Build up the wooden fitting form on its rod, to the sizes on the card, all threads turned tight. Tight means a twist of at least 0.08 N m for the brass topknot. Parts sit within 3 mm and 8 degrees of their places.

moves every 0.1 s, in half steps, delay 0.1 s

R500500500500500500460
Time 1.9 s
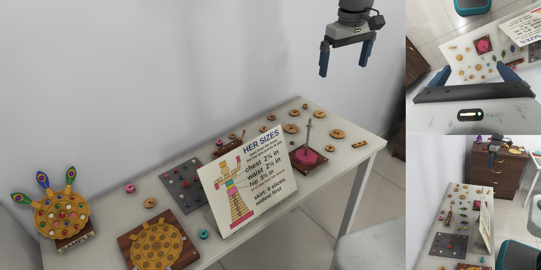C538 R581603428500600499403500474110e598512343

R498508504498506499460
R497522512496514500460
R494536519492522499467
R493544525490530498500
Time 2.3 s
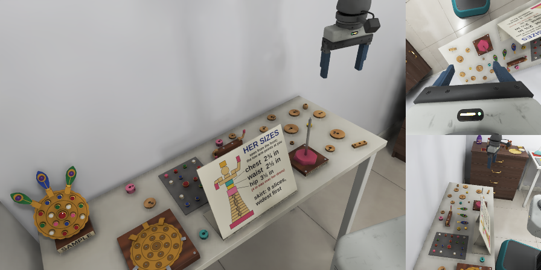C538 R580606430500600497402500481087e598512346

R491546526489534500500
R491544526488534502500
R491542526487534501500
R489540526488534502500
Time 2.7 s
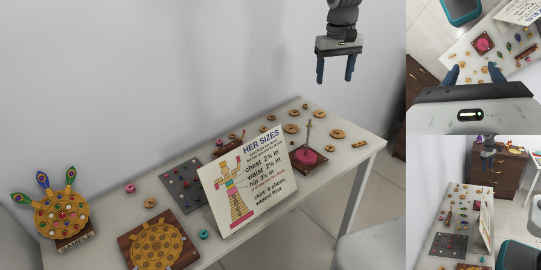C538 R578616435499599488400500506068e596517358

R490540524488534502500
R490538522488536503500
R490536522489536504500
R490536524489534504500
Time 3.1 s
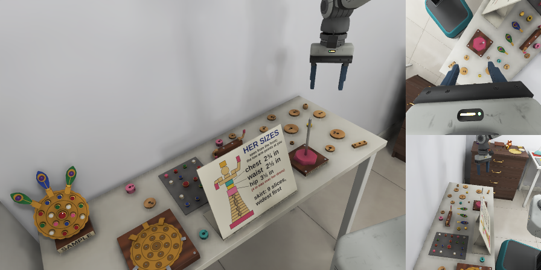C538 R576626441492597479406500535068e594524372

R490534522489534504500
R490534522491534507500
R490534522491534507500
R490534522491534507500
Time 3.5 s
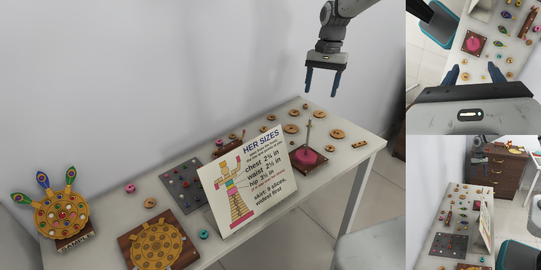C538 R574633446482595475419500558068e595530381

R490532522492534509500
R490532522493534510500
R490532522494534508500
R490532522492534509500
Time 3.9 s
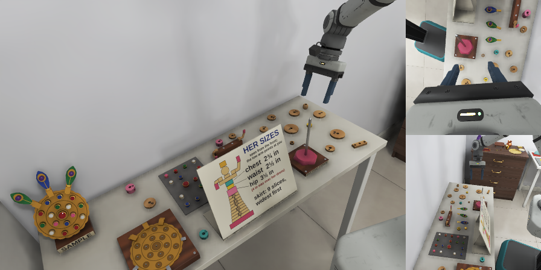C538 R572640450471592475434500575068e596534386

R490534522493534510500
R492534523495536511500
R491532520495536511500
R489532521495534511500
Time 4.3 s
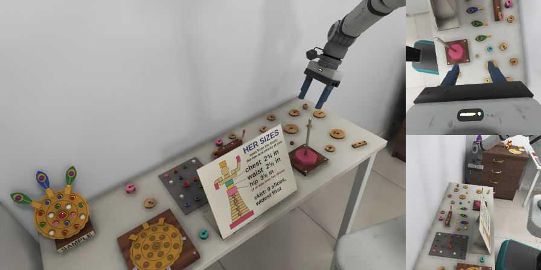C538 R569648456457588480459500591068e599540393

R488534523497534512500
R490534522497534512500
R490534522497534512500
R488534523499534513500
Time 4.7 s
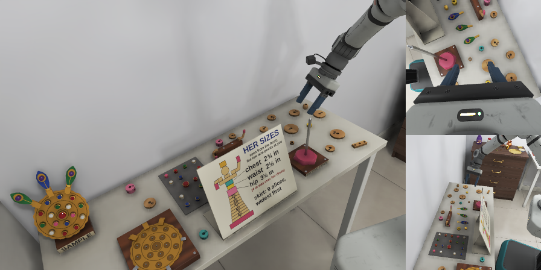C538 R567655460447584489480500598068e601544396

R487536525499534513500
R489536526502536512500
R489540526502536512500
R489538526502534512500
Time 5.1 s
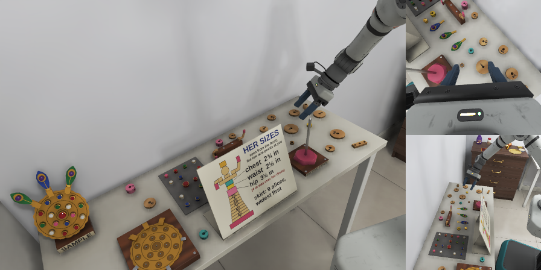C538 R565663466439579504507500600068e602548399

R488542528503534512500
R485544529503534512500
R487542525504530511500
R490534522503526508500
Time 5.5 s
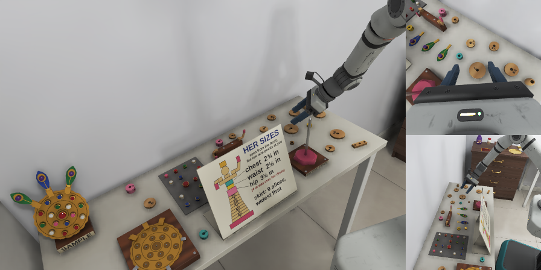C538 R562672472435573521531500595068e601553403

R496522514502518505500
R498508506
hold
hold
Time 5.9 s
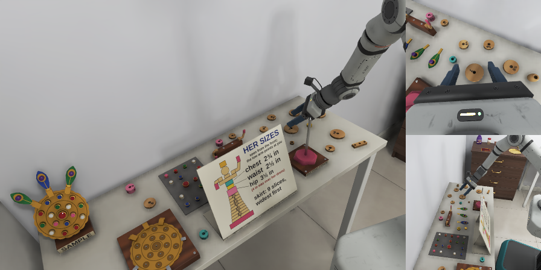C538 R561676474436571529541500591068e600557405

R500500500
hold
R500504500
R498518499
R497532501
R499540502
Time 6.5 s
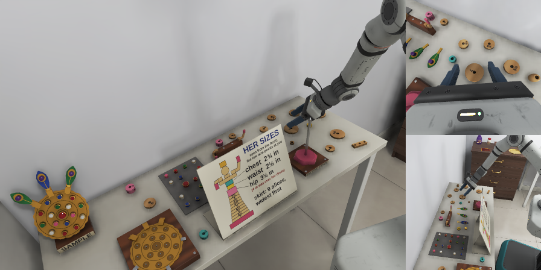C538 R561678474436571529541500591068e600558406

R500540500
R500530500
R500518500
R500508500
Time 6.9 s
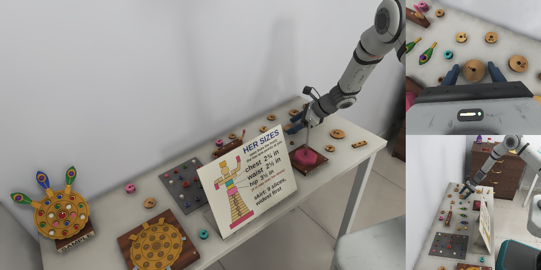C538 R561686474436571529541500591068e600564410

hold
R500500500498500499460
R500500500498500499460
R500500500500500500460
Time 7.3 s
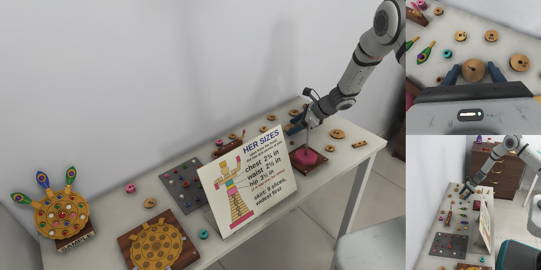C538 R561687474436571529541500591067e600565410

R499500497500500500460
R499500497500500500490
R500500500500500500490
R500500500500500500490
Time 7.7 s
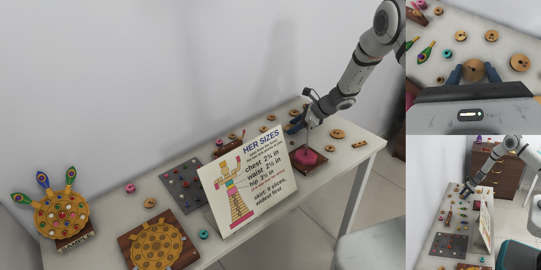C538 R560687474436571528541501591054e600565410

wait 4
R500478496
R500456489
R503430473
R503416458
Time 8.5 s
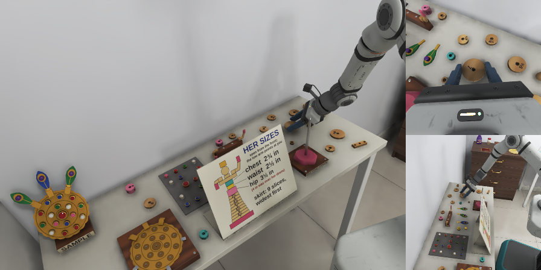C538 R561681472436571529541501591054e600561408

R503408447
R501408442
R502410440
R502412435
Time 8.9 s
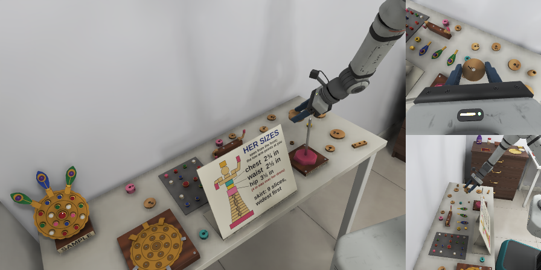C538 R561661461436571529541500591054e601543395

R502416431
R502422425
R503432418
R503444414
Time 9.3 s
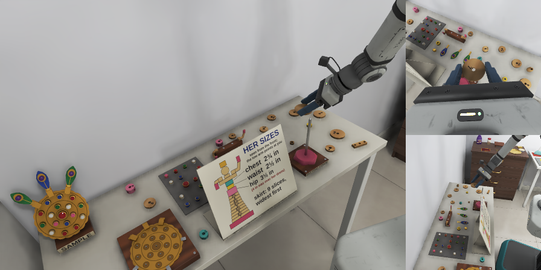C538 R562644446436571529541500591054e601527378

R502470420
R501494437
R502504466
hold
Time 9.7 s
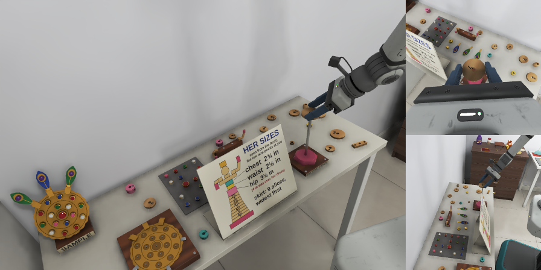C538 R562638430436571529541500591054e602519363

R500500500
hold
hold
R498508499
R498518499
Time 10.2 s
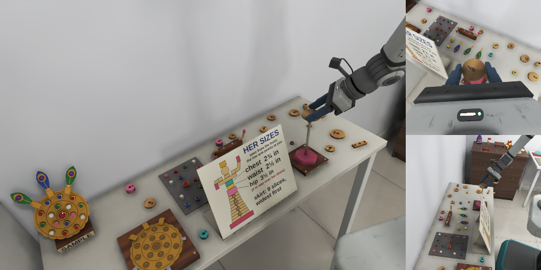C538 R562639430436571528541501591054e602519363

R500520500
R500516500
R500508500
hold
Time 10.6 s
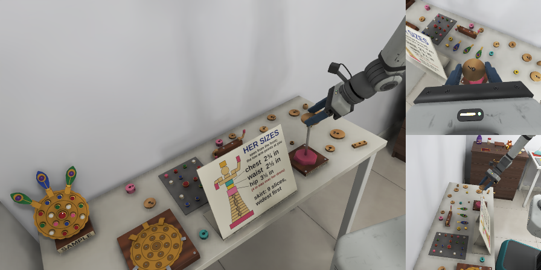C538 R562642430436571528541501591054e602520366

hold
hold
R500526500
R500554500
R499578502
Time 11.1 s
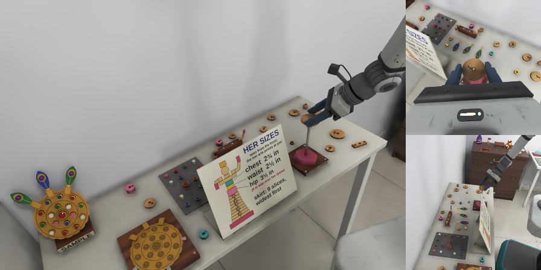C538 R562645430436571529541500591054e601521368

R500588500
R501594498
R502594501
R502586501
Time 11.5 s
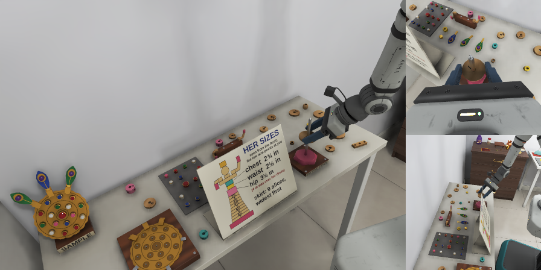C538 R562663430436571528541501591054e601533385

R500572500
R501548498
R501524498500500500513
hold
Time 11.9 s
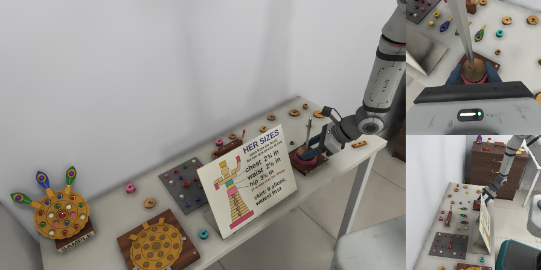C538 R562679430436571528541501591054e600545397

R500500500
hold
hold
hold
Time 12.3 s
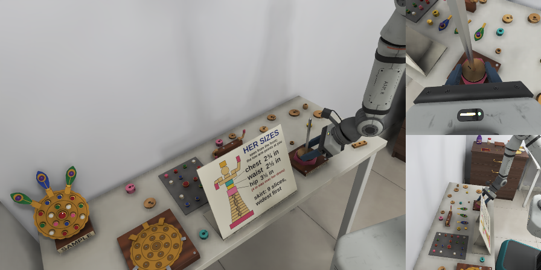C538 R562680430436571528541501591061e600546398

hold
hold
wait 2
R517494492
R537490490
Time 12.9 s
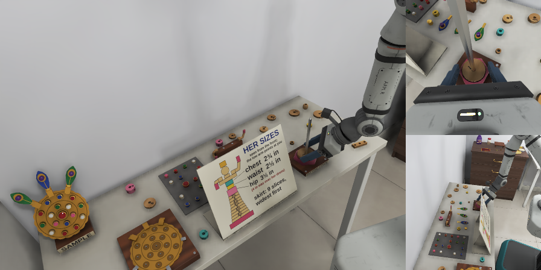C538 R563679429436571528541501591067e601545397

R559490504
R572494525500500500497
R575500548
R573504562
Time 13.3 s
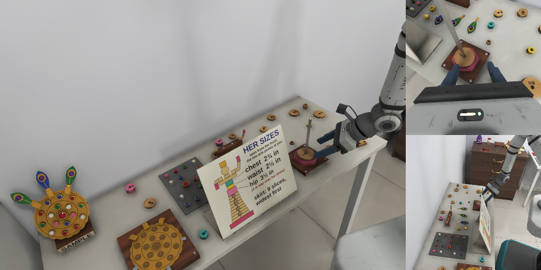C538 R575678432435571529541501591064e610545396

R567506571
R563508575
R561508576
R558510573
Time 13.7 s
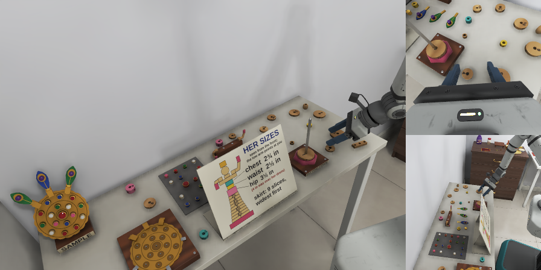C538 R592680450435571528541501591064e622551400

R550508561
R540506544
R523504523
hold
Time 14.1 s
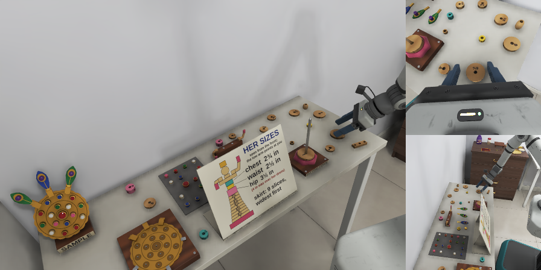C538 R600681460435571528541501591064e626557402

hold
hold
R499514497
R499528497
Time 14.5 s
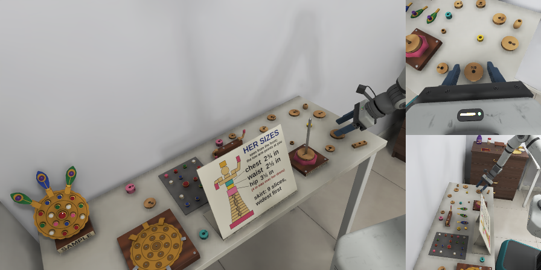C538 R600682460436571529541501591064e626557402

R498528499
R500518500
hold
hold
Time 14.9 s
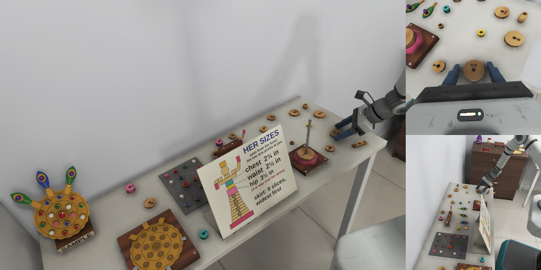C538 R600687459435571528541501591064e627561404

R500500500500500500460
R498500499500500500460
R500500500500500500460
R500498500500500500460
R500498500500500500460
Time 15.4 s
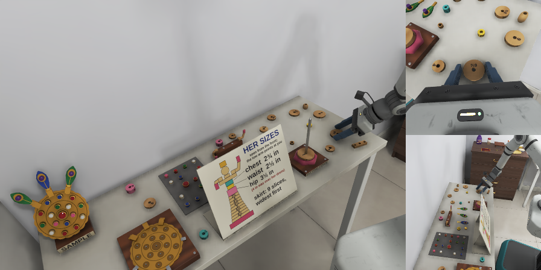C538 R600687459435571528541501591052e627561405

R500498500500500500490
R501500498500500500490
R501500498500500500490
hold
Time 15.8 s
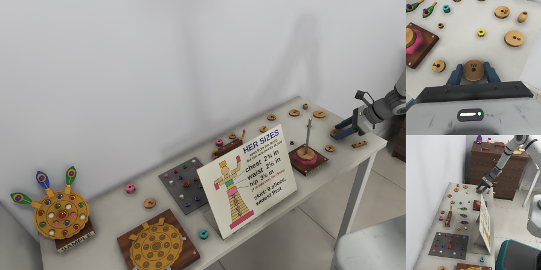C538 R600687459435571528541501591051e627561404

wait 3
R495482496
R487462490
R468438478
R453422467
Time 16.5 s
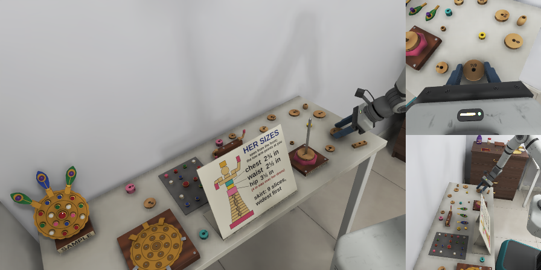C538 R599683458436571528541501591051e626557403

R448414460
R448412460
R448410460
R446410459
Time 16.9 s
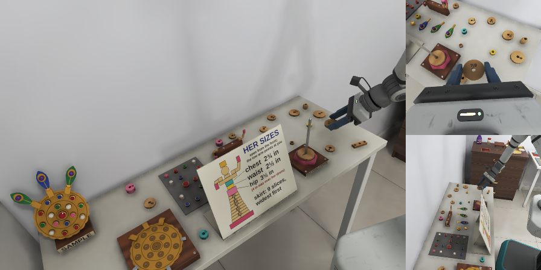C538 R587663450436571529541500591051e615536388

R444412458
R443418456
R436426451
R432438446
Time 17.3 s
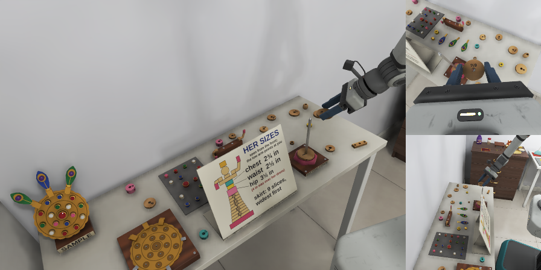C538 R576646442436571529541500591051e609526375

R437466449
R449492456
R473504477
R492502492
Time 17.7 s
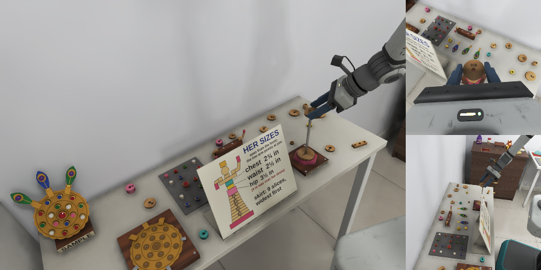C538 R562638430436571529541500591051e602518363

hold
hold
R499508502
R499518502
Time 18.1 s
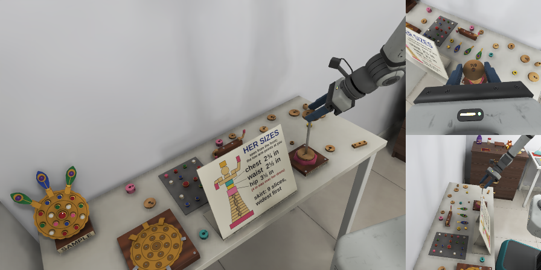C538 R562638430436571528541501591051e602518363

R500520500
R500522500
R500536500
R500556500
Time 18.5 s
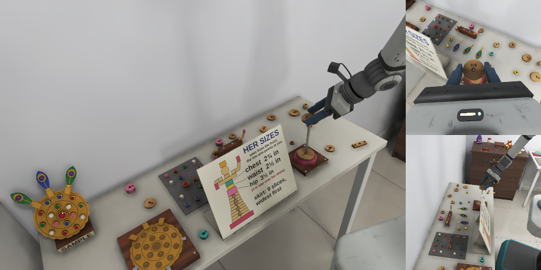C538 R562643430436571528541501591051e601520366

R500574500
R500584500
R500588500
R500588500
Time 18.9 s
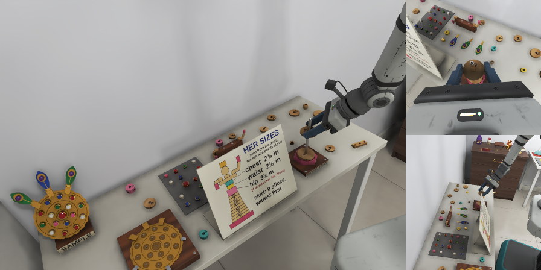C538 R562658430435571528541501591051e601529380

R500580500
R501566498
R501542498
R500520500500500500513
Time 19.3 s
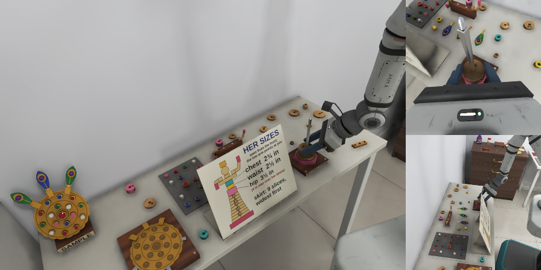C538 R562675430436571528541501591051e600542394

R500506500
hold
hold
hold
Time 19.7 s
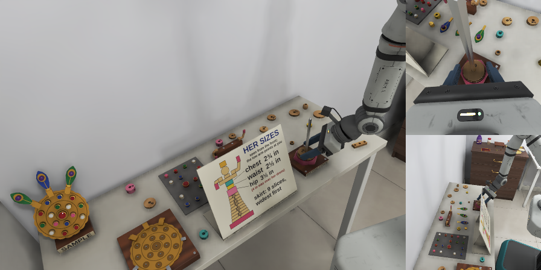C538 R562678430435571528541501591064e600544396

hold
R518494493
R541488492
R561488511
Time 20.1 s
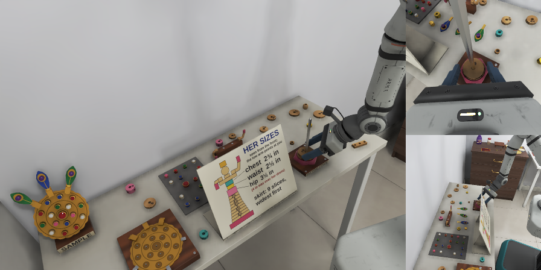C538 R566676429436571528541501591064e604543395

R568492538500500500497
R563496567
R553500584
R542504595
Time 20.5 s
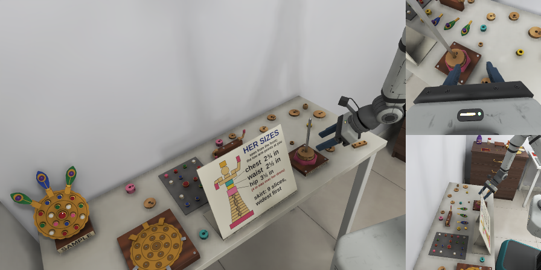C538 R578675439435571528541501591061e612544396

R535506600
R530508600
R527508599
R526508601
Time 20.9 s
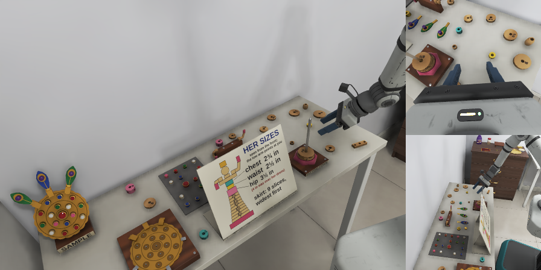C538 R585677461435571528541501591061e616551401

R523508602
R523510602
R522512599
R521512581
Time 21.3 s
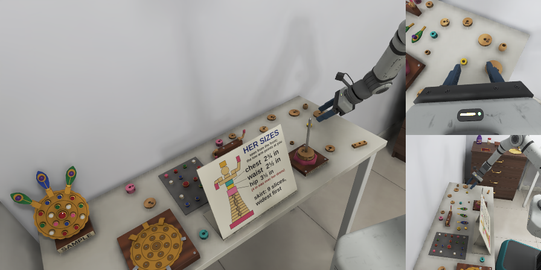C538 R591680485435571528541501591061e619567409

R519512561
R512506533
hold
hold
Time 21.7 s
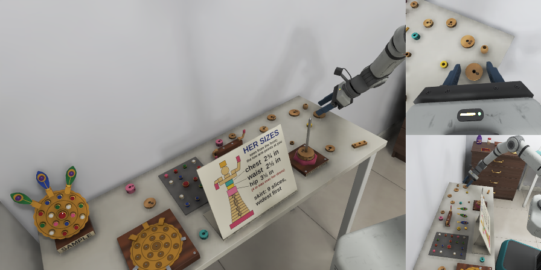C538 R594682494435571528541501591061e620574412

hold
R500514500
R498528499
R498530499
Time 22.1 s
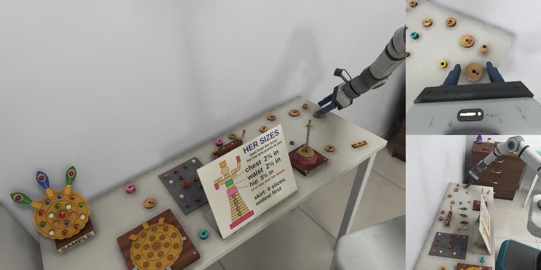C538 R594684494435571528541501591061e620575413

R500518500
R501508498
hold
hold
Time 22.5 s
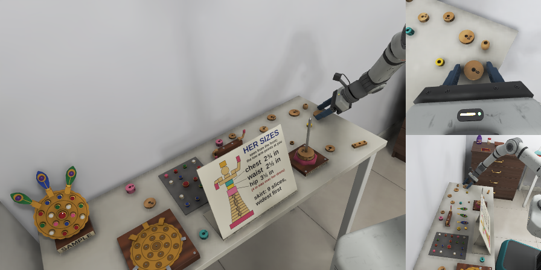C538 R594687494435571528541501591061e620578414

R500498500500500500460
R500500500500500500460
R500500500500500500460
R500500500500500500460
R500498500500500500490
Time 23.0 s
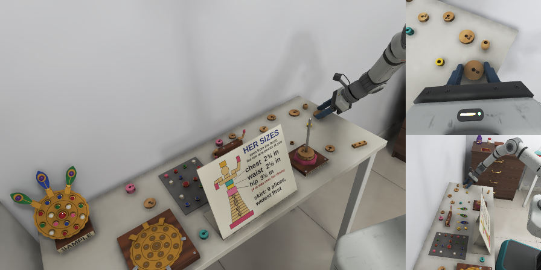C538 R594687494435571528541501591047e620578414

R500498500500500500490
R500498500500500500490
hold
hold
R501500498
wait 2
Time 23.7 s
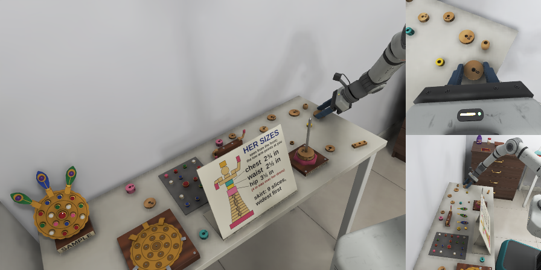C538 R594687494435571528541501591047e620578414

hold
R498484495
R493468486
R484450467
R475440448
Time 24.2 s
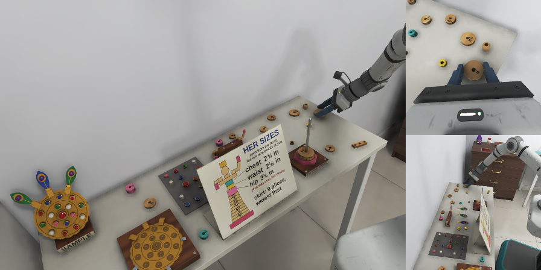C538 R593684492436571529541501591047e620574412

R470432433
R470430428
R468430427
R467432427
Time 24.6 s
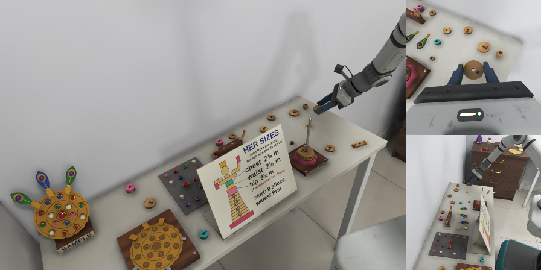C538 R586668477436571529541500591047e615551401

R467432427
R467434425
R465436424
R464440423
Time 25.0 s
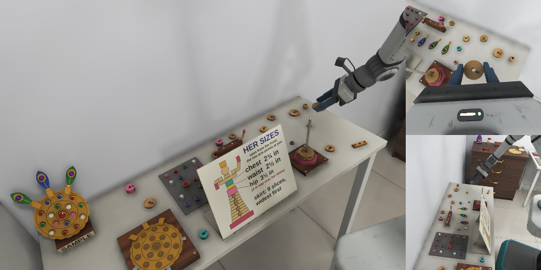C538 R580655463436571529541500591047e611539391

R462444422
R459448419
R455454417
R453464418
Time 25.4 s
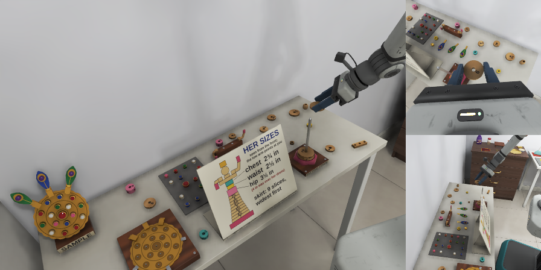C538 R572643446436571529541500591047e606525375

R456482431
R464498447
R480504472
hold
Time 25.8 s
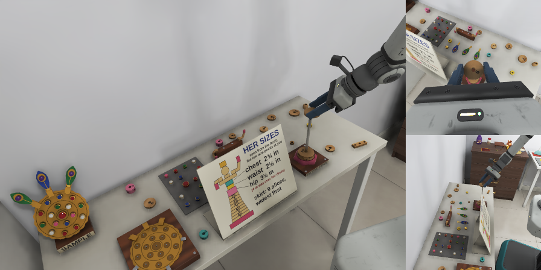C538 R563638431436571529541500591047e602519363

hold
hold
R500508500
R500516500
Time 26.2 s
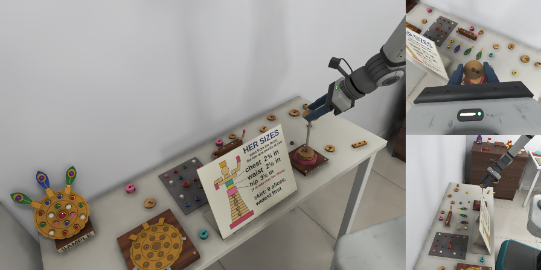C538 R562639430436571528541501591047e602518363

R501520503
R502520501
R500532500
R500550500
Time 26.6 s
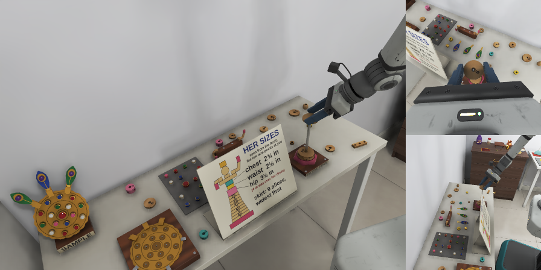C538 R562642430435571528541501591047e602520366

R500570500
R500582500
R500586500
R500586500
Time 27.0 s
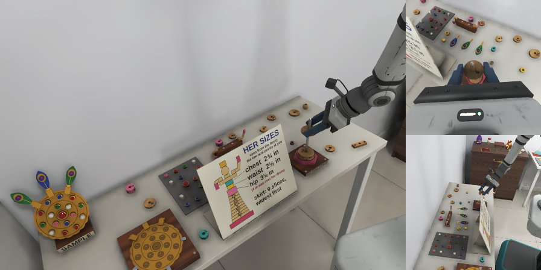C538 R562659430435571528541501591047e601531383

R500576500
R500562500
R501540498
R501520498500500500513
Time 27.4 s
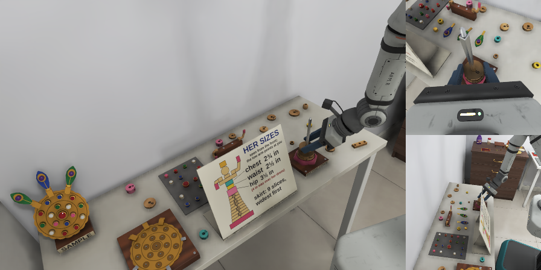C538 R562674430435571528541501591047e600542394

hold
hold
hold
hold
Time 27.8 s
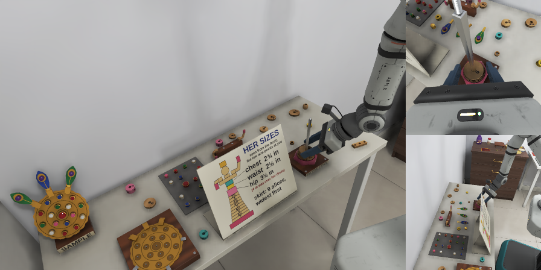C538 R562676430435571528541501591060e600542395

R500500500
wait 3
R518492495
R537486494
R552482516
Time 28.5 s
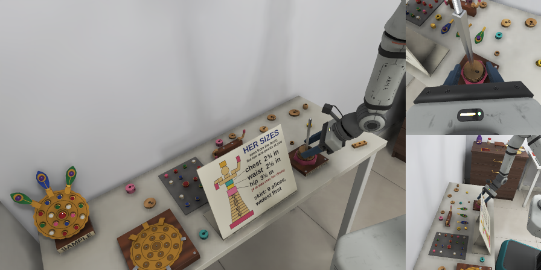C538 R563675429435571528541501591060e602542394

R554482547500498500497
R539492580500496500500
R522504599500496500500
R508512606500496500500
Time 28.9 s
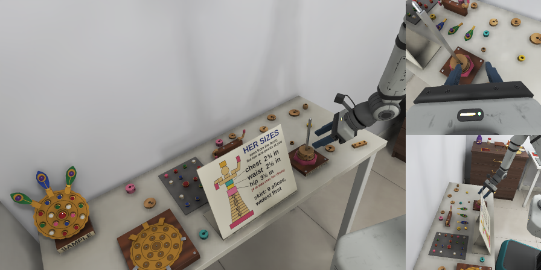C538 R573672439435571527539501592057e609542394

R499514607501496498500
R495516607501496498500
R490516607500496500500
R488518608
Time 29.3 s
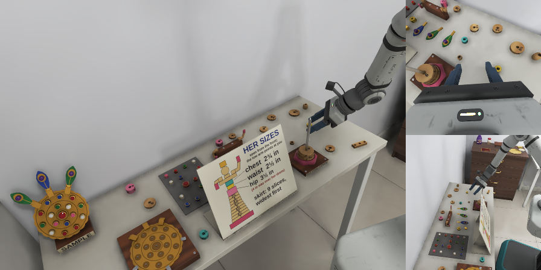C538 R574676465434571524536501593057e609555404

R488518608502498501500
R486516607502496501500
R486516603
R490514589
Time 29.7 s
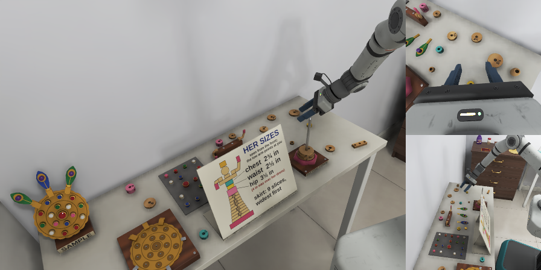C538 R572679485433571523533501594057e608567411

R492508568
R495502537
R499500513
hold
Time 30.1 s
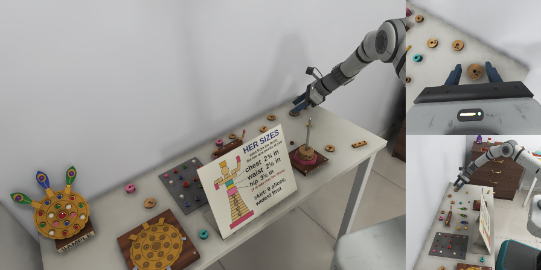C538 R570682500433571522533501594057e607580416

hold
R500516500
R500528500
R500528500
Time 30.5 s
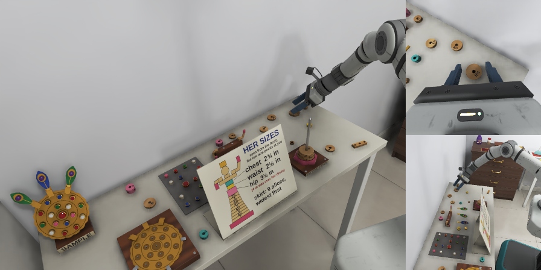C538 R570683501433571523533501594057e607581416

R501518498
hold
R500502500
hold
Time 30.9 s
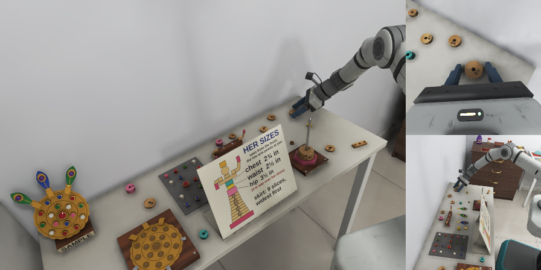C538 R570687500433571523533501594057e607584417

R500500500500498500460
R500498500500500500460
R500498500500500500460
R500498500500500500460
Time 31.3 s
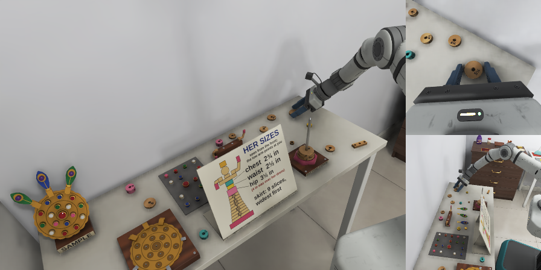C538 R570687500433571523533501594047e607584417

R500500500500500500490
R500500500500500500490
R501500498500500500490
hold
hold
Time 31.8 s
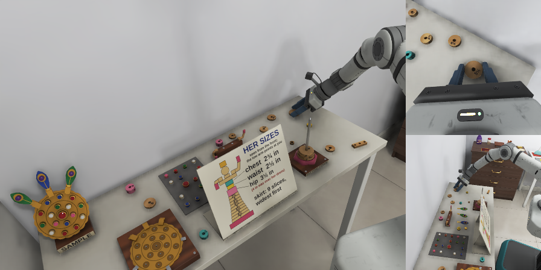C538 R570687500433571523533501594043e607584417

hold
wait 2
R499484493
R496470483
R492456457501502498500
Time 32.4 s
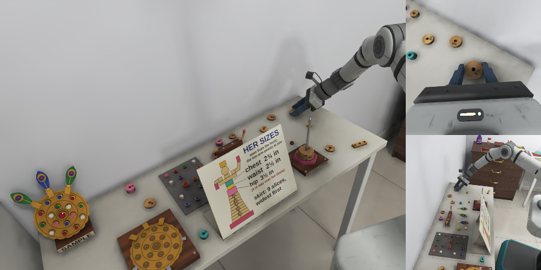C538 R570685500433571523533501594043e607583417

R490450432
R488442418500502500500
R488440416499504502500
R488438418497504501500
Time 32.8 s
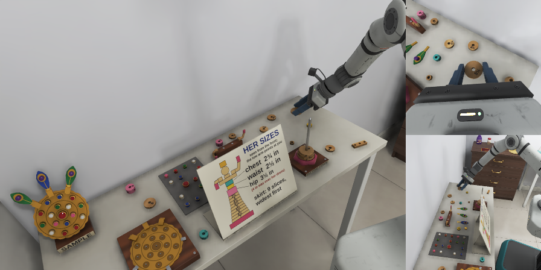C538 R568674485434571525535500594043e605565410

R488436418498504499500
R489436419500504500500
R489436419500504500500
R491436420
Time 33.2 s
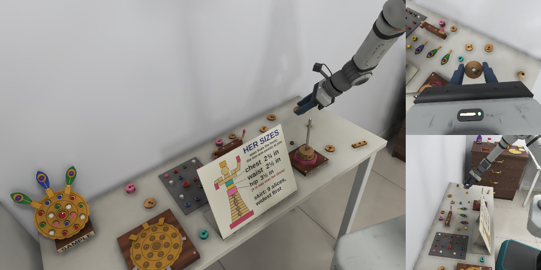C538 R565660467435571527539500592043e604546398

R489434419499502502500
R490436417499502502500
R492438418
R494444414
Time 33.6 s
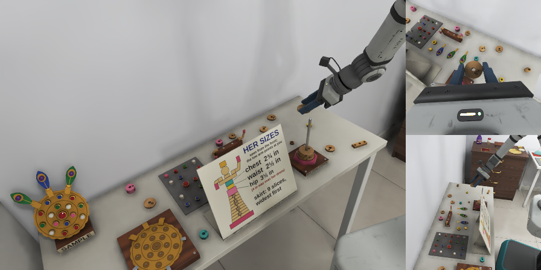C538 R563646450435571529541500591043e602530382

R494454414
R496474424
R498492440498500499500
R499500467
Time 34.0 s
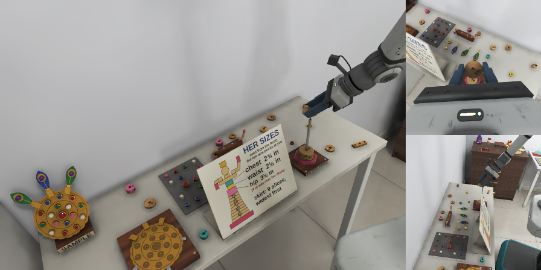C538 R562638432435571529541500591043e602520365

R498502488
hold
R499500502
hold
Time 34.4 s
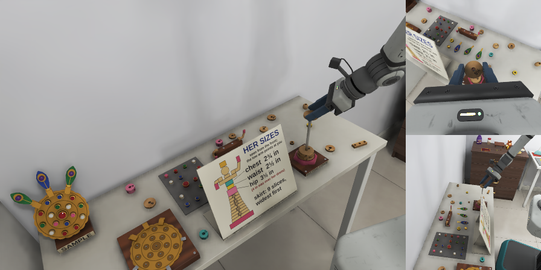C538 R562639430436571528541501591043e602518363

hold
R500510500
R500520500
R500522500
R500526500
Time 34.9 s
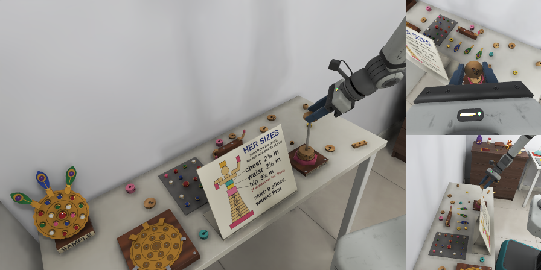C538 R562641430436571528541501591043e602520366

R500548500
R500572500
R500590500
R500594500
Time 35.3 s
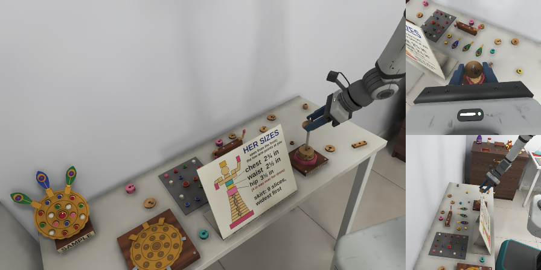C538 R562651430436571528541501591043e601525374

R502590501
R502580501
R500552500
R500526500500500500513
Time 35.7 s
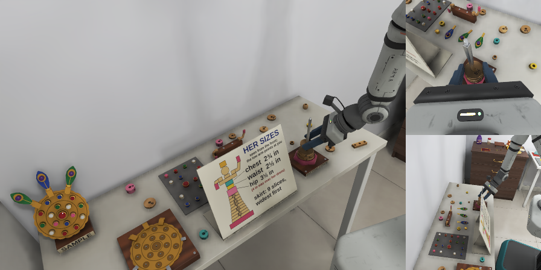C538 R562670430435571528541501591043e601538391

R501508498
hold
hold
hold
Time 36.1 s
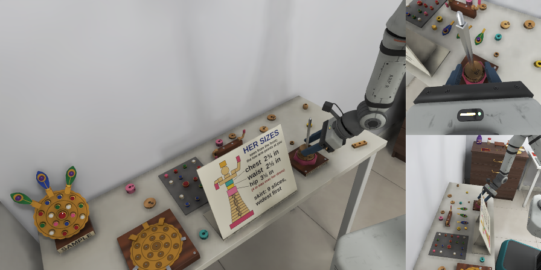C538 R562674430435571528541501591056e601541393

hold
R513490495
R521474492500498500500
R511444496501494498500
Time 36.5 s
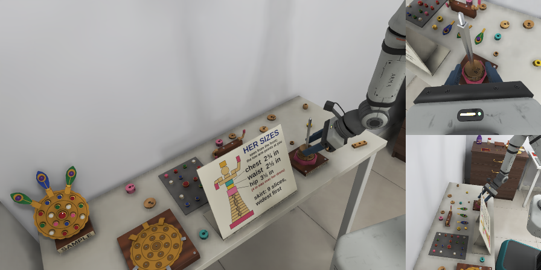C538 R564671429435571528540501592056e603539391

R491420505500488496500
R476404509498484495500
R467398510496482494500
R456400505496480494500
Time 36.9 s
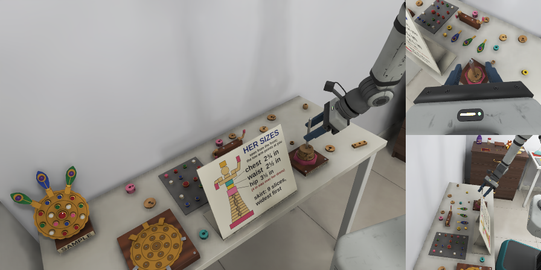C538 R561655430435573521532500595056e601529380

R443406501499478493500
R432416496499478493500
R420426494499478493497
R409442489499478493500
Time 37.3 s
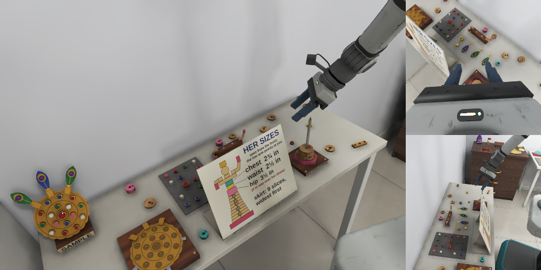C538 R546633430437577509514500599056e595519363

R401458483499476493500
R396474479498476495500
R394486478499476493500
R395500476501478494500
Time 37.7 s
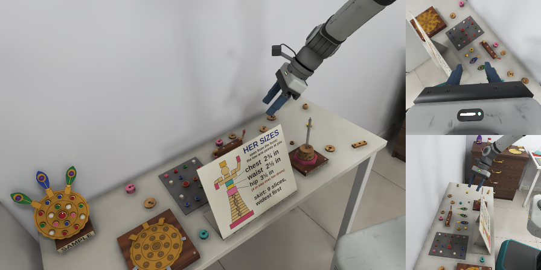C538 R527627427441581498498501600053e588519361

R394510473501478494500
R396520472501478494500
R397526471502478494500
R399534471502480494500
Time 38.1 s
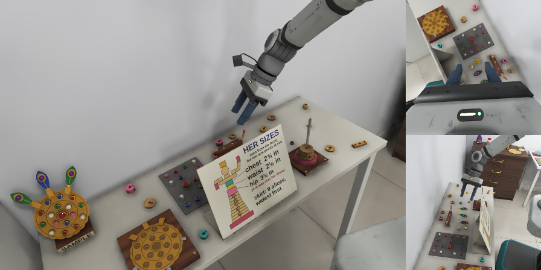C538 R504630421447584489481501598053e577523364

R402538470502480494500
R404544471502482496500
R406548470502484496500
R408552471501490498500
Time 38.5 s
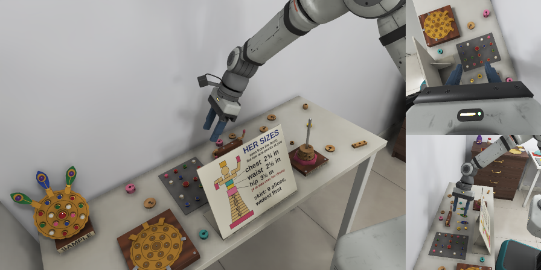C538 R482639415452586483467500595053e562531368

R410554472500496500500
R412556471
R415560470
R415564470
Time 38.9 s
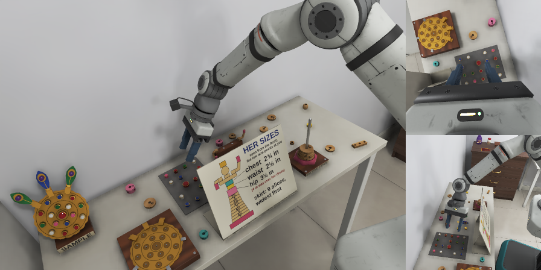C538 R463651408454587482464501593053e548542370

R416564472
R418566473
R421568472
R423570471
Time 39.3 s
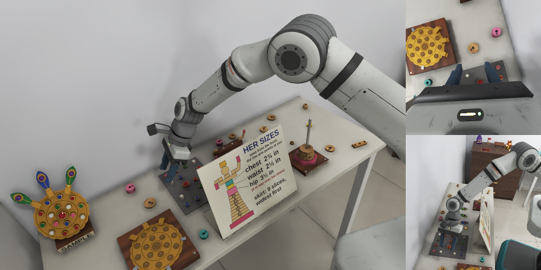C538 R445666402454587482464501593053e534556370

R427570473
R438560477
R451546483
R474524491
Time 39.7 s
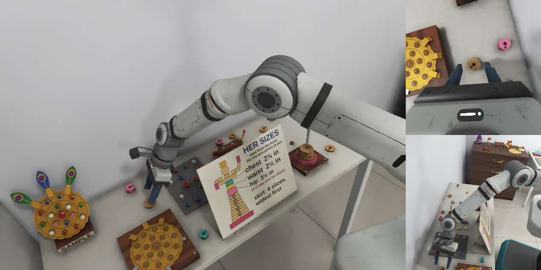C538 R430680396454587482464501593053e523573368

R493508497
hold
hold
hold
hold
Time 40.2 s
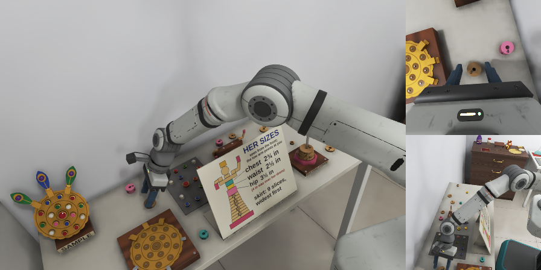C538 R428682396454587482464500593053e521577368

R498514499
R497528501
R497530501
R500520500
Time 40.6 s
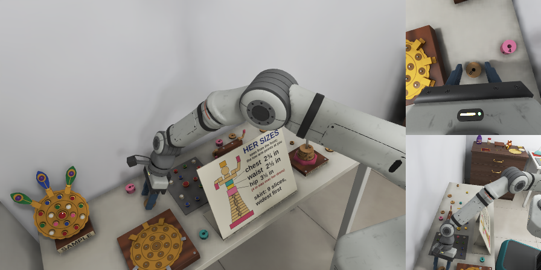C538 R427686396454587482464500593053e520580368

R501508498
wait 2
R500500500500500500460
R500500500500500500460
R500500500500500500460
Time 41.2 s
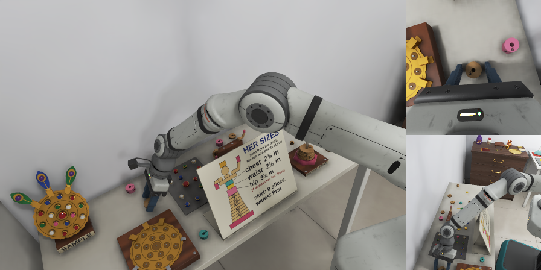C538 R427688396454587482465500593053e520582368

R500498500500500500460
R500498500500500500460
R500498500500500500490
R500500500500500500490
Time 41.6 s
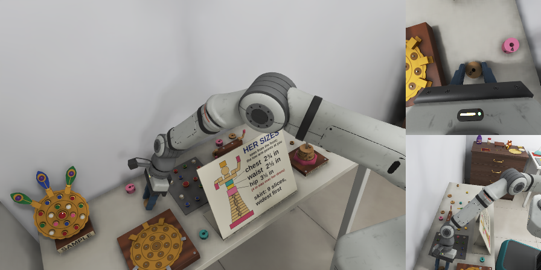C538 R427688396454587482465500593039e520582368

R500500500500500500490
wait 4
R508482506
R519462512
R541444526
R561438540
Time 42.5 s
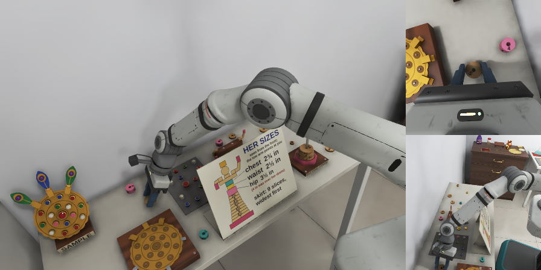C538 R430682397453587482464500593039e523575369

R575436548
R582438547
R584444543
R586446542
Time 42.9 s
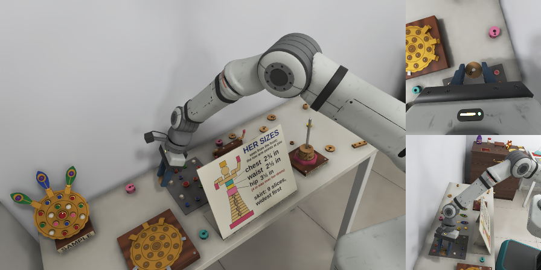C538 R444670406453587482465500594039e531563373

R589450541
R592452538
R595456537
R595458537
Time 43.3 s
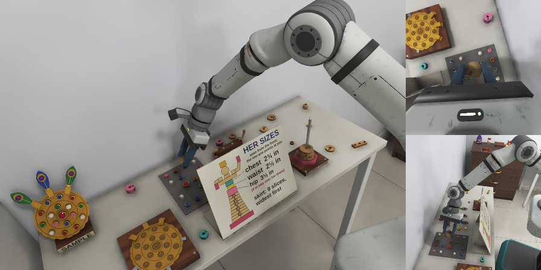C538 R464659415453586482465500594039e544550375

R596460535
R599462534
R600466530
R601468529
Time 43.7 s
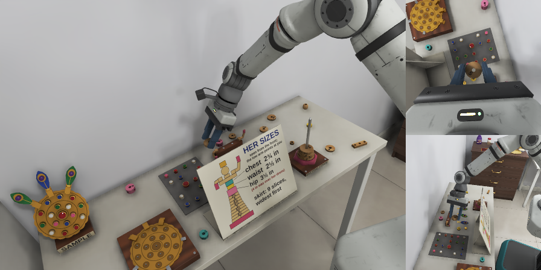C538 R485650423453586482465500594039e557541377

R601468529
R604470528
R605472524
R604474521
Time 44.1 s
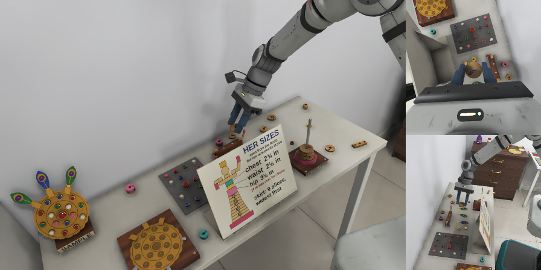C538 R510643430453586482465500594039e574532377

R605478519
R607480516
R609484510
R609488504
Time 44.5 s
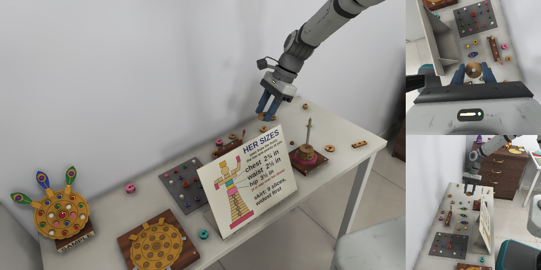C538 R533638434453586482465500594039e585528376

R609494495
R604502486
R585508476
R560512472
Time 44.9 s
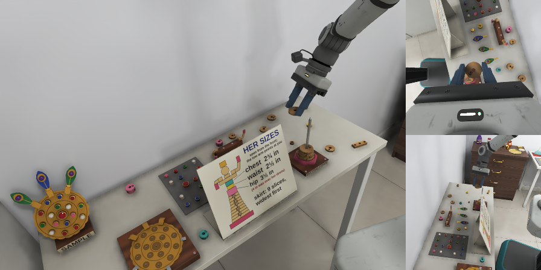C538 R553637432453586482465500594039e594525374

R532510481
hold
hold
hold
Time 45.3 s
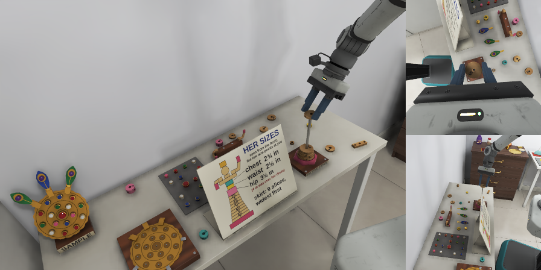C538 R562639428453586482465501594039e597524372

R501510498
R501518498
R500522500
R500524500
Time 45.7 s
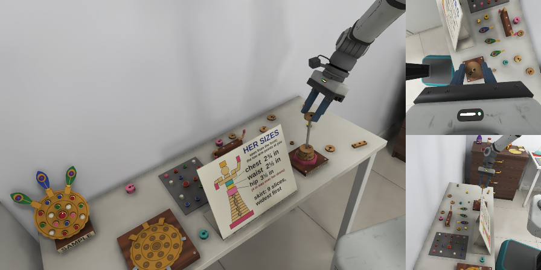C538 R562641428453586482464501593039e597524373

R500544500
R500566500
R500584500
R500592500
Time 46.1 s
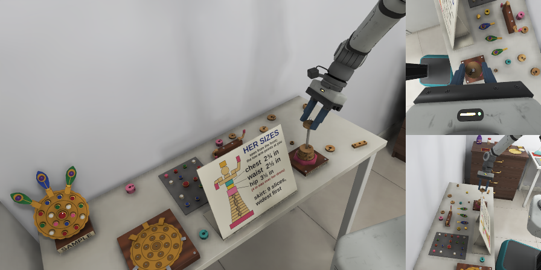C538 R562650428453586481464501593039e596529379

R500588500
R500574500
R500548500
R500524500500500500513
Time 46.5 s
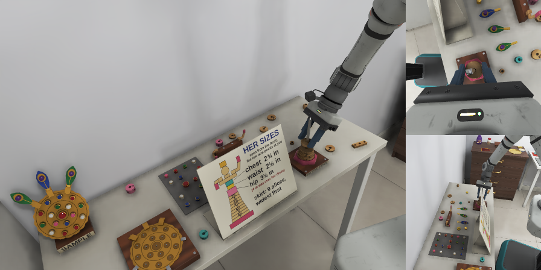C538 R562670428453586481464501593039e595540392

R501508498
hold
hold
hold
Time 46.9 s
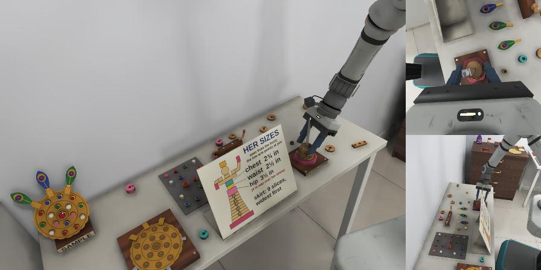C538 R562672428453586481464501593052e595541393

hold
R518494510
R534488521500504500500
R538488549500512504500
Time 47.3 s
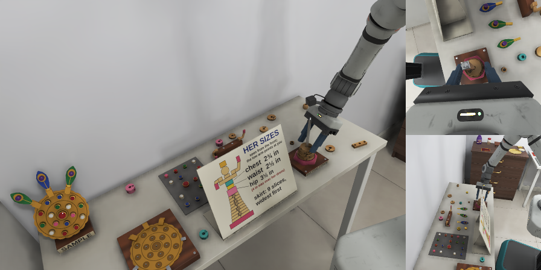C538 R565671430453586482465501594052e597541393

R526492577499520506497
R501504592497528507500
R477512597498532510500
R464518593500534511500
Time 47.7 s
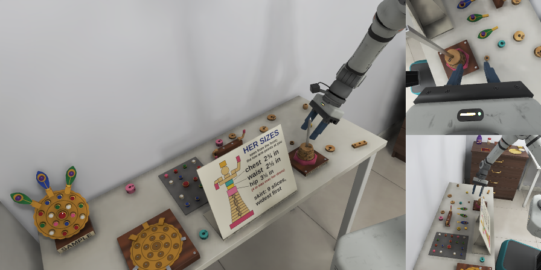C538 R567671446447584488481501598049e600545397

R458520591502534512500
R455520587502534512500
R454520587502536512500
R453520589502536512500
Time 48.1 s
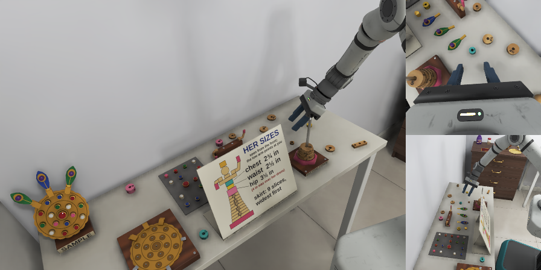C538 R558675466439579503506501600049e598555404

R453520589503536512500
R456520592504534511500
R462518592504530511500
R469512582505524509500
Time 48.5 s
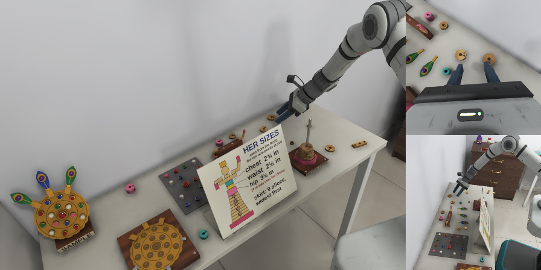C538 R549680485436574520530501595049e594566410

R479508563504518506500
R489504535
R495502511502504501500
R499498502
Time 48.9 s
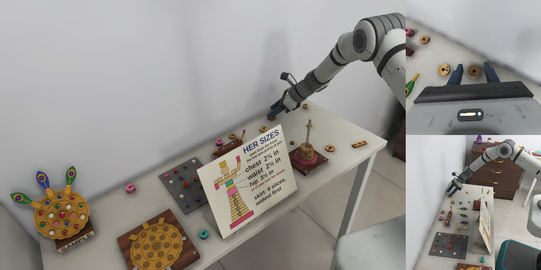C538 R545682497435571528540501592049e591575414

hold
hold
hold
R498514499
R500528500
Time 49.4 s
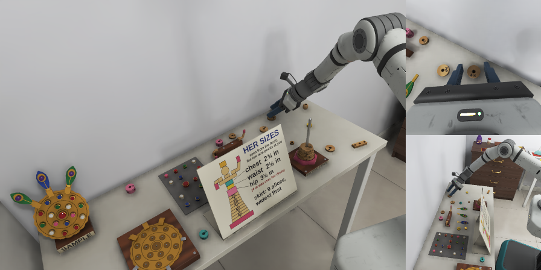C538 R545682497435571528541500591049e591576414

R500530500
R501518498
R501506498
hold
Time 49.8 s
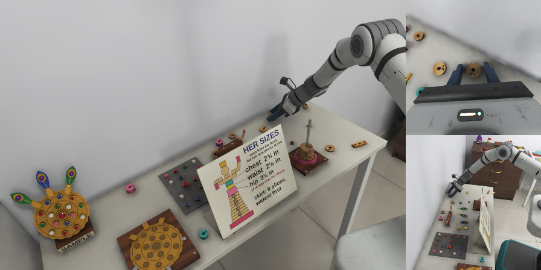C538 R545687497435571528541500591049e591579415

hold
R500500500500500500460
R500500500500500500460
R500500500500500500460
hold
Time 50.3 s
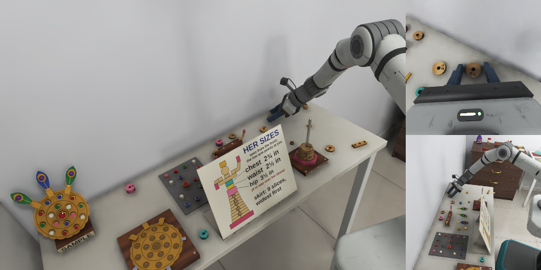C538 R545687497435571528541500591048e591579415

R500500500500500500461
hold
hold
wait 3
R501484492
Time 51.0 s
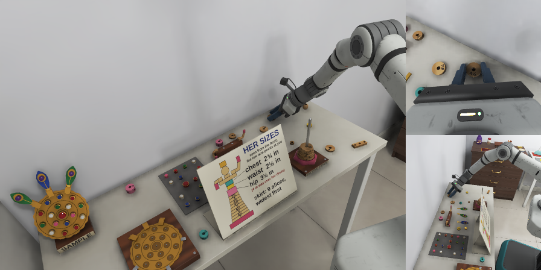C538 R545687497435571528541501591034e591579415

R504468482
R509454460
R515448437
R517442425
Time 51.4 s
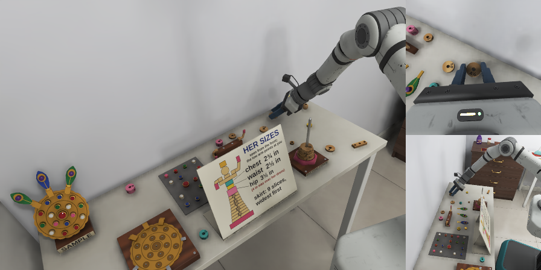C538 R547680491435571529541500591034e592572412

R519440421
R521438422
R520436424
R520436424
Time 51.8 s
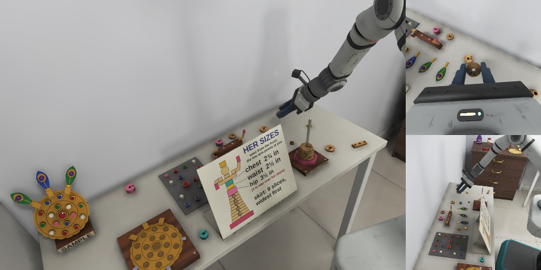C538 R551667474436571529541500591034e594553402

R518436423
R520436424
R520436424
R521438422
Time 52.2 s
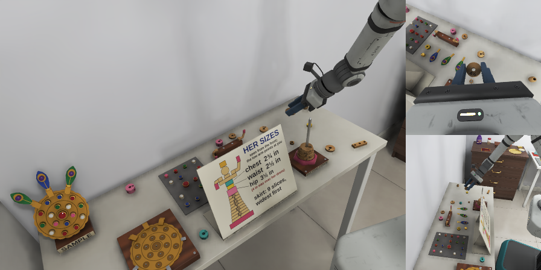C538 R556651455436571529541500591034e598533385

R522440420
R523446418
R521454417
R517474427
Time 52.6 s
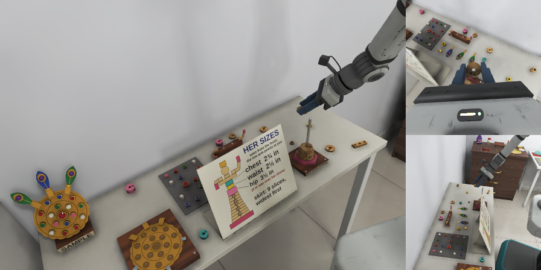C538 R560641440436571529541500591034e600524372

R512492442
R506500470
hold
R500500500
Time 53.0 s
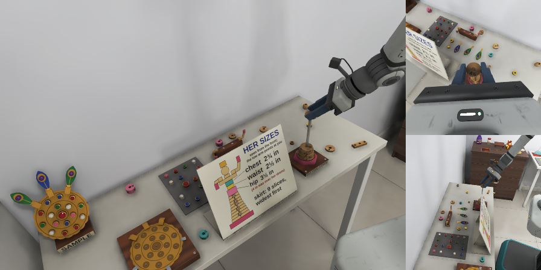C538 R562639430435571528541501591034e602518363

hold
R500502500
R500510500
R500518500
R500520500
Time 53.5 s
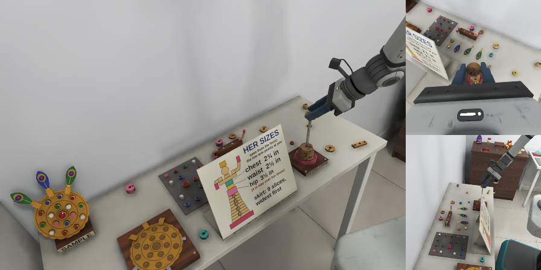C538 R562639430435571528540500591034e602519364

R500522500
R500538500
R500560500
R500578500
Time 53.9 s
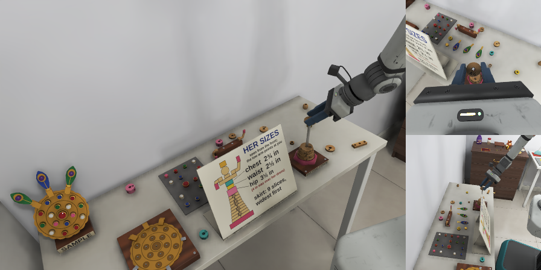C538 R562645430435571528541501591034e602522369

R500588500
R500584500
R500572500
R501546498
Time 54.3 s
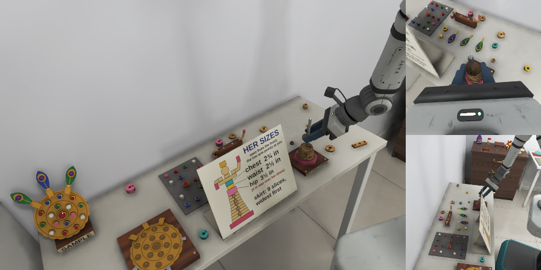C538 R562665430435571528540501591034e601535388

R501522498500500500513
hold
R500500500
hold
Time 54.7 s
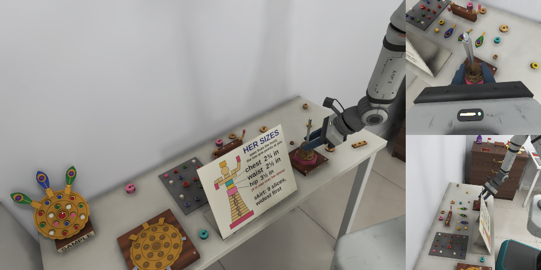C538 R562670430435571528540501591041e601538390

hold
hold
R518494495
R535490494
R552488510
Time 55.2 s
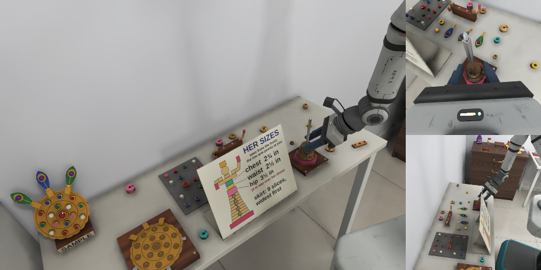C538 R563669429435571528540501591047e602537390

R555492535
R529502563
R494514580
R461520584
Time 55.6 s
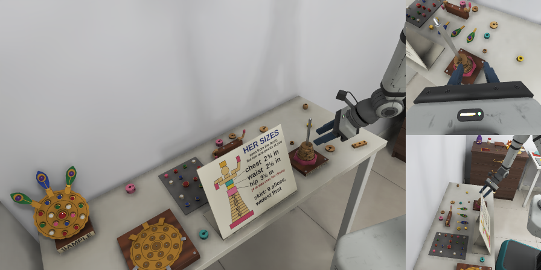C538 R573668436435571528541501591047e608538390

R443524582
R432524577
R427524573
R424524569
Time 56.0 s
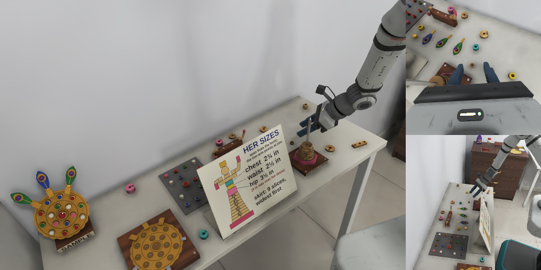C538 R562673454435571528540501592047e601547398

R421524566
R419524565
R420522563
R433516554
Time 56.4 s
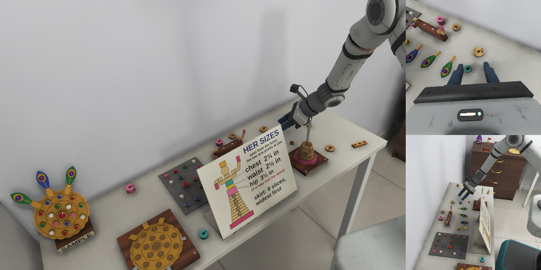C538 R545679469435571528540501592047e590557405

R449510541
R472504520
R491500507
hold
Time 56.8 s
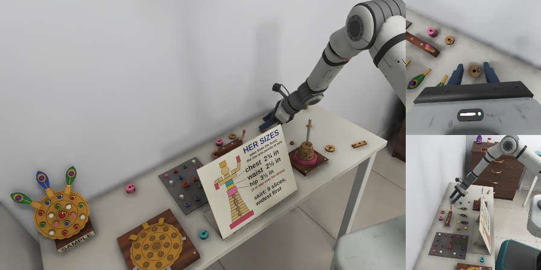C538 R534682478435571528540501591047e584564407

hold
R501514498
R500528500
R500528500
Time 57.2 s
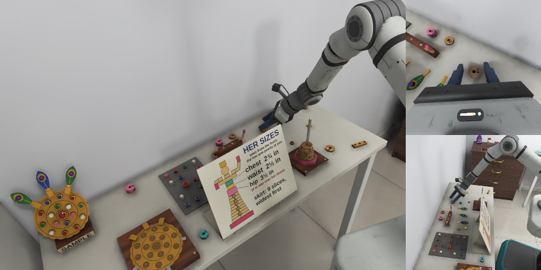C538 R534683478435571528540501591047e584565408

R500518500
R501508498
hold
hold
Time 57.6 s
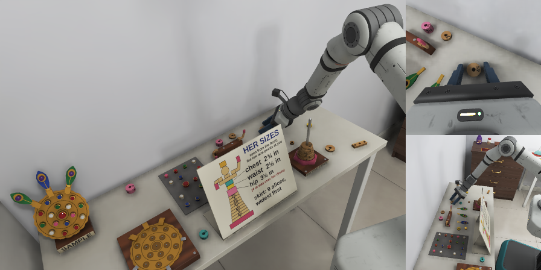C538 R534687478435571528541501591047e583569409

R500498500501500498460
R500500500501500498460
R500500500500500500460
R500500500499500502460
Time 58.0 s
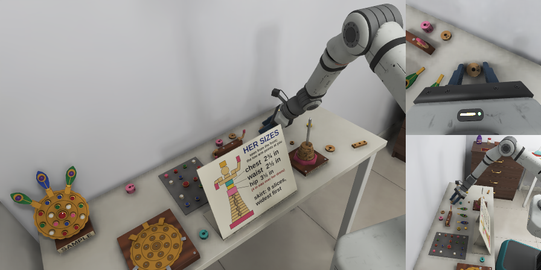C538 R534687478436571528541500591036e583569409

R500498500500500500464
hold
hold
hold
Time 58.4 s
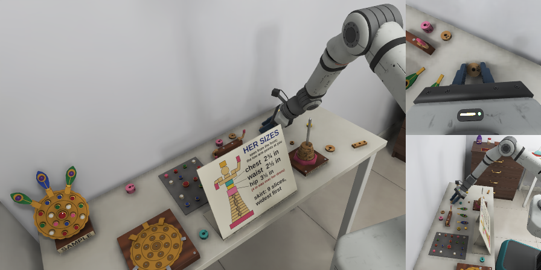C538 R534687478436571528541500591033e583568409

R503480497
R510456491
R524432480
R538422468
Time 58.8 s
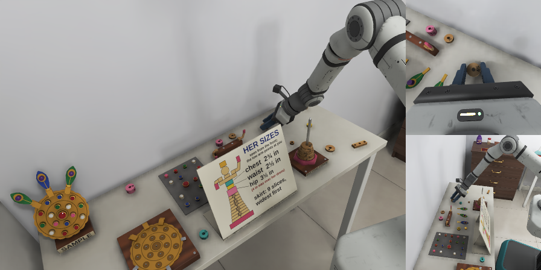C538 R537679476436571529541500591033e585561406

R544418458
R548420451
R547424446
R548426445
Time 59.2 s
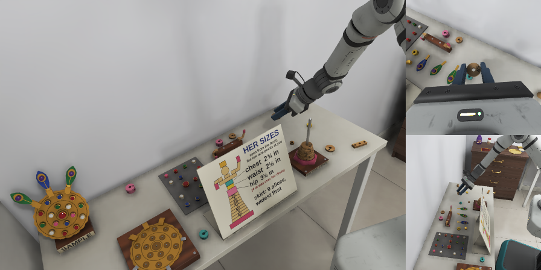C538 R545663467436571529541500591033e590548398

R548430440
R546432435
R542436429
R538442423
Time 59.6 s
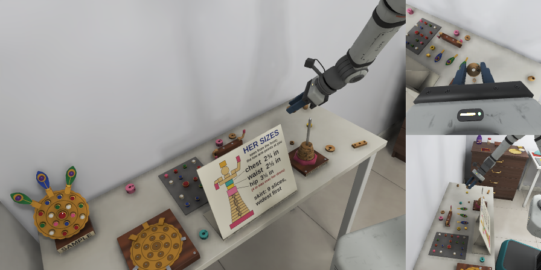C538 R555648454436571529541500591033e597533385

R532454416
R526464411
R515478419
R506492437
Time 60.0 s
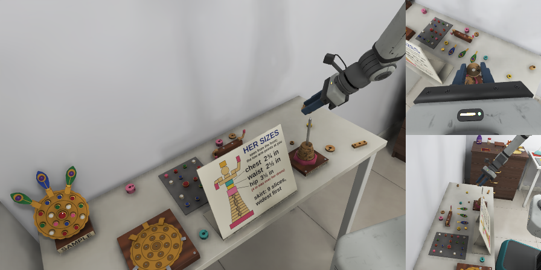C538 R562639436436571529541500591033e601521368

R500500465
hold
hold
hold
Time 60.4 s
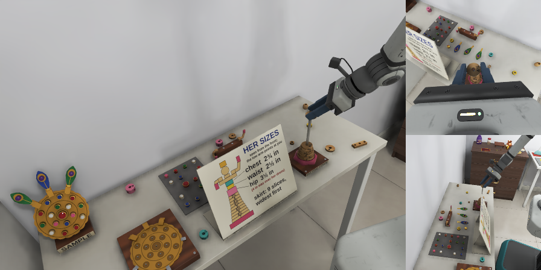C538 R562638430436571528541500591033e602518362

R500510500
R500518500
R499520502
R499522502
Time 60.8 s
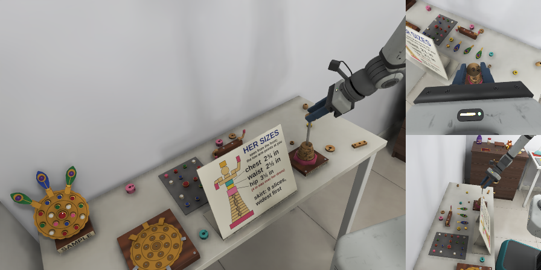C538 R562641430436571528541500591033e602520365

R500536500
R500554500
R500572500
R500584500
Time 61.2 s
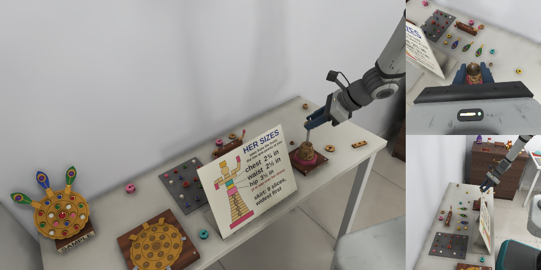C538 R562650430436571528540500591033e601523372

R500580500
R500568500
R501542498
R501520498500500500513
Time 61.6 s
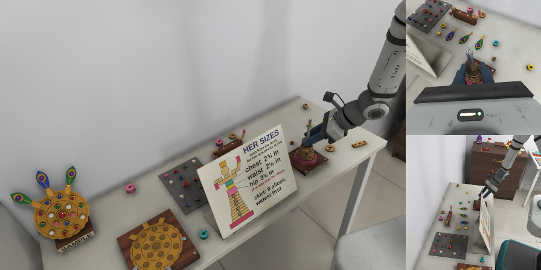C538 R562666430436571528540501591033e601534386

hold
R500502500
hold
hold
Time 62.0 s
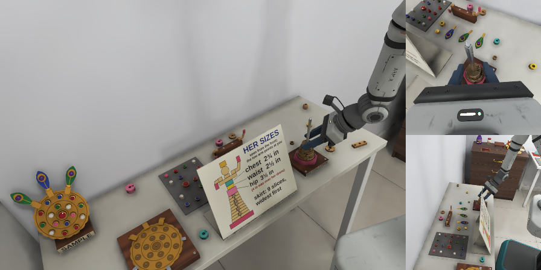C538 R562668430436571528540501591046e601536389

hold
R520492494
R542490490
R563508501
R574532519
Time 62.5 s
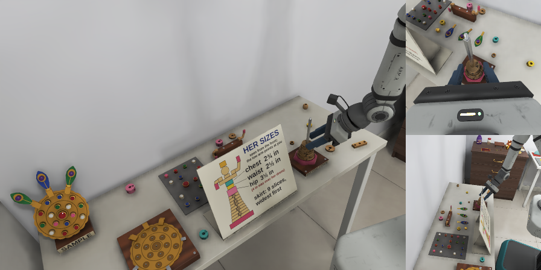C538 R566667429436571528540500591046e604535387

R576548540
R570554550
R554550547
R538538538
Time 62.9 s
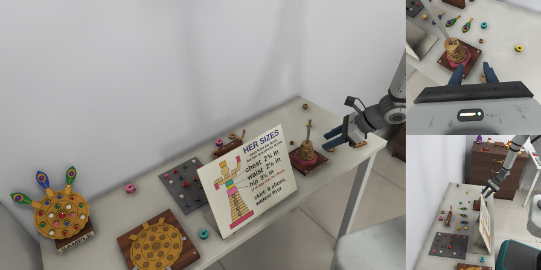C538 R583677437435571528540501592046e618547397

R522520520
hold
R500500500
hold
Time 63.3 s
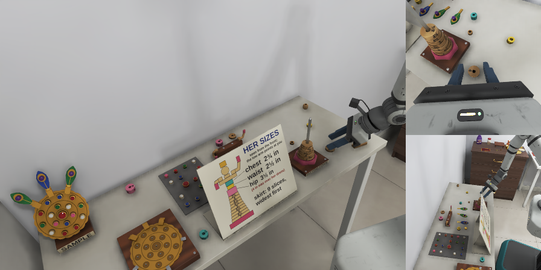C538 R587681441435571528540501592046e620550399

R500502500
R500514500
R500526500
R500526500
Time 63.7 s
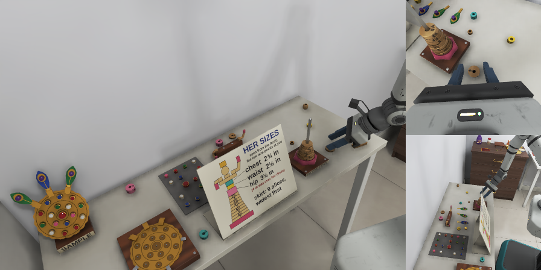C538 R587683441435571528540501591046e620552401

R500518500
R500508500
hold
hold
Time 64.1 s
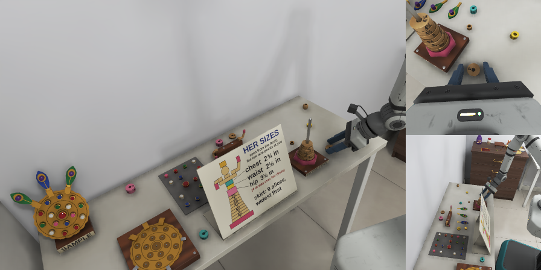C538 R587687441435571528540501592046e620554402

R500500500500502500460
R500500500500502500460
R501500498500500500460
R501500498500500500464
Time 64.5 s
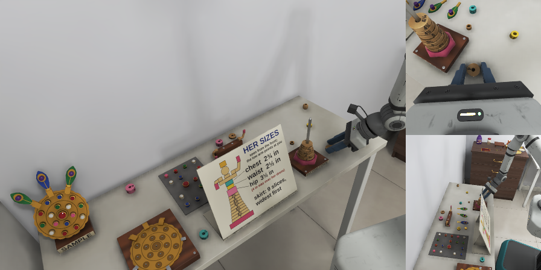C538 R587687441436571529541501591032e620554402

R500500500500500500500
hold
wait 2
R496480498
R492456494
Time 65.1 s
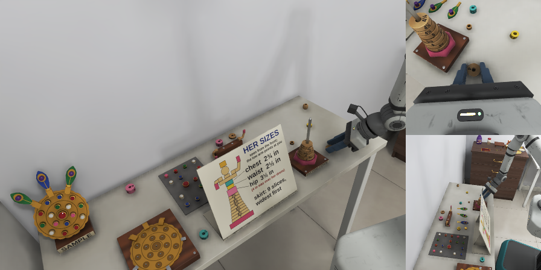C538 R587687441436571528541501591030e620554402

R482428490
R473408486
R468398484
R464396482
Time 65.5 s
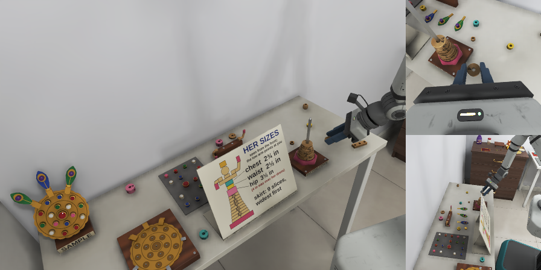C538 R584673439436571529541500591030e616542393

R461398483
R458402482
R449406478
R443416475
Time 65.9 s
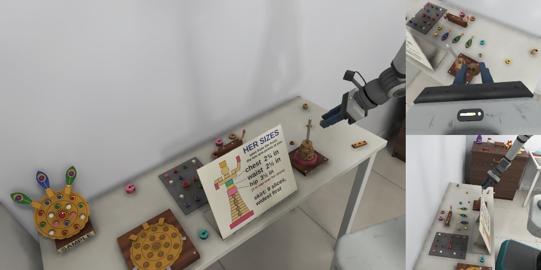C538 R575651436436571529541500591030e609526376

R441448474
R448480479
R468496488
hold
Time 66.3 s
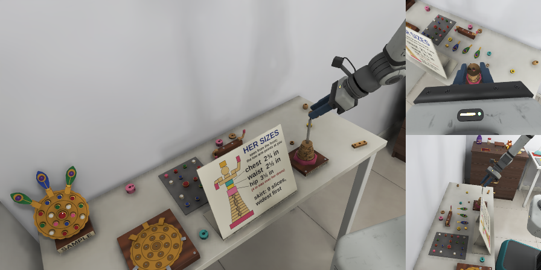C538 R563639430436571529541500591030e602519363

hold
hold
R500510500
R500518500
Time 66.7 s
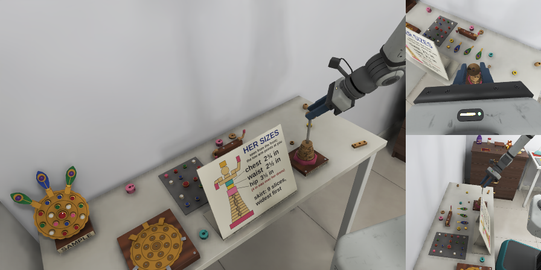C538 R562639430436571528541501591030e602518363

R500520500
R500520500
R500532500
R500548500
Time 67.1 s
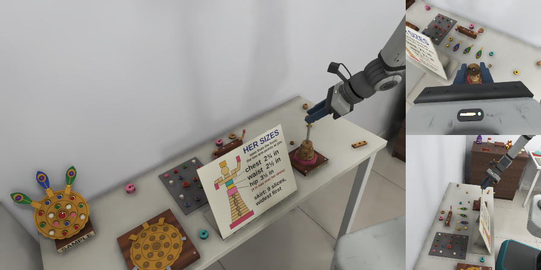C538 R562643430436571529541500591030e601521368

R499568502
R500580500
R500576500
R500562500
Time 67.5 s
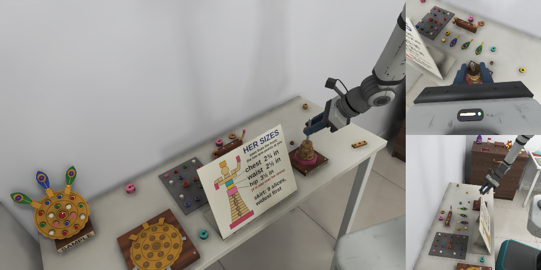C538 R562656430436571528541501591031e601528379

R500538500
R500520500500500500513
hold
hold
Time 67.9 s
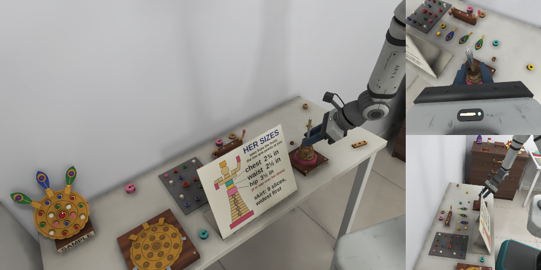C538 R562666430436571528541501591032e601535387

hold
hold
hold
R514492493
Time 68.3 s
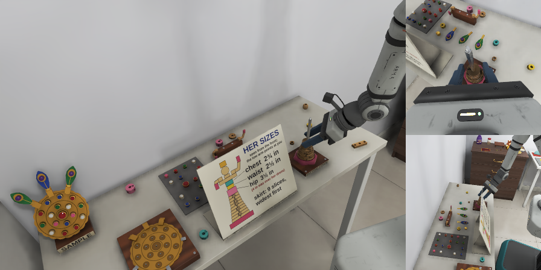C538 R562666430436571528541501591043e601535387

R523480488500498500500
R505454493500496500500
R476434505500492500500
R446430520500488500500
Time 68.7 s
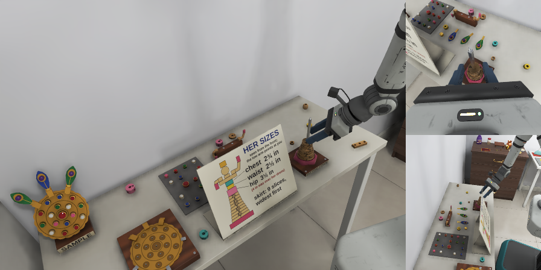C538 R563659429435571527539501592043e602531383

R427440533500484500495
R415458546500484500500
R408474551500484500500
R405490553500482500500
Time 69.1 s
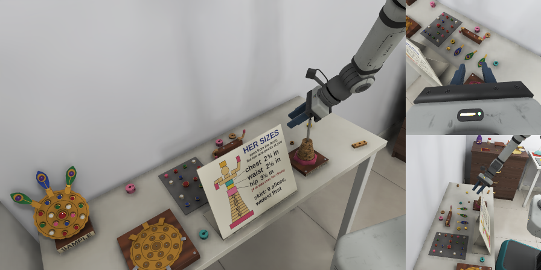C538 R547648437433571519528501596038e595526376

R406504555500480500500
R407518558501482503500
R412530558501482503500
R416540557500482500500
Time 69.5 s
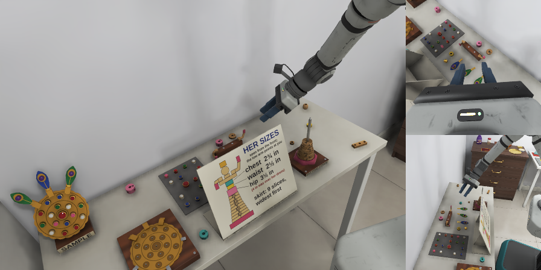C538 R524651450430571508513501599038e583538387

R422550558500482500500
R430562557502482501500
R437572553501484503500
R447580551501486503500
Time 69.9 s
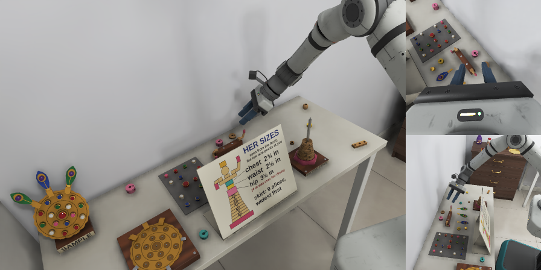C538 R510661461430572500500501600038e575552397

R458586547500486500500
R472580538500488500500
R486566527501492503500
R496536514
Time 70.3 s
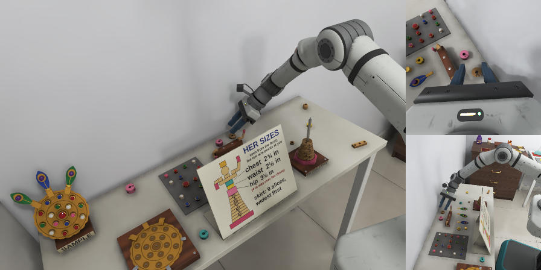C538 R502679470430571492490501600038e569574407

R500512504
hold
hold
R502514501
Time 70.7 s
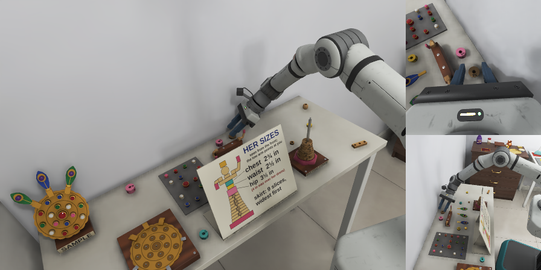C538 R501682471430571492490501599038e568580409

R502528501
R500528500
R501518498
hold
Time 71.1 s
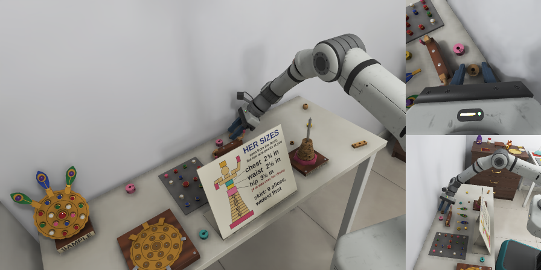C538 R502687471430571492490501599038e568584410

R500500500
hold
R500500500500500500461
hold
hold
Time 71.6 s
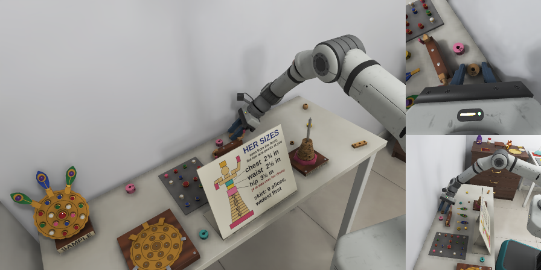C538 R502687471430571492490501599038e568584410

hold
hold
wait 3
R501476498
R505450493
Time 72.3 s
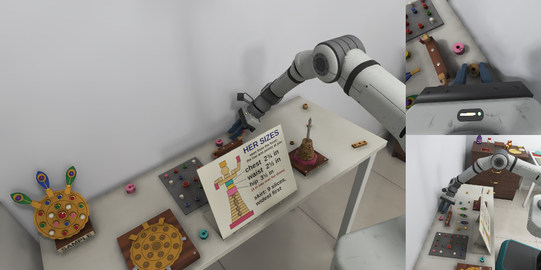C538 R502687471430571492490501599029e568583410

R520428480501504498500
R536420468500510500500
R552418460500514500500
R561426455498516499500
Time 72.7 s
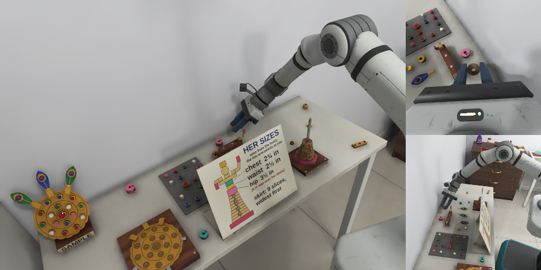C538 R506674468430571496494500600029e571569406

R567434451498520499500
R572440450500520500500
R575444448500520500500
R577448448498522499500
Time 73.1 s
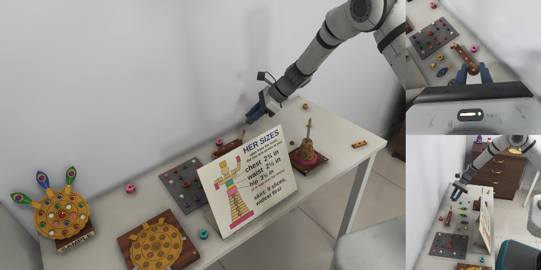C538 R520659458430571506508500600029e580547395

R580452447498522499500
R580454447500522500500
R582458446500520500500
R582460446498520499500
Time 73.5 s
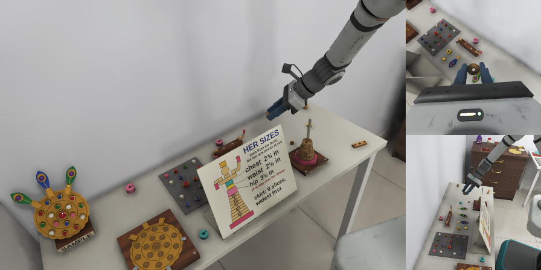C538 R537648446431571518525500597029e589531382

R582464446498518499500
R581468448500516500500
R569480456500512500500
R552492466
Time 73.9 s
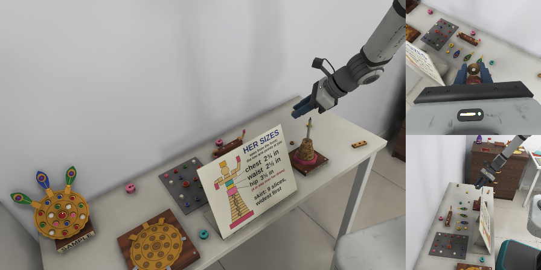C538 R557639433435571528539500592029e600519365

R527500483500502500500
R511502496
hold
hold
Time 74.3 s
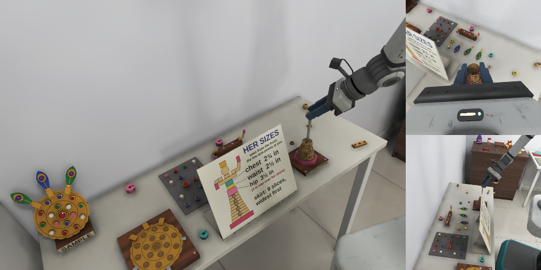C538 R562639430435570529541500591029e602518363

R497510501
R497520501
R500524500
R502526501
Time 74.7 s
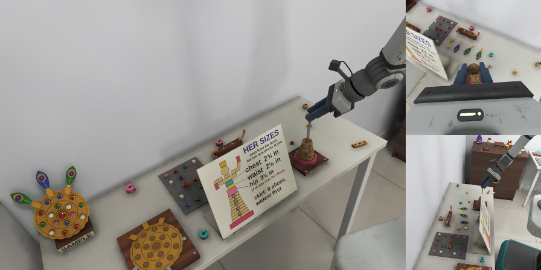C538 R562641430435571529541500591029e602519365

R500548500
R500574500
R500584500
R500578500
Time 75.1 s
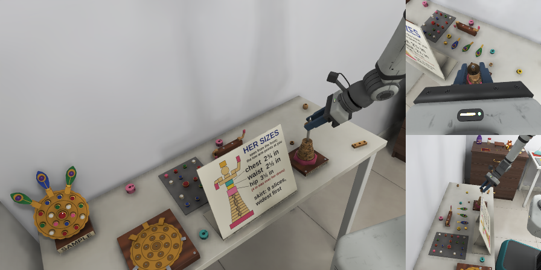C538 R562651430435570529541500591029e601525375

R500554500
R500528500500500500513
R501508498
hold
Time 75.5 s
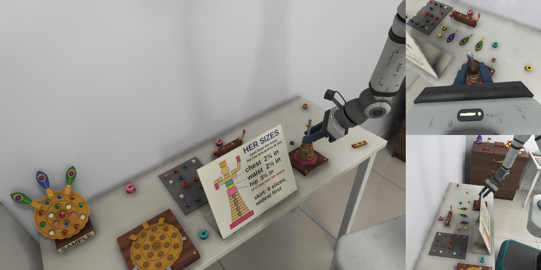C538 R562664430435570529541500591031e601533385

hold
hold
hold
R513494495
R522484490
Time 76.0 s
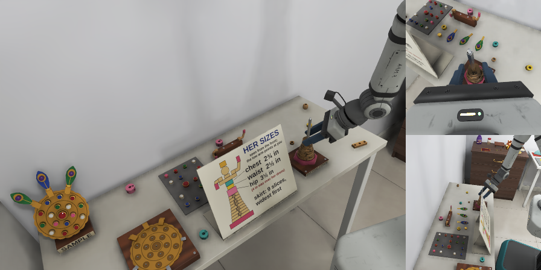C538 R562664430435570529541500591042e601533385

R507464494499500497500
R480448506
R449444522498498495500
R431450533497498492497
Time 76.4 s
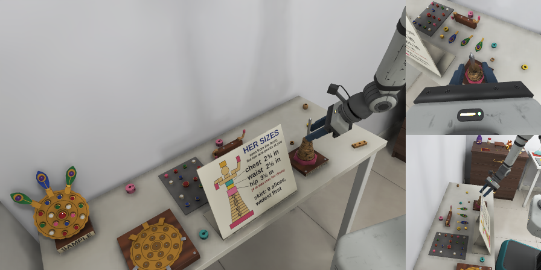C538 R563657429436571528541500591042e601528379

R419464541497496492500
R413478545497496492500
R412492547496496489500
R410502546496496489500
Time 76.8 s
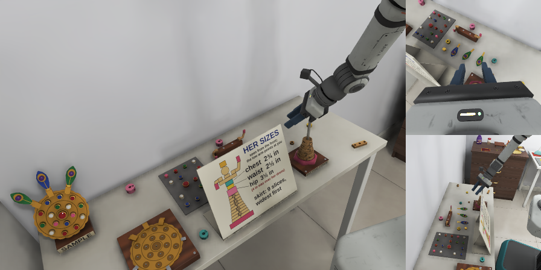C538 R544649439441577524538500593039e589527375

R409510543496498489500
R411518544496498489500
R412524542497496492500
R415530539497496492500
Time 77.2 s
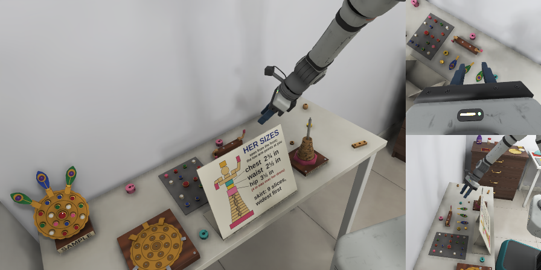C538 R526651448446582521536500593039e580532379

R416538538498498490500
R417544536497498492500
R421552531496498494500
R426560529498500495500
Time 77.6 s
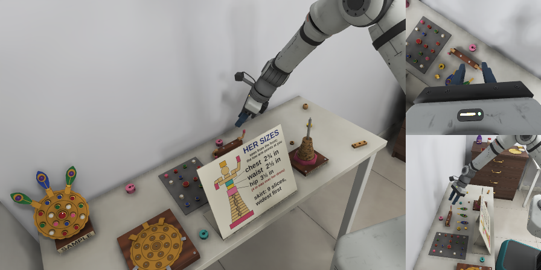C538 R508659456451586517533500594039e568544387

R431568524
R437570520
R451562513
R466550507
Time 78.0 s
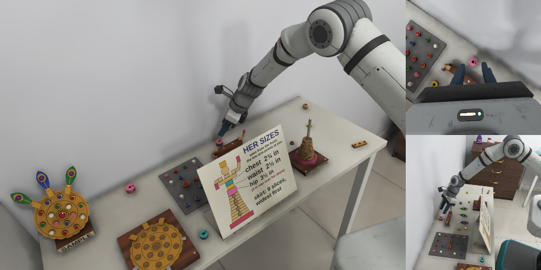C538 R492674461454587516533500594039e557560394

R484528502
R496508500
hold
hold
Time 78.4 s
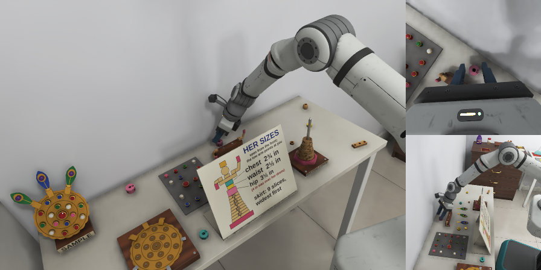C538 R488681462454587516533500594039e553567395

hold
hold
R502516501
R502532501
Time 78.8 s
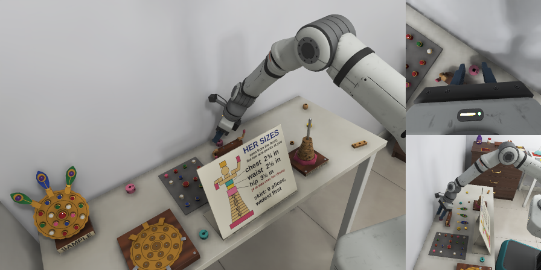C538 R488681463453587516533500594039e553566395

R500534500
R501524498
R501512498
hold
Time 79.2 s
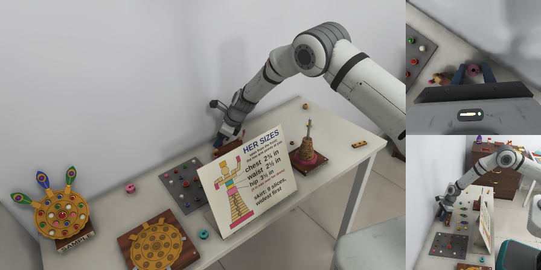C538 R488687462453587516533500594039e552571397

hold
R500498500500500500461
hold
hold
hold
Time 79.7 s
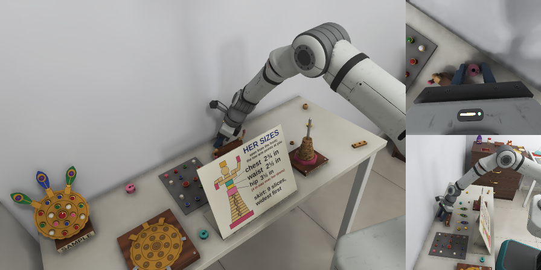C538 R488687463453587516533500594033e552571397

hold
hold
hold
hold
R504480495
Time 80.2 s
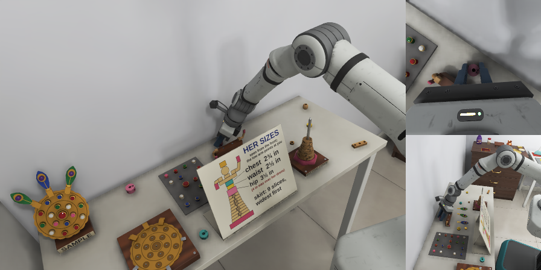C538 R488687463453587516533500594026e552571397

R513456490
R538438482
R564430473
R579430469
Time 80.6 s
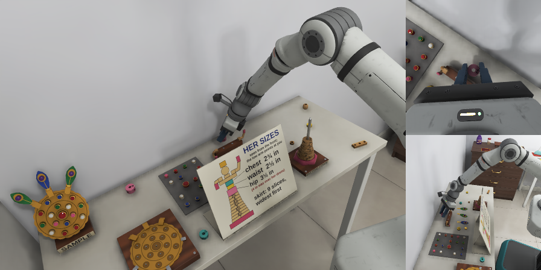C538 R494677460453587517533500594026e555563395

R583432469
R586436468
R589440467
R591442466
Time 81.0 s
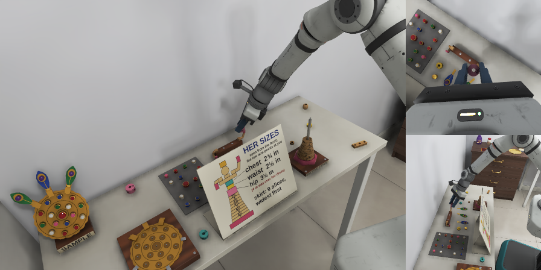C538 R512663453453587517533500594026e567545388

R589444465
R590446463
R592448464
R595450463
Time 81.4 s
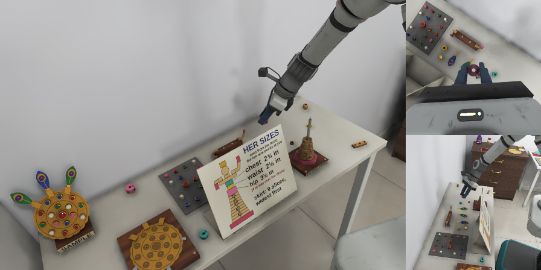C538 R531651445453587517533500594026e579532379

R594454460
R593458456
R592464455
R578476456
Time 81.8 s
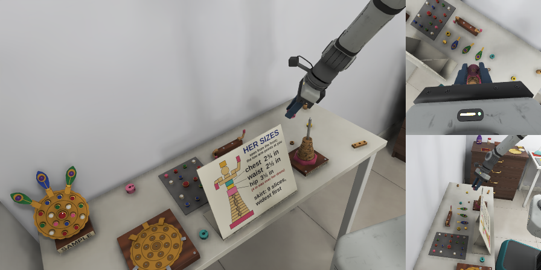C538 R551641436453587517533500594026e591522367

R560488463
R532496477
hold
R502500501
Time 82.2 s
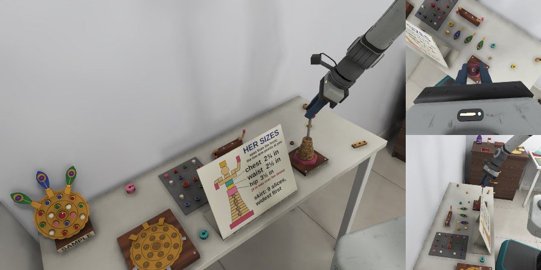C538 R562638430453587516533500594026e598517359

hold
hold
hold
R500510500
R501520498
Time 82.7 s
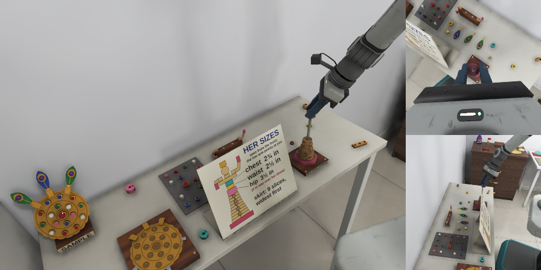C538 R562638430453587516533500594026e598517360

R501524498
R500526500
R500546500
R500568500
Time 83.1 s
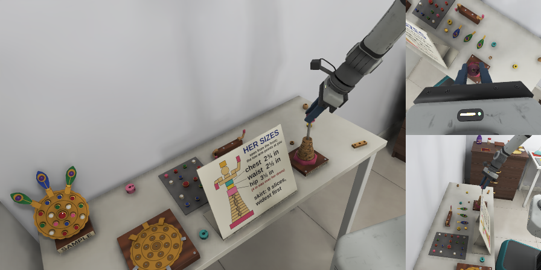C538 R562644430453587516533500594026e597520366

R502578501
R502574501
R500550500
R500526500500500500513
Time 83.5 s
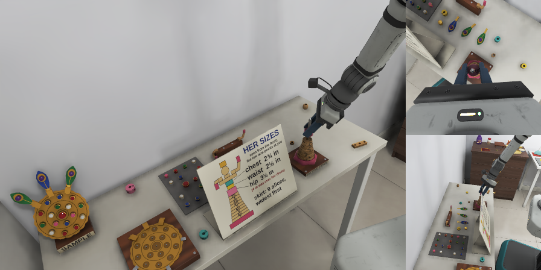C538 R562659430453587516533501594026e596526375

hold
hold
R500500500
hold
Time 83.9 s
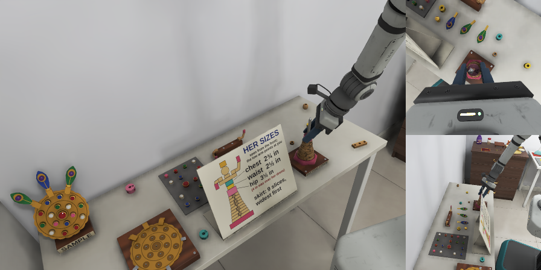C538 R562662430453587516533501594036e595528378

hold
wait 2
R518494495
R536492492
R552500505
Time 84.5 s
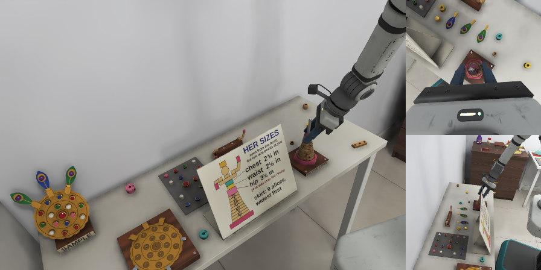C538 R563662429453587516533501594039e596528378

R561512526500500500493
R553526554
R539532576
R525536587503500503500
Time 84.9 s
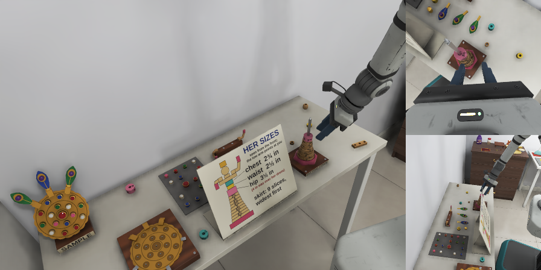C538 R576665437453587516533501594033e604533385

R515538591505502509500
R508538593506506516500
R503538593507508518500
R501536592508510521500
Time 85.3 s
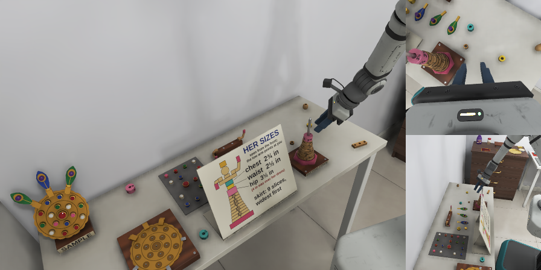C538 R578673457446582519535501594032e608547399

R500534590510510522500
R500530574510508517500
R501522557508504512500
R500510530
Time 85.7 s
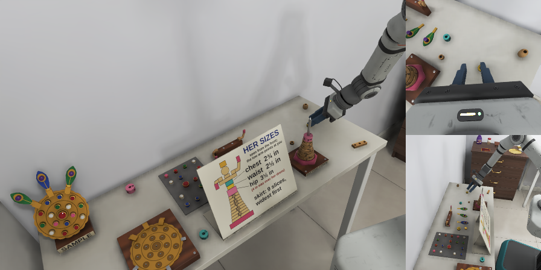C538 R579680473438574527540501592032e611559406

R500502511501502503500
hold
hold
R501514498
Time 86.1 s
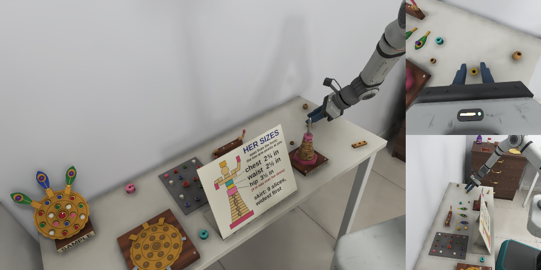C538 R579681477436571528541501591032e612562408

R501528498
R500528500
R500518500
hold
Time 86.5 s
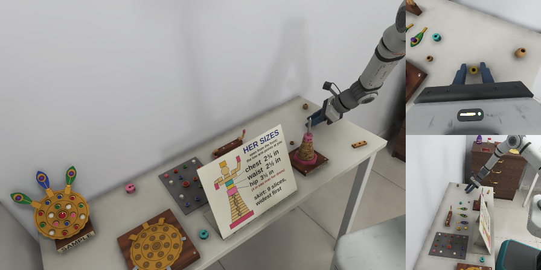C538 R579686477436571528541501591032e612565410

R500502500
hold
R500500500500500500468
hold
hold
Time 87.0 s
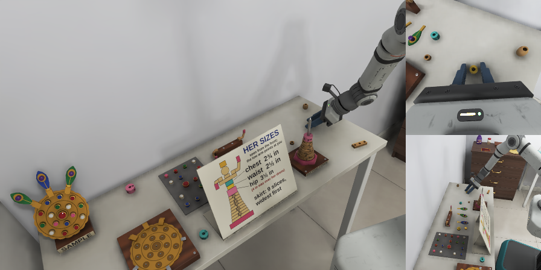C538 R579687477436571528541501591032e612566410

hold
hold
hold
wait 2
R498478495
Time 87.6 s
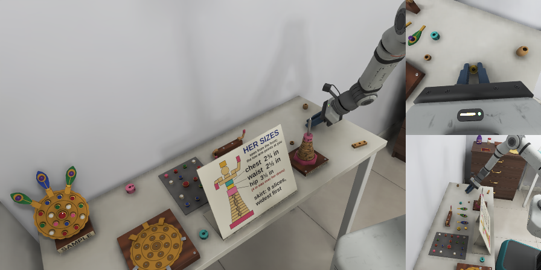C538 R579687477436571528541501591019e612566410

R495454487
R490432467
R483418449
R477414438
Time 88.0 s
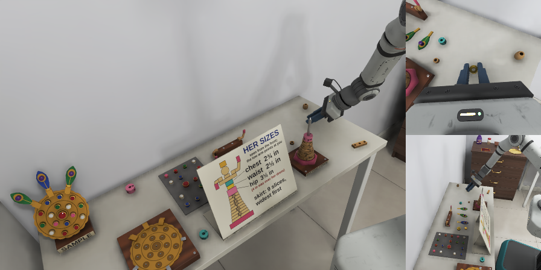C538 R578678473436571529541500591019e611558406

R475416432
R476418431
R475418428
R474422425
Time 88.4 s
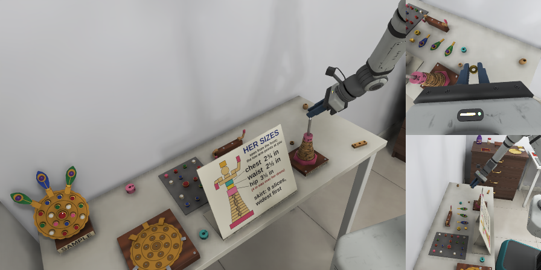C538 R573660459436571529542500591019e607540392

R473426423
R472432418
R469440417
R471462426
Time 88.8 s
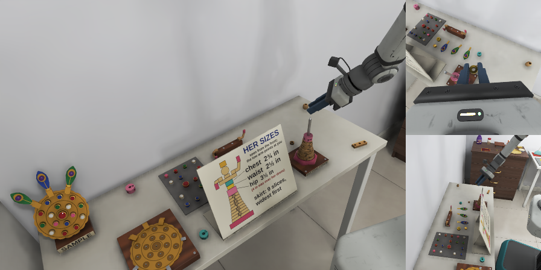C538 R567644443436571529541500591019e604524374

R478484440
R488496467
hold
R498500499
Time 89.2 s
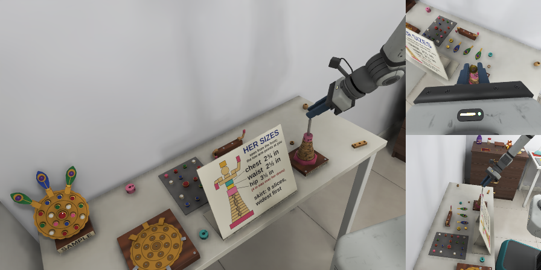C538 R562638430436571529541500591019e602518362

hold
R500502500
R500508500
R499516502
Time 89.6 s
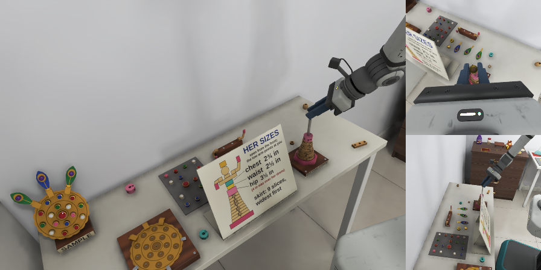C538 R562639430436571528541501591019e602518363

R499520502
R500522500
R500534500
R500550500
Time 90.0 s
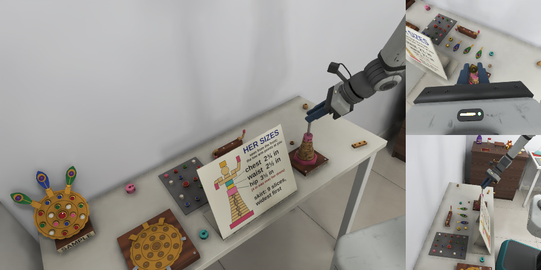C538 R562643430436571528541501591019e601521368

R500560500
R500560500
R501542498
R500520500500500500513
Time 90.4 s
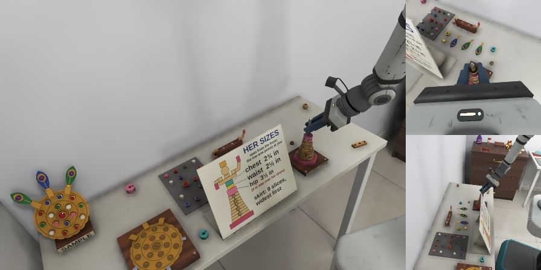C538 R562655430436571528541501591019e601527377

R501506498
hold
hold
R500500500
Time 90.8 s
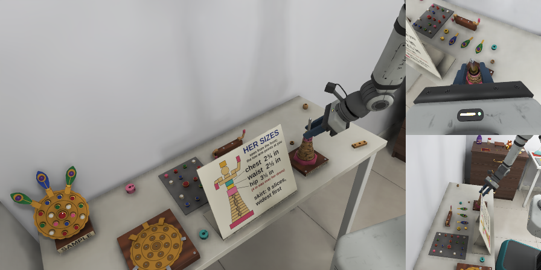C538 R562657430436571528541501591032e601529380

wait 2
R518494493
R539490491
R551496513
R550510546500500500503
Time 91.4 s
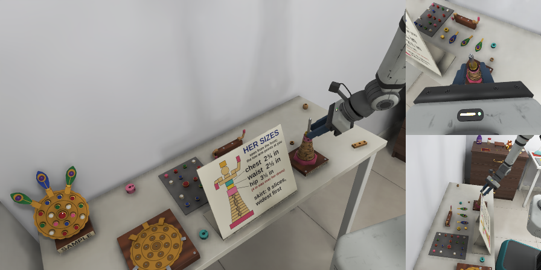C538 R567656429436571528541501591032e605528379

R529526574
R502538586
R472544584
R451548577
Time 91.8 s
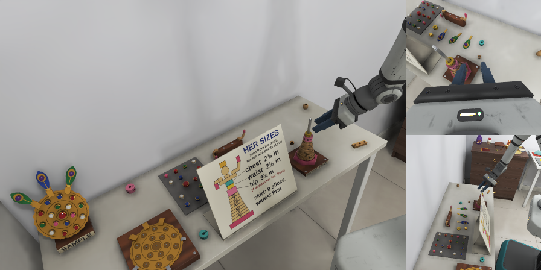C538 R571663445435571528541501591035e606538390

R436550566
R426550555
R419548546
R416544538
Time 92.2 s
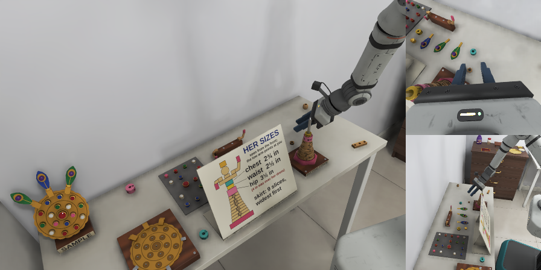C538 R557674458436571528541501591035e596550401

R427538527
R442528518
R468514508
R490504502
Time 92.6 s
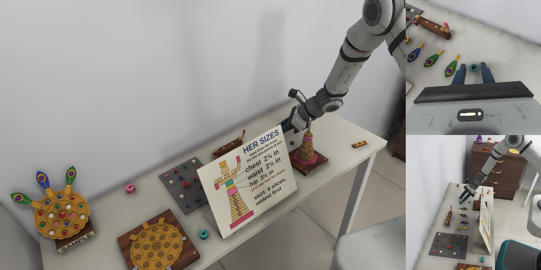C538 R544681464436571528541501591035e589556404

hold
hold
R500514500
R500526500
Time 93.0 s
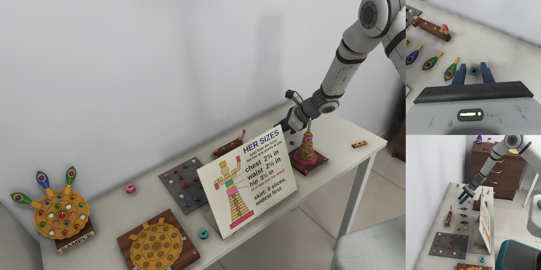C538 R543681464436571528541501591035e588557404

R500526500
R500518500
R501508498
hold
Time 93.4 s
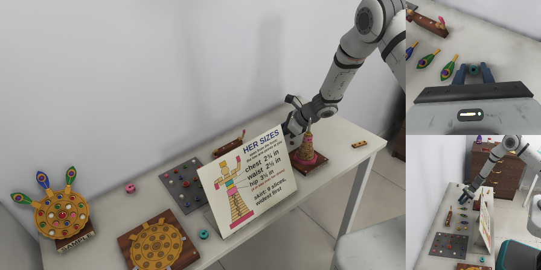C538 R543686464436571528541501591035e588561407

hold
R500500500500500500465
hold
hold
hold
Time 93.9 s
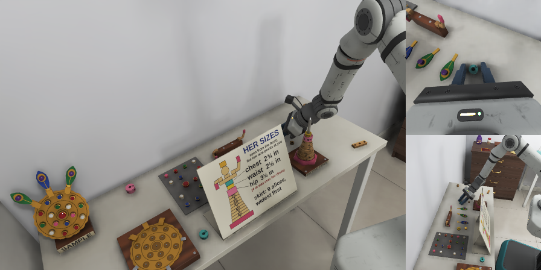C538 R543687464436571528541501591032e588561407

hold
hold
hold
hold
R506482501
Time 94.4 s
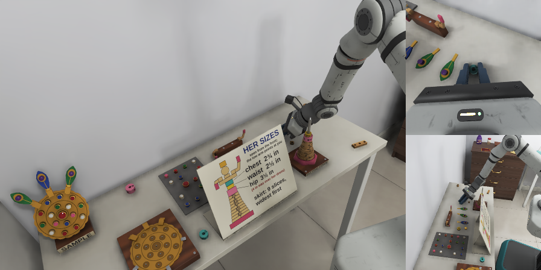C538 R543687464436571528541501591021e588561407

R516462498
R533438495
R547424488
R551416478
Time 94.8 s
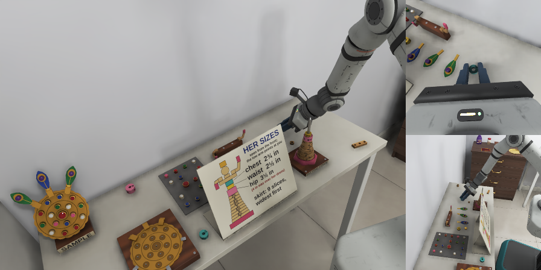C538 R548677463436571529541501591021e591555403

R547412468
R538412458
R533414449
R528418440
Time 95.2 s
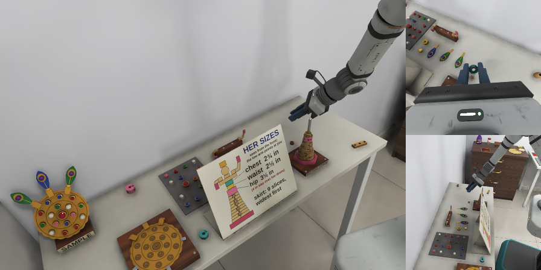C538 R557658456436571529541500591021e598539392

R521424433
R514432423
R507442418
R502460425
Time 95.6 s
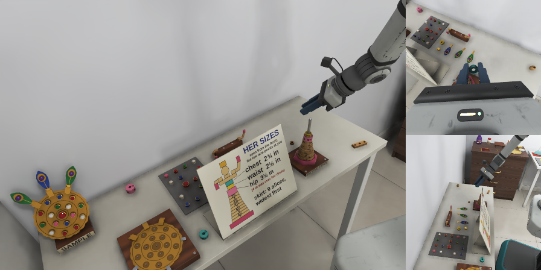C538 R562642441436571529541500591021e601525374

R499480438
R497494466
R498500488
hold
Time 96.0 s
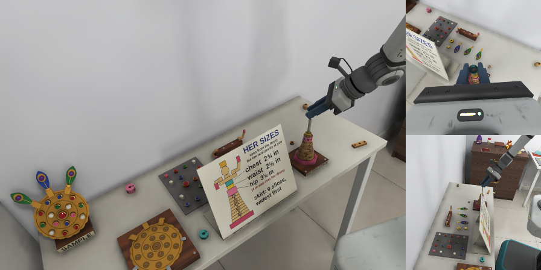C538 R562638430436571529541501591021e602518362

hold
R500508500
R502518501
R501520503
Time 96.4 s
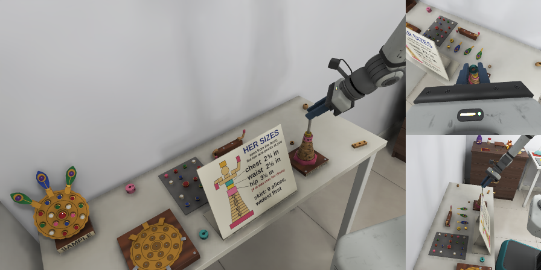C538 R562640430436571528541501591021e602519363

R499518502
R500528500
R500548500
R497560501
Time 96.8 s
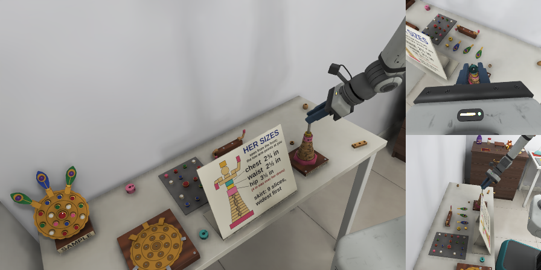C538 R562645430436571529541501591021e602521367

R500552500
R500536500
R500520500500500500513
hold
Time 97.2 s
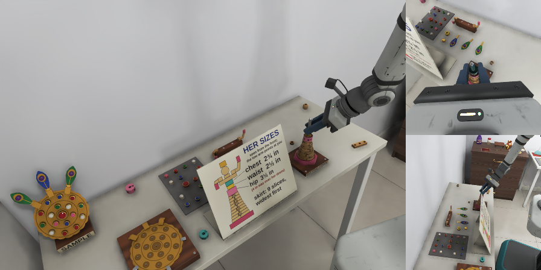C538 R562654430436571528541501591021e601526377

R500502500
hold
hold
hold
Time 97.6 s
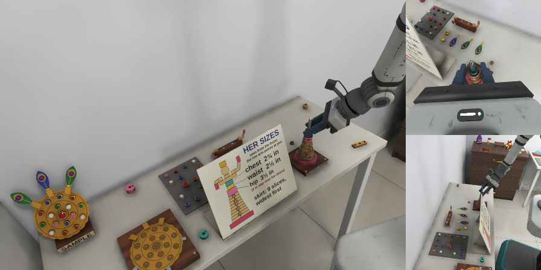C538 R562655430436571529541501591034e601527378

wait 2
R517494492500498500500
R539492486500496500500
R563504490500486500500
R578522501500476500491
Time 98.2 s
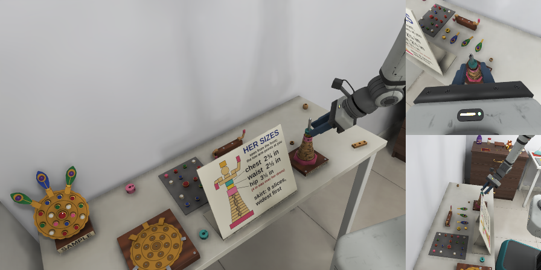C538 R567654428435571527539500592034e604526376

R583538514500470500500
R580546522500468500500
R573550523500466500500
R569550526500466500500
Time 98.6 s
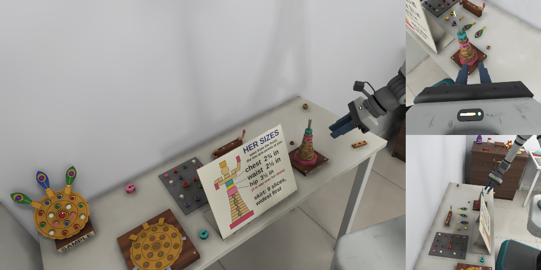C538 R585662431430570512517500599025e616534385

R568550530501466498500
R568550530501466498500
R570552528498466499500
R573550527498470499500
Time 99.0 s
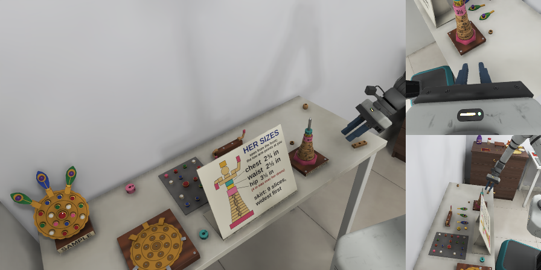C538 R600673437429570493491500600025e626549396

R567540521500476500500
R554526512501482498500
R528512506
R508502501500498500500
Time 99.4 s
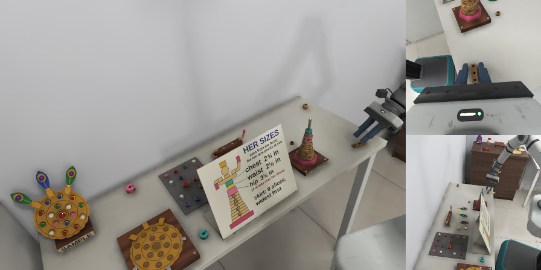C538 R613681441432571481474501597025e634562403

hold
R500500500
R500502500
R500514500500496500500
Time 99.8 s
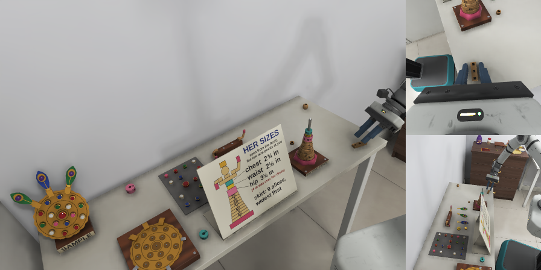C538 R613681441432570481474501597025e635563403

R500524500500492500500
R499526502
R498520499
hold
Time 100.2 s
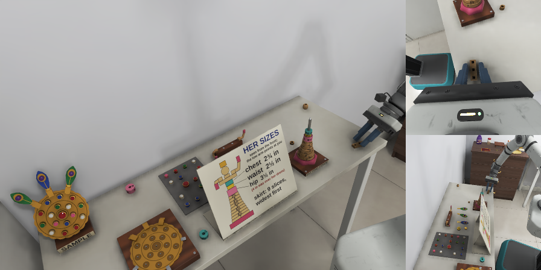C538 R613686442432570478471501596025e635567405

R500502500
R500500500502500501475
hold
hold
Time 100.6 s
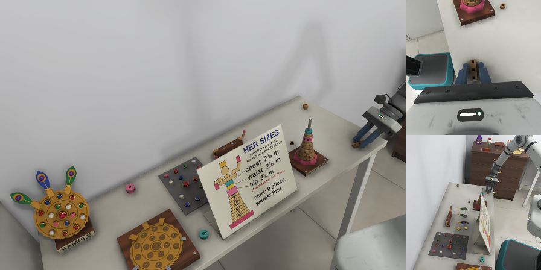C538 R613687442432570479471500596025e635568406

hold
hold
hold
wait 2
R496486498
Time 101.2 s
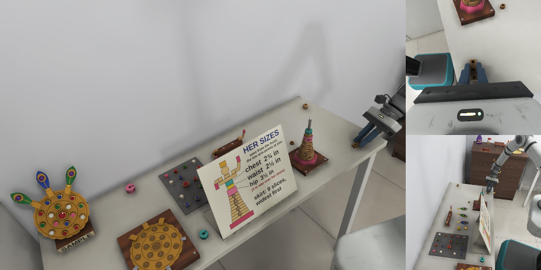C538 R613686441432570479471500596015e635567405

R486470496
R466454492
R446444488500498500500
R434436482498494499500
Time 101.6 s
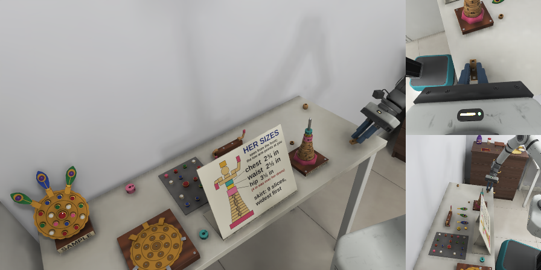C538 R608679440432570479471500596015e632562404

R432432477500490500500
R432430475500488500500
R434428476499488502500
R434430476499488502500
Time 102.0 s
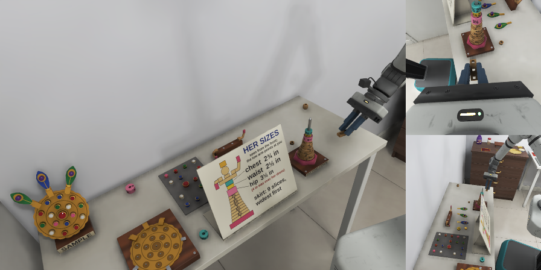C538 R593665436434571474464500593015e621549398

R434430476499488502500
R432430475499488502500
R432432477500488500500
R431434479500488500500
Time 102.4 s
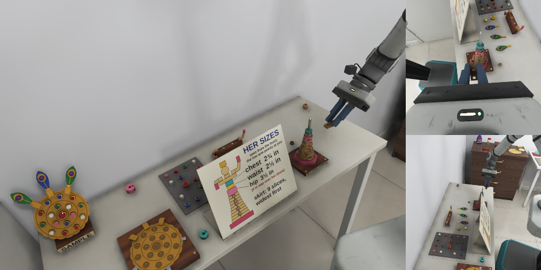C538 R579649430436570468456500590015e611538390

R429440482499488502500
R435458494499492502500
R448478504499494502500
R472492505
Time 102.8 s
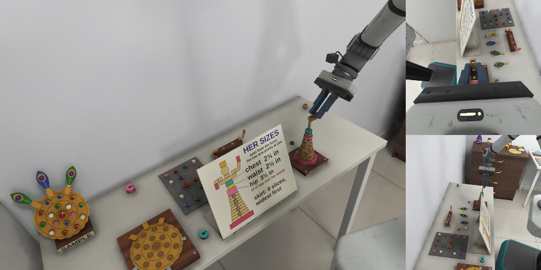C538 R564639428439570464449500586015e602531383

R490498502
hold
R500500500
R500502500
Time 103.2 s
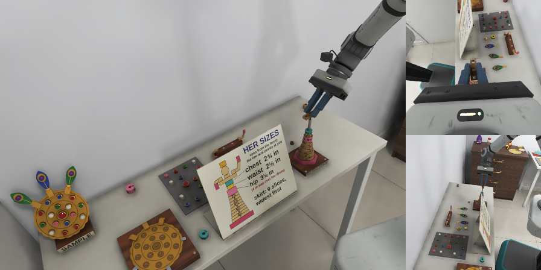C538 R562638428439570463448500586015e601532384

R500510500
R501516498
R500518500
R502516501
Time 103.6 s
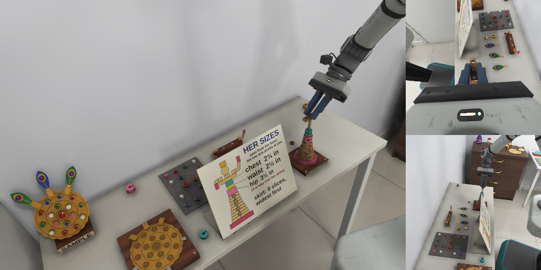C538 R562641428439570463448500586015e601533385

R502510501
R500506500
hold
hold
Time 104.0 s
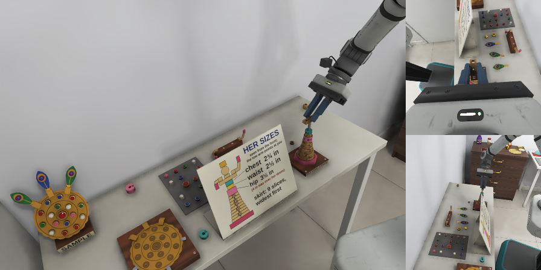C538 R562642428439570463448500586015e601534386

hold
R500516500
R500534500
R500540500
R500538500
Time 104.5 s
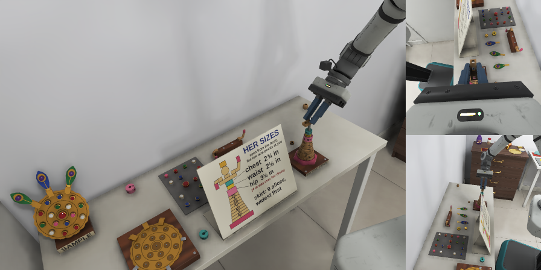C538 R562646428439570463448500586015e600535388

R500526500
R500514500501500498513
R500504500
R500500500500500500500
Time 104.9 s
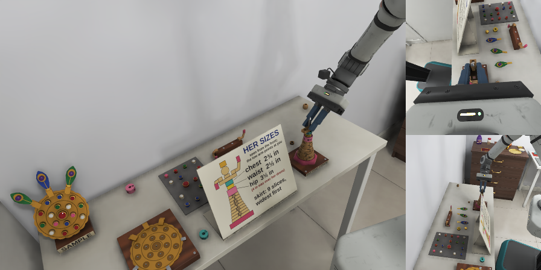C538 R562652428439570463448500586015e600538391

hold
hold
hold
hold
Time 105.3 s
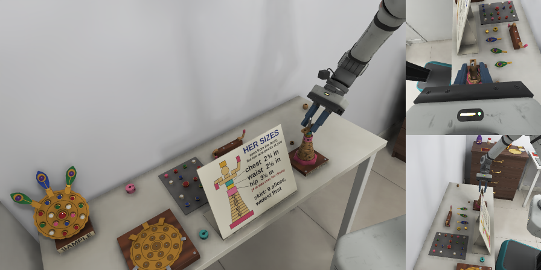C538 R562652428439570463448500586028e600538391

hold
R518496510500502500500
R536492522500506500500
R550504539500514500500
R552524551500524500500
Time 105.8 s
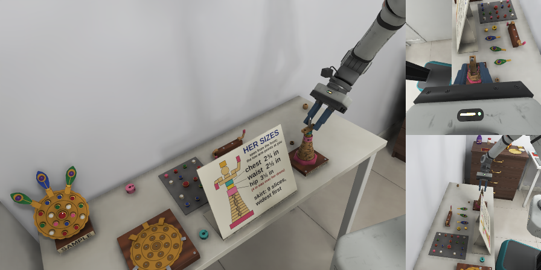C538 R566651431438570464450500587028e603539391

R530548552500532500500
R500564550500536500500
R475570543501538498500
R461568540501538498500
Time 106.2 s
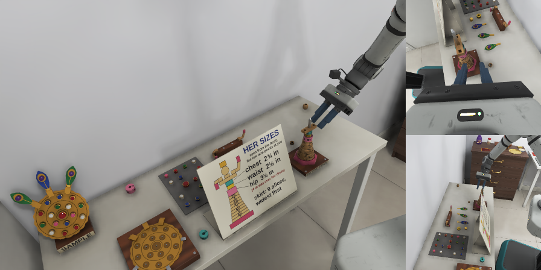C538 R572660441432570478470501595028e608545397

R450566535500536500500
R444566534500536500500
R447558531501530498500
R459546524501522498500
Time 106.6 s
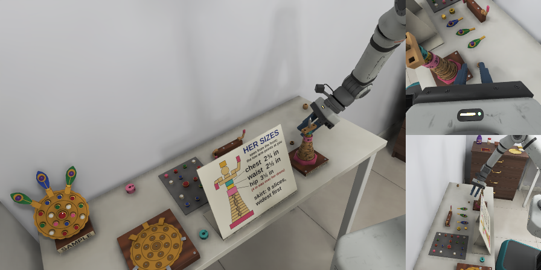C538 R562675450429570497497501600028e604554403

R475524513502512501500
hold
hold
hold
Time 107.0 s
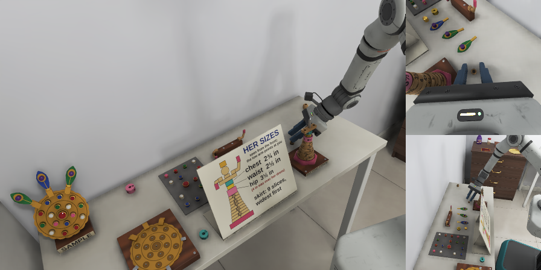C538 R556681453429571504507501600028e600558406

R500500500
hold
R500508500
R500522500
R500528500
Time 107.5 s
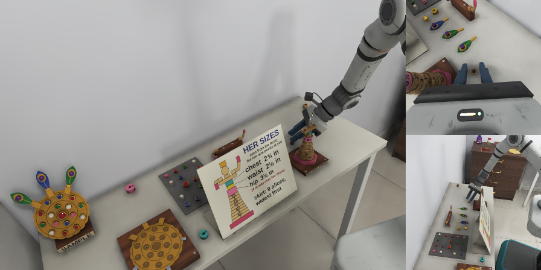C538 R556682453429571505507500600028e600558406

R501524498
R500514500
hold
R500500500
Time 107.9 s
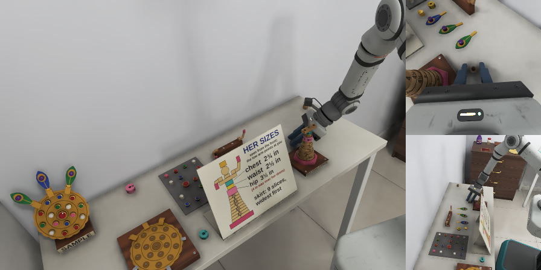C538 R556687453429571505507500600028e600562408

R501498498500502500472
hold
R500500500
hold
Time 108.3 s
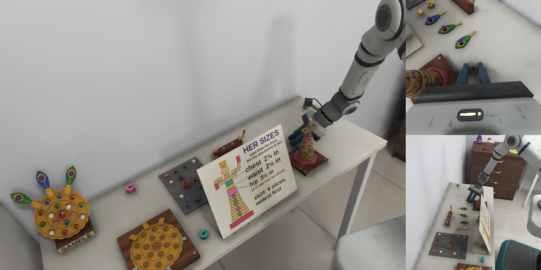C538 R556687453429571505508500600017e600562408

hold
hold
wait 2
R500480504
R500454509
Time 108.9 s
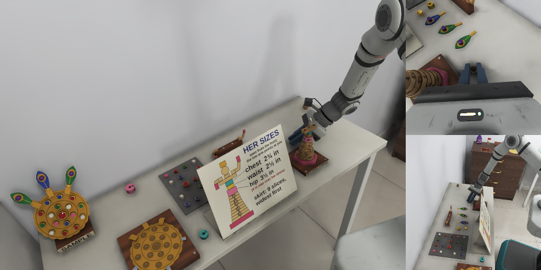C538 R556687453429571505508501600014e600562408

R501424507500504500500
R504404502500510500500
R505394489500516500500
R506394472500520500500
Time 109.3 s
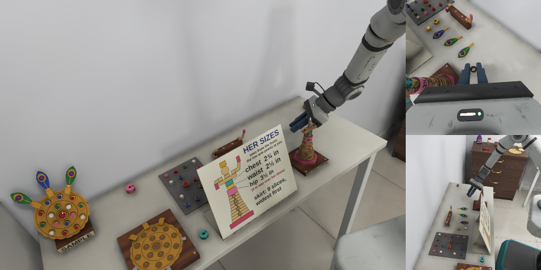C538 R557669454430571509513500599014e600551401

R508400456500522500500
R510406443500524500500
R512414433500524500500
R515426426499520502500
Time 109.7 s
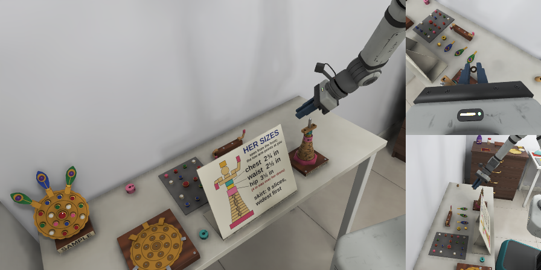C538 R559648444433571522530500595014e601531383

R515450430499516502500
R515474441500512500500
R508492466498506499500
hold
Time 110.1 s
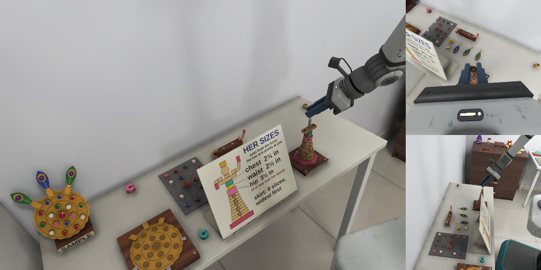C538 R562638430435571529541500591014e602519364

hold
hold
R501508498
R501518498
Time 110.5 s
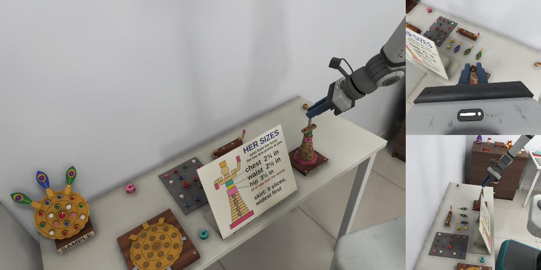C538 R562639430435571529541501591014e602519363

R500520500
R500520500
R500530500
R500540500
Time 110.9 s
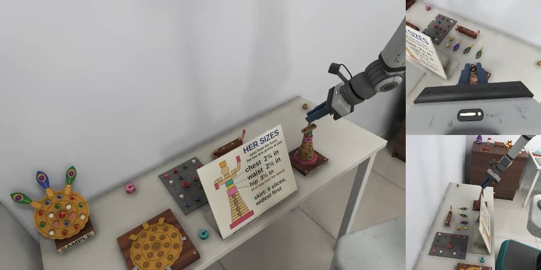C538 R562644430435571529541501591014e602521368

R500534500
R500520500500500500513
hold
hold
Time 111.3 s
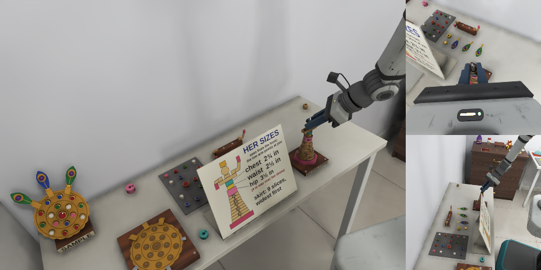C538 R562649430435571528541501591016e602524373

hold
hold
hold
R520494494
R541490492
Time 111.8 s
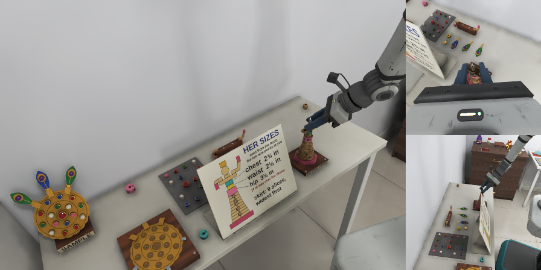C538 R562649430435571528541501591027e601524373

R554498517
R555510550
R544522580
R530530596500500500506
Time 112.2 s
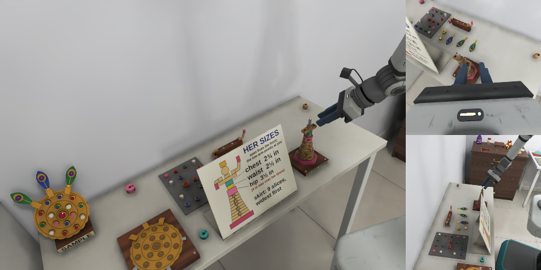C538 R573650436435571528541501591027e607525374

R519534602
R514536602
R512536603
R512536603
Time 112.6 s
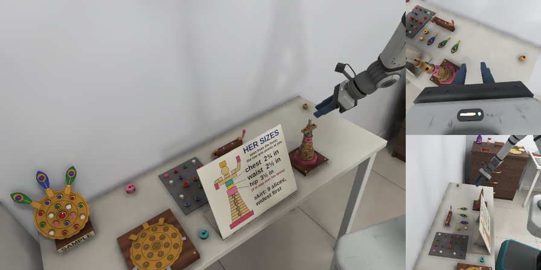C538 R578658458435571528540501591033e610536389

R509538604501502498500
R508538602
R508540602
R508542602
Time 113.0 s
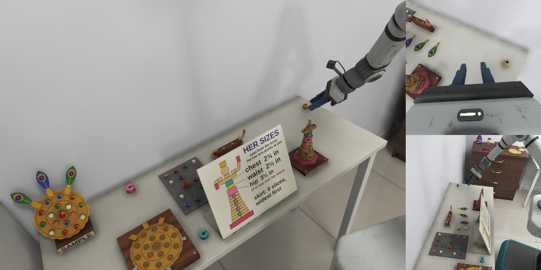C538 R580666480436571528541501591033e611552402

R511544601
R510544596
R512538584
R510530563
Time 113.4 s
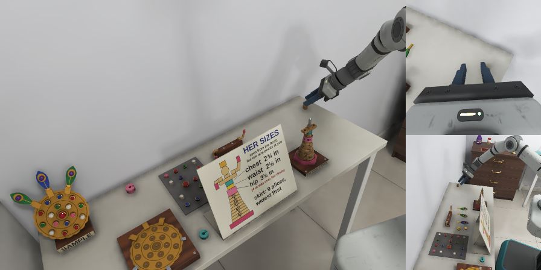C538 R582676501436571528541501591033e613572412

R507516534
R502504510
hold
hold
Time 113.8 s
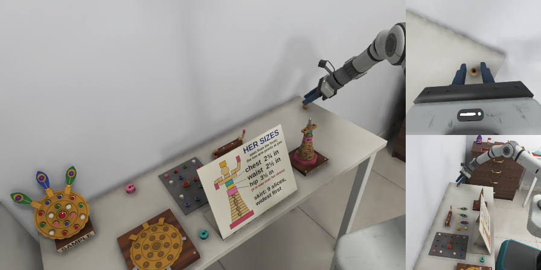C538 R583679508436571528541501591033e613582416

R499512502
R499524502
R498530499
R498526499
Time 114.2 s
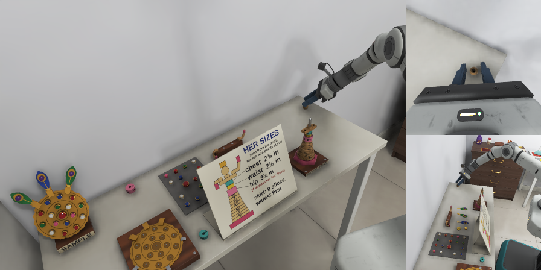C538 R583683508436571529541501591033e613585417

R500520500
R500514500
hold
hold
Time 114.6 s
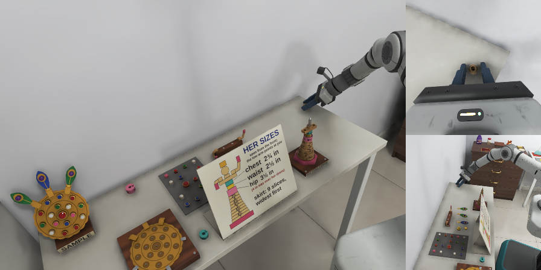C538 R583687508436571529541501591033e613588417

R500498500500500500466
hold
hold
hold
hold
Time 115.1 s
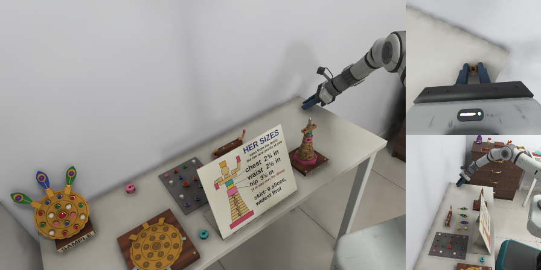C538 R583686508436571529541501591021e613588417

hold
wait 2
R499480493
R496458483
R490440458
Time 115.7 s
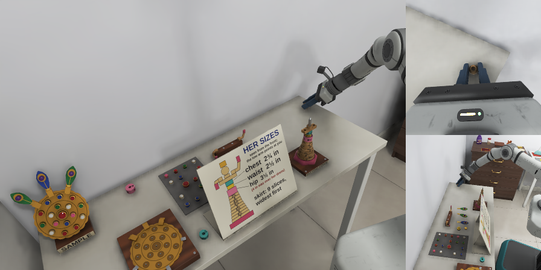C538 R583682506436571529541501591020e613583416

R481436433
R475434417
R473436412
R472440409
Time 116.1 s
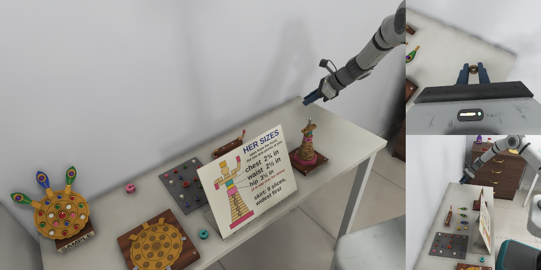C538 R579670492436571529542500591020e611566410

R473442407
R473442407
R473444407
R473446407
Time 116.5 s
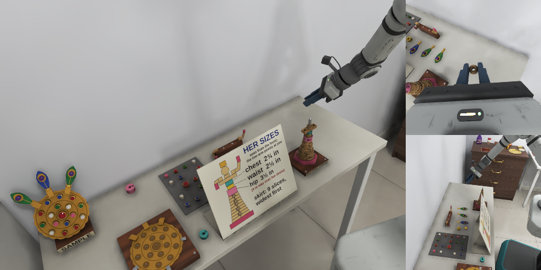C538 R573657473436571529542500591020e608546398

R472448405
R472450405
R473450406
R474452404
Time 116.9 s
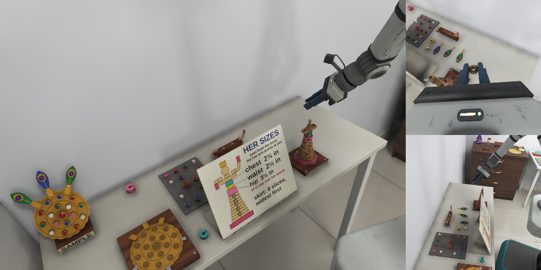C538 R567646452436571529542500591020e604531382

R474458404
R480470415
R487482435
R494494465
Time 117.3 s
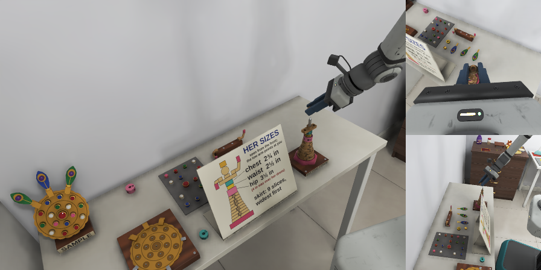C538 R563638433436571529542500591020e602520365

R497500488
hold
hold
R500506500
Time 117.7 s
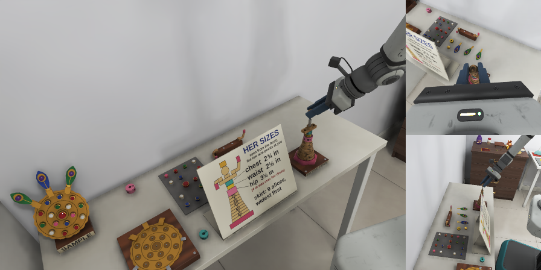C538 R562638430436571529541501591020e602518362

R500516500
R499520502
R499518502
R500522500
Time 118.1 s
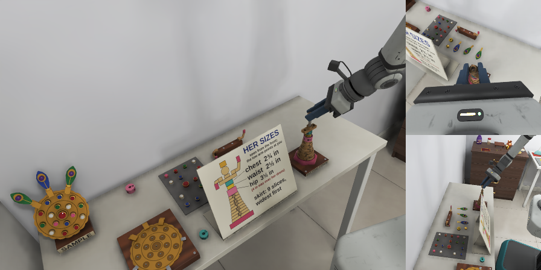C538 R562641430436571528541501591020e602519365

R502530501
R500526500
R500516500500500500513
hold
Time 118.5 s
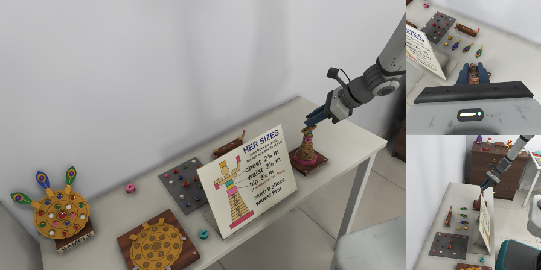C538 R562646430436571529541501591020e601522369

hold
hold
hold
hold
R514492493500498500500
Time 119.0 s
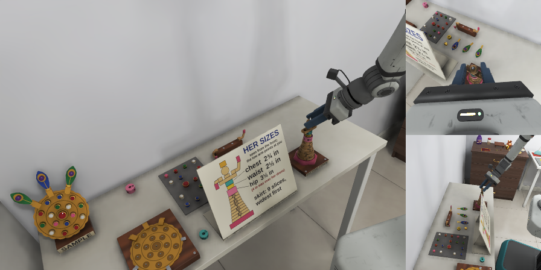C538 R562647430436571529541501591033e601522370

R524480489500494500500
R514458493501486498500
R490446502499474497500
R461462509499466497500
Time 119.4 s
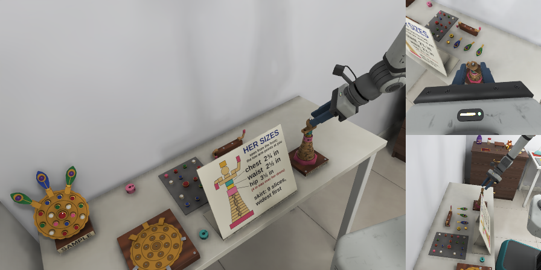C538 R565642429435571525536500593033e603520366

R441486516499464497500
R435506515500462496500
R437518510500462496497
R440526507499462497500
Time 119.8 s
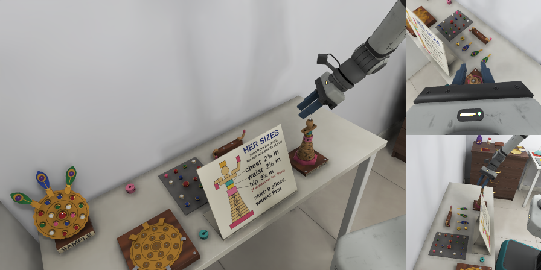C538 R552638432432574504507500600033e597524372

R443530506499462497500
R446532503502462496500
R448530499502464496500
R449532497501464498500
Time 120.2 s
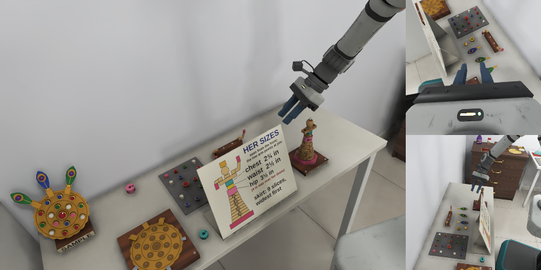C538 R540645432436575485478501598030e589532382

R451534498501462498500
R453536497502462496500
R455534493502464496500
R455536489503464497500
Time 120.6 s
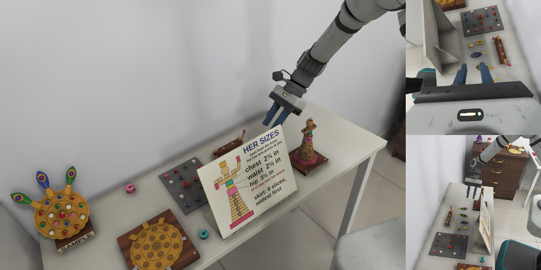C538 R530652432444577468451501587030e580541390

R455536489503462499500
R455538487503462499500
R457540483503462497500
R456540481503464497500
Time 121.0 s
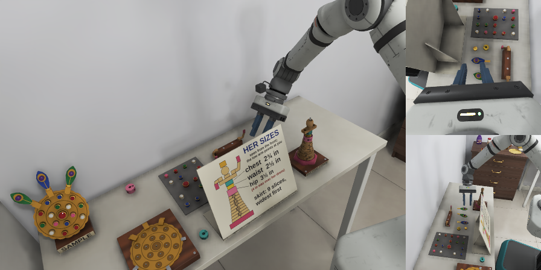C538 R521660430455578457431500573030e573548393

R455540478503464499500
R457542473503462499500
R459544469503462497500
R460546463503464497500
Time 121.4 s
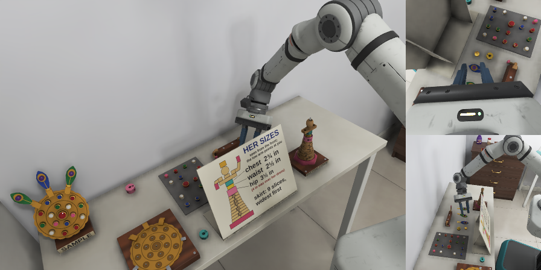C538 R512669425470580448413500550030e562558396

R460546456503464499500
R468542458503468499500
R477532464503476499500
R488518477502488501500
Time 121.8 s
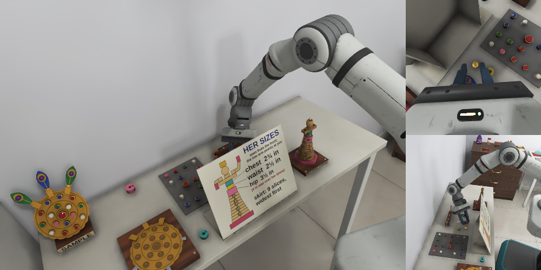C538 R503680415487581443403501523030e549568393

hold
hold
R500498500500500500500
R498502499
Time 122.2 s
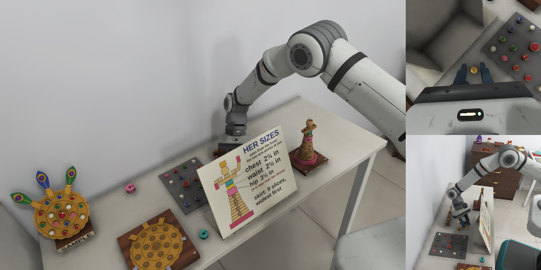C538 R502681414489582443402500520030e548568393

R498514499
R500528500
R499528502
R499522502
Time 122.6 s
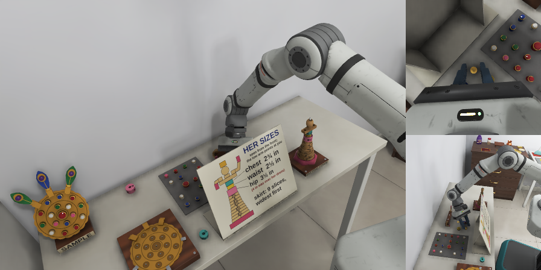C538 R502684413489582443402501520030e548570394

hold
R501502498
R501500498500500500469
hold
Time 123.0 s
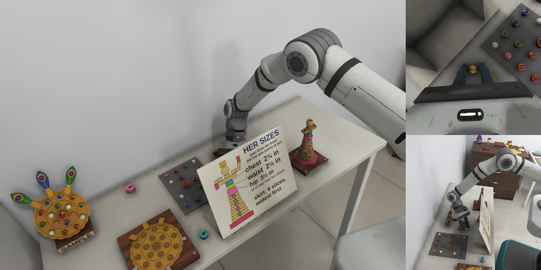C538 R502687414489582443402500520030e547572394

hold
R500498500
hold
hold
hold
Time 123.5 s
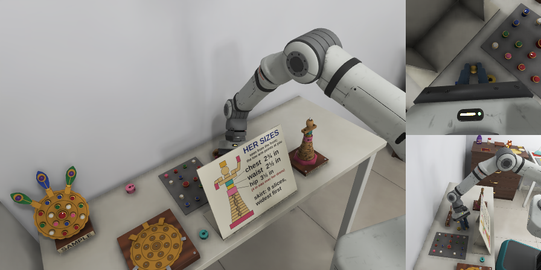C538 R502687413489582443402501520017e547572394

R505480504
R511456509500498500500
R531434520500490500500
R550424530500482500500
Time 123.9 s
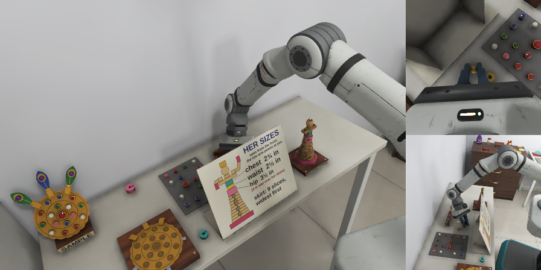C538 R503681415490582443402500518017e549569394

R565420537500478500500
R573422534500474500500
R578424532498472499500
R580428531498472499500
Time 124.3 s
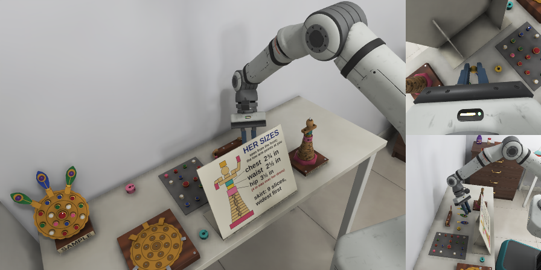C538 R518664422499582442400500501017e556560393

R584432528500472500500
R586436522501472498500
R591440518499474497500
R597444514498476499500
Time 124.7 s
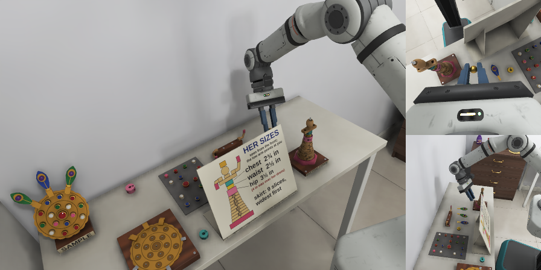C538 R536649428511582443402500481017e565552392

R602452505500480500500
R601460498500486500500
R587474490
R568486488
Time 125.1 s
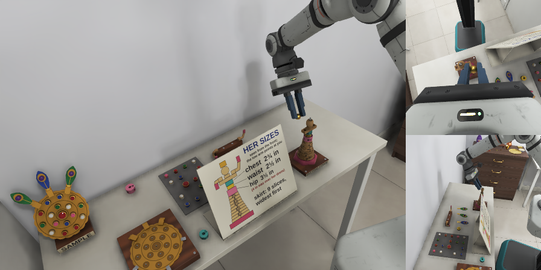C538 R557640429517581445405499469017e575542389

R539494491
hold
hold
hold
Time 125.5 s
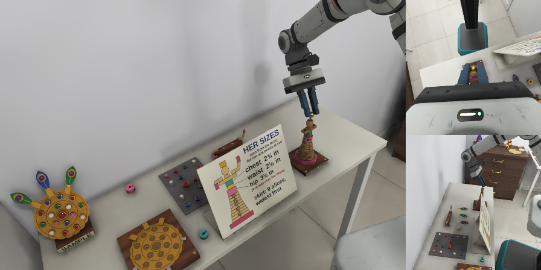C538 R564639427518581445405499469017e580538387

R500506500
R500510500
R500512500
R500510500
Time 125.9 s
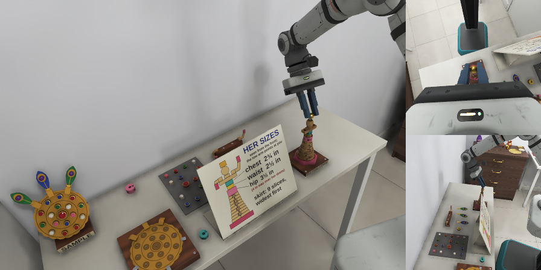C538 R564640427518581444405499469017e579539388

hold
hold
R500500500500508500500
R498500499500520500500
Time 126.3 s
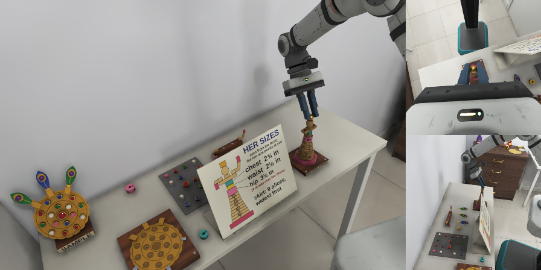C538 R564641427517581444404500471017e579540388

R498500499500528500500
R498500499500534500500
R498500499500538500500
R498500499500538500500
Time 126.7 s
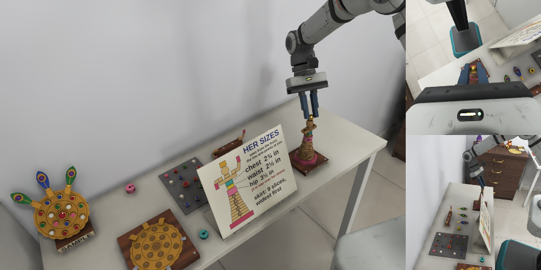C538 R564641427505581442400500491017e582539389

R498500499500536500500
R498500499500536500500
R497500501500538500500
R497500501500538500500
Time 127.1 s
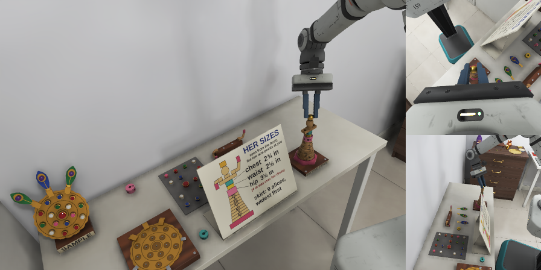C538 R563641427489581443402500519017e587538388

R497500501500536500500
R497500501500536500500
R497500501500538500500
R497500501500538500500
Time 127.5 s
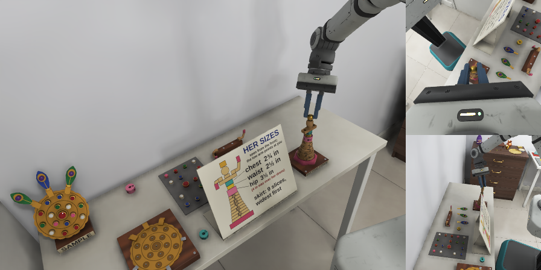C538 R563641428473581448411500546017e591535386

R497500501500536500500
R497500501500536500500
R497500501500538500500
R497500501500538500500
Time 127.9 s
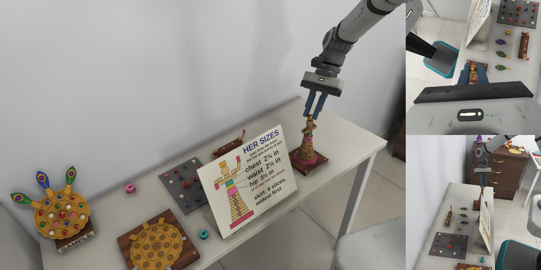C538 R562641428458581460430500572017e595531382

R497500501500536500500
R497500501500536500500
R497500501500536500500
R498500504500538500500
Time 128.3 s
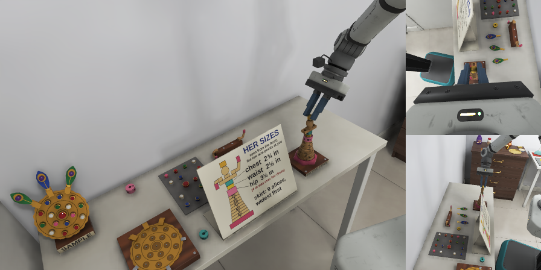C538 R562641428450581471450500587017e597528379

R498500504500538500500
R499500502500536500500
R499500502500536500500
R499500502500536500500
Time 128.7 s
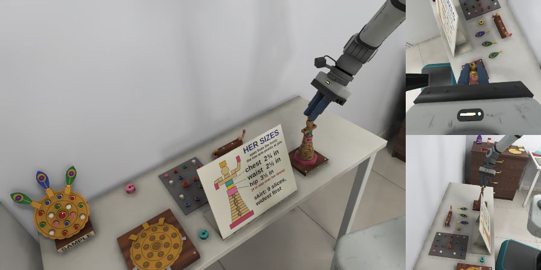C538 R562641429444581486476500597017e599525374

R499500502500538500500
R499500502500538500500
R501500503498536499500
R501498503498536499500
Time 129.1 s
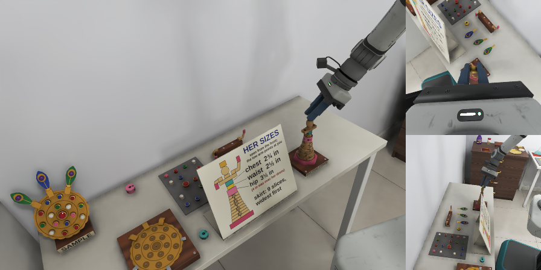C538 R562641429442582504508500600017e600521368

R501498503501536498500
R501498503501536498500
R501498503500538500500
R501498503500538500500
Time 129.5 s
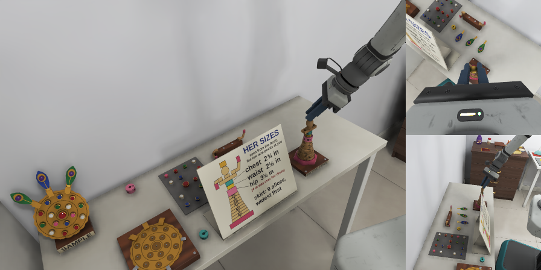C538 R562641430446582521536500593017e599518362

R501498503500536500500
R501498503500536500500
R503498503500536500500
R503498503500536500500
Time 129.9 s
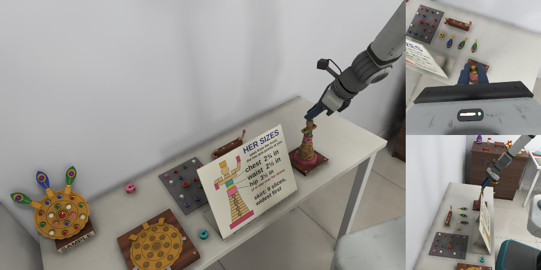C538 R562641430453582533557500582017e598517359

R503498503500532500500
R502498501500524500510
R502498501500512500508
R502498501500504500500
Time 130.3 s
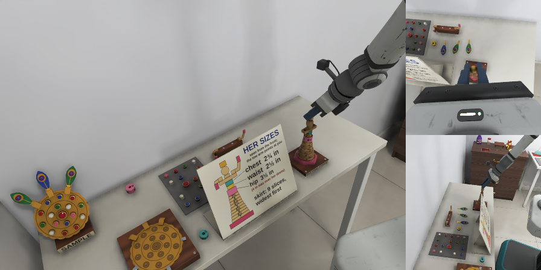C538 R562641431461582542573500568019e596515355

hold
R498502499498500499500
R499502497493498495500
R501502498489498491500
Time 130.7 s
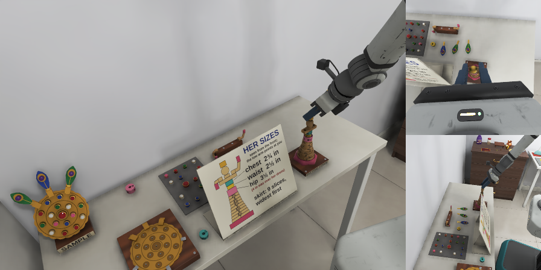C538 R563641430462583541574500567025e596515355

R501502498486500487500
R501502498484500487500
R501502498485500485500
R503504499481500483500
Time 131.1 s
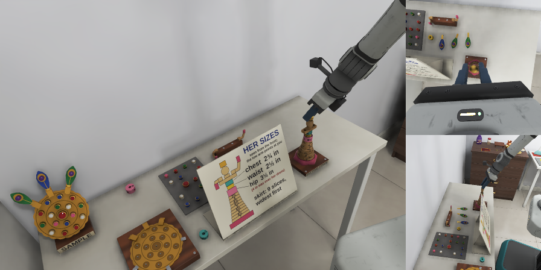C538 R563641430471591531573500568025e594516355

R501504498478500480500
R503506497476500479500
R505506498477502477500
R505504498477502477500
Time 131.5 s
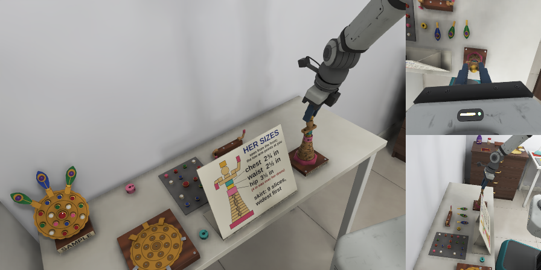C538 R563642430483597517573501568025e592517358

R503504497476500479500
R503504497481500483500
R503504497486500487500
R501500498491500492500
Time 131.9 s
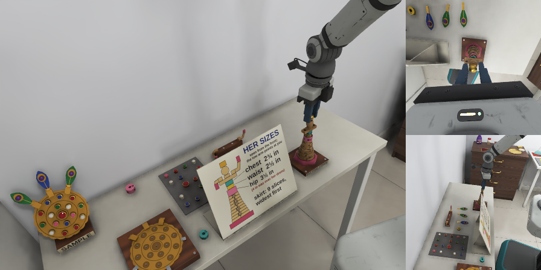C538 R564643429498600502574500568025e588520364

R500500500
hold
hold
R500498500500456500500
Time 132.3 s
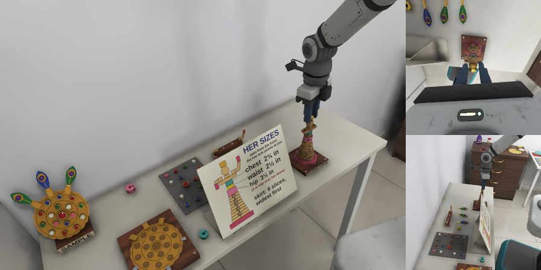C538 R564643429500600499574500568025e587521365

R500500500500410500500
R498500499502392501500
R498500499500392500500
R500498500500392500500
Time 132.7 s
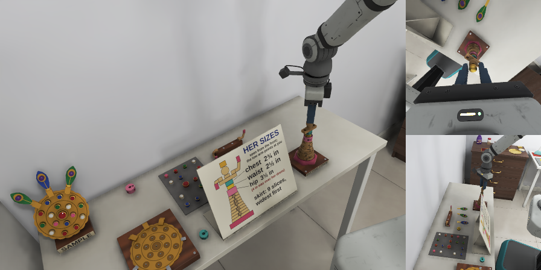C538 R564643429500600500510500600025e587521365

R500500500499392502500
R501500498499392502500
R501500498500392500500
R500500500500392500500
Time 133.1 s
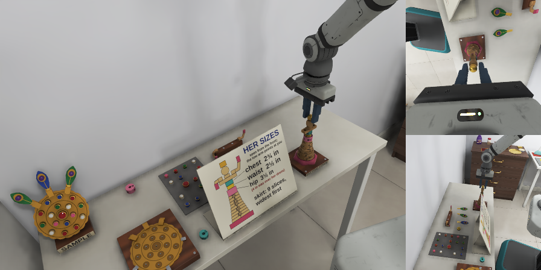C538 R564643429500600499442500582025e587521365

R500500500500392500500
R502500501500392500500
R500498500500392500500
R500498500500392500500
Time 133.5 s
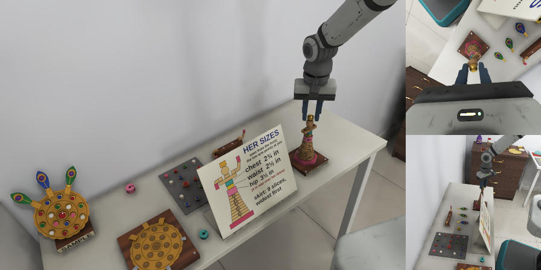C538 R564643429500600499400500505025e587521365

R500500500500392500500
R500500500500392500500
R500500500500392500500
R500500500500392500500
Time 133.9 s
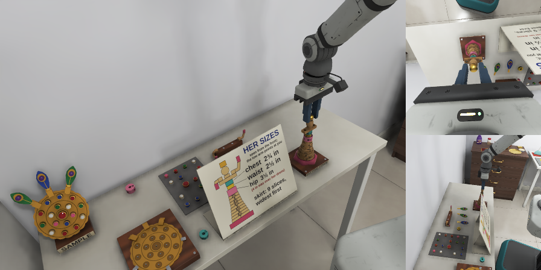C538 R564643429500600499421499438025e587521365

R500500500500392500500
R500500500500392500500
R500498500500392500500
R500498500500392500500
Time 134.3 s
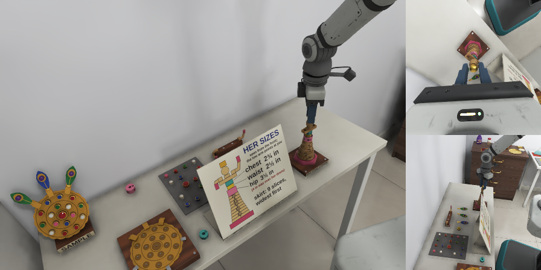C538 R564643429501600499490499400025e587521366

R500500500500392500500
R501500498500392500500
R501500498500392500500
R500500500499390502500
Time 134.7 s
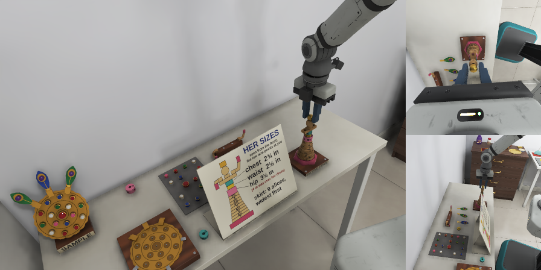C538 R564643429501600499565499424025e587521365

R500500500499390502500
R500500500500392500500
R500498500502400501500
R500498500500438500500
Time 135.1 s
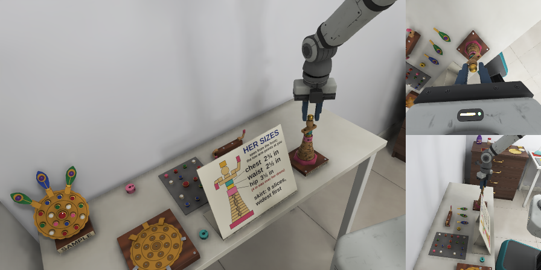C538 R564643429501600499600499495025e587521365

R500500500500478500500
hold
R500500500500500500475
hold
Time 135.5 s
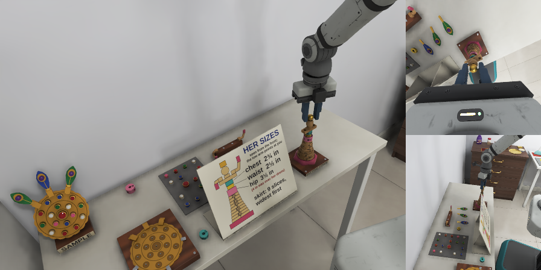C538 R564643429501600499599499514025e587521365

hold
hold
hold
hold
R500500500500508500500
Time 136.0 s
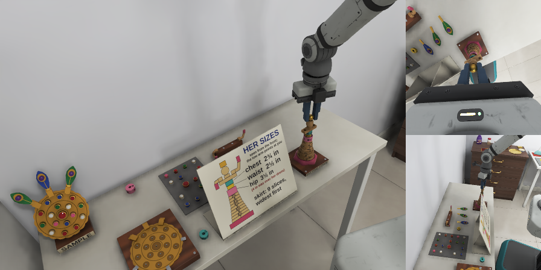C538 R564643429501600499599499514017e587521365

R500500500500546500500
R500500500500588500500
R500500500500608500500
R500498500500612500500
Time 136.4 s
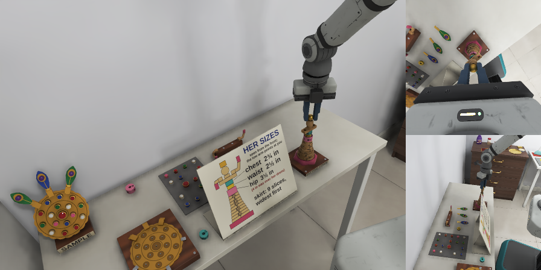C538 R564643429501600499598499480017e587521365

R500498500500612500500
R500498500500612500500
R500498500500612500500
R500498500500612500500
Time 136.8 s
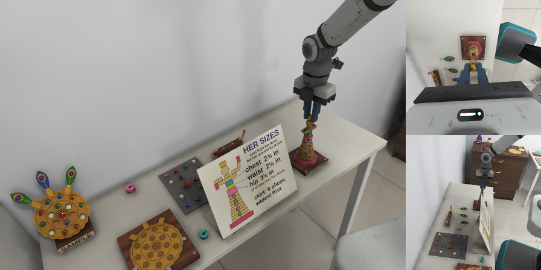C538 R564643429500600499551499414017e587521365

R500498500500612500500
R500498500500612500500
R500498500500612500500
R500498500500612500500
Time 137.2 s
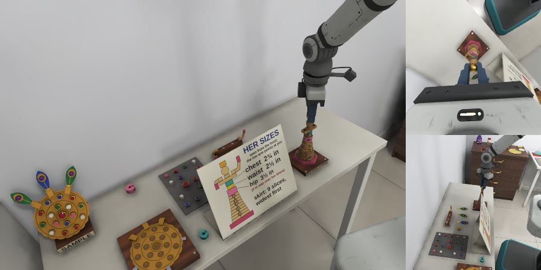C538 R564644429500600499470499405017e587521365

R499498502500610500500
R499498502500610500500
R499498502500612500500
R499498502500612500500
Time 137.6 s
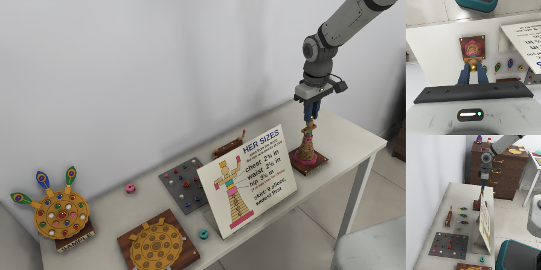C538 R564644429500600499409500458017e587521365

R499498502500612500500
R501498503500612500500
R501498503500612500500
R501498503500612500500
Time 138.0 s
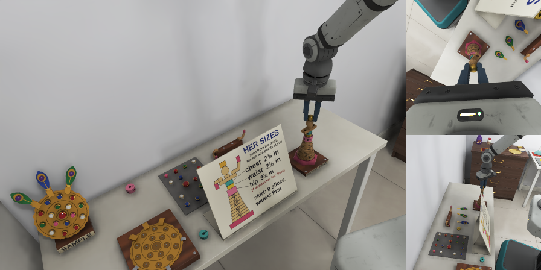C538 R564644429500600499408500539017e587521365

R502498501500612500500
R502498501500612500500
R502498501500612500500
R502498501500612500500
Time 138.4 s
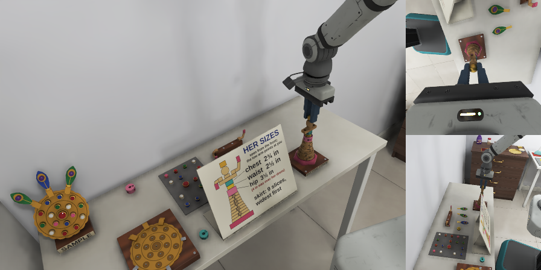C538 R564644429500600500468500595017e587521365

R502498501500612500500
R502498501500612500500
R502498501500612500500
R502498501500604500500
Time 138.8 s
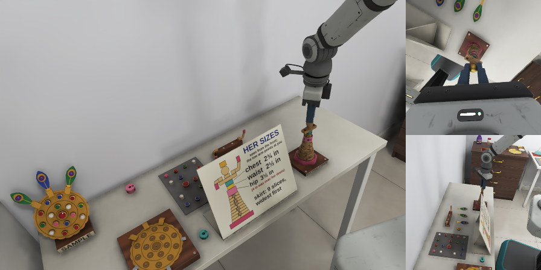C538 R564644429500600500558500581017e587521365

R502498501500564500500
R502498501500524500500
hold
hold
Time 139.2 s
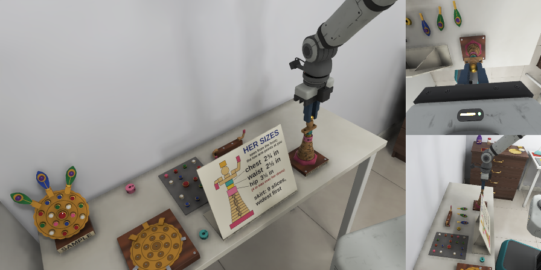C538 R564644429500600500585500552017e587521365

R502498501500498500510
R502498501500498500508
hold
R501498498
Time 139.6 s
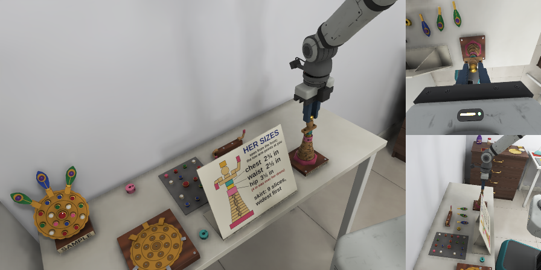C538 R564643429500600500585500553026e587521365

R499500497500492500500
R499500497500454500500
R500500500500412500500
R500500500500392500500
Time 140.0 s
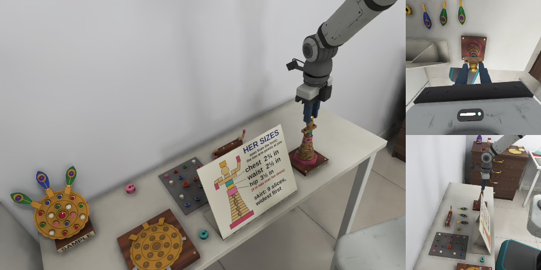C538 R564643429500600500570500571025e587521365

R500500500500388500500
R500500500500388500500
R500500500500388500500
R500500500500388500500
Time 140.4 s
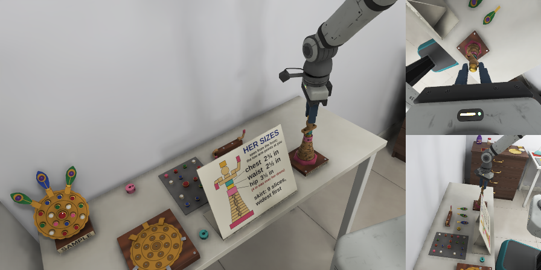C538 R564643429500600500494500600025e587521365

R500498500500388500500
R500498500500388500500
R500500500500388500500
R501500498500388500500
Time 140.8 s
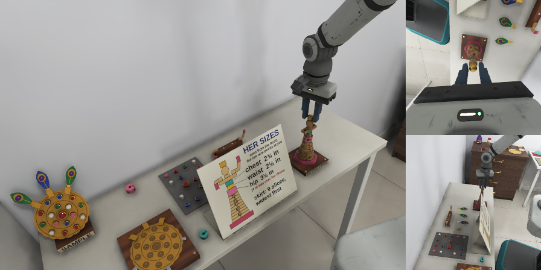C538 R564643429500600499422500562025e587521365

R500500500500388500500
R500500500500388500500
R500500500500388500500
R500498500500390500500
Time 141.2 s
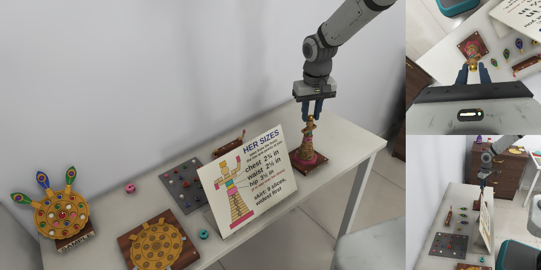C538 R564644429500600499404500473025e587521365

R500498500500390500500
R500500500500388500500
R500500500500388500500
R500500500500388500500
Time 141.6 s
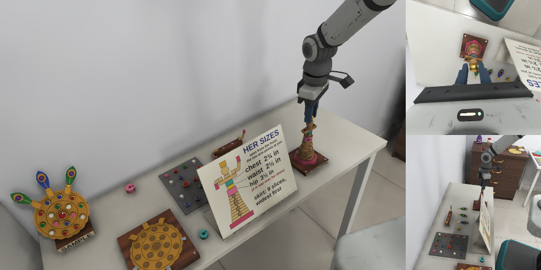C538 R564643429500600499446499416025e587521365

R501500498500388500500
R501500498500388500500
R500498500500388500500
R500498500500388500500
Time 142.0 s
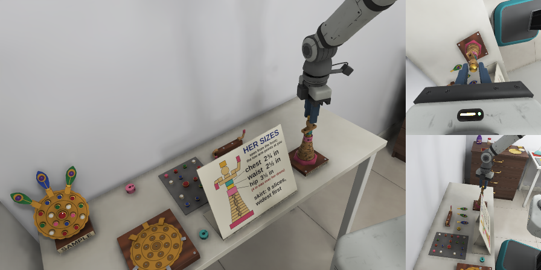C538 R564643429501600499526499404025e587521365

R500500500500388500500
R500500500500388500500
R500500500500388500500
R500500500500388500500
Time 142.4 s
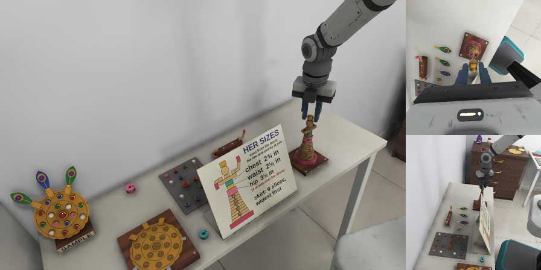C538 R564643429501600499594499465025e587521365

R500500500499396502500
R500500500499436502500
R502500501500478500500
hold
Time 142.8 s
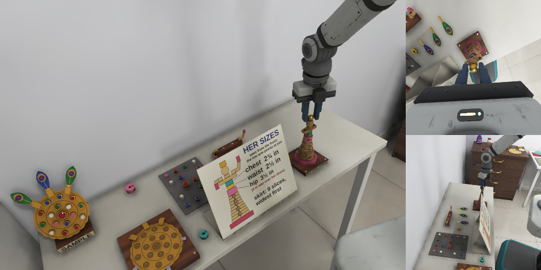C538 R564643429501600499599499514025e587521365

R500498500500500500475
hold
hold
hold
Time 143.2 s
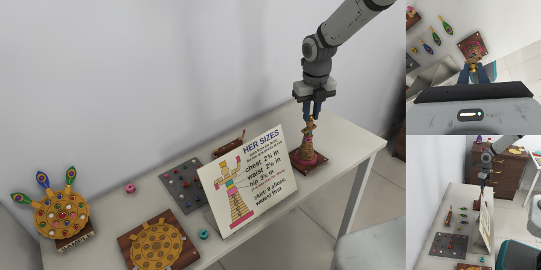C538 R564643429501600499599499514017e587521365

R500500500500508500500
R500500500500546500500
R500500500500588500500
R500500500500608500500
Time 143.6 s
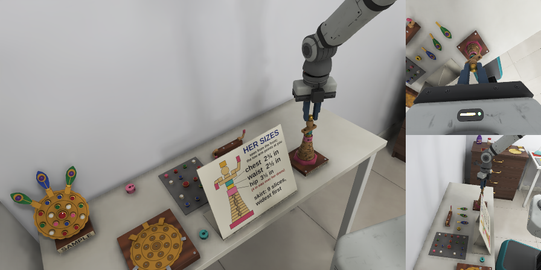C538 R564643429500600499598499480017e587521365

R500500500500612500500
R500500500500612500500
R500500500501612498500
R500500500501612498500
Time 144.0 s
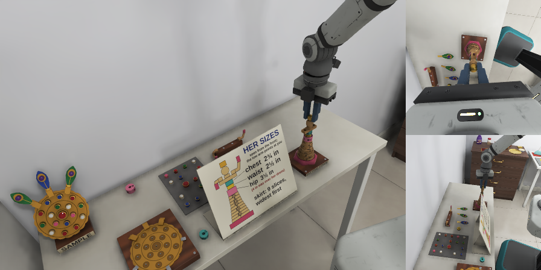C538 R564643429500600499560499420017e587521365

R500500500500612500500
R500500500500612500500
R500500500500612500500
R500500500500612500500
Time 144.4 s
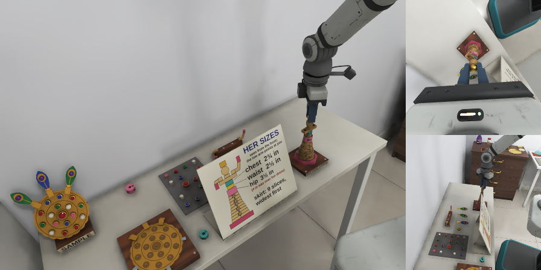C538 R564643429500600499480499402017e587521365

R499500502500612500500
R499500502500612500500
R499500502500612500500
R499500502500610500500
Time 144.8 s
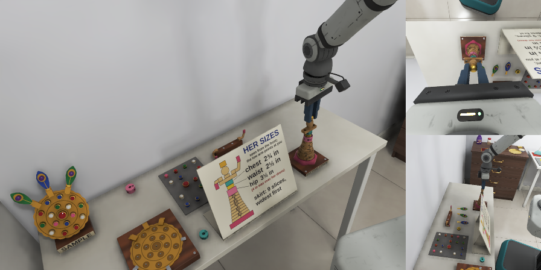C538 R564643429500600499409500459017e587521365

R499500502500610500500
R499500502500612500500
R501500503500612500500
R501500503500612500500
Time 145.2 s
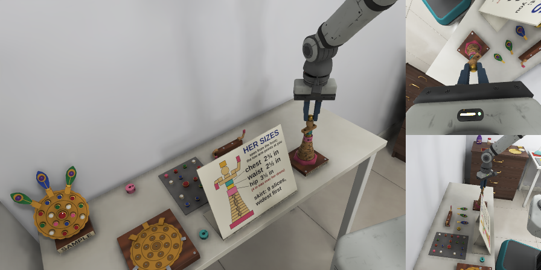C538 R564643429500600499404500530017e587521365

R501500503500612500500
R501500503500612500500
R502500501500612500500
R502500501500612500500
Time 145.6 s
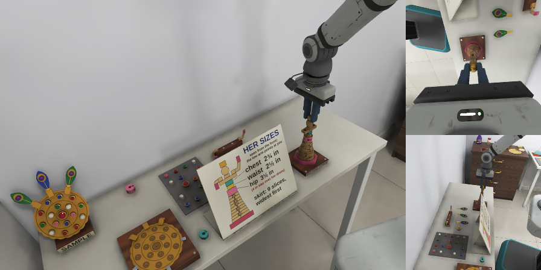C538 R564643429500600500458500591017e587521365

R502500501500612500500
R502500501500612500500
R502500501500612500500
R502500501500612500500
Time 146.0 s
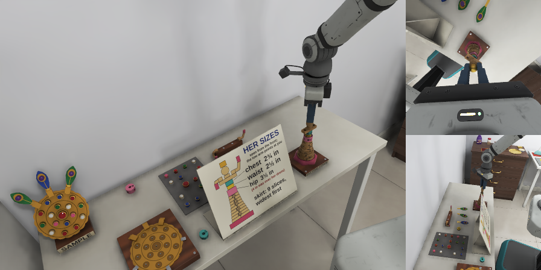C538 R564643429500600500549500587017e587521365

R502498501500604500500
R502498501500564500500
R502498501500524500500
hold
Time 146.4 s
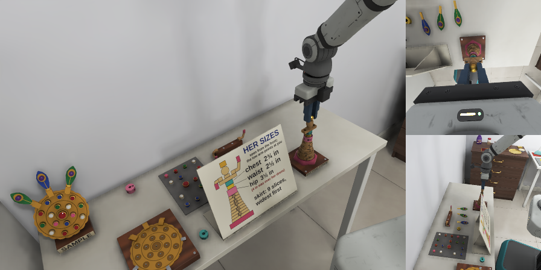C538 R564643429500600500585500553017e587521365

hold
R502498501500498500510
R502498501500498500508
hold
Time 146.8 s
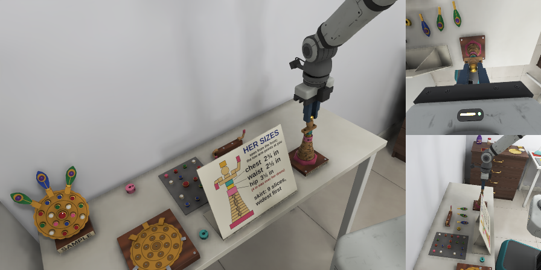C538 R564643429500600500585500553024e587521365

R499500497
R499500497500492500500
R500500500500454500500
R500500500500412500500
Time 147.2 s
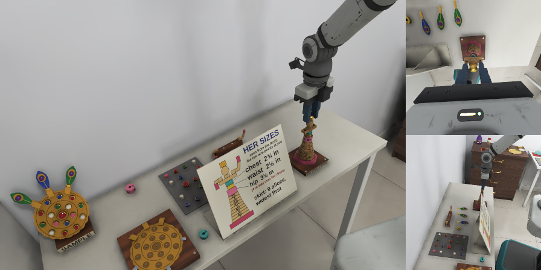C538 R564643429500600500581500558025e587521365

R500500500500392500500
R500500500500388500500
R500500500500388500500
R500500500500388500500
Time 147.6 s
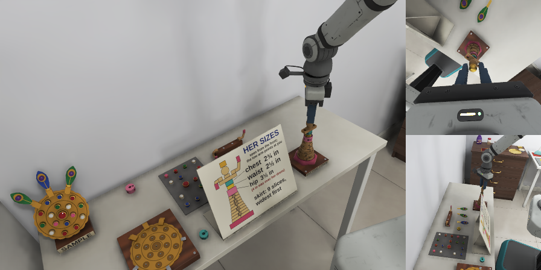C538 R564643429500600500515500599025e587521365

R501500498500388500500
R501500498500388500500
R500498500500388500500
R500498500500388500500
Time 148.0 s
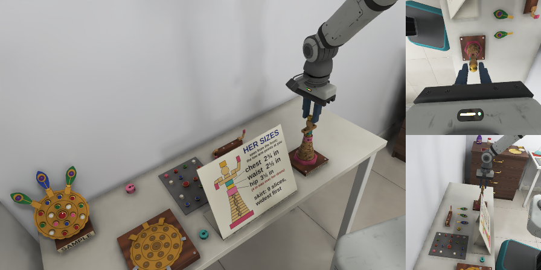C538 R564643429500600500437500577025e587521365

R500500500500390500500
R500500500500390500500
R500500500500388500500
R500500500500388500500
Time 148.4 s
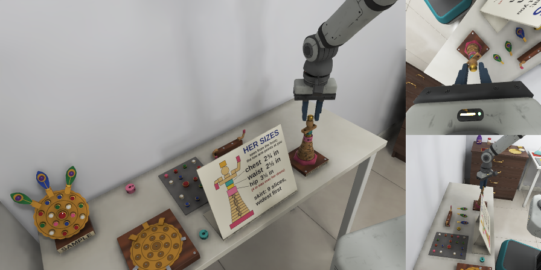C538 R564643429500600499400499495025e587521365

R500500500500388500500
R500500500500388500500
R500500500500388500500
R500498500500388500500
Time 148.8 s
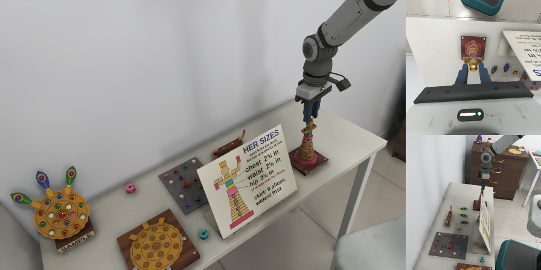C538 R564644429500600499437499422025e587521366

R500498500500388500500
R500500500500388500500
R500500500502388501500
R500500500502388501500
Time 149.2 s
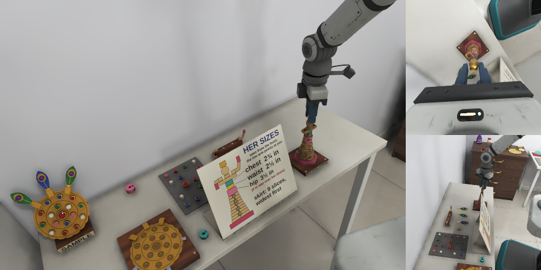C538 R564643429500600499516499401025e587521366

R501500498500388500500
R500500500500388500500
R500500500500390500500
R500498500500390500500
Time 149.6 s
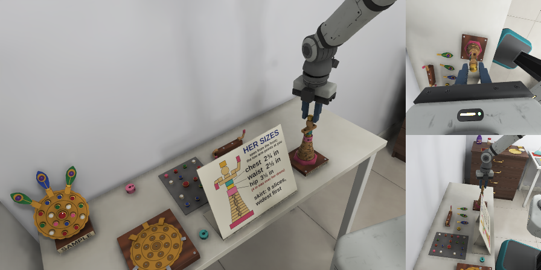C538 R564644429500600499578499438025e587521365

R500498500500388500500
R500500500500396500500
R500500500500434500500
hold
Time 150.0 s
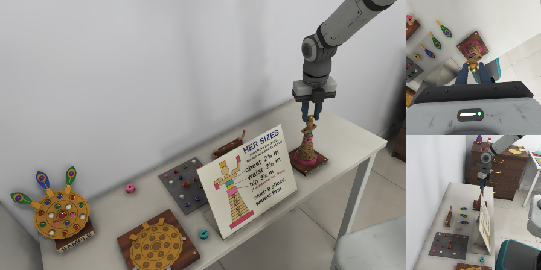C538 R564643429501600499599499512025e587521365

hold
R500500500500500500475
hold
hold
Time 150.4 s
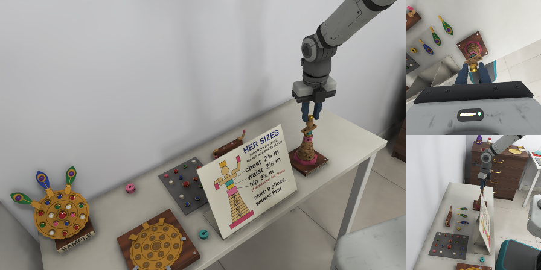C538 R564643429501600499599499514023e587521365

hold
R500500500500508500500
R500500500500546500500
R500500500502588501500
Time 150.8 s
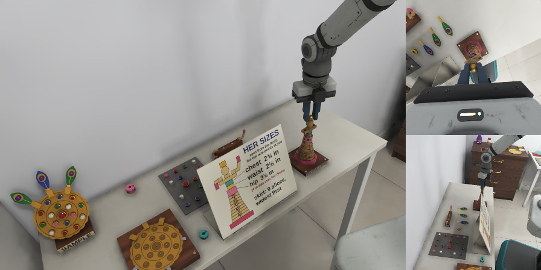C538 R564643429501600499600499508017e587521365

R500500500502608501500
R500500500500612500500
R500498500500612500500
R500498500500612500500
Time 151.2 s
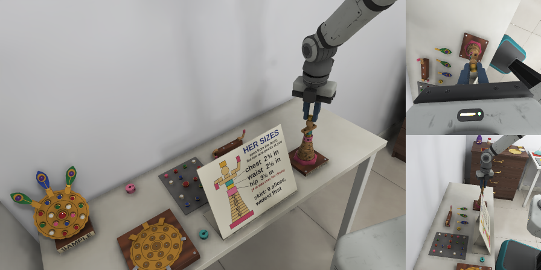C538 R564643429501600499575499434017e587521365

R500498500500612500500
R500498500500612500500
R500498500500612500500
R500498500500612500500
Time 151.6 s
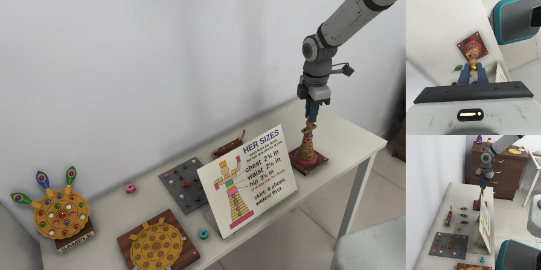C538 R564644429500600499501499400017e587521365

R500498500500612500500
R499498502500612500500
R499498502500612500500
R499498502500612500500
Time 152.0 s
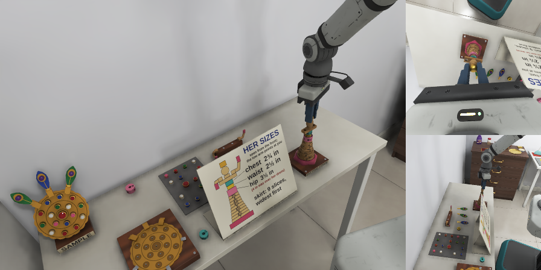C538 R564644429500600499426499432017e587521365

R499498502500612500500
R499498502500612500500
R499498502500610500500
R501498503500610500500
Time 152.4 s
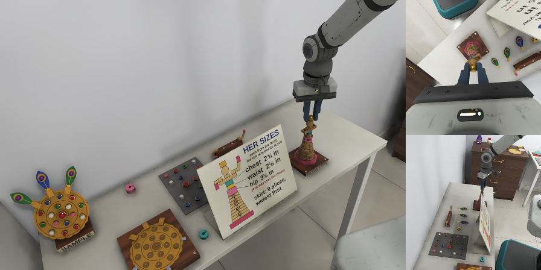C538 R564644429500600499400500509017e587521365

R501498503500612500500
R501498503500612500500
R501498503500612500500
R502498501500612500500
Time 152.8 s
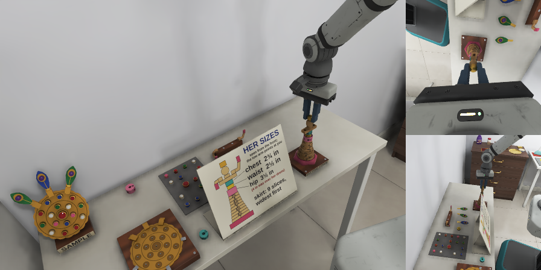C538 R564644429500600499440500580017e587521365

R502498501500612500500
R502498501500612500500
R502498501500612500500
R502498501498612499500
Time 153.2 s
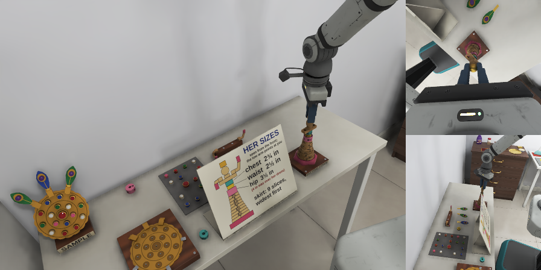C538 R564644429500600500530500595017e587521365

R502498501498612499500
R502498501500604500500
R502498501500564500500
R502498501500524500500
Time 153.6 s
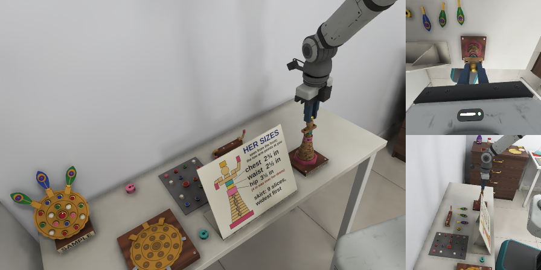C538 R564644429500600500583500557017e587521365

hold
hold
R502498501500498500510
R502498501500498500508
hold
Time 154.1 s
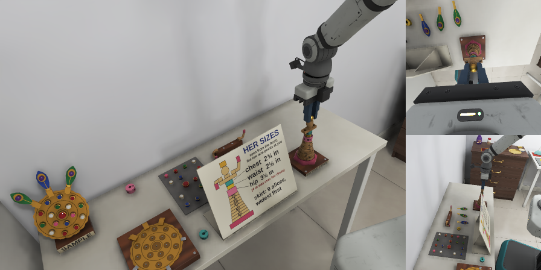C538 R564644429500600500585500553017e587521365

hold
R501500498500492500500
R499500497500458500500
R501500498500420500500
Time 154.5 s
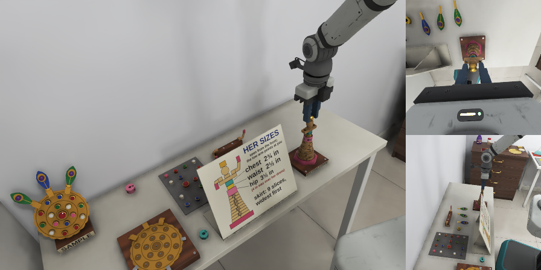C538 R564643429500600500582500558025e587521365

R500500500500402500500
R500500500500400500500
R500500500500400500500
R500498500500400500500
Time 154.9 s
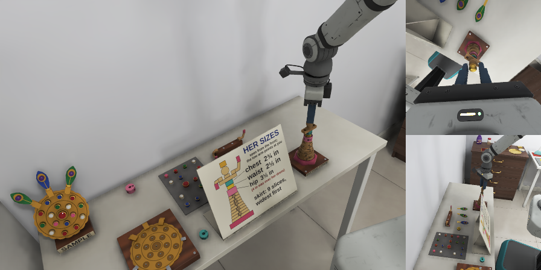C538 R564644429500600500524500597025e587521365

R500498500500398500500
R500500500500398500500
R500500500500400500500
R501500498500400500500
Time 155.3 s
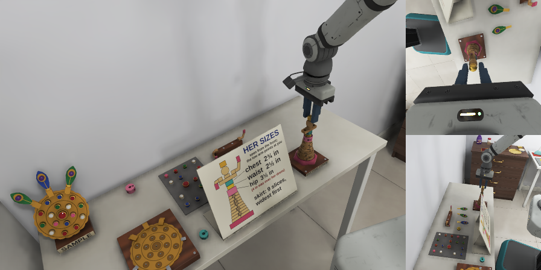C538 R564643429500600500450500587025e587521365

R501500498500400500500
R500500500500400500500
R500500500500398500500
R500498500500398500500
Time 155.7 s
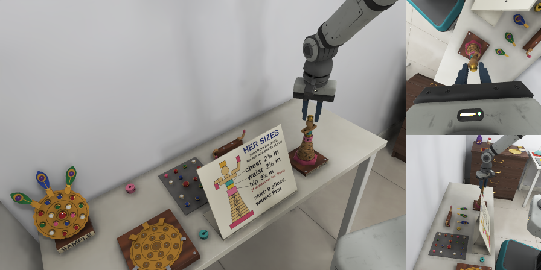C538 R564643429500600499404500529025e587521365

R500498500500400500500
R500500500500406500500
R500500500500442500500
R500500500500480500500
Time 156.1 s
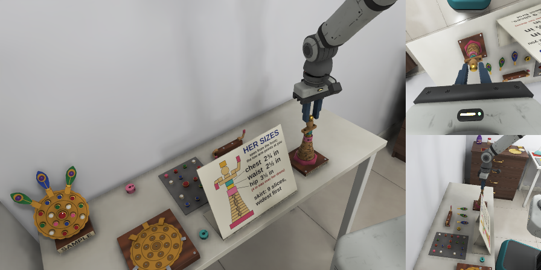C538 R564643429500600499408499461025e587521365

hold
R500500500500500500475
hold
hold
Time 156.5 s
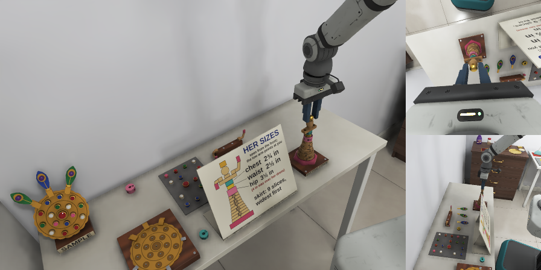C538 R564643429500600499410499457019e587521365

hold
R500498500500506500500
R500498500500542500500
R500498500500580500500
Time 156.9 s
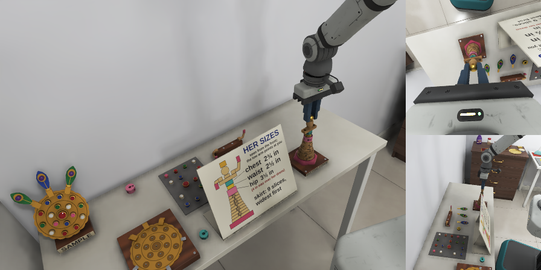C538 R564643429500600499407499462017e587521365

R500498500500598500500
R500498500500600500500
R500498500500600500500
R500498500500600500500
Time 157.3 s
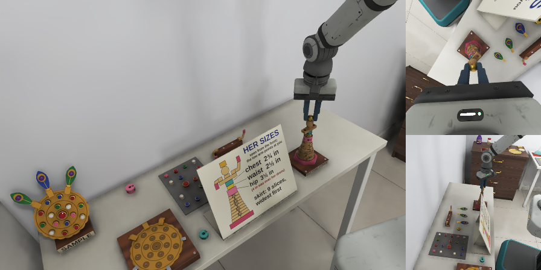C538 R564643429500600499406500533017e587521365

R500498500500600500500
R500498500500600500500
R500498500500600500500
R500498500500602500500
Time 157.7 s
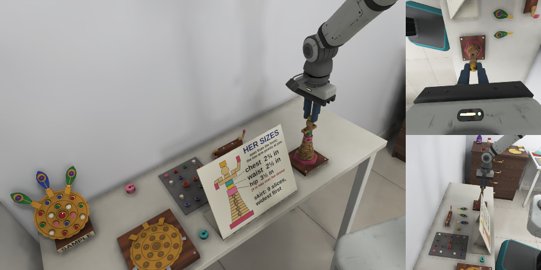C538 R564644429500600500462500592017e587521365

R500498500500602500500
R500498500500600500500
R500498500500600500500
R500498500500600500500
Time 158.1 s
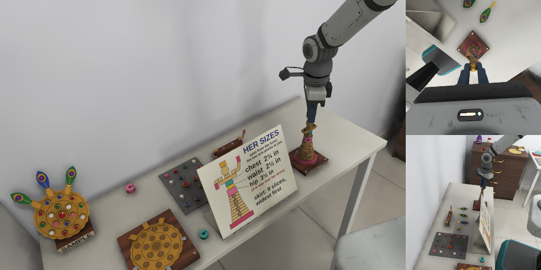C538 R564644429500600500527500596017e587521365

R500498500500600500500
R499498502500594500500
R499498502500560500500
hold
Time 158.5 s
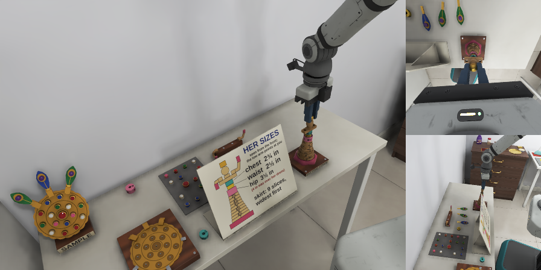C538 R564644429501600500584500555017e587521365

hold
hold
R499498502500500500510
R499498502500500500508
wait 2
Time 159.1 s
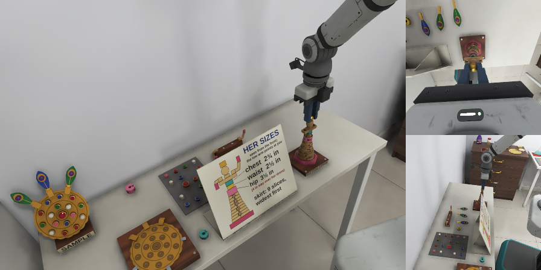C538 R564644429501600500585500553018e587521365

hold
hold
R501500498500476500500
R501500498500436500500
R500500500500410500500
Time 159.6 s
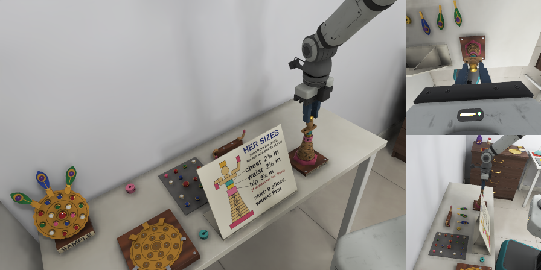C538 R564643429501600500581500559025e587521365

R500500500500402500500
R500500500500400500500
R500500500500398500500
R500500500500398500500
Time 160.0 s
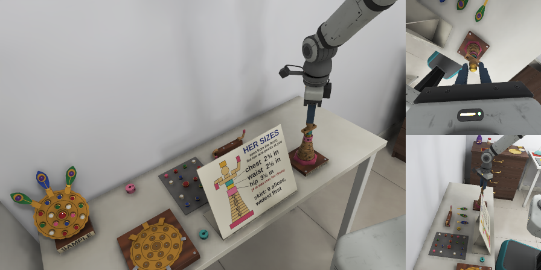C538 R564643429500600500523500597025e587521365

R500500500498400499500
R501498498498400499500
R500498500499400502500
R500500500499400502500
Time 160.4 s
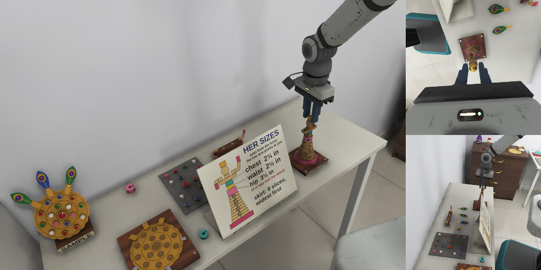C538 R564643429501600499450501587025e587521365

R500500500500400500500
R500500500500398500500
R500498500500398500500
R502500501500400500500
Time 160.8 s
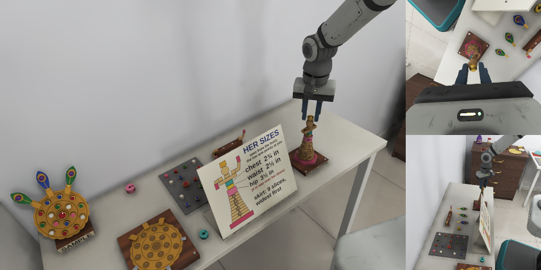C538 R564643429500600499404500529025e587521365

R500500500500400500500
R500500500500422500500
R500498500500462500500
hold
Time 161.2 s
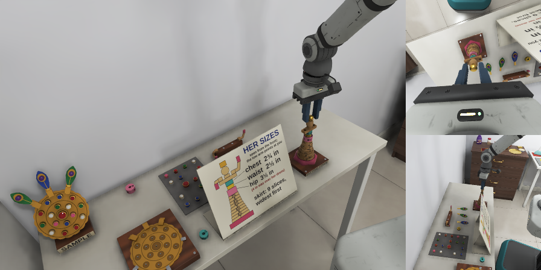C538 R564643429500600499408500461025e587521365

hold
R500500500500500500475
hold
hold
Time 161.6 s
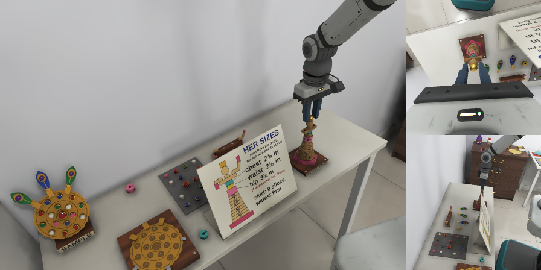C538 R564643429500600499410500457021e587521365

hold
R501500498500524500500
R500500500500564500500
R500500500500590500500
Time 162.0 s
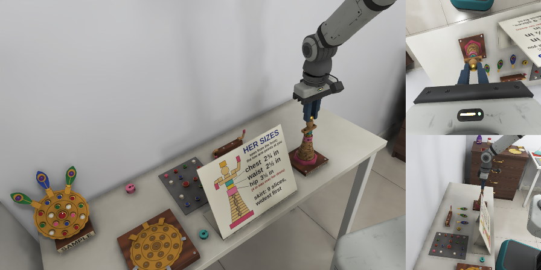C538 R564643429500600499407500463017e587521365

R500500500500598500500
R500500500500600500500
R500500500500602500500
R500500500500602500500
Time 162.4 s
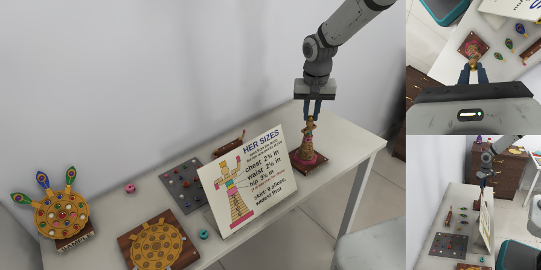C538 R564643429500600499405500532017e587521365

R500500500500600500500
R500500500500600500500
R500500500500600500500
R500500500500600500500
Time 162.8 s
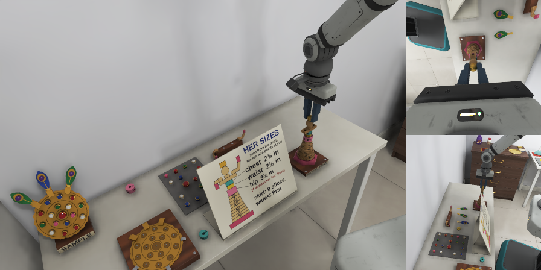C538 R564643429500600500462500592017e587521365

R500500500500602500500
R500500500500602500500
R499500502500602500500
R499500502500602500500
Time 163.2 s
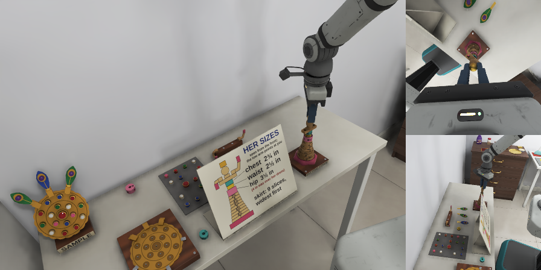C538 R564643429500600500526500597017e587521365

R499500502500604500500
R502500501500580500500
R502500501500540500500
hold
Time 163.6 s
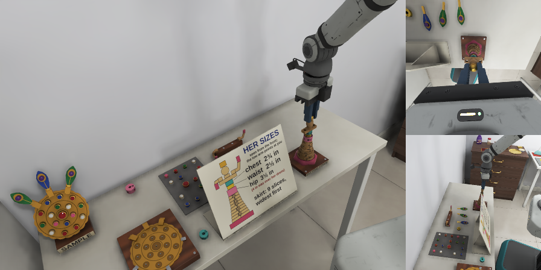C538 R564643429500600500581500558017e587521365

hold
R500496500
hold
R500494500
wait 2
R500496500
R500498500
R500500500
hold
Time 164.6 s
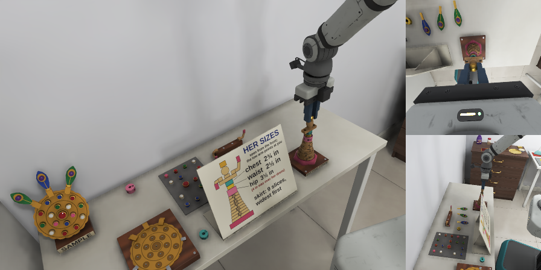C538 R564643429500600500584500554017e587521365

hold
R500500500500500500510
R500500500500500500508
hold
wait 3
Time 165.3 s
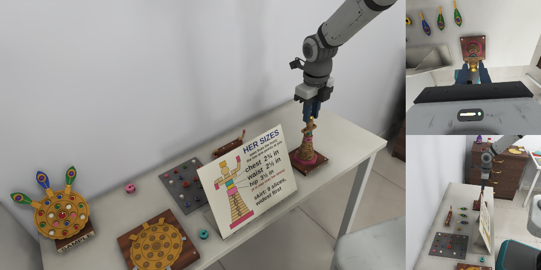C538 R564643429500600500584500554025e587521365

R500500500500476500500
R500500500500430500500
R500498500500400500500
R500498500500390500500
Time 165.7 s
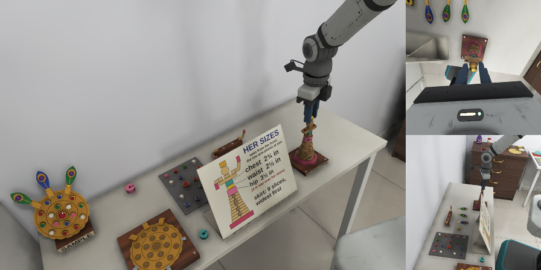C538 R564644429500600499562500579025e587521365

R500500500500388500500
R500500500500390500500
R500500500500390500500
R500500500500388500500
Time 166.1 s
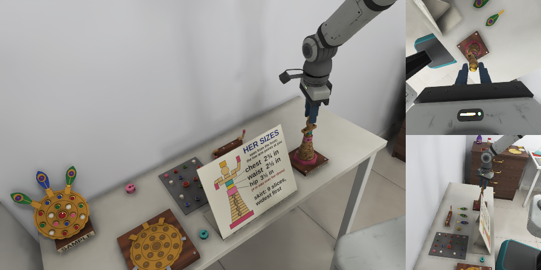C538 R564643429500600499474501597025e587521365

R500500500500388500500
R500498500500390500500
R500498500500414500500
R500500500500458500500
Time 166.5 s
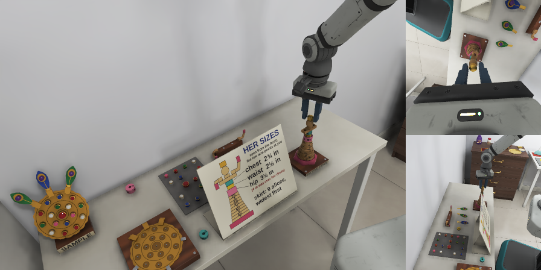C538 R564643429500600499417501556025e587521365

hold
hold
R501498498500500500475
hold
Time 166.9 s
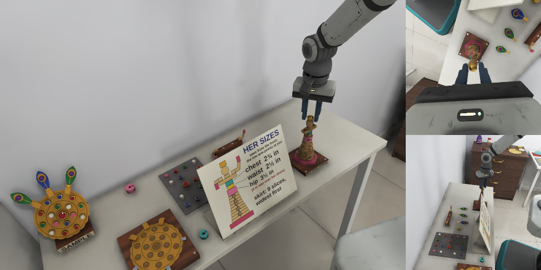C538 R564643429500600499412501547025e587521365

R500500500
hold
R500500500500526500500
R500500500500570500500
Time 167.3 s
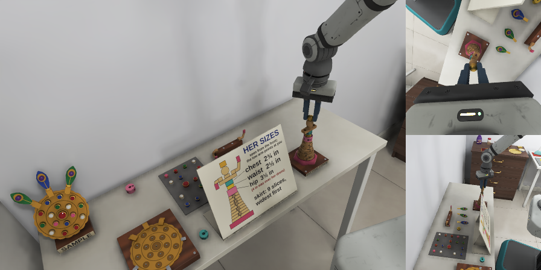C538 R564643429500600499415501553017e587521365

R500500500500602500500
R500500500500612500500
R500500500500612500500
R500500500500612500500
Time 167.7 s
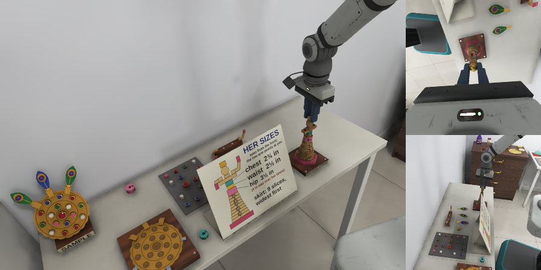C538 R564643429500600499468501595017e587521365

R500500500502614501500
R500500500502614501500
R500500500500614500500
R500500500498614499500
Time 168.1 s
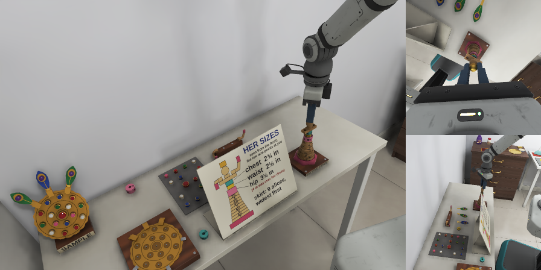C538 R564643429500600500548500588018e587521365

R500500500500590500500
R500500500500544500500
hold
hold
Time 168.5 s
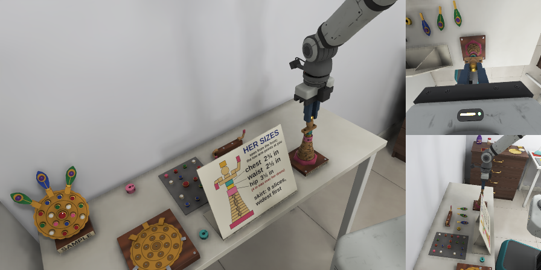C538 R564643429500600499585500553017e587521365

R502500501500500500510
R502500501500500500509
hold
hold
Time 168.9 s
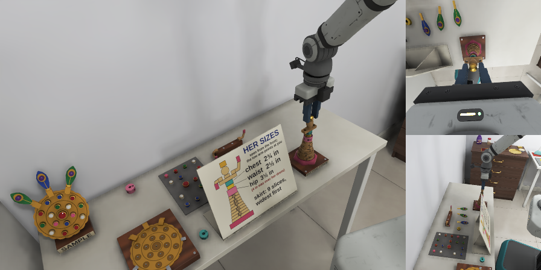C538 R564643429500600499585500553026e587521365

hold
hold
R498478499
R495460502500496500500
R476458511500486500500
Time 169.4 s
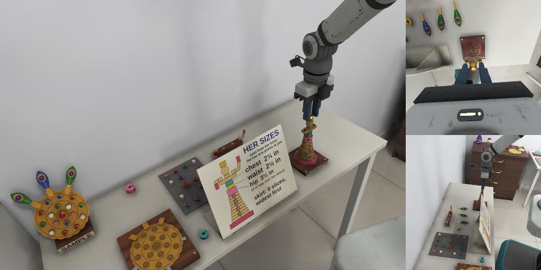C538 R564640430500600499585500553026e587521364

R457470523500474500500
R445490531500466500500
R445506531502464501500
R446516529502464501500
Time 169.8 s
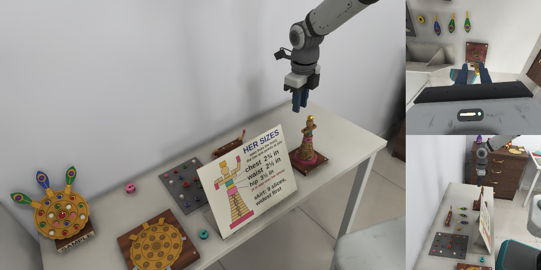C538 R554636434500600500572500569026e585521365

R449520528500464500500
R451524527500464500500
R456526527501466503500
R457526525501466503500
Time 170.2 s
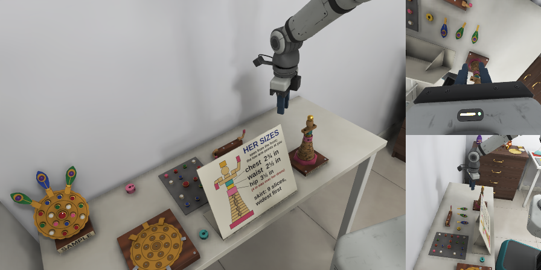C538 R544641441500600500551500586026e578527372

R458526526500464500500
R459528524500464500500
R460528522501464503500
R460528522501464503500
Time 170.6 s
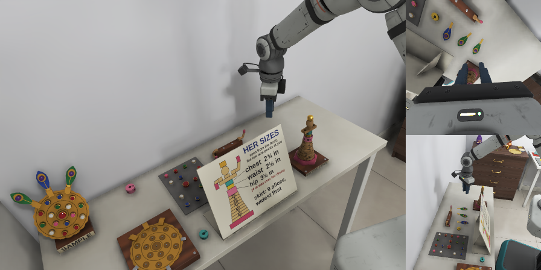C538 R534647446500600499526501596026e572534378

R460530522502464501500
R460534522500464500500
R463534521500466500500
R463536521499466502500
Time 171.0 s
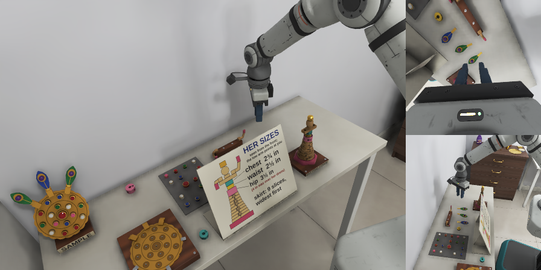C538 R526654451499600499499501600026e566541384

R461536520501464503500
R461540520501464503500
R462544518501464503500
R462550518499464502500
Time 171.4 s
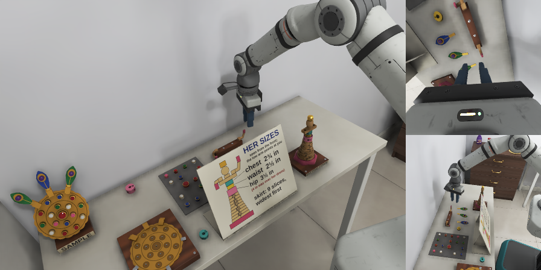C538 R517662455498600499472501596026e560551389

R464554517499466502500
R472552510500472500500
R481544503502478501500
R492524499501488503500
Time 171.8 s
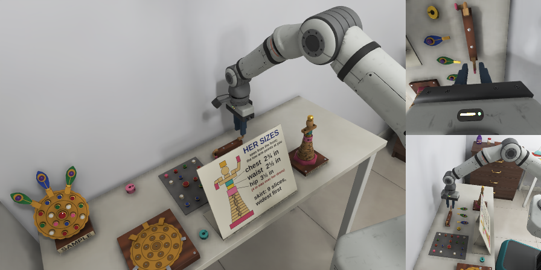C538 R510673458498600498451501587026e555562394

R500508500
R502500501500500500500
hold
R500502500
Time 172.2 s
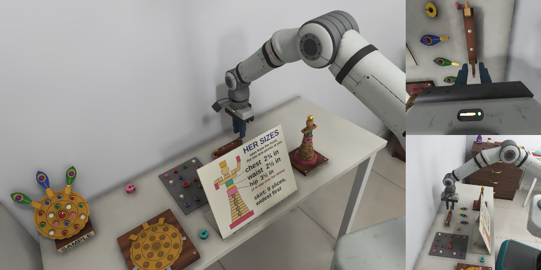C538 R510676458497600498448500585026e554564395

R501514498
R501526498
R499526497
R498518499
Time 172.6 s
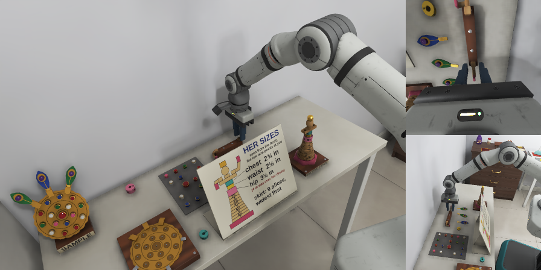C538 R510680458498600498448501585026e553566395

R500508500
hold
hold
R501500498500500500474
hold
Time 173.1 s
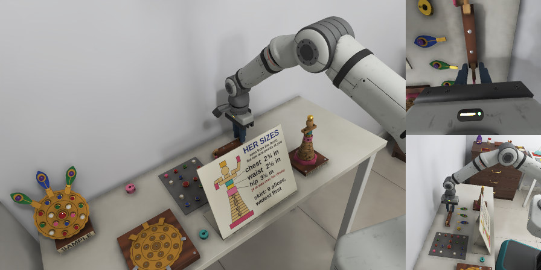C538 R510681458497600498448500585026e553568396

R500498500
hold
hold
hold
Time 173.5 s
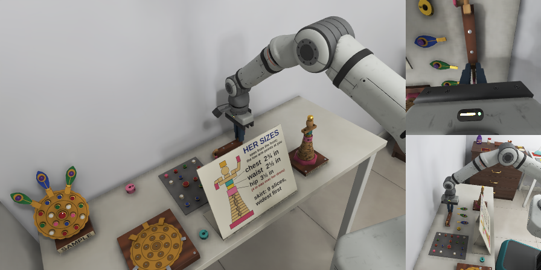C538 R510681458497600498448500585011e553568396

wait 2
R503484499
R508468497
R529458489
R554454480
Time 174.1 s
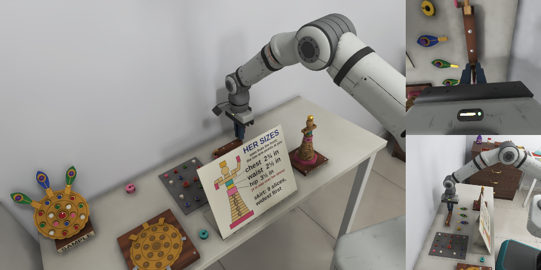C538 R511677457497600498448500585011e555562394

R574450475501500498500
R584448473
R589450471
R591454472499500497500
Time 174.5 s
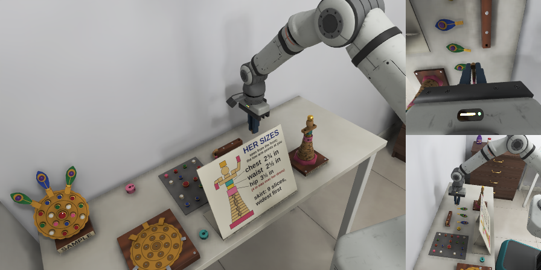C538 R525668453498600499448500585011e563550390

R591456472
R591458472501500498500
R593460471501500498500
R592460468
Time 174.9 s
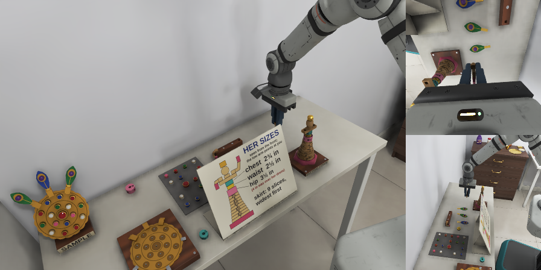C538 R545658446498600499448500585011e574537383

R588462462501500498500
R582464457502500496500
R560472452
R535480454
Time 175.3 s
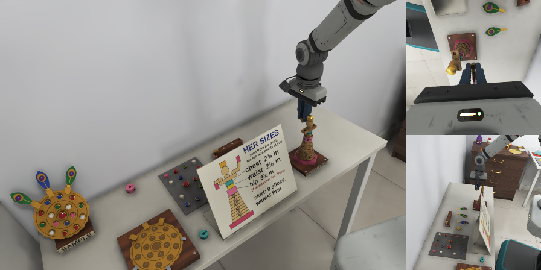C538 R564650438499600500448500585011e585527374

R515490471
hold
hold
hold
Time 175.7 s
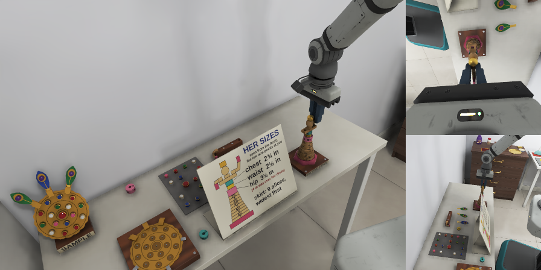C538 R569647432500600500448500585011e588523369

R500504500
R500508500
R500510500
R500508500
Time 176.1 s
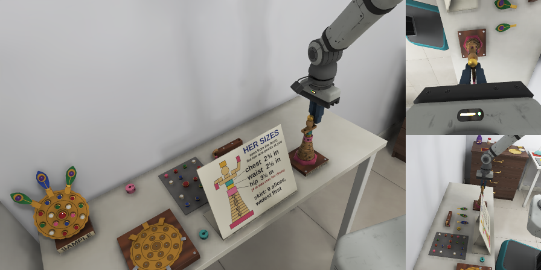C538 R569648432500600500448500585011e588523369

R500506500
R500506500
hold
R500502500
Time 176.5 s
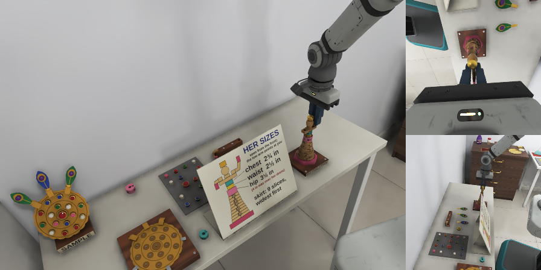C538 R569650432500600500448500585011e588524370

hold
hold
R500504500
R498508499500500500512
hold
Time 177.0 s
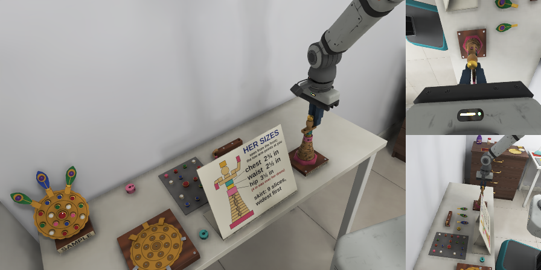C538 R569650432500600500448500585011e587524371

hold
hold
hold
hold
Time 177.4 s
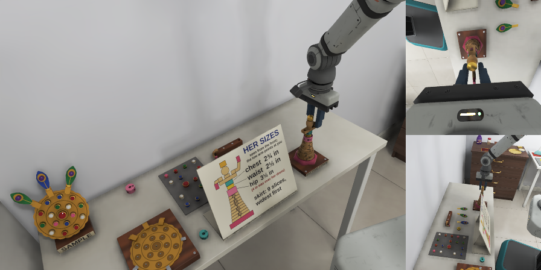C538 R568651432500600500448500585023e587524371

R500478500
R500456500
R501444498
R496446500
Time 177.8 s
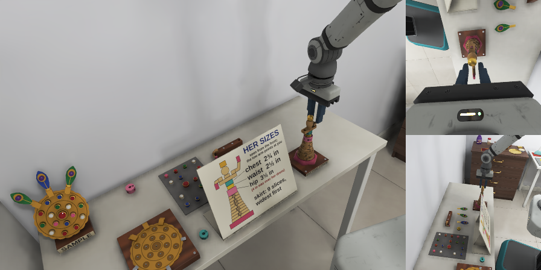C538 R568645432500600500448500585023e588523368

R474458504
R448476508
R425500513
R409520515
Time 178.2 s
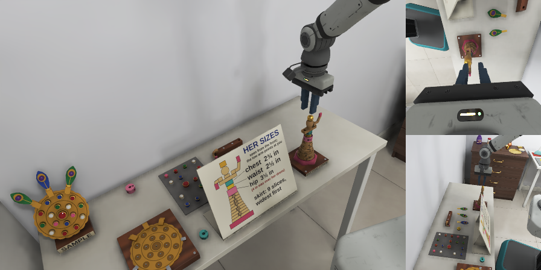C538 R558638434500600500448500585023e585522366

R404532515
R404538515
R406544516
R409546515
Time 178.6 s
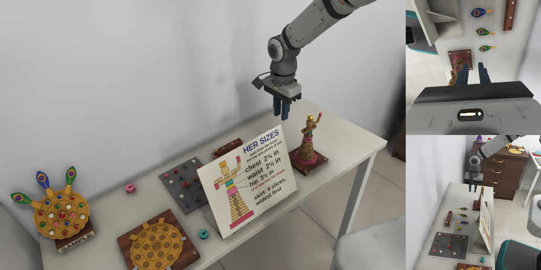C538 R540645437501600500448501585023e576527371

R409548513
R409548513
R409550513
R411552514
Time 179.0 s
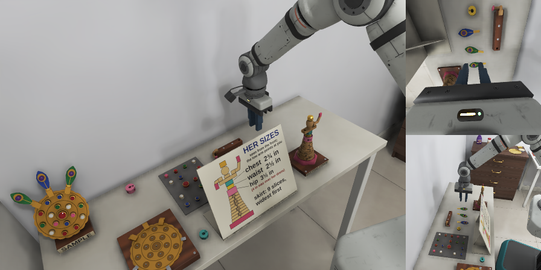C538 R520655440501600500448501585023e563538378

R412552512
R412552512
R411552509
R414552508
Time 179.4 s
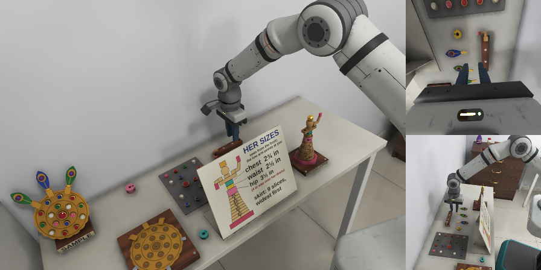C538 R501667442501600500448501585023e551552384

R429544504
R446534503
R471516501
R491506500
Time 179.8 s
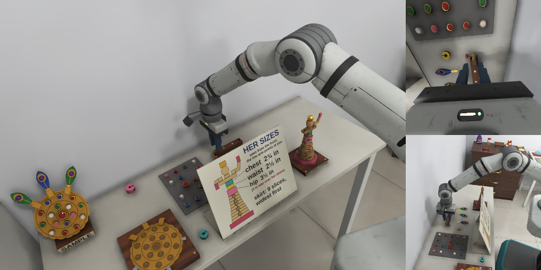C538 R487676443501600500448501585023e540568386

hold
hold
R500512500
R500526500
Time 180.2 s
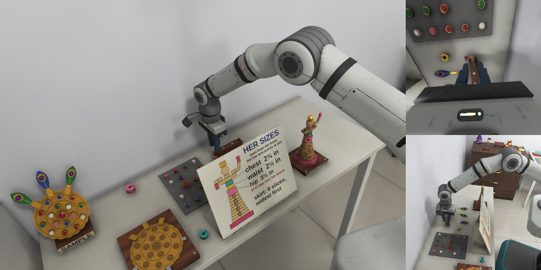C538 R486676443501600500448500585023e540568386

R500528500
R500518500
R501508498
hold
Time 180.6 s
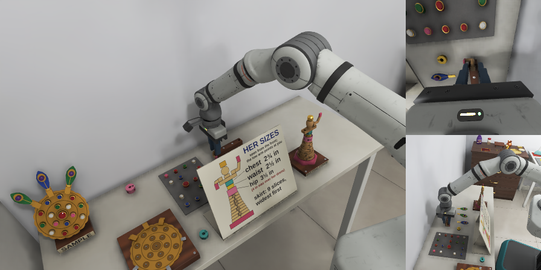C538 R486681443501600500448500585023e539571387

hold
R500498500500500500477
hold
R500500500
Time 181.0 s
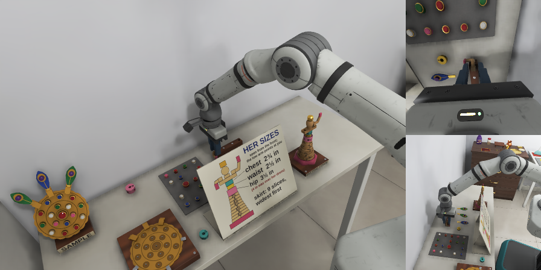C538 R486681443501600500448500585022e539571387

hold
hold
hold
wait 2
R502484501
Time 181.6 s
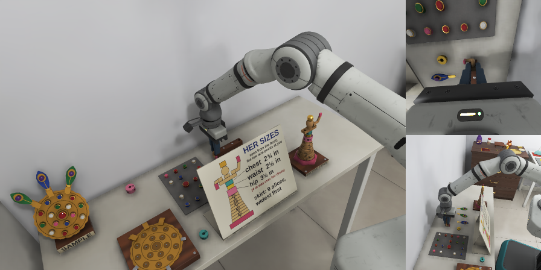C538 R487681443501600500448500585011e539571387

R510468502
R532454507
R557448514
R575444513
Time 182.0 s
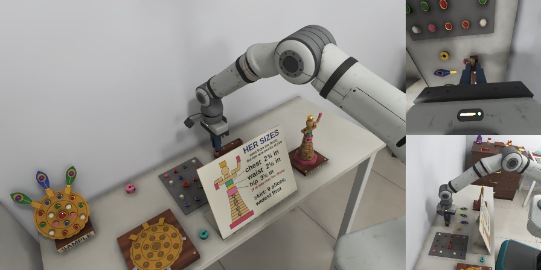C538 R489676444500600500448500585011e542566386

R583444505
R588446499
R592450494
R593454488
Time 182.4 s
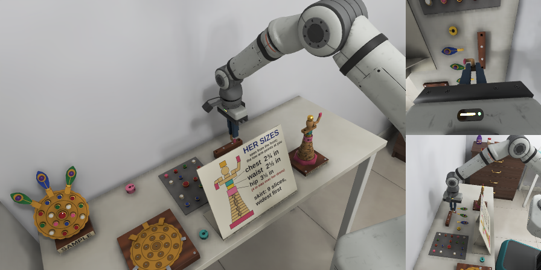C538 R507664446500600500448500585011e553552385

R594458480
R594462475
R593468471
R591472466
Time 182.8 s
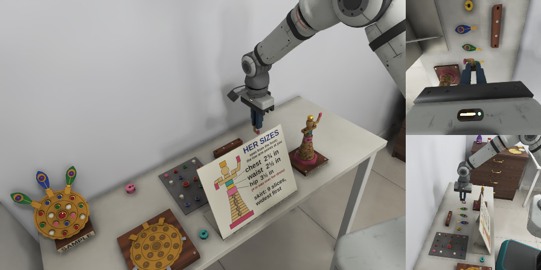C538 R527655442500600500448500585011e566538380

R592476459
R591478457
R587482455
R573488458
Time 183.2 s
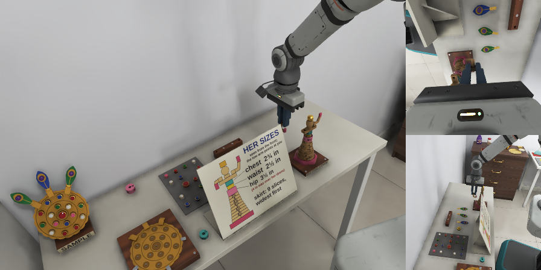C538 R549649432500600500448500585011e580525370

R555494465
R528496482
R509498495
hold
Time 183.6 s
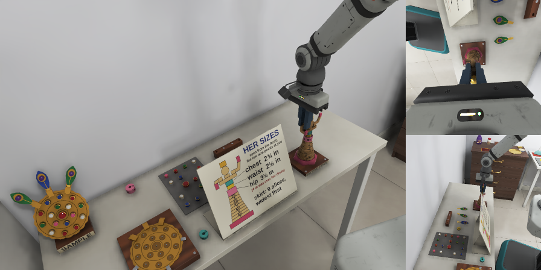C538 R559647426500600500448500585011e584522366

hold
R500504500
R500510500
R499510502
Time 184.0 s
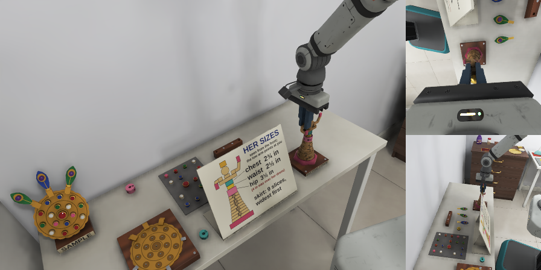C538 R559648426500600500448500585011e584522366

R499506502
R500506500
R501506498
R500504500
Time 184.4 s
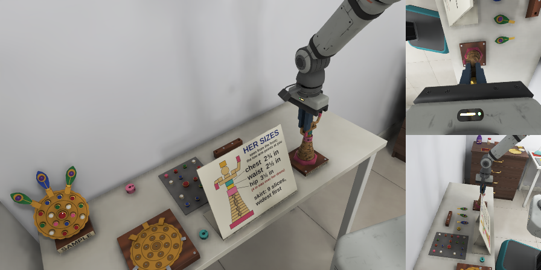C538 R559650426500600500448500585011e583523367

hold
hold
hold
R501504498
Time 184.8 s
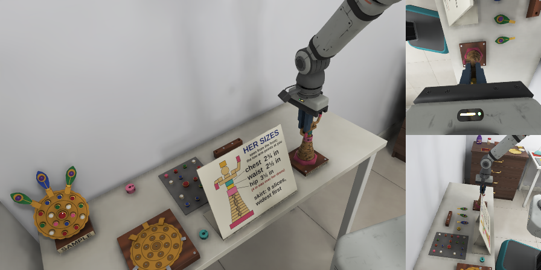C538 R559650426500600500448500585011e583523368

R501508498500500500512
hold
R500502500
hold
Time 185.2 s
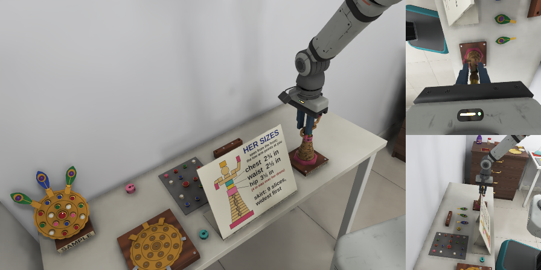C538 R559651426500600500448500585023e583524368

hold
hold
R500472500
R498440499
R497416492
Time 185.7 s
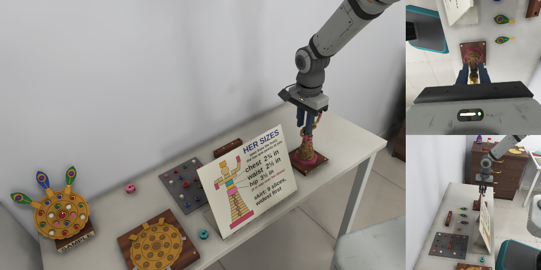C538 R559647426500600500448501585023e584523367

R492406483500500500537
R482412462
R472424440
R469440436
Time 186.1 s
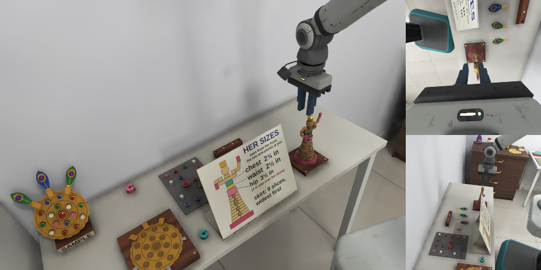C538 R556629420500600500448500585023e588516354

R476454450
R488476473
hold
hold
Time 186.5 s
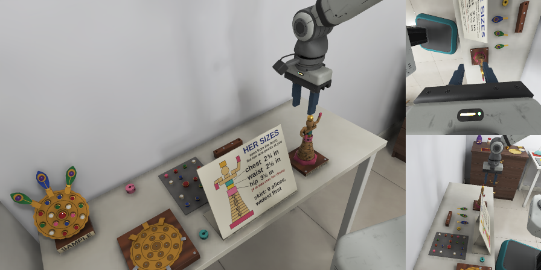C538 R552620412500600500448500585048e590512343

R499500502
hold
hold
hold
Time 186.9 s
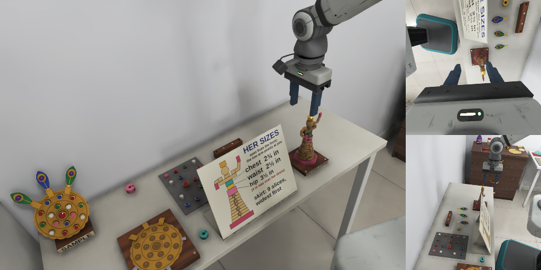C538 R552620412500600500448500585060e590512343

hold
hold
hold
hold
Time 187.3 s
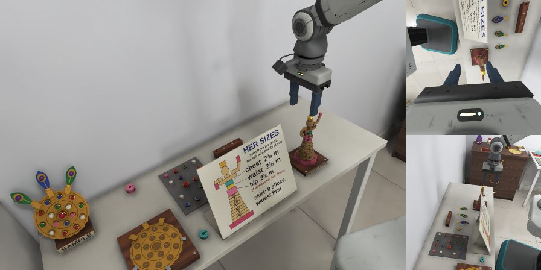C538 R552620412500600500448500585060e590512343

hold
hold
hold
hold
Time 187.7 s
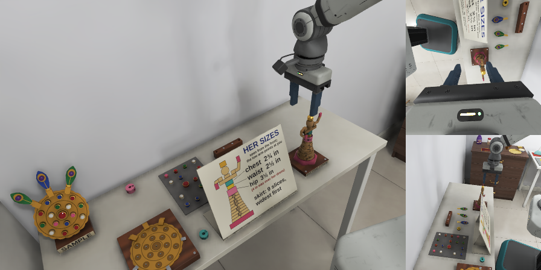C538 R552620412500600500448500585060e590512343

done
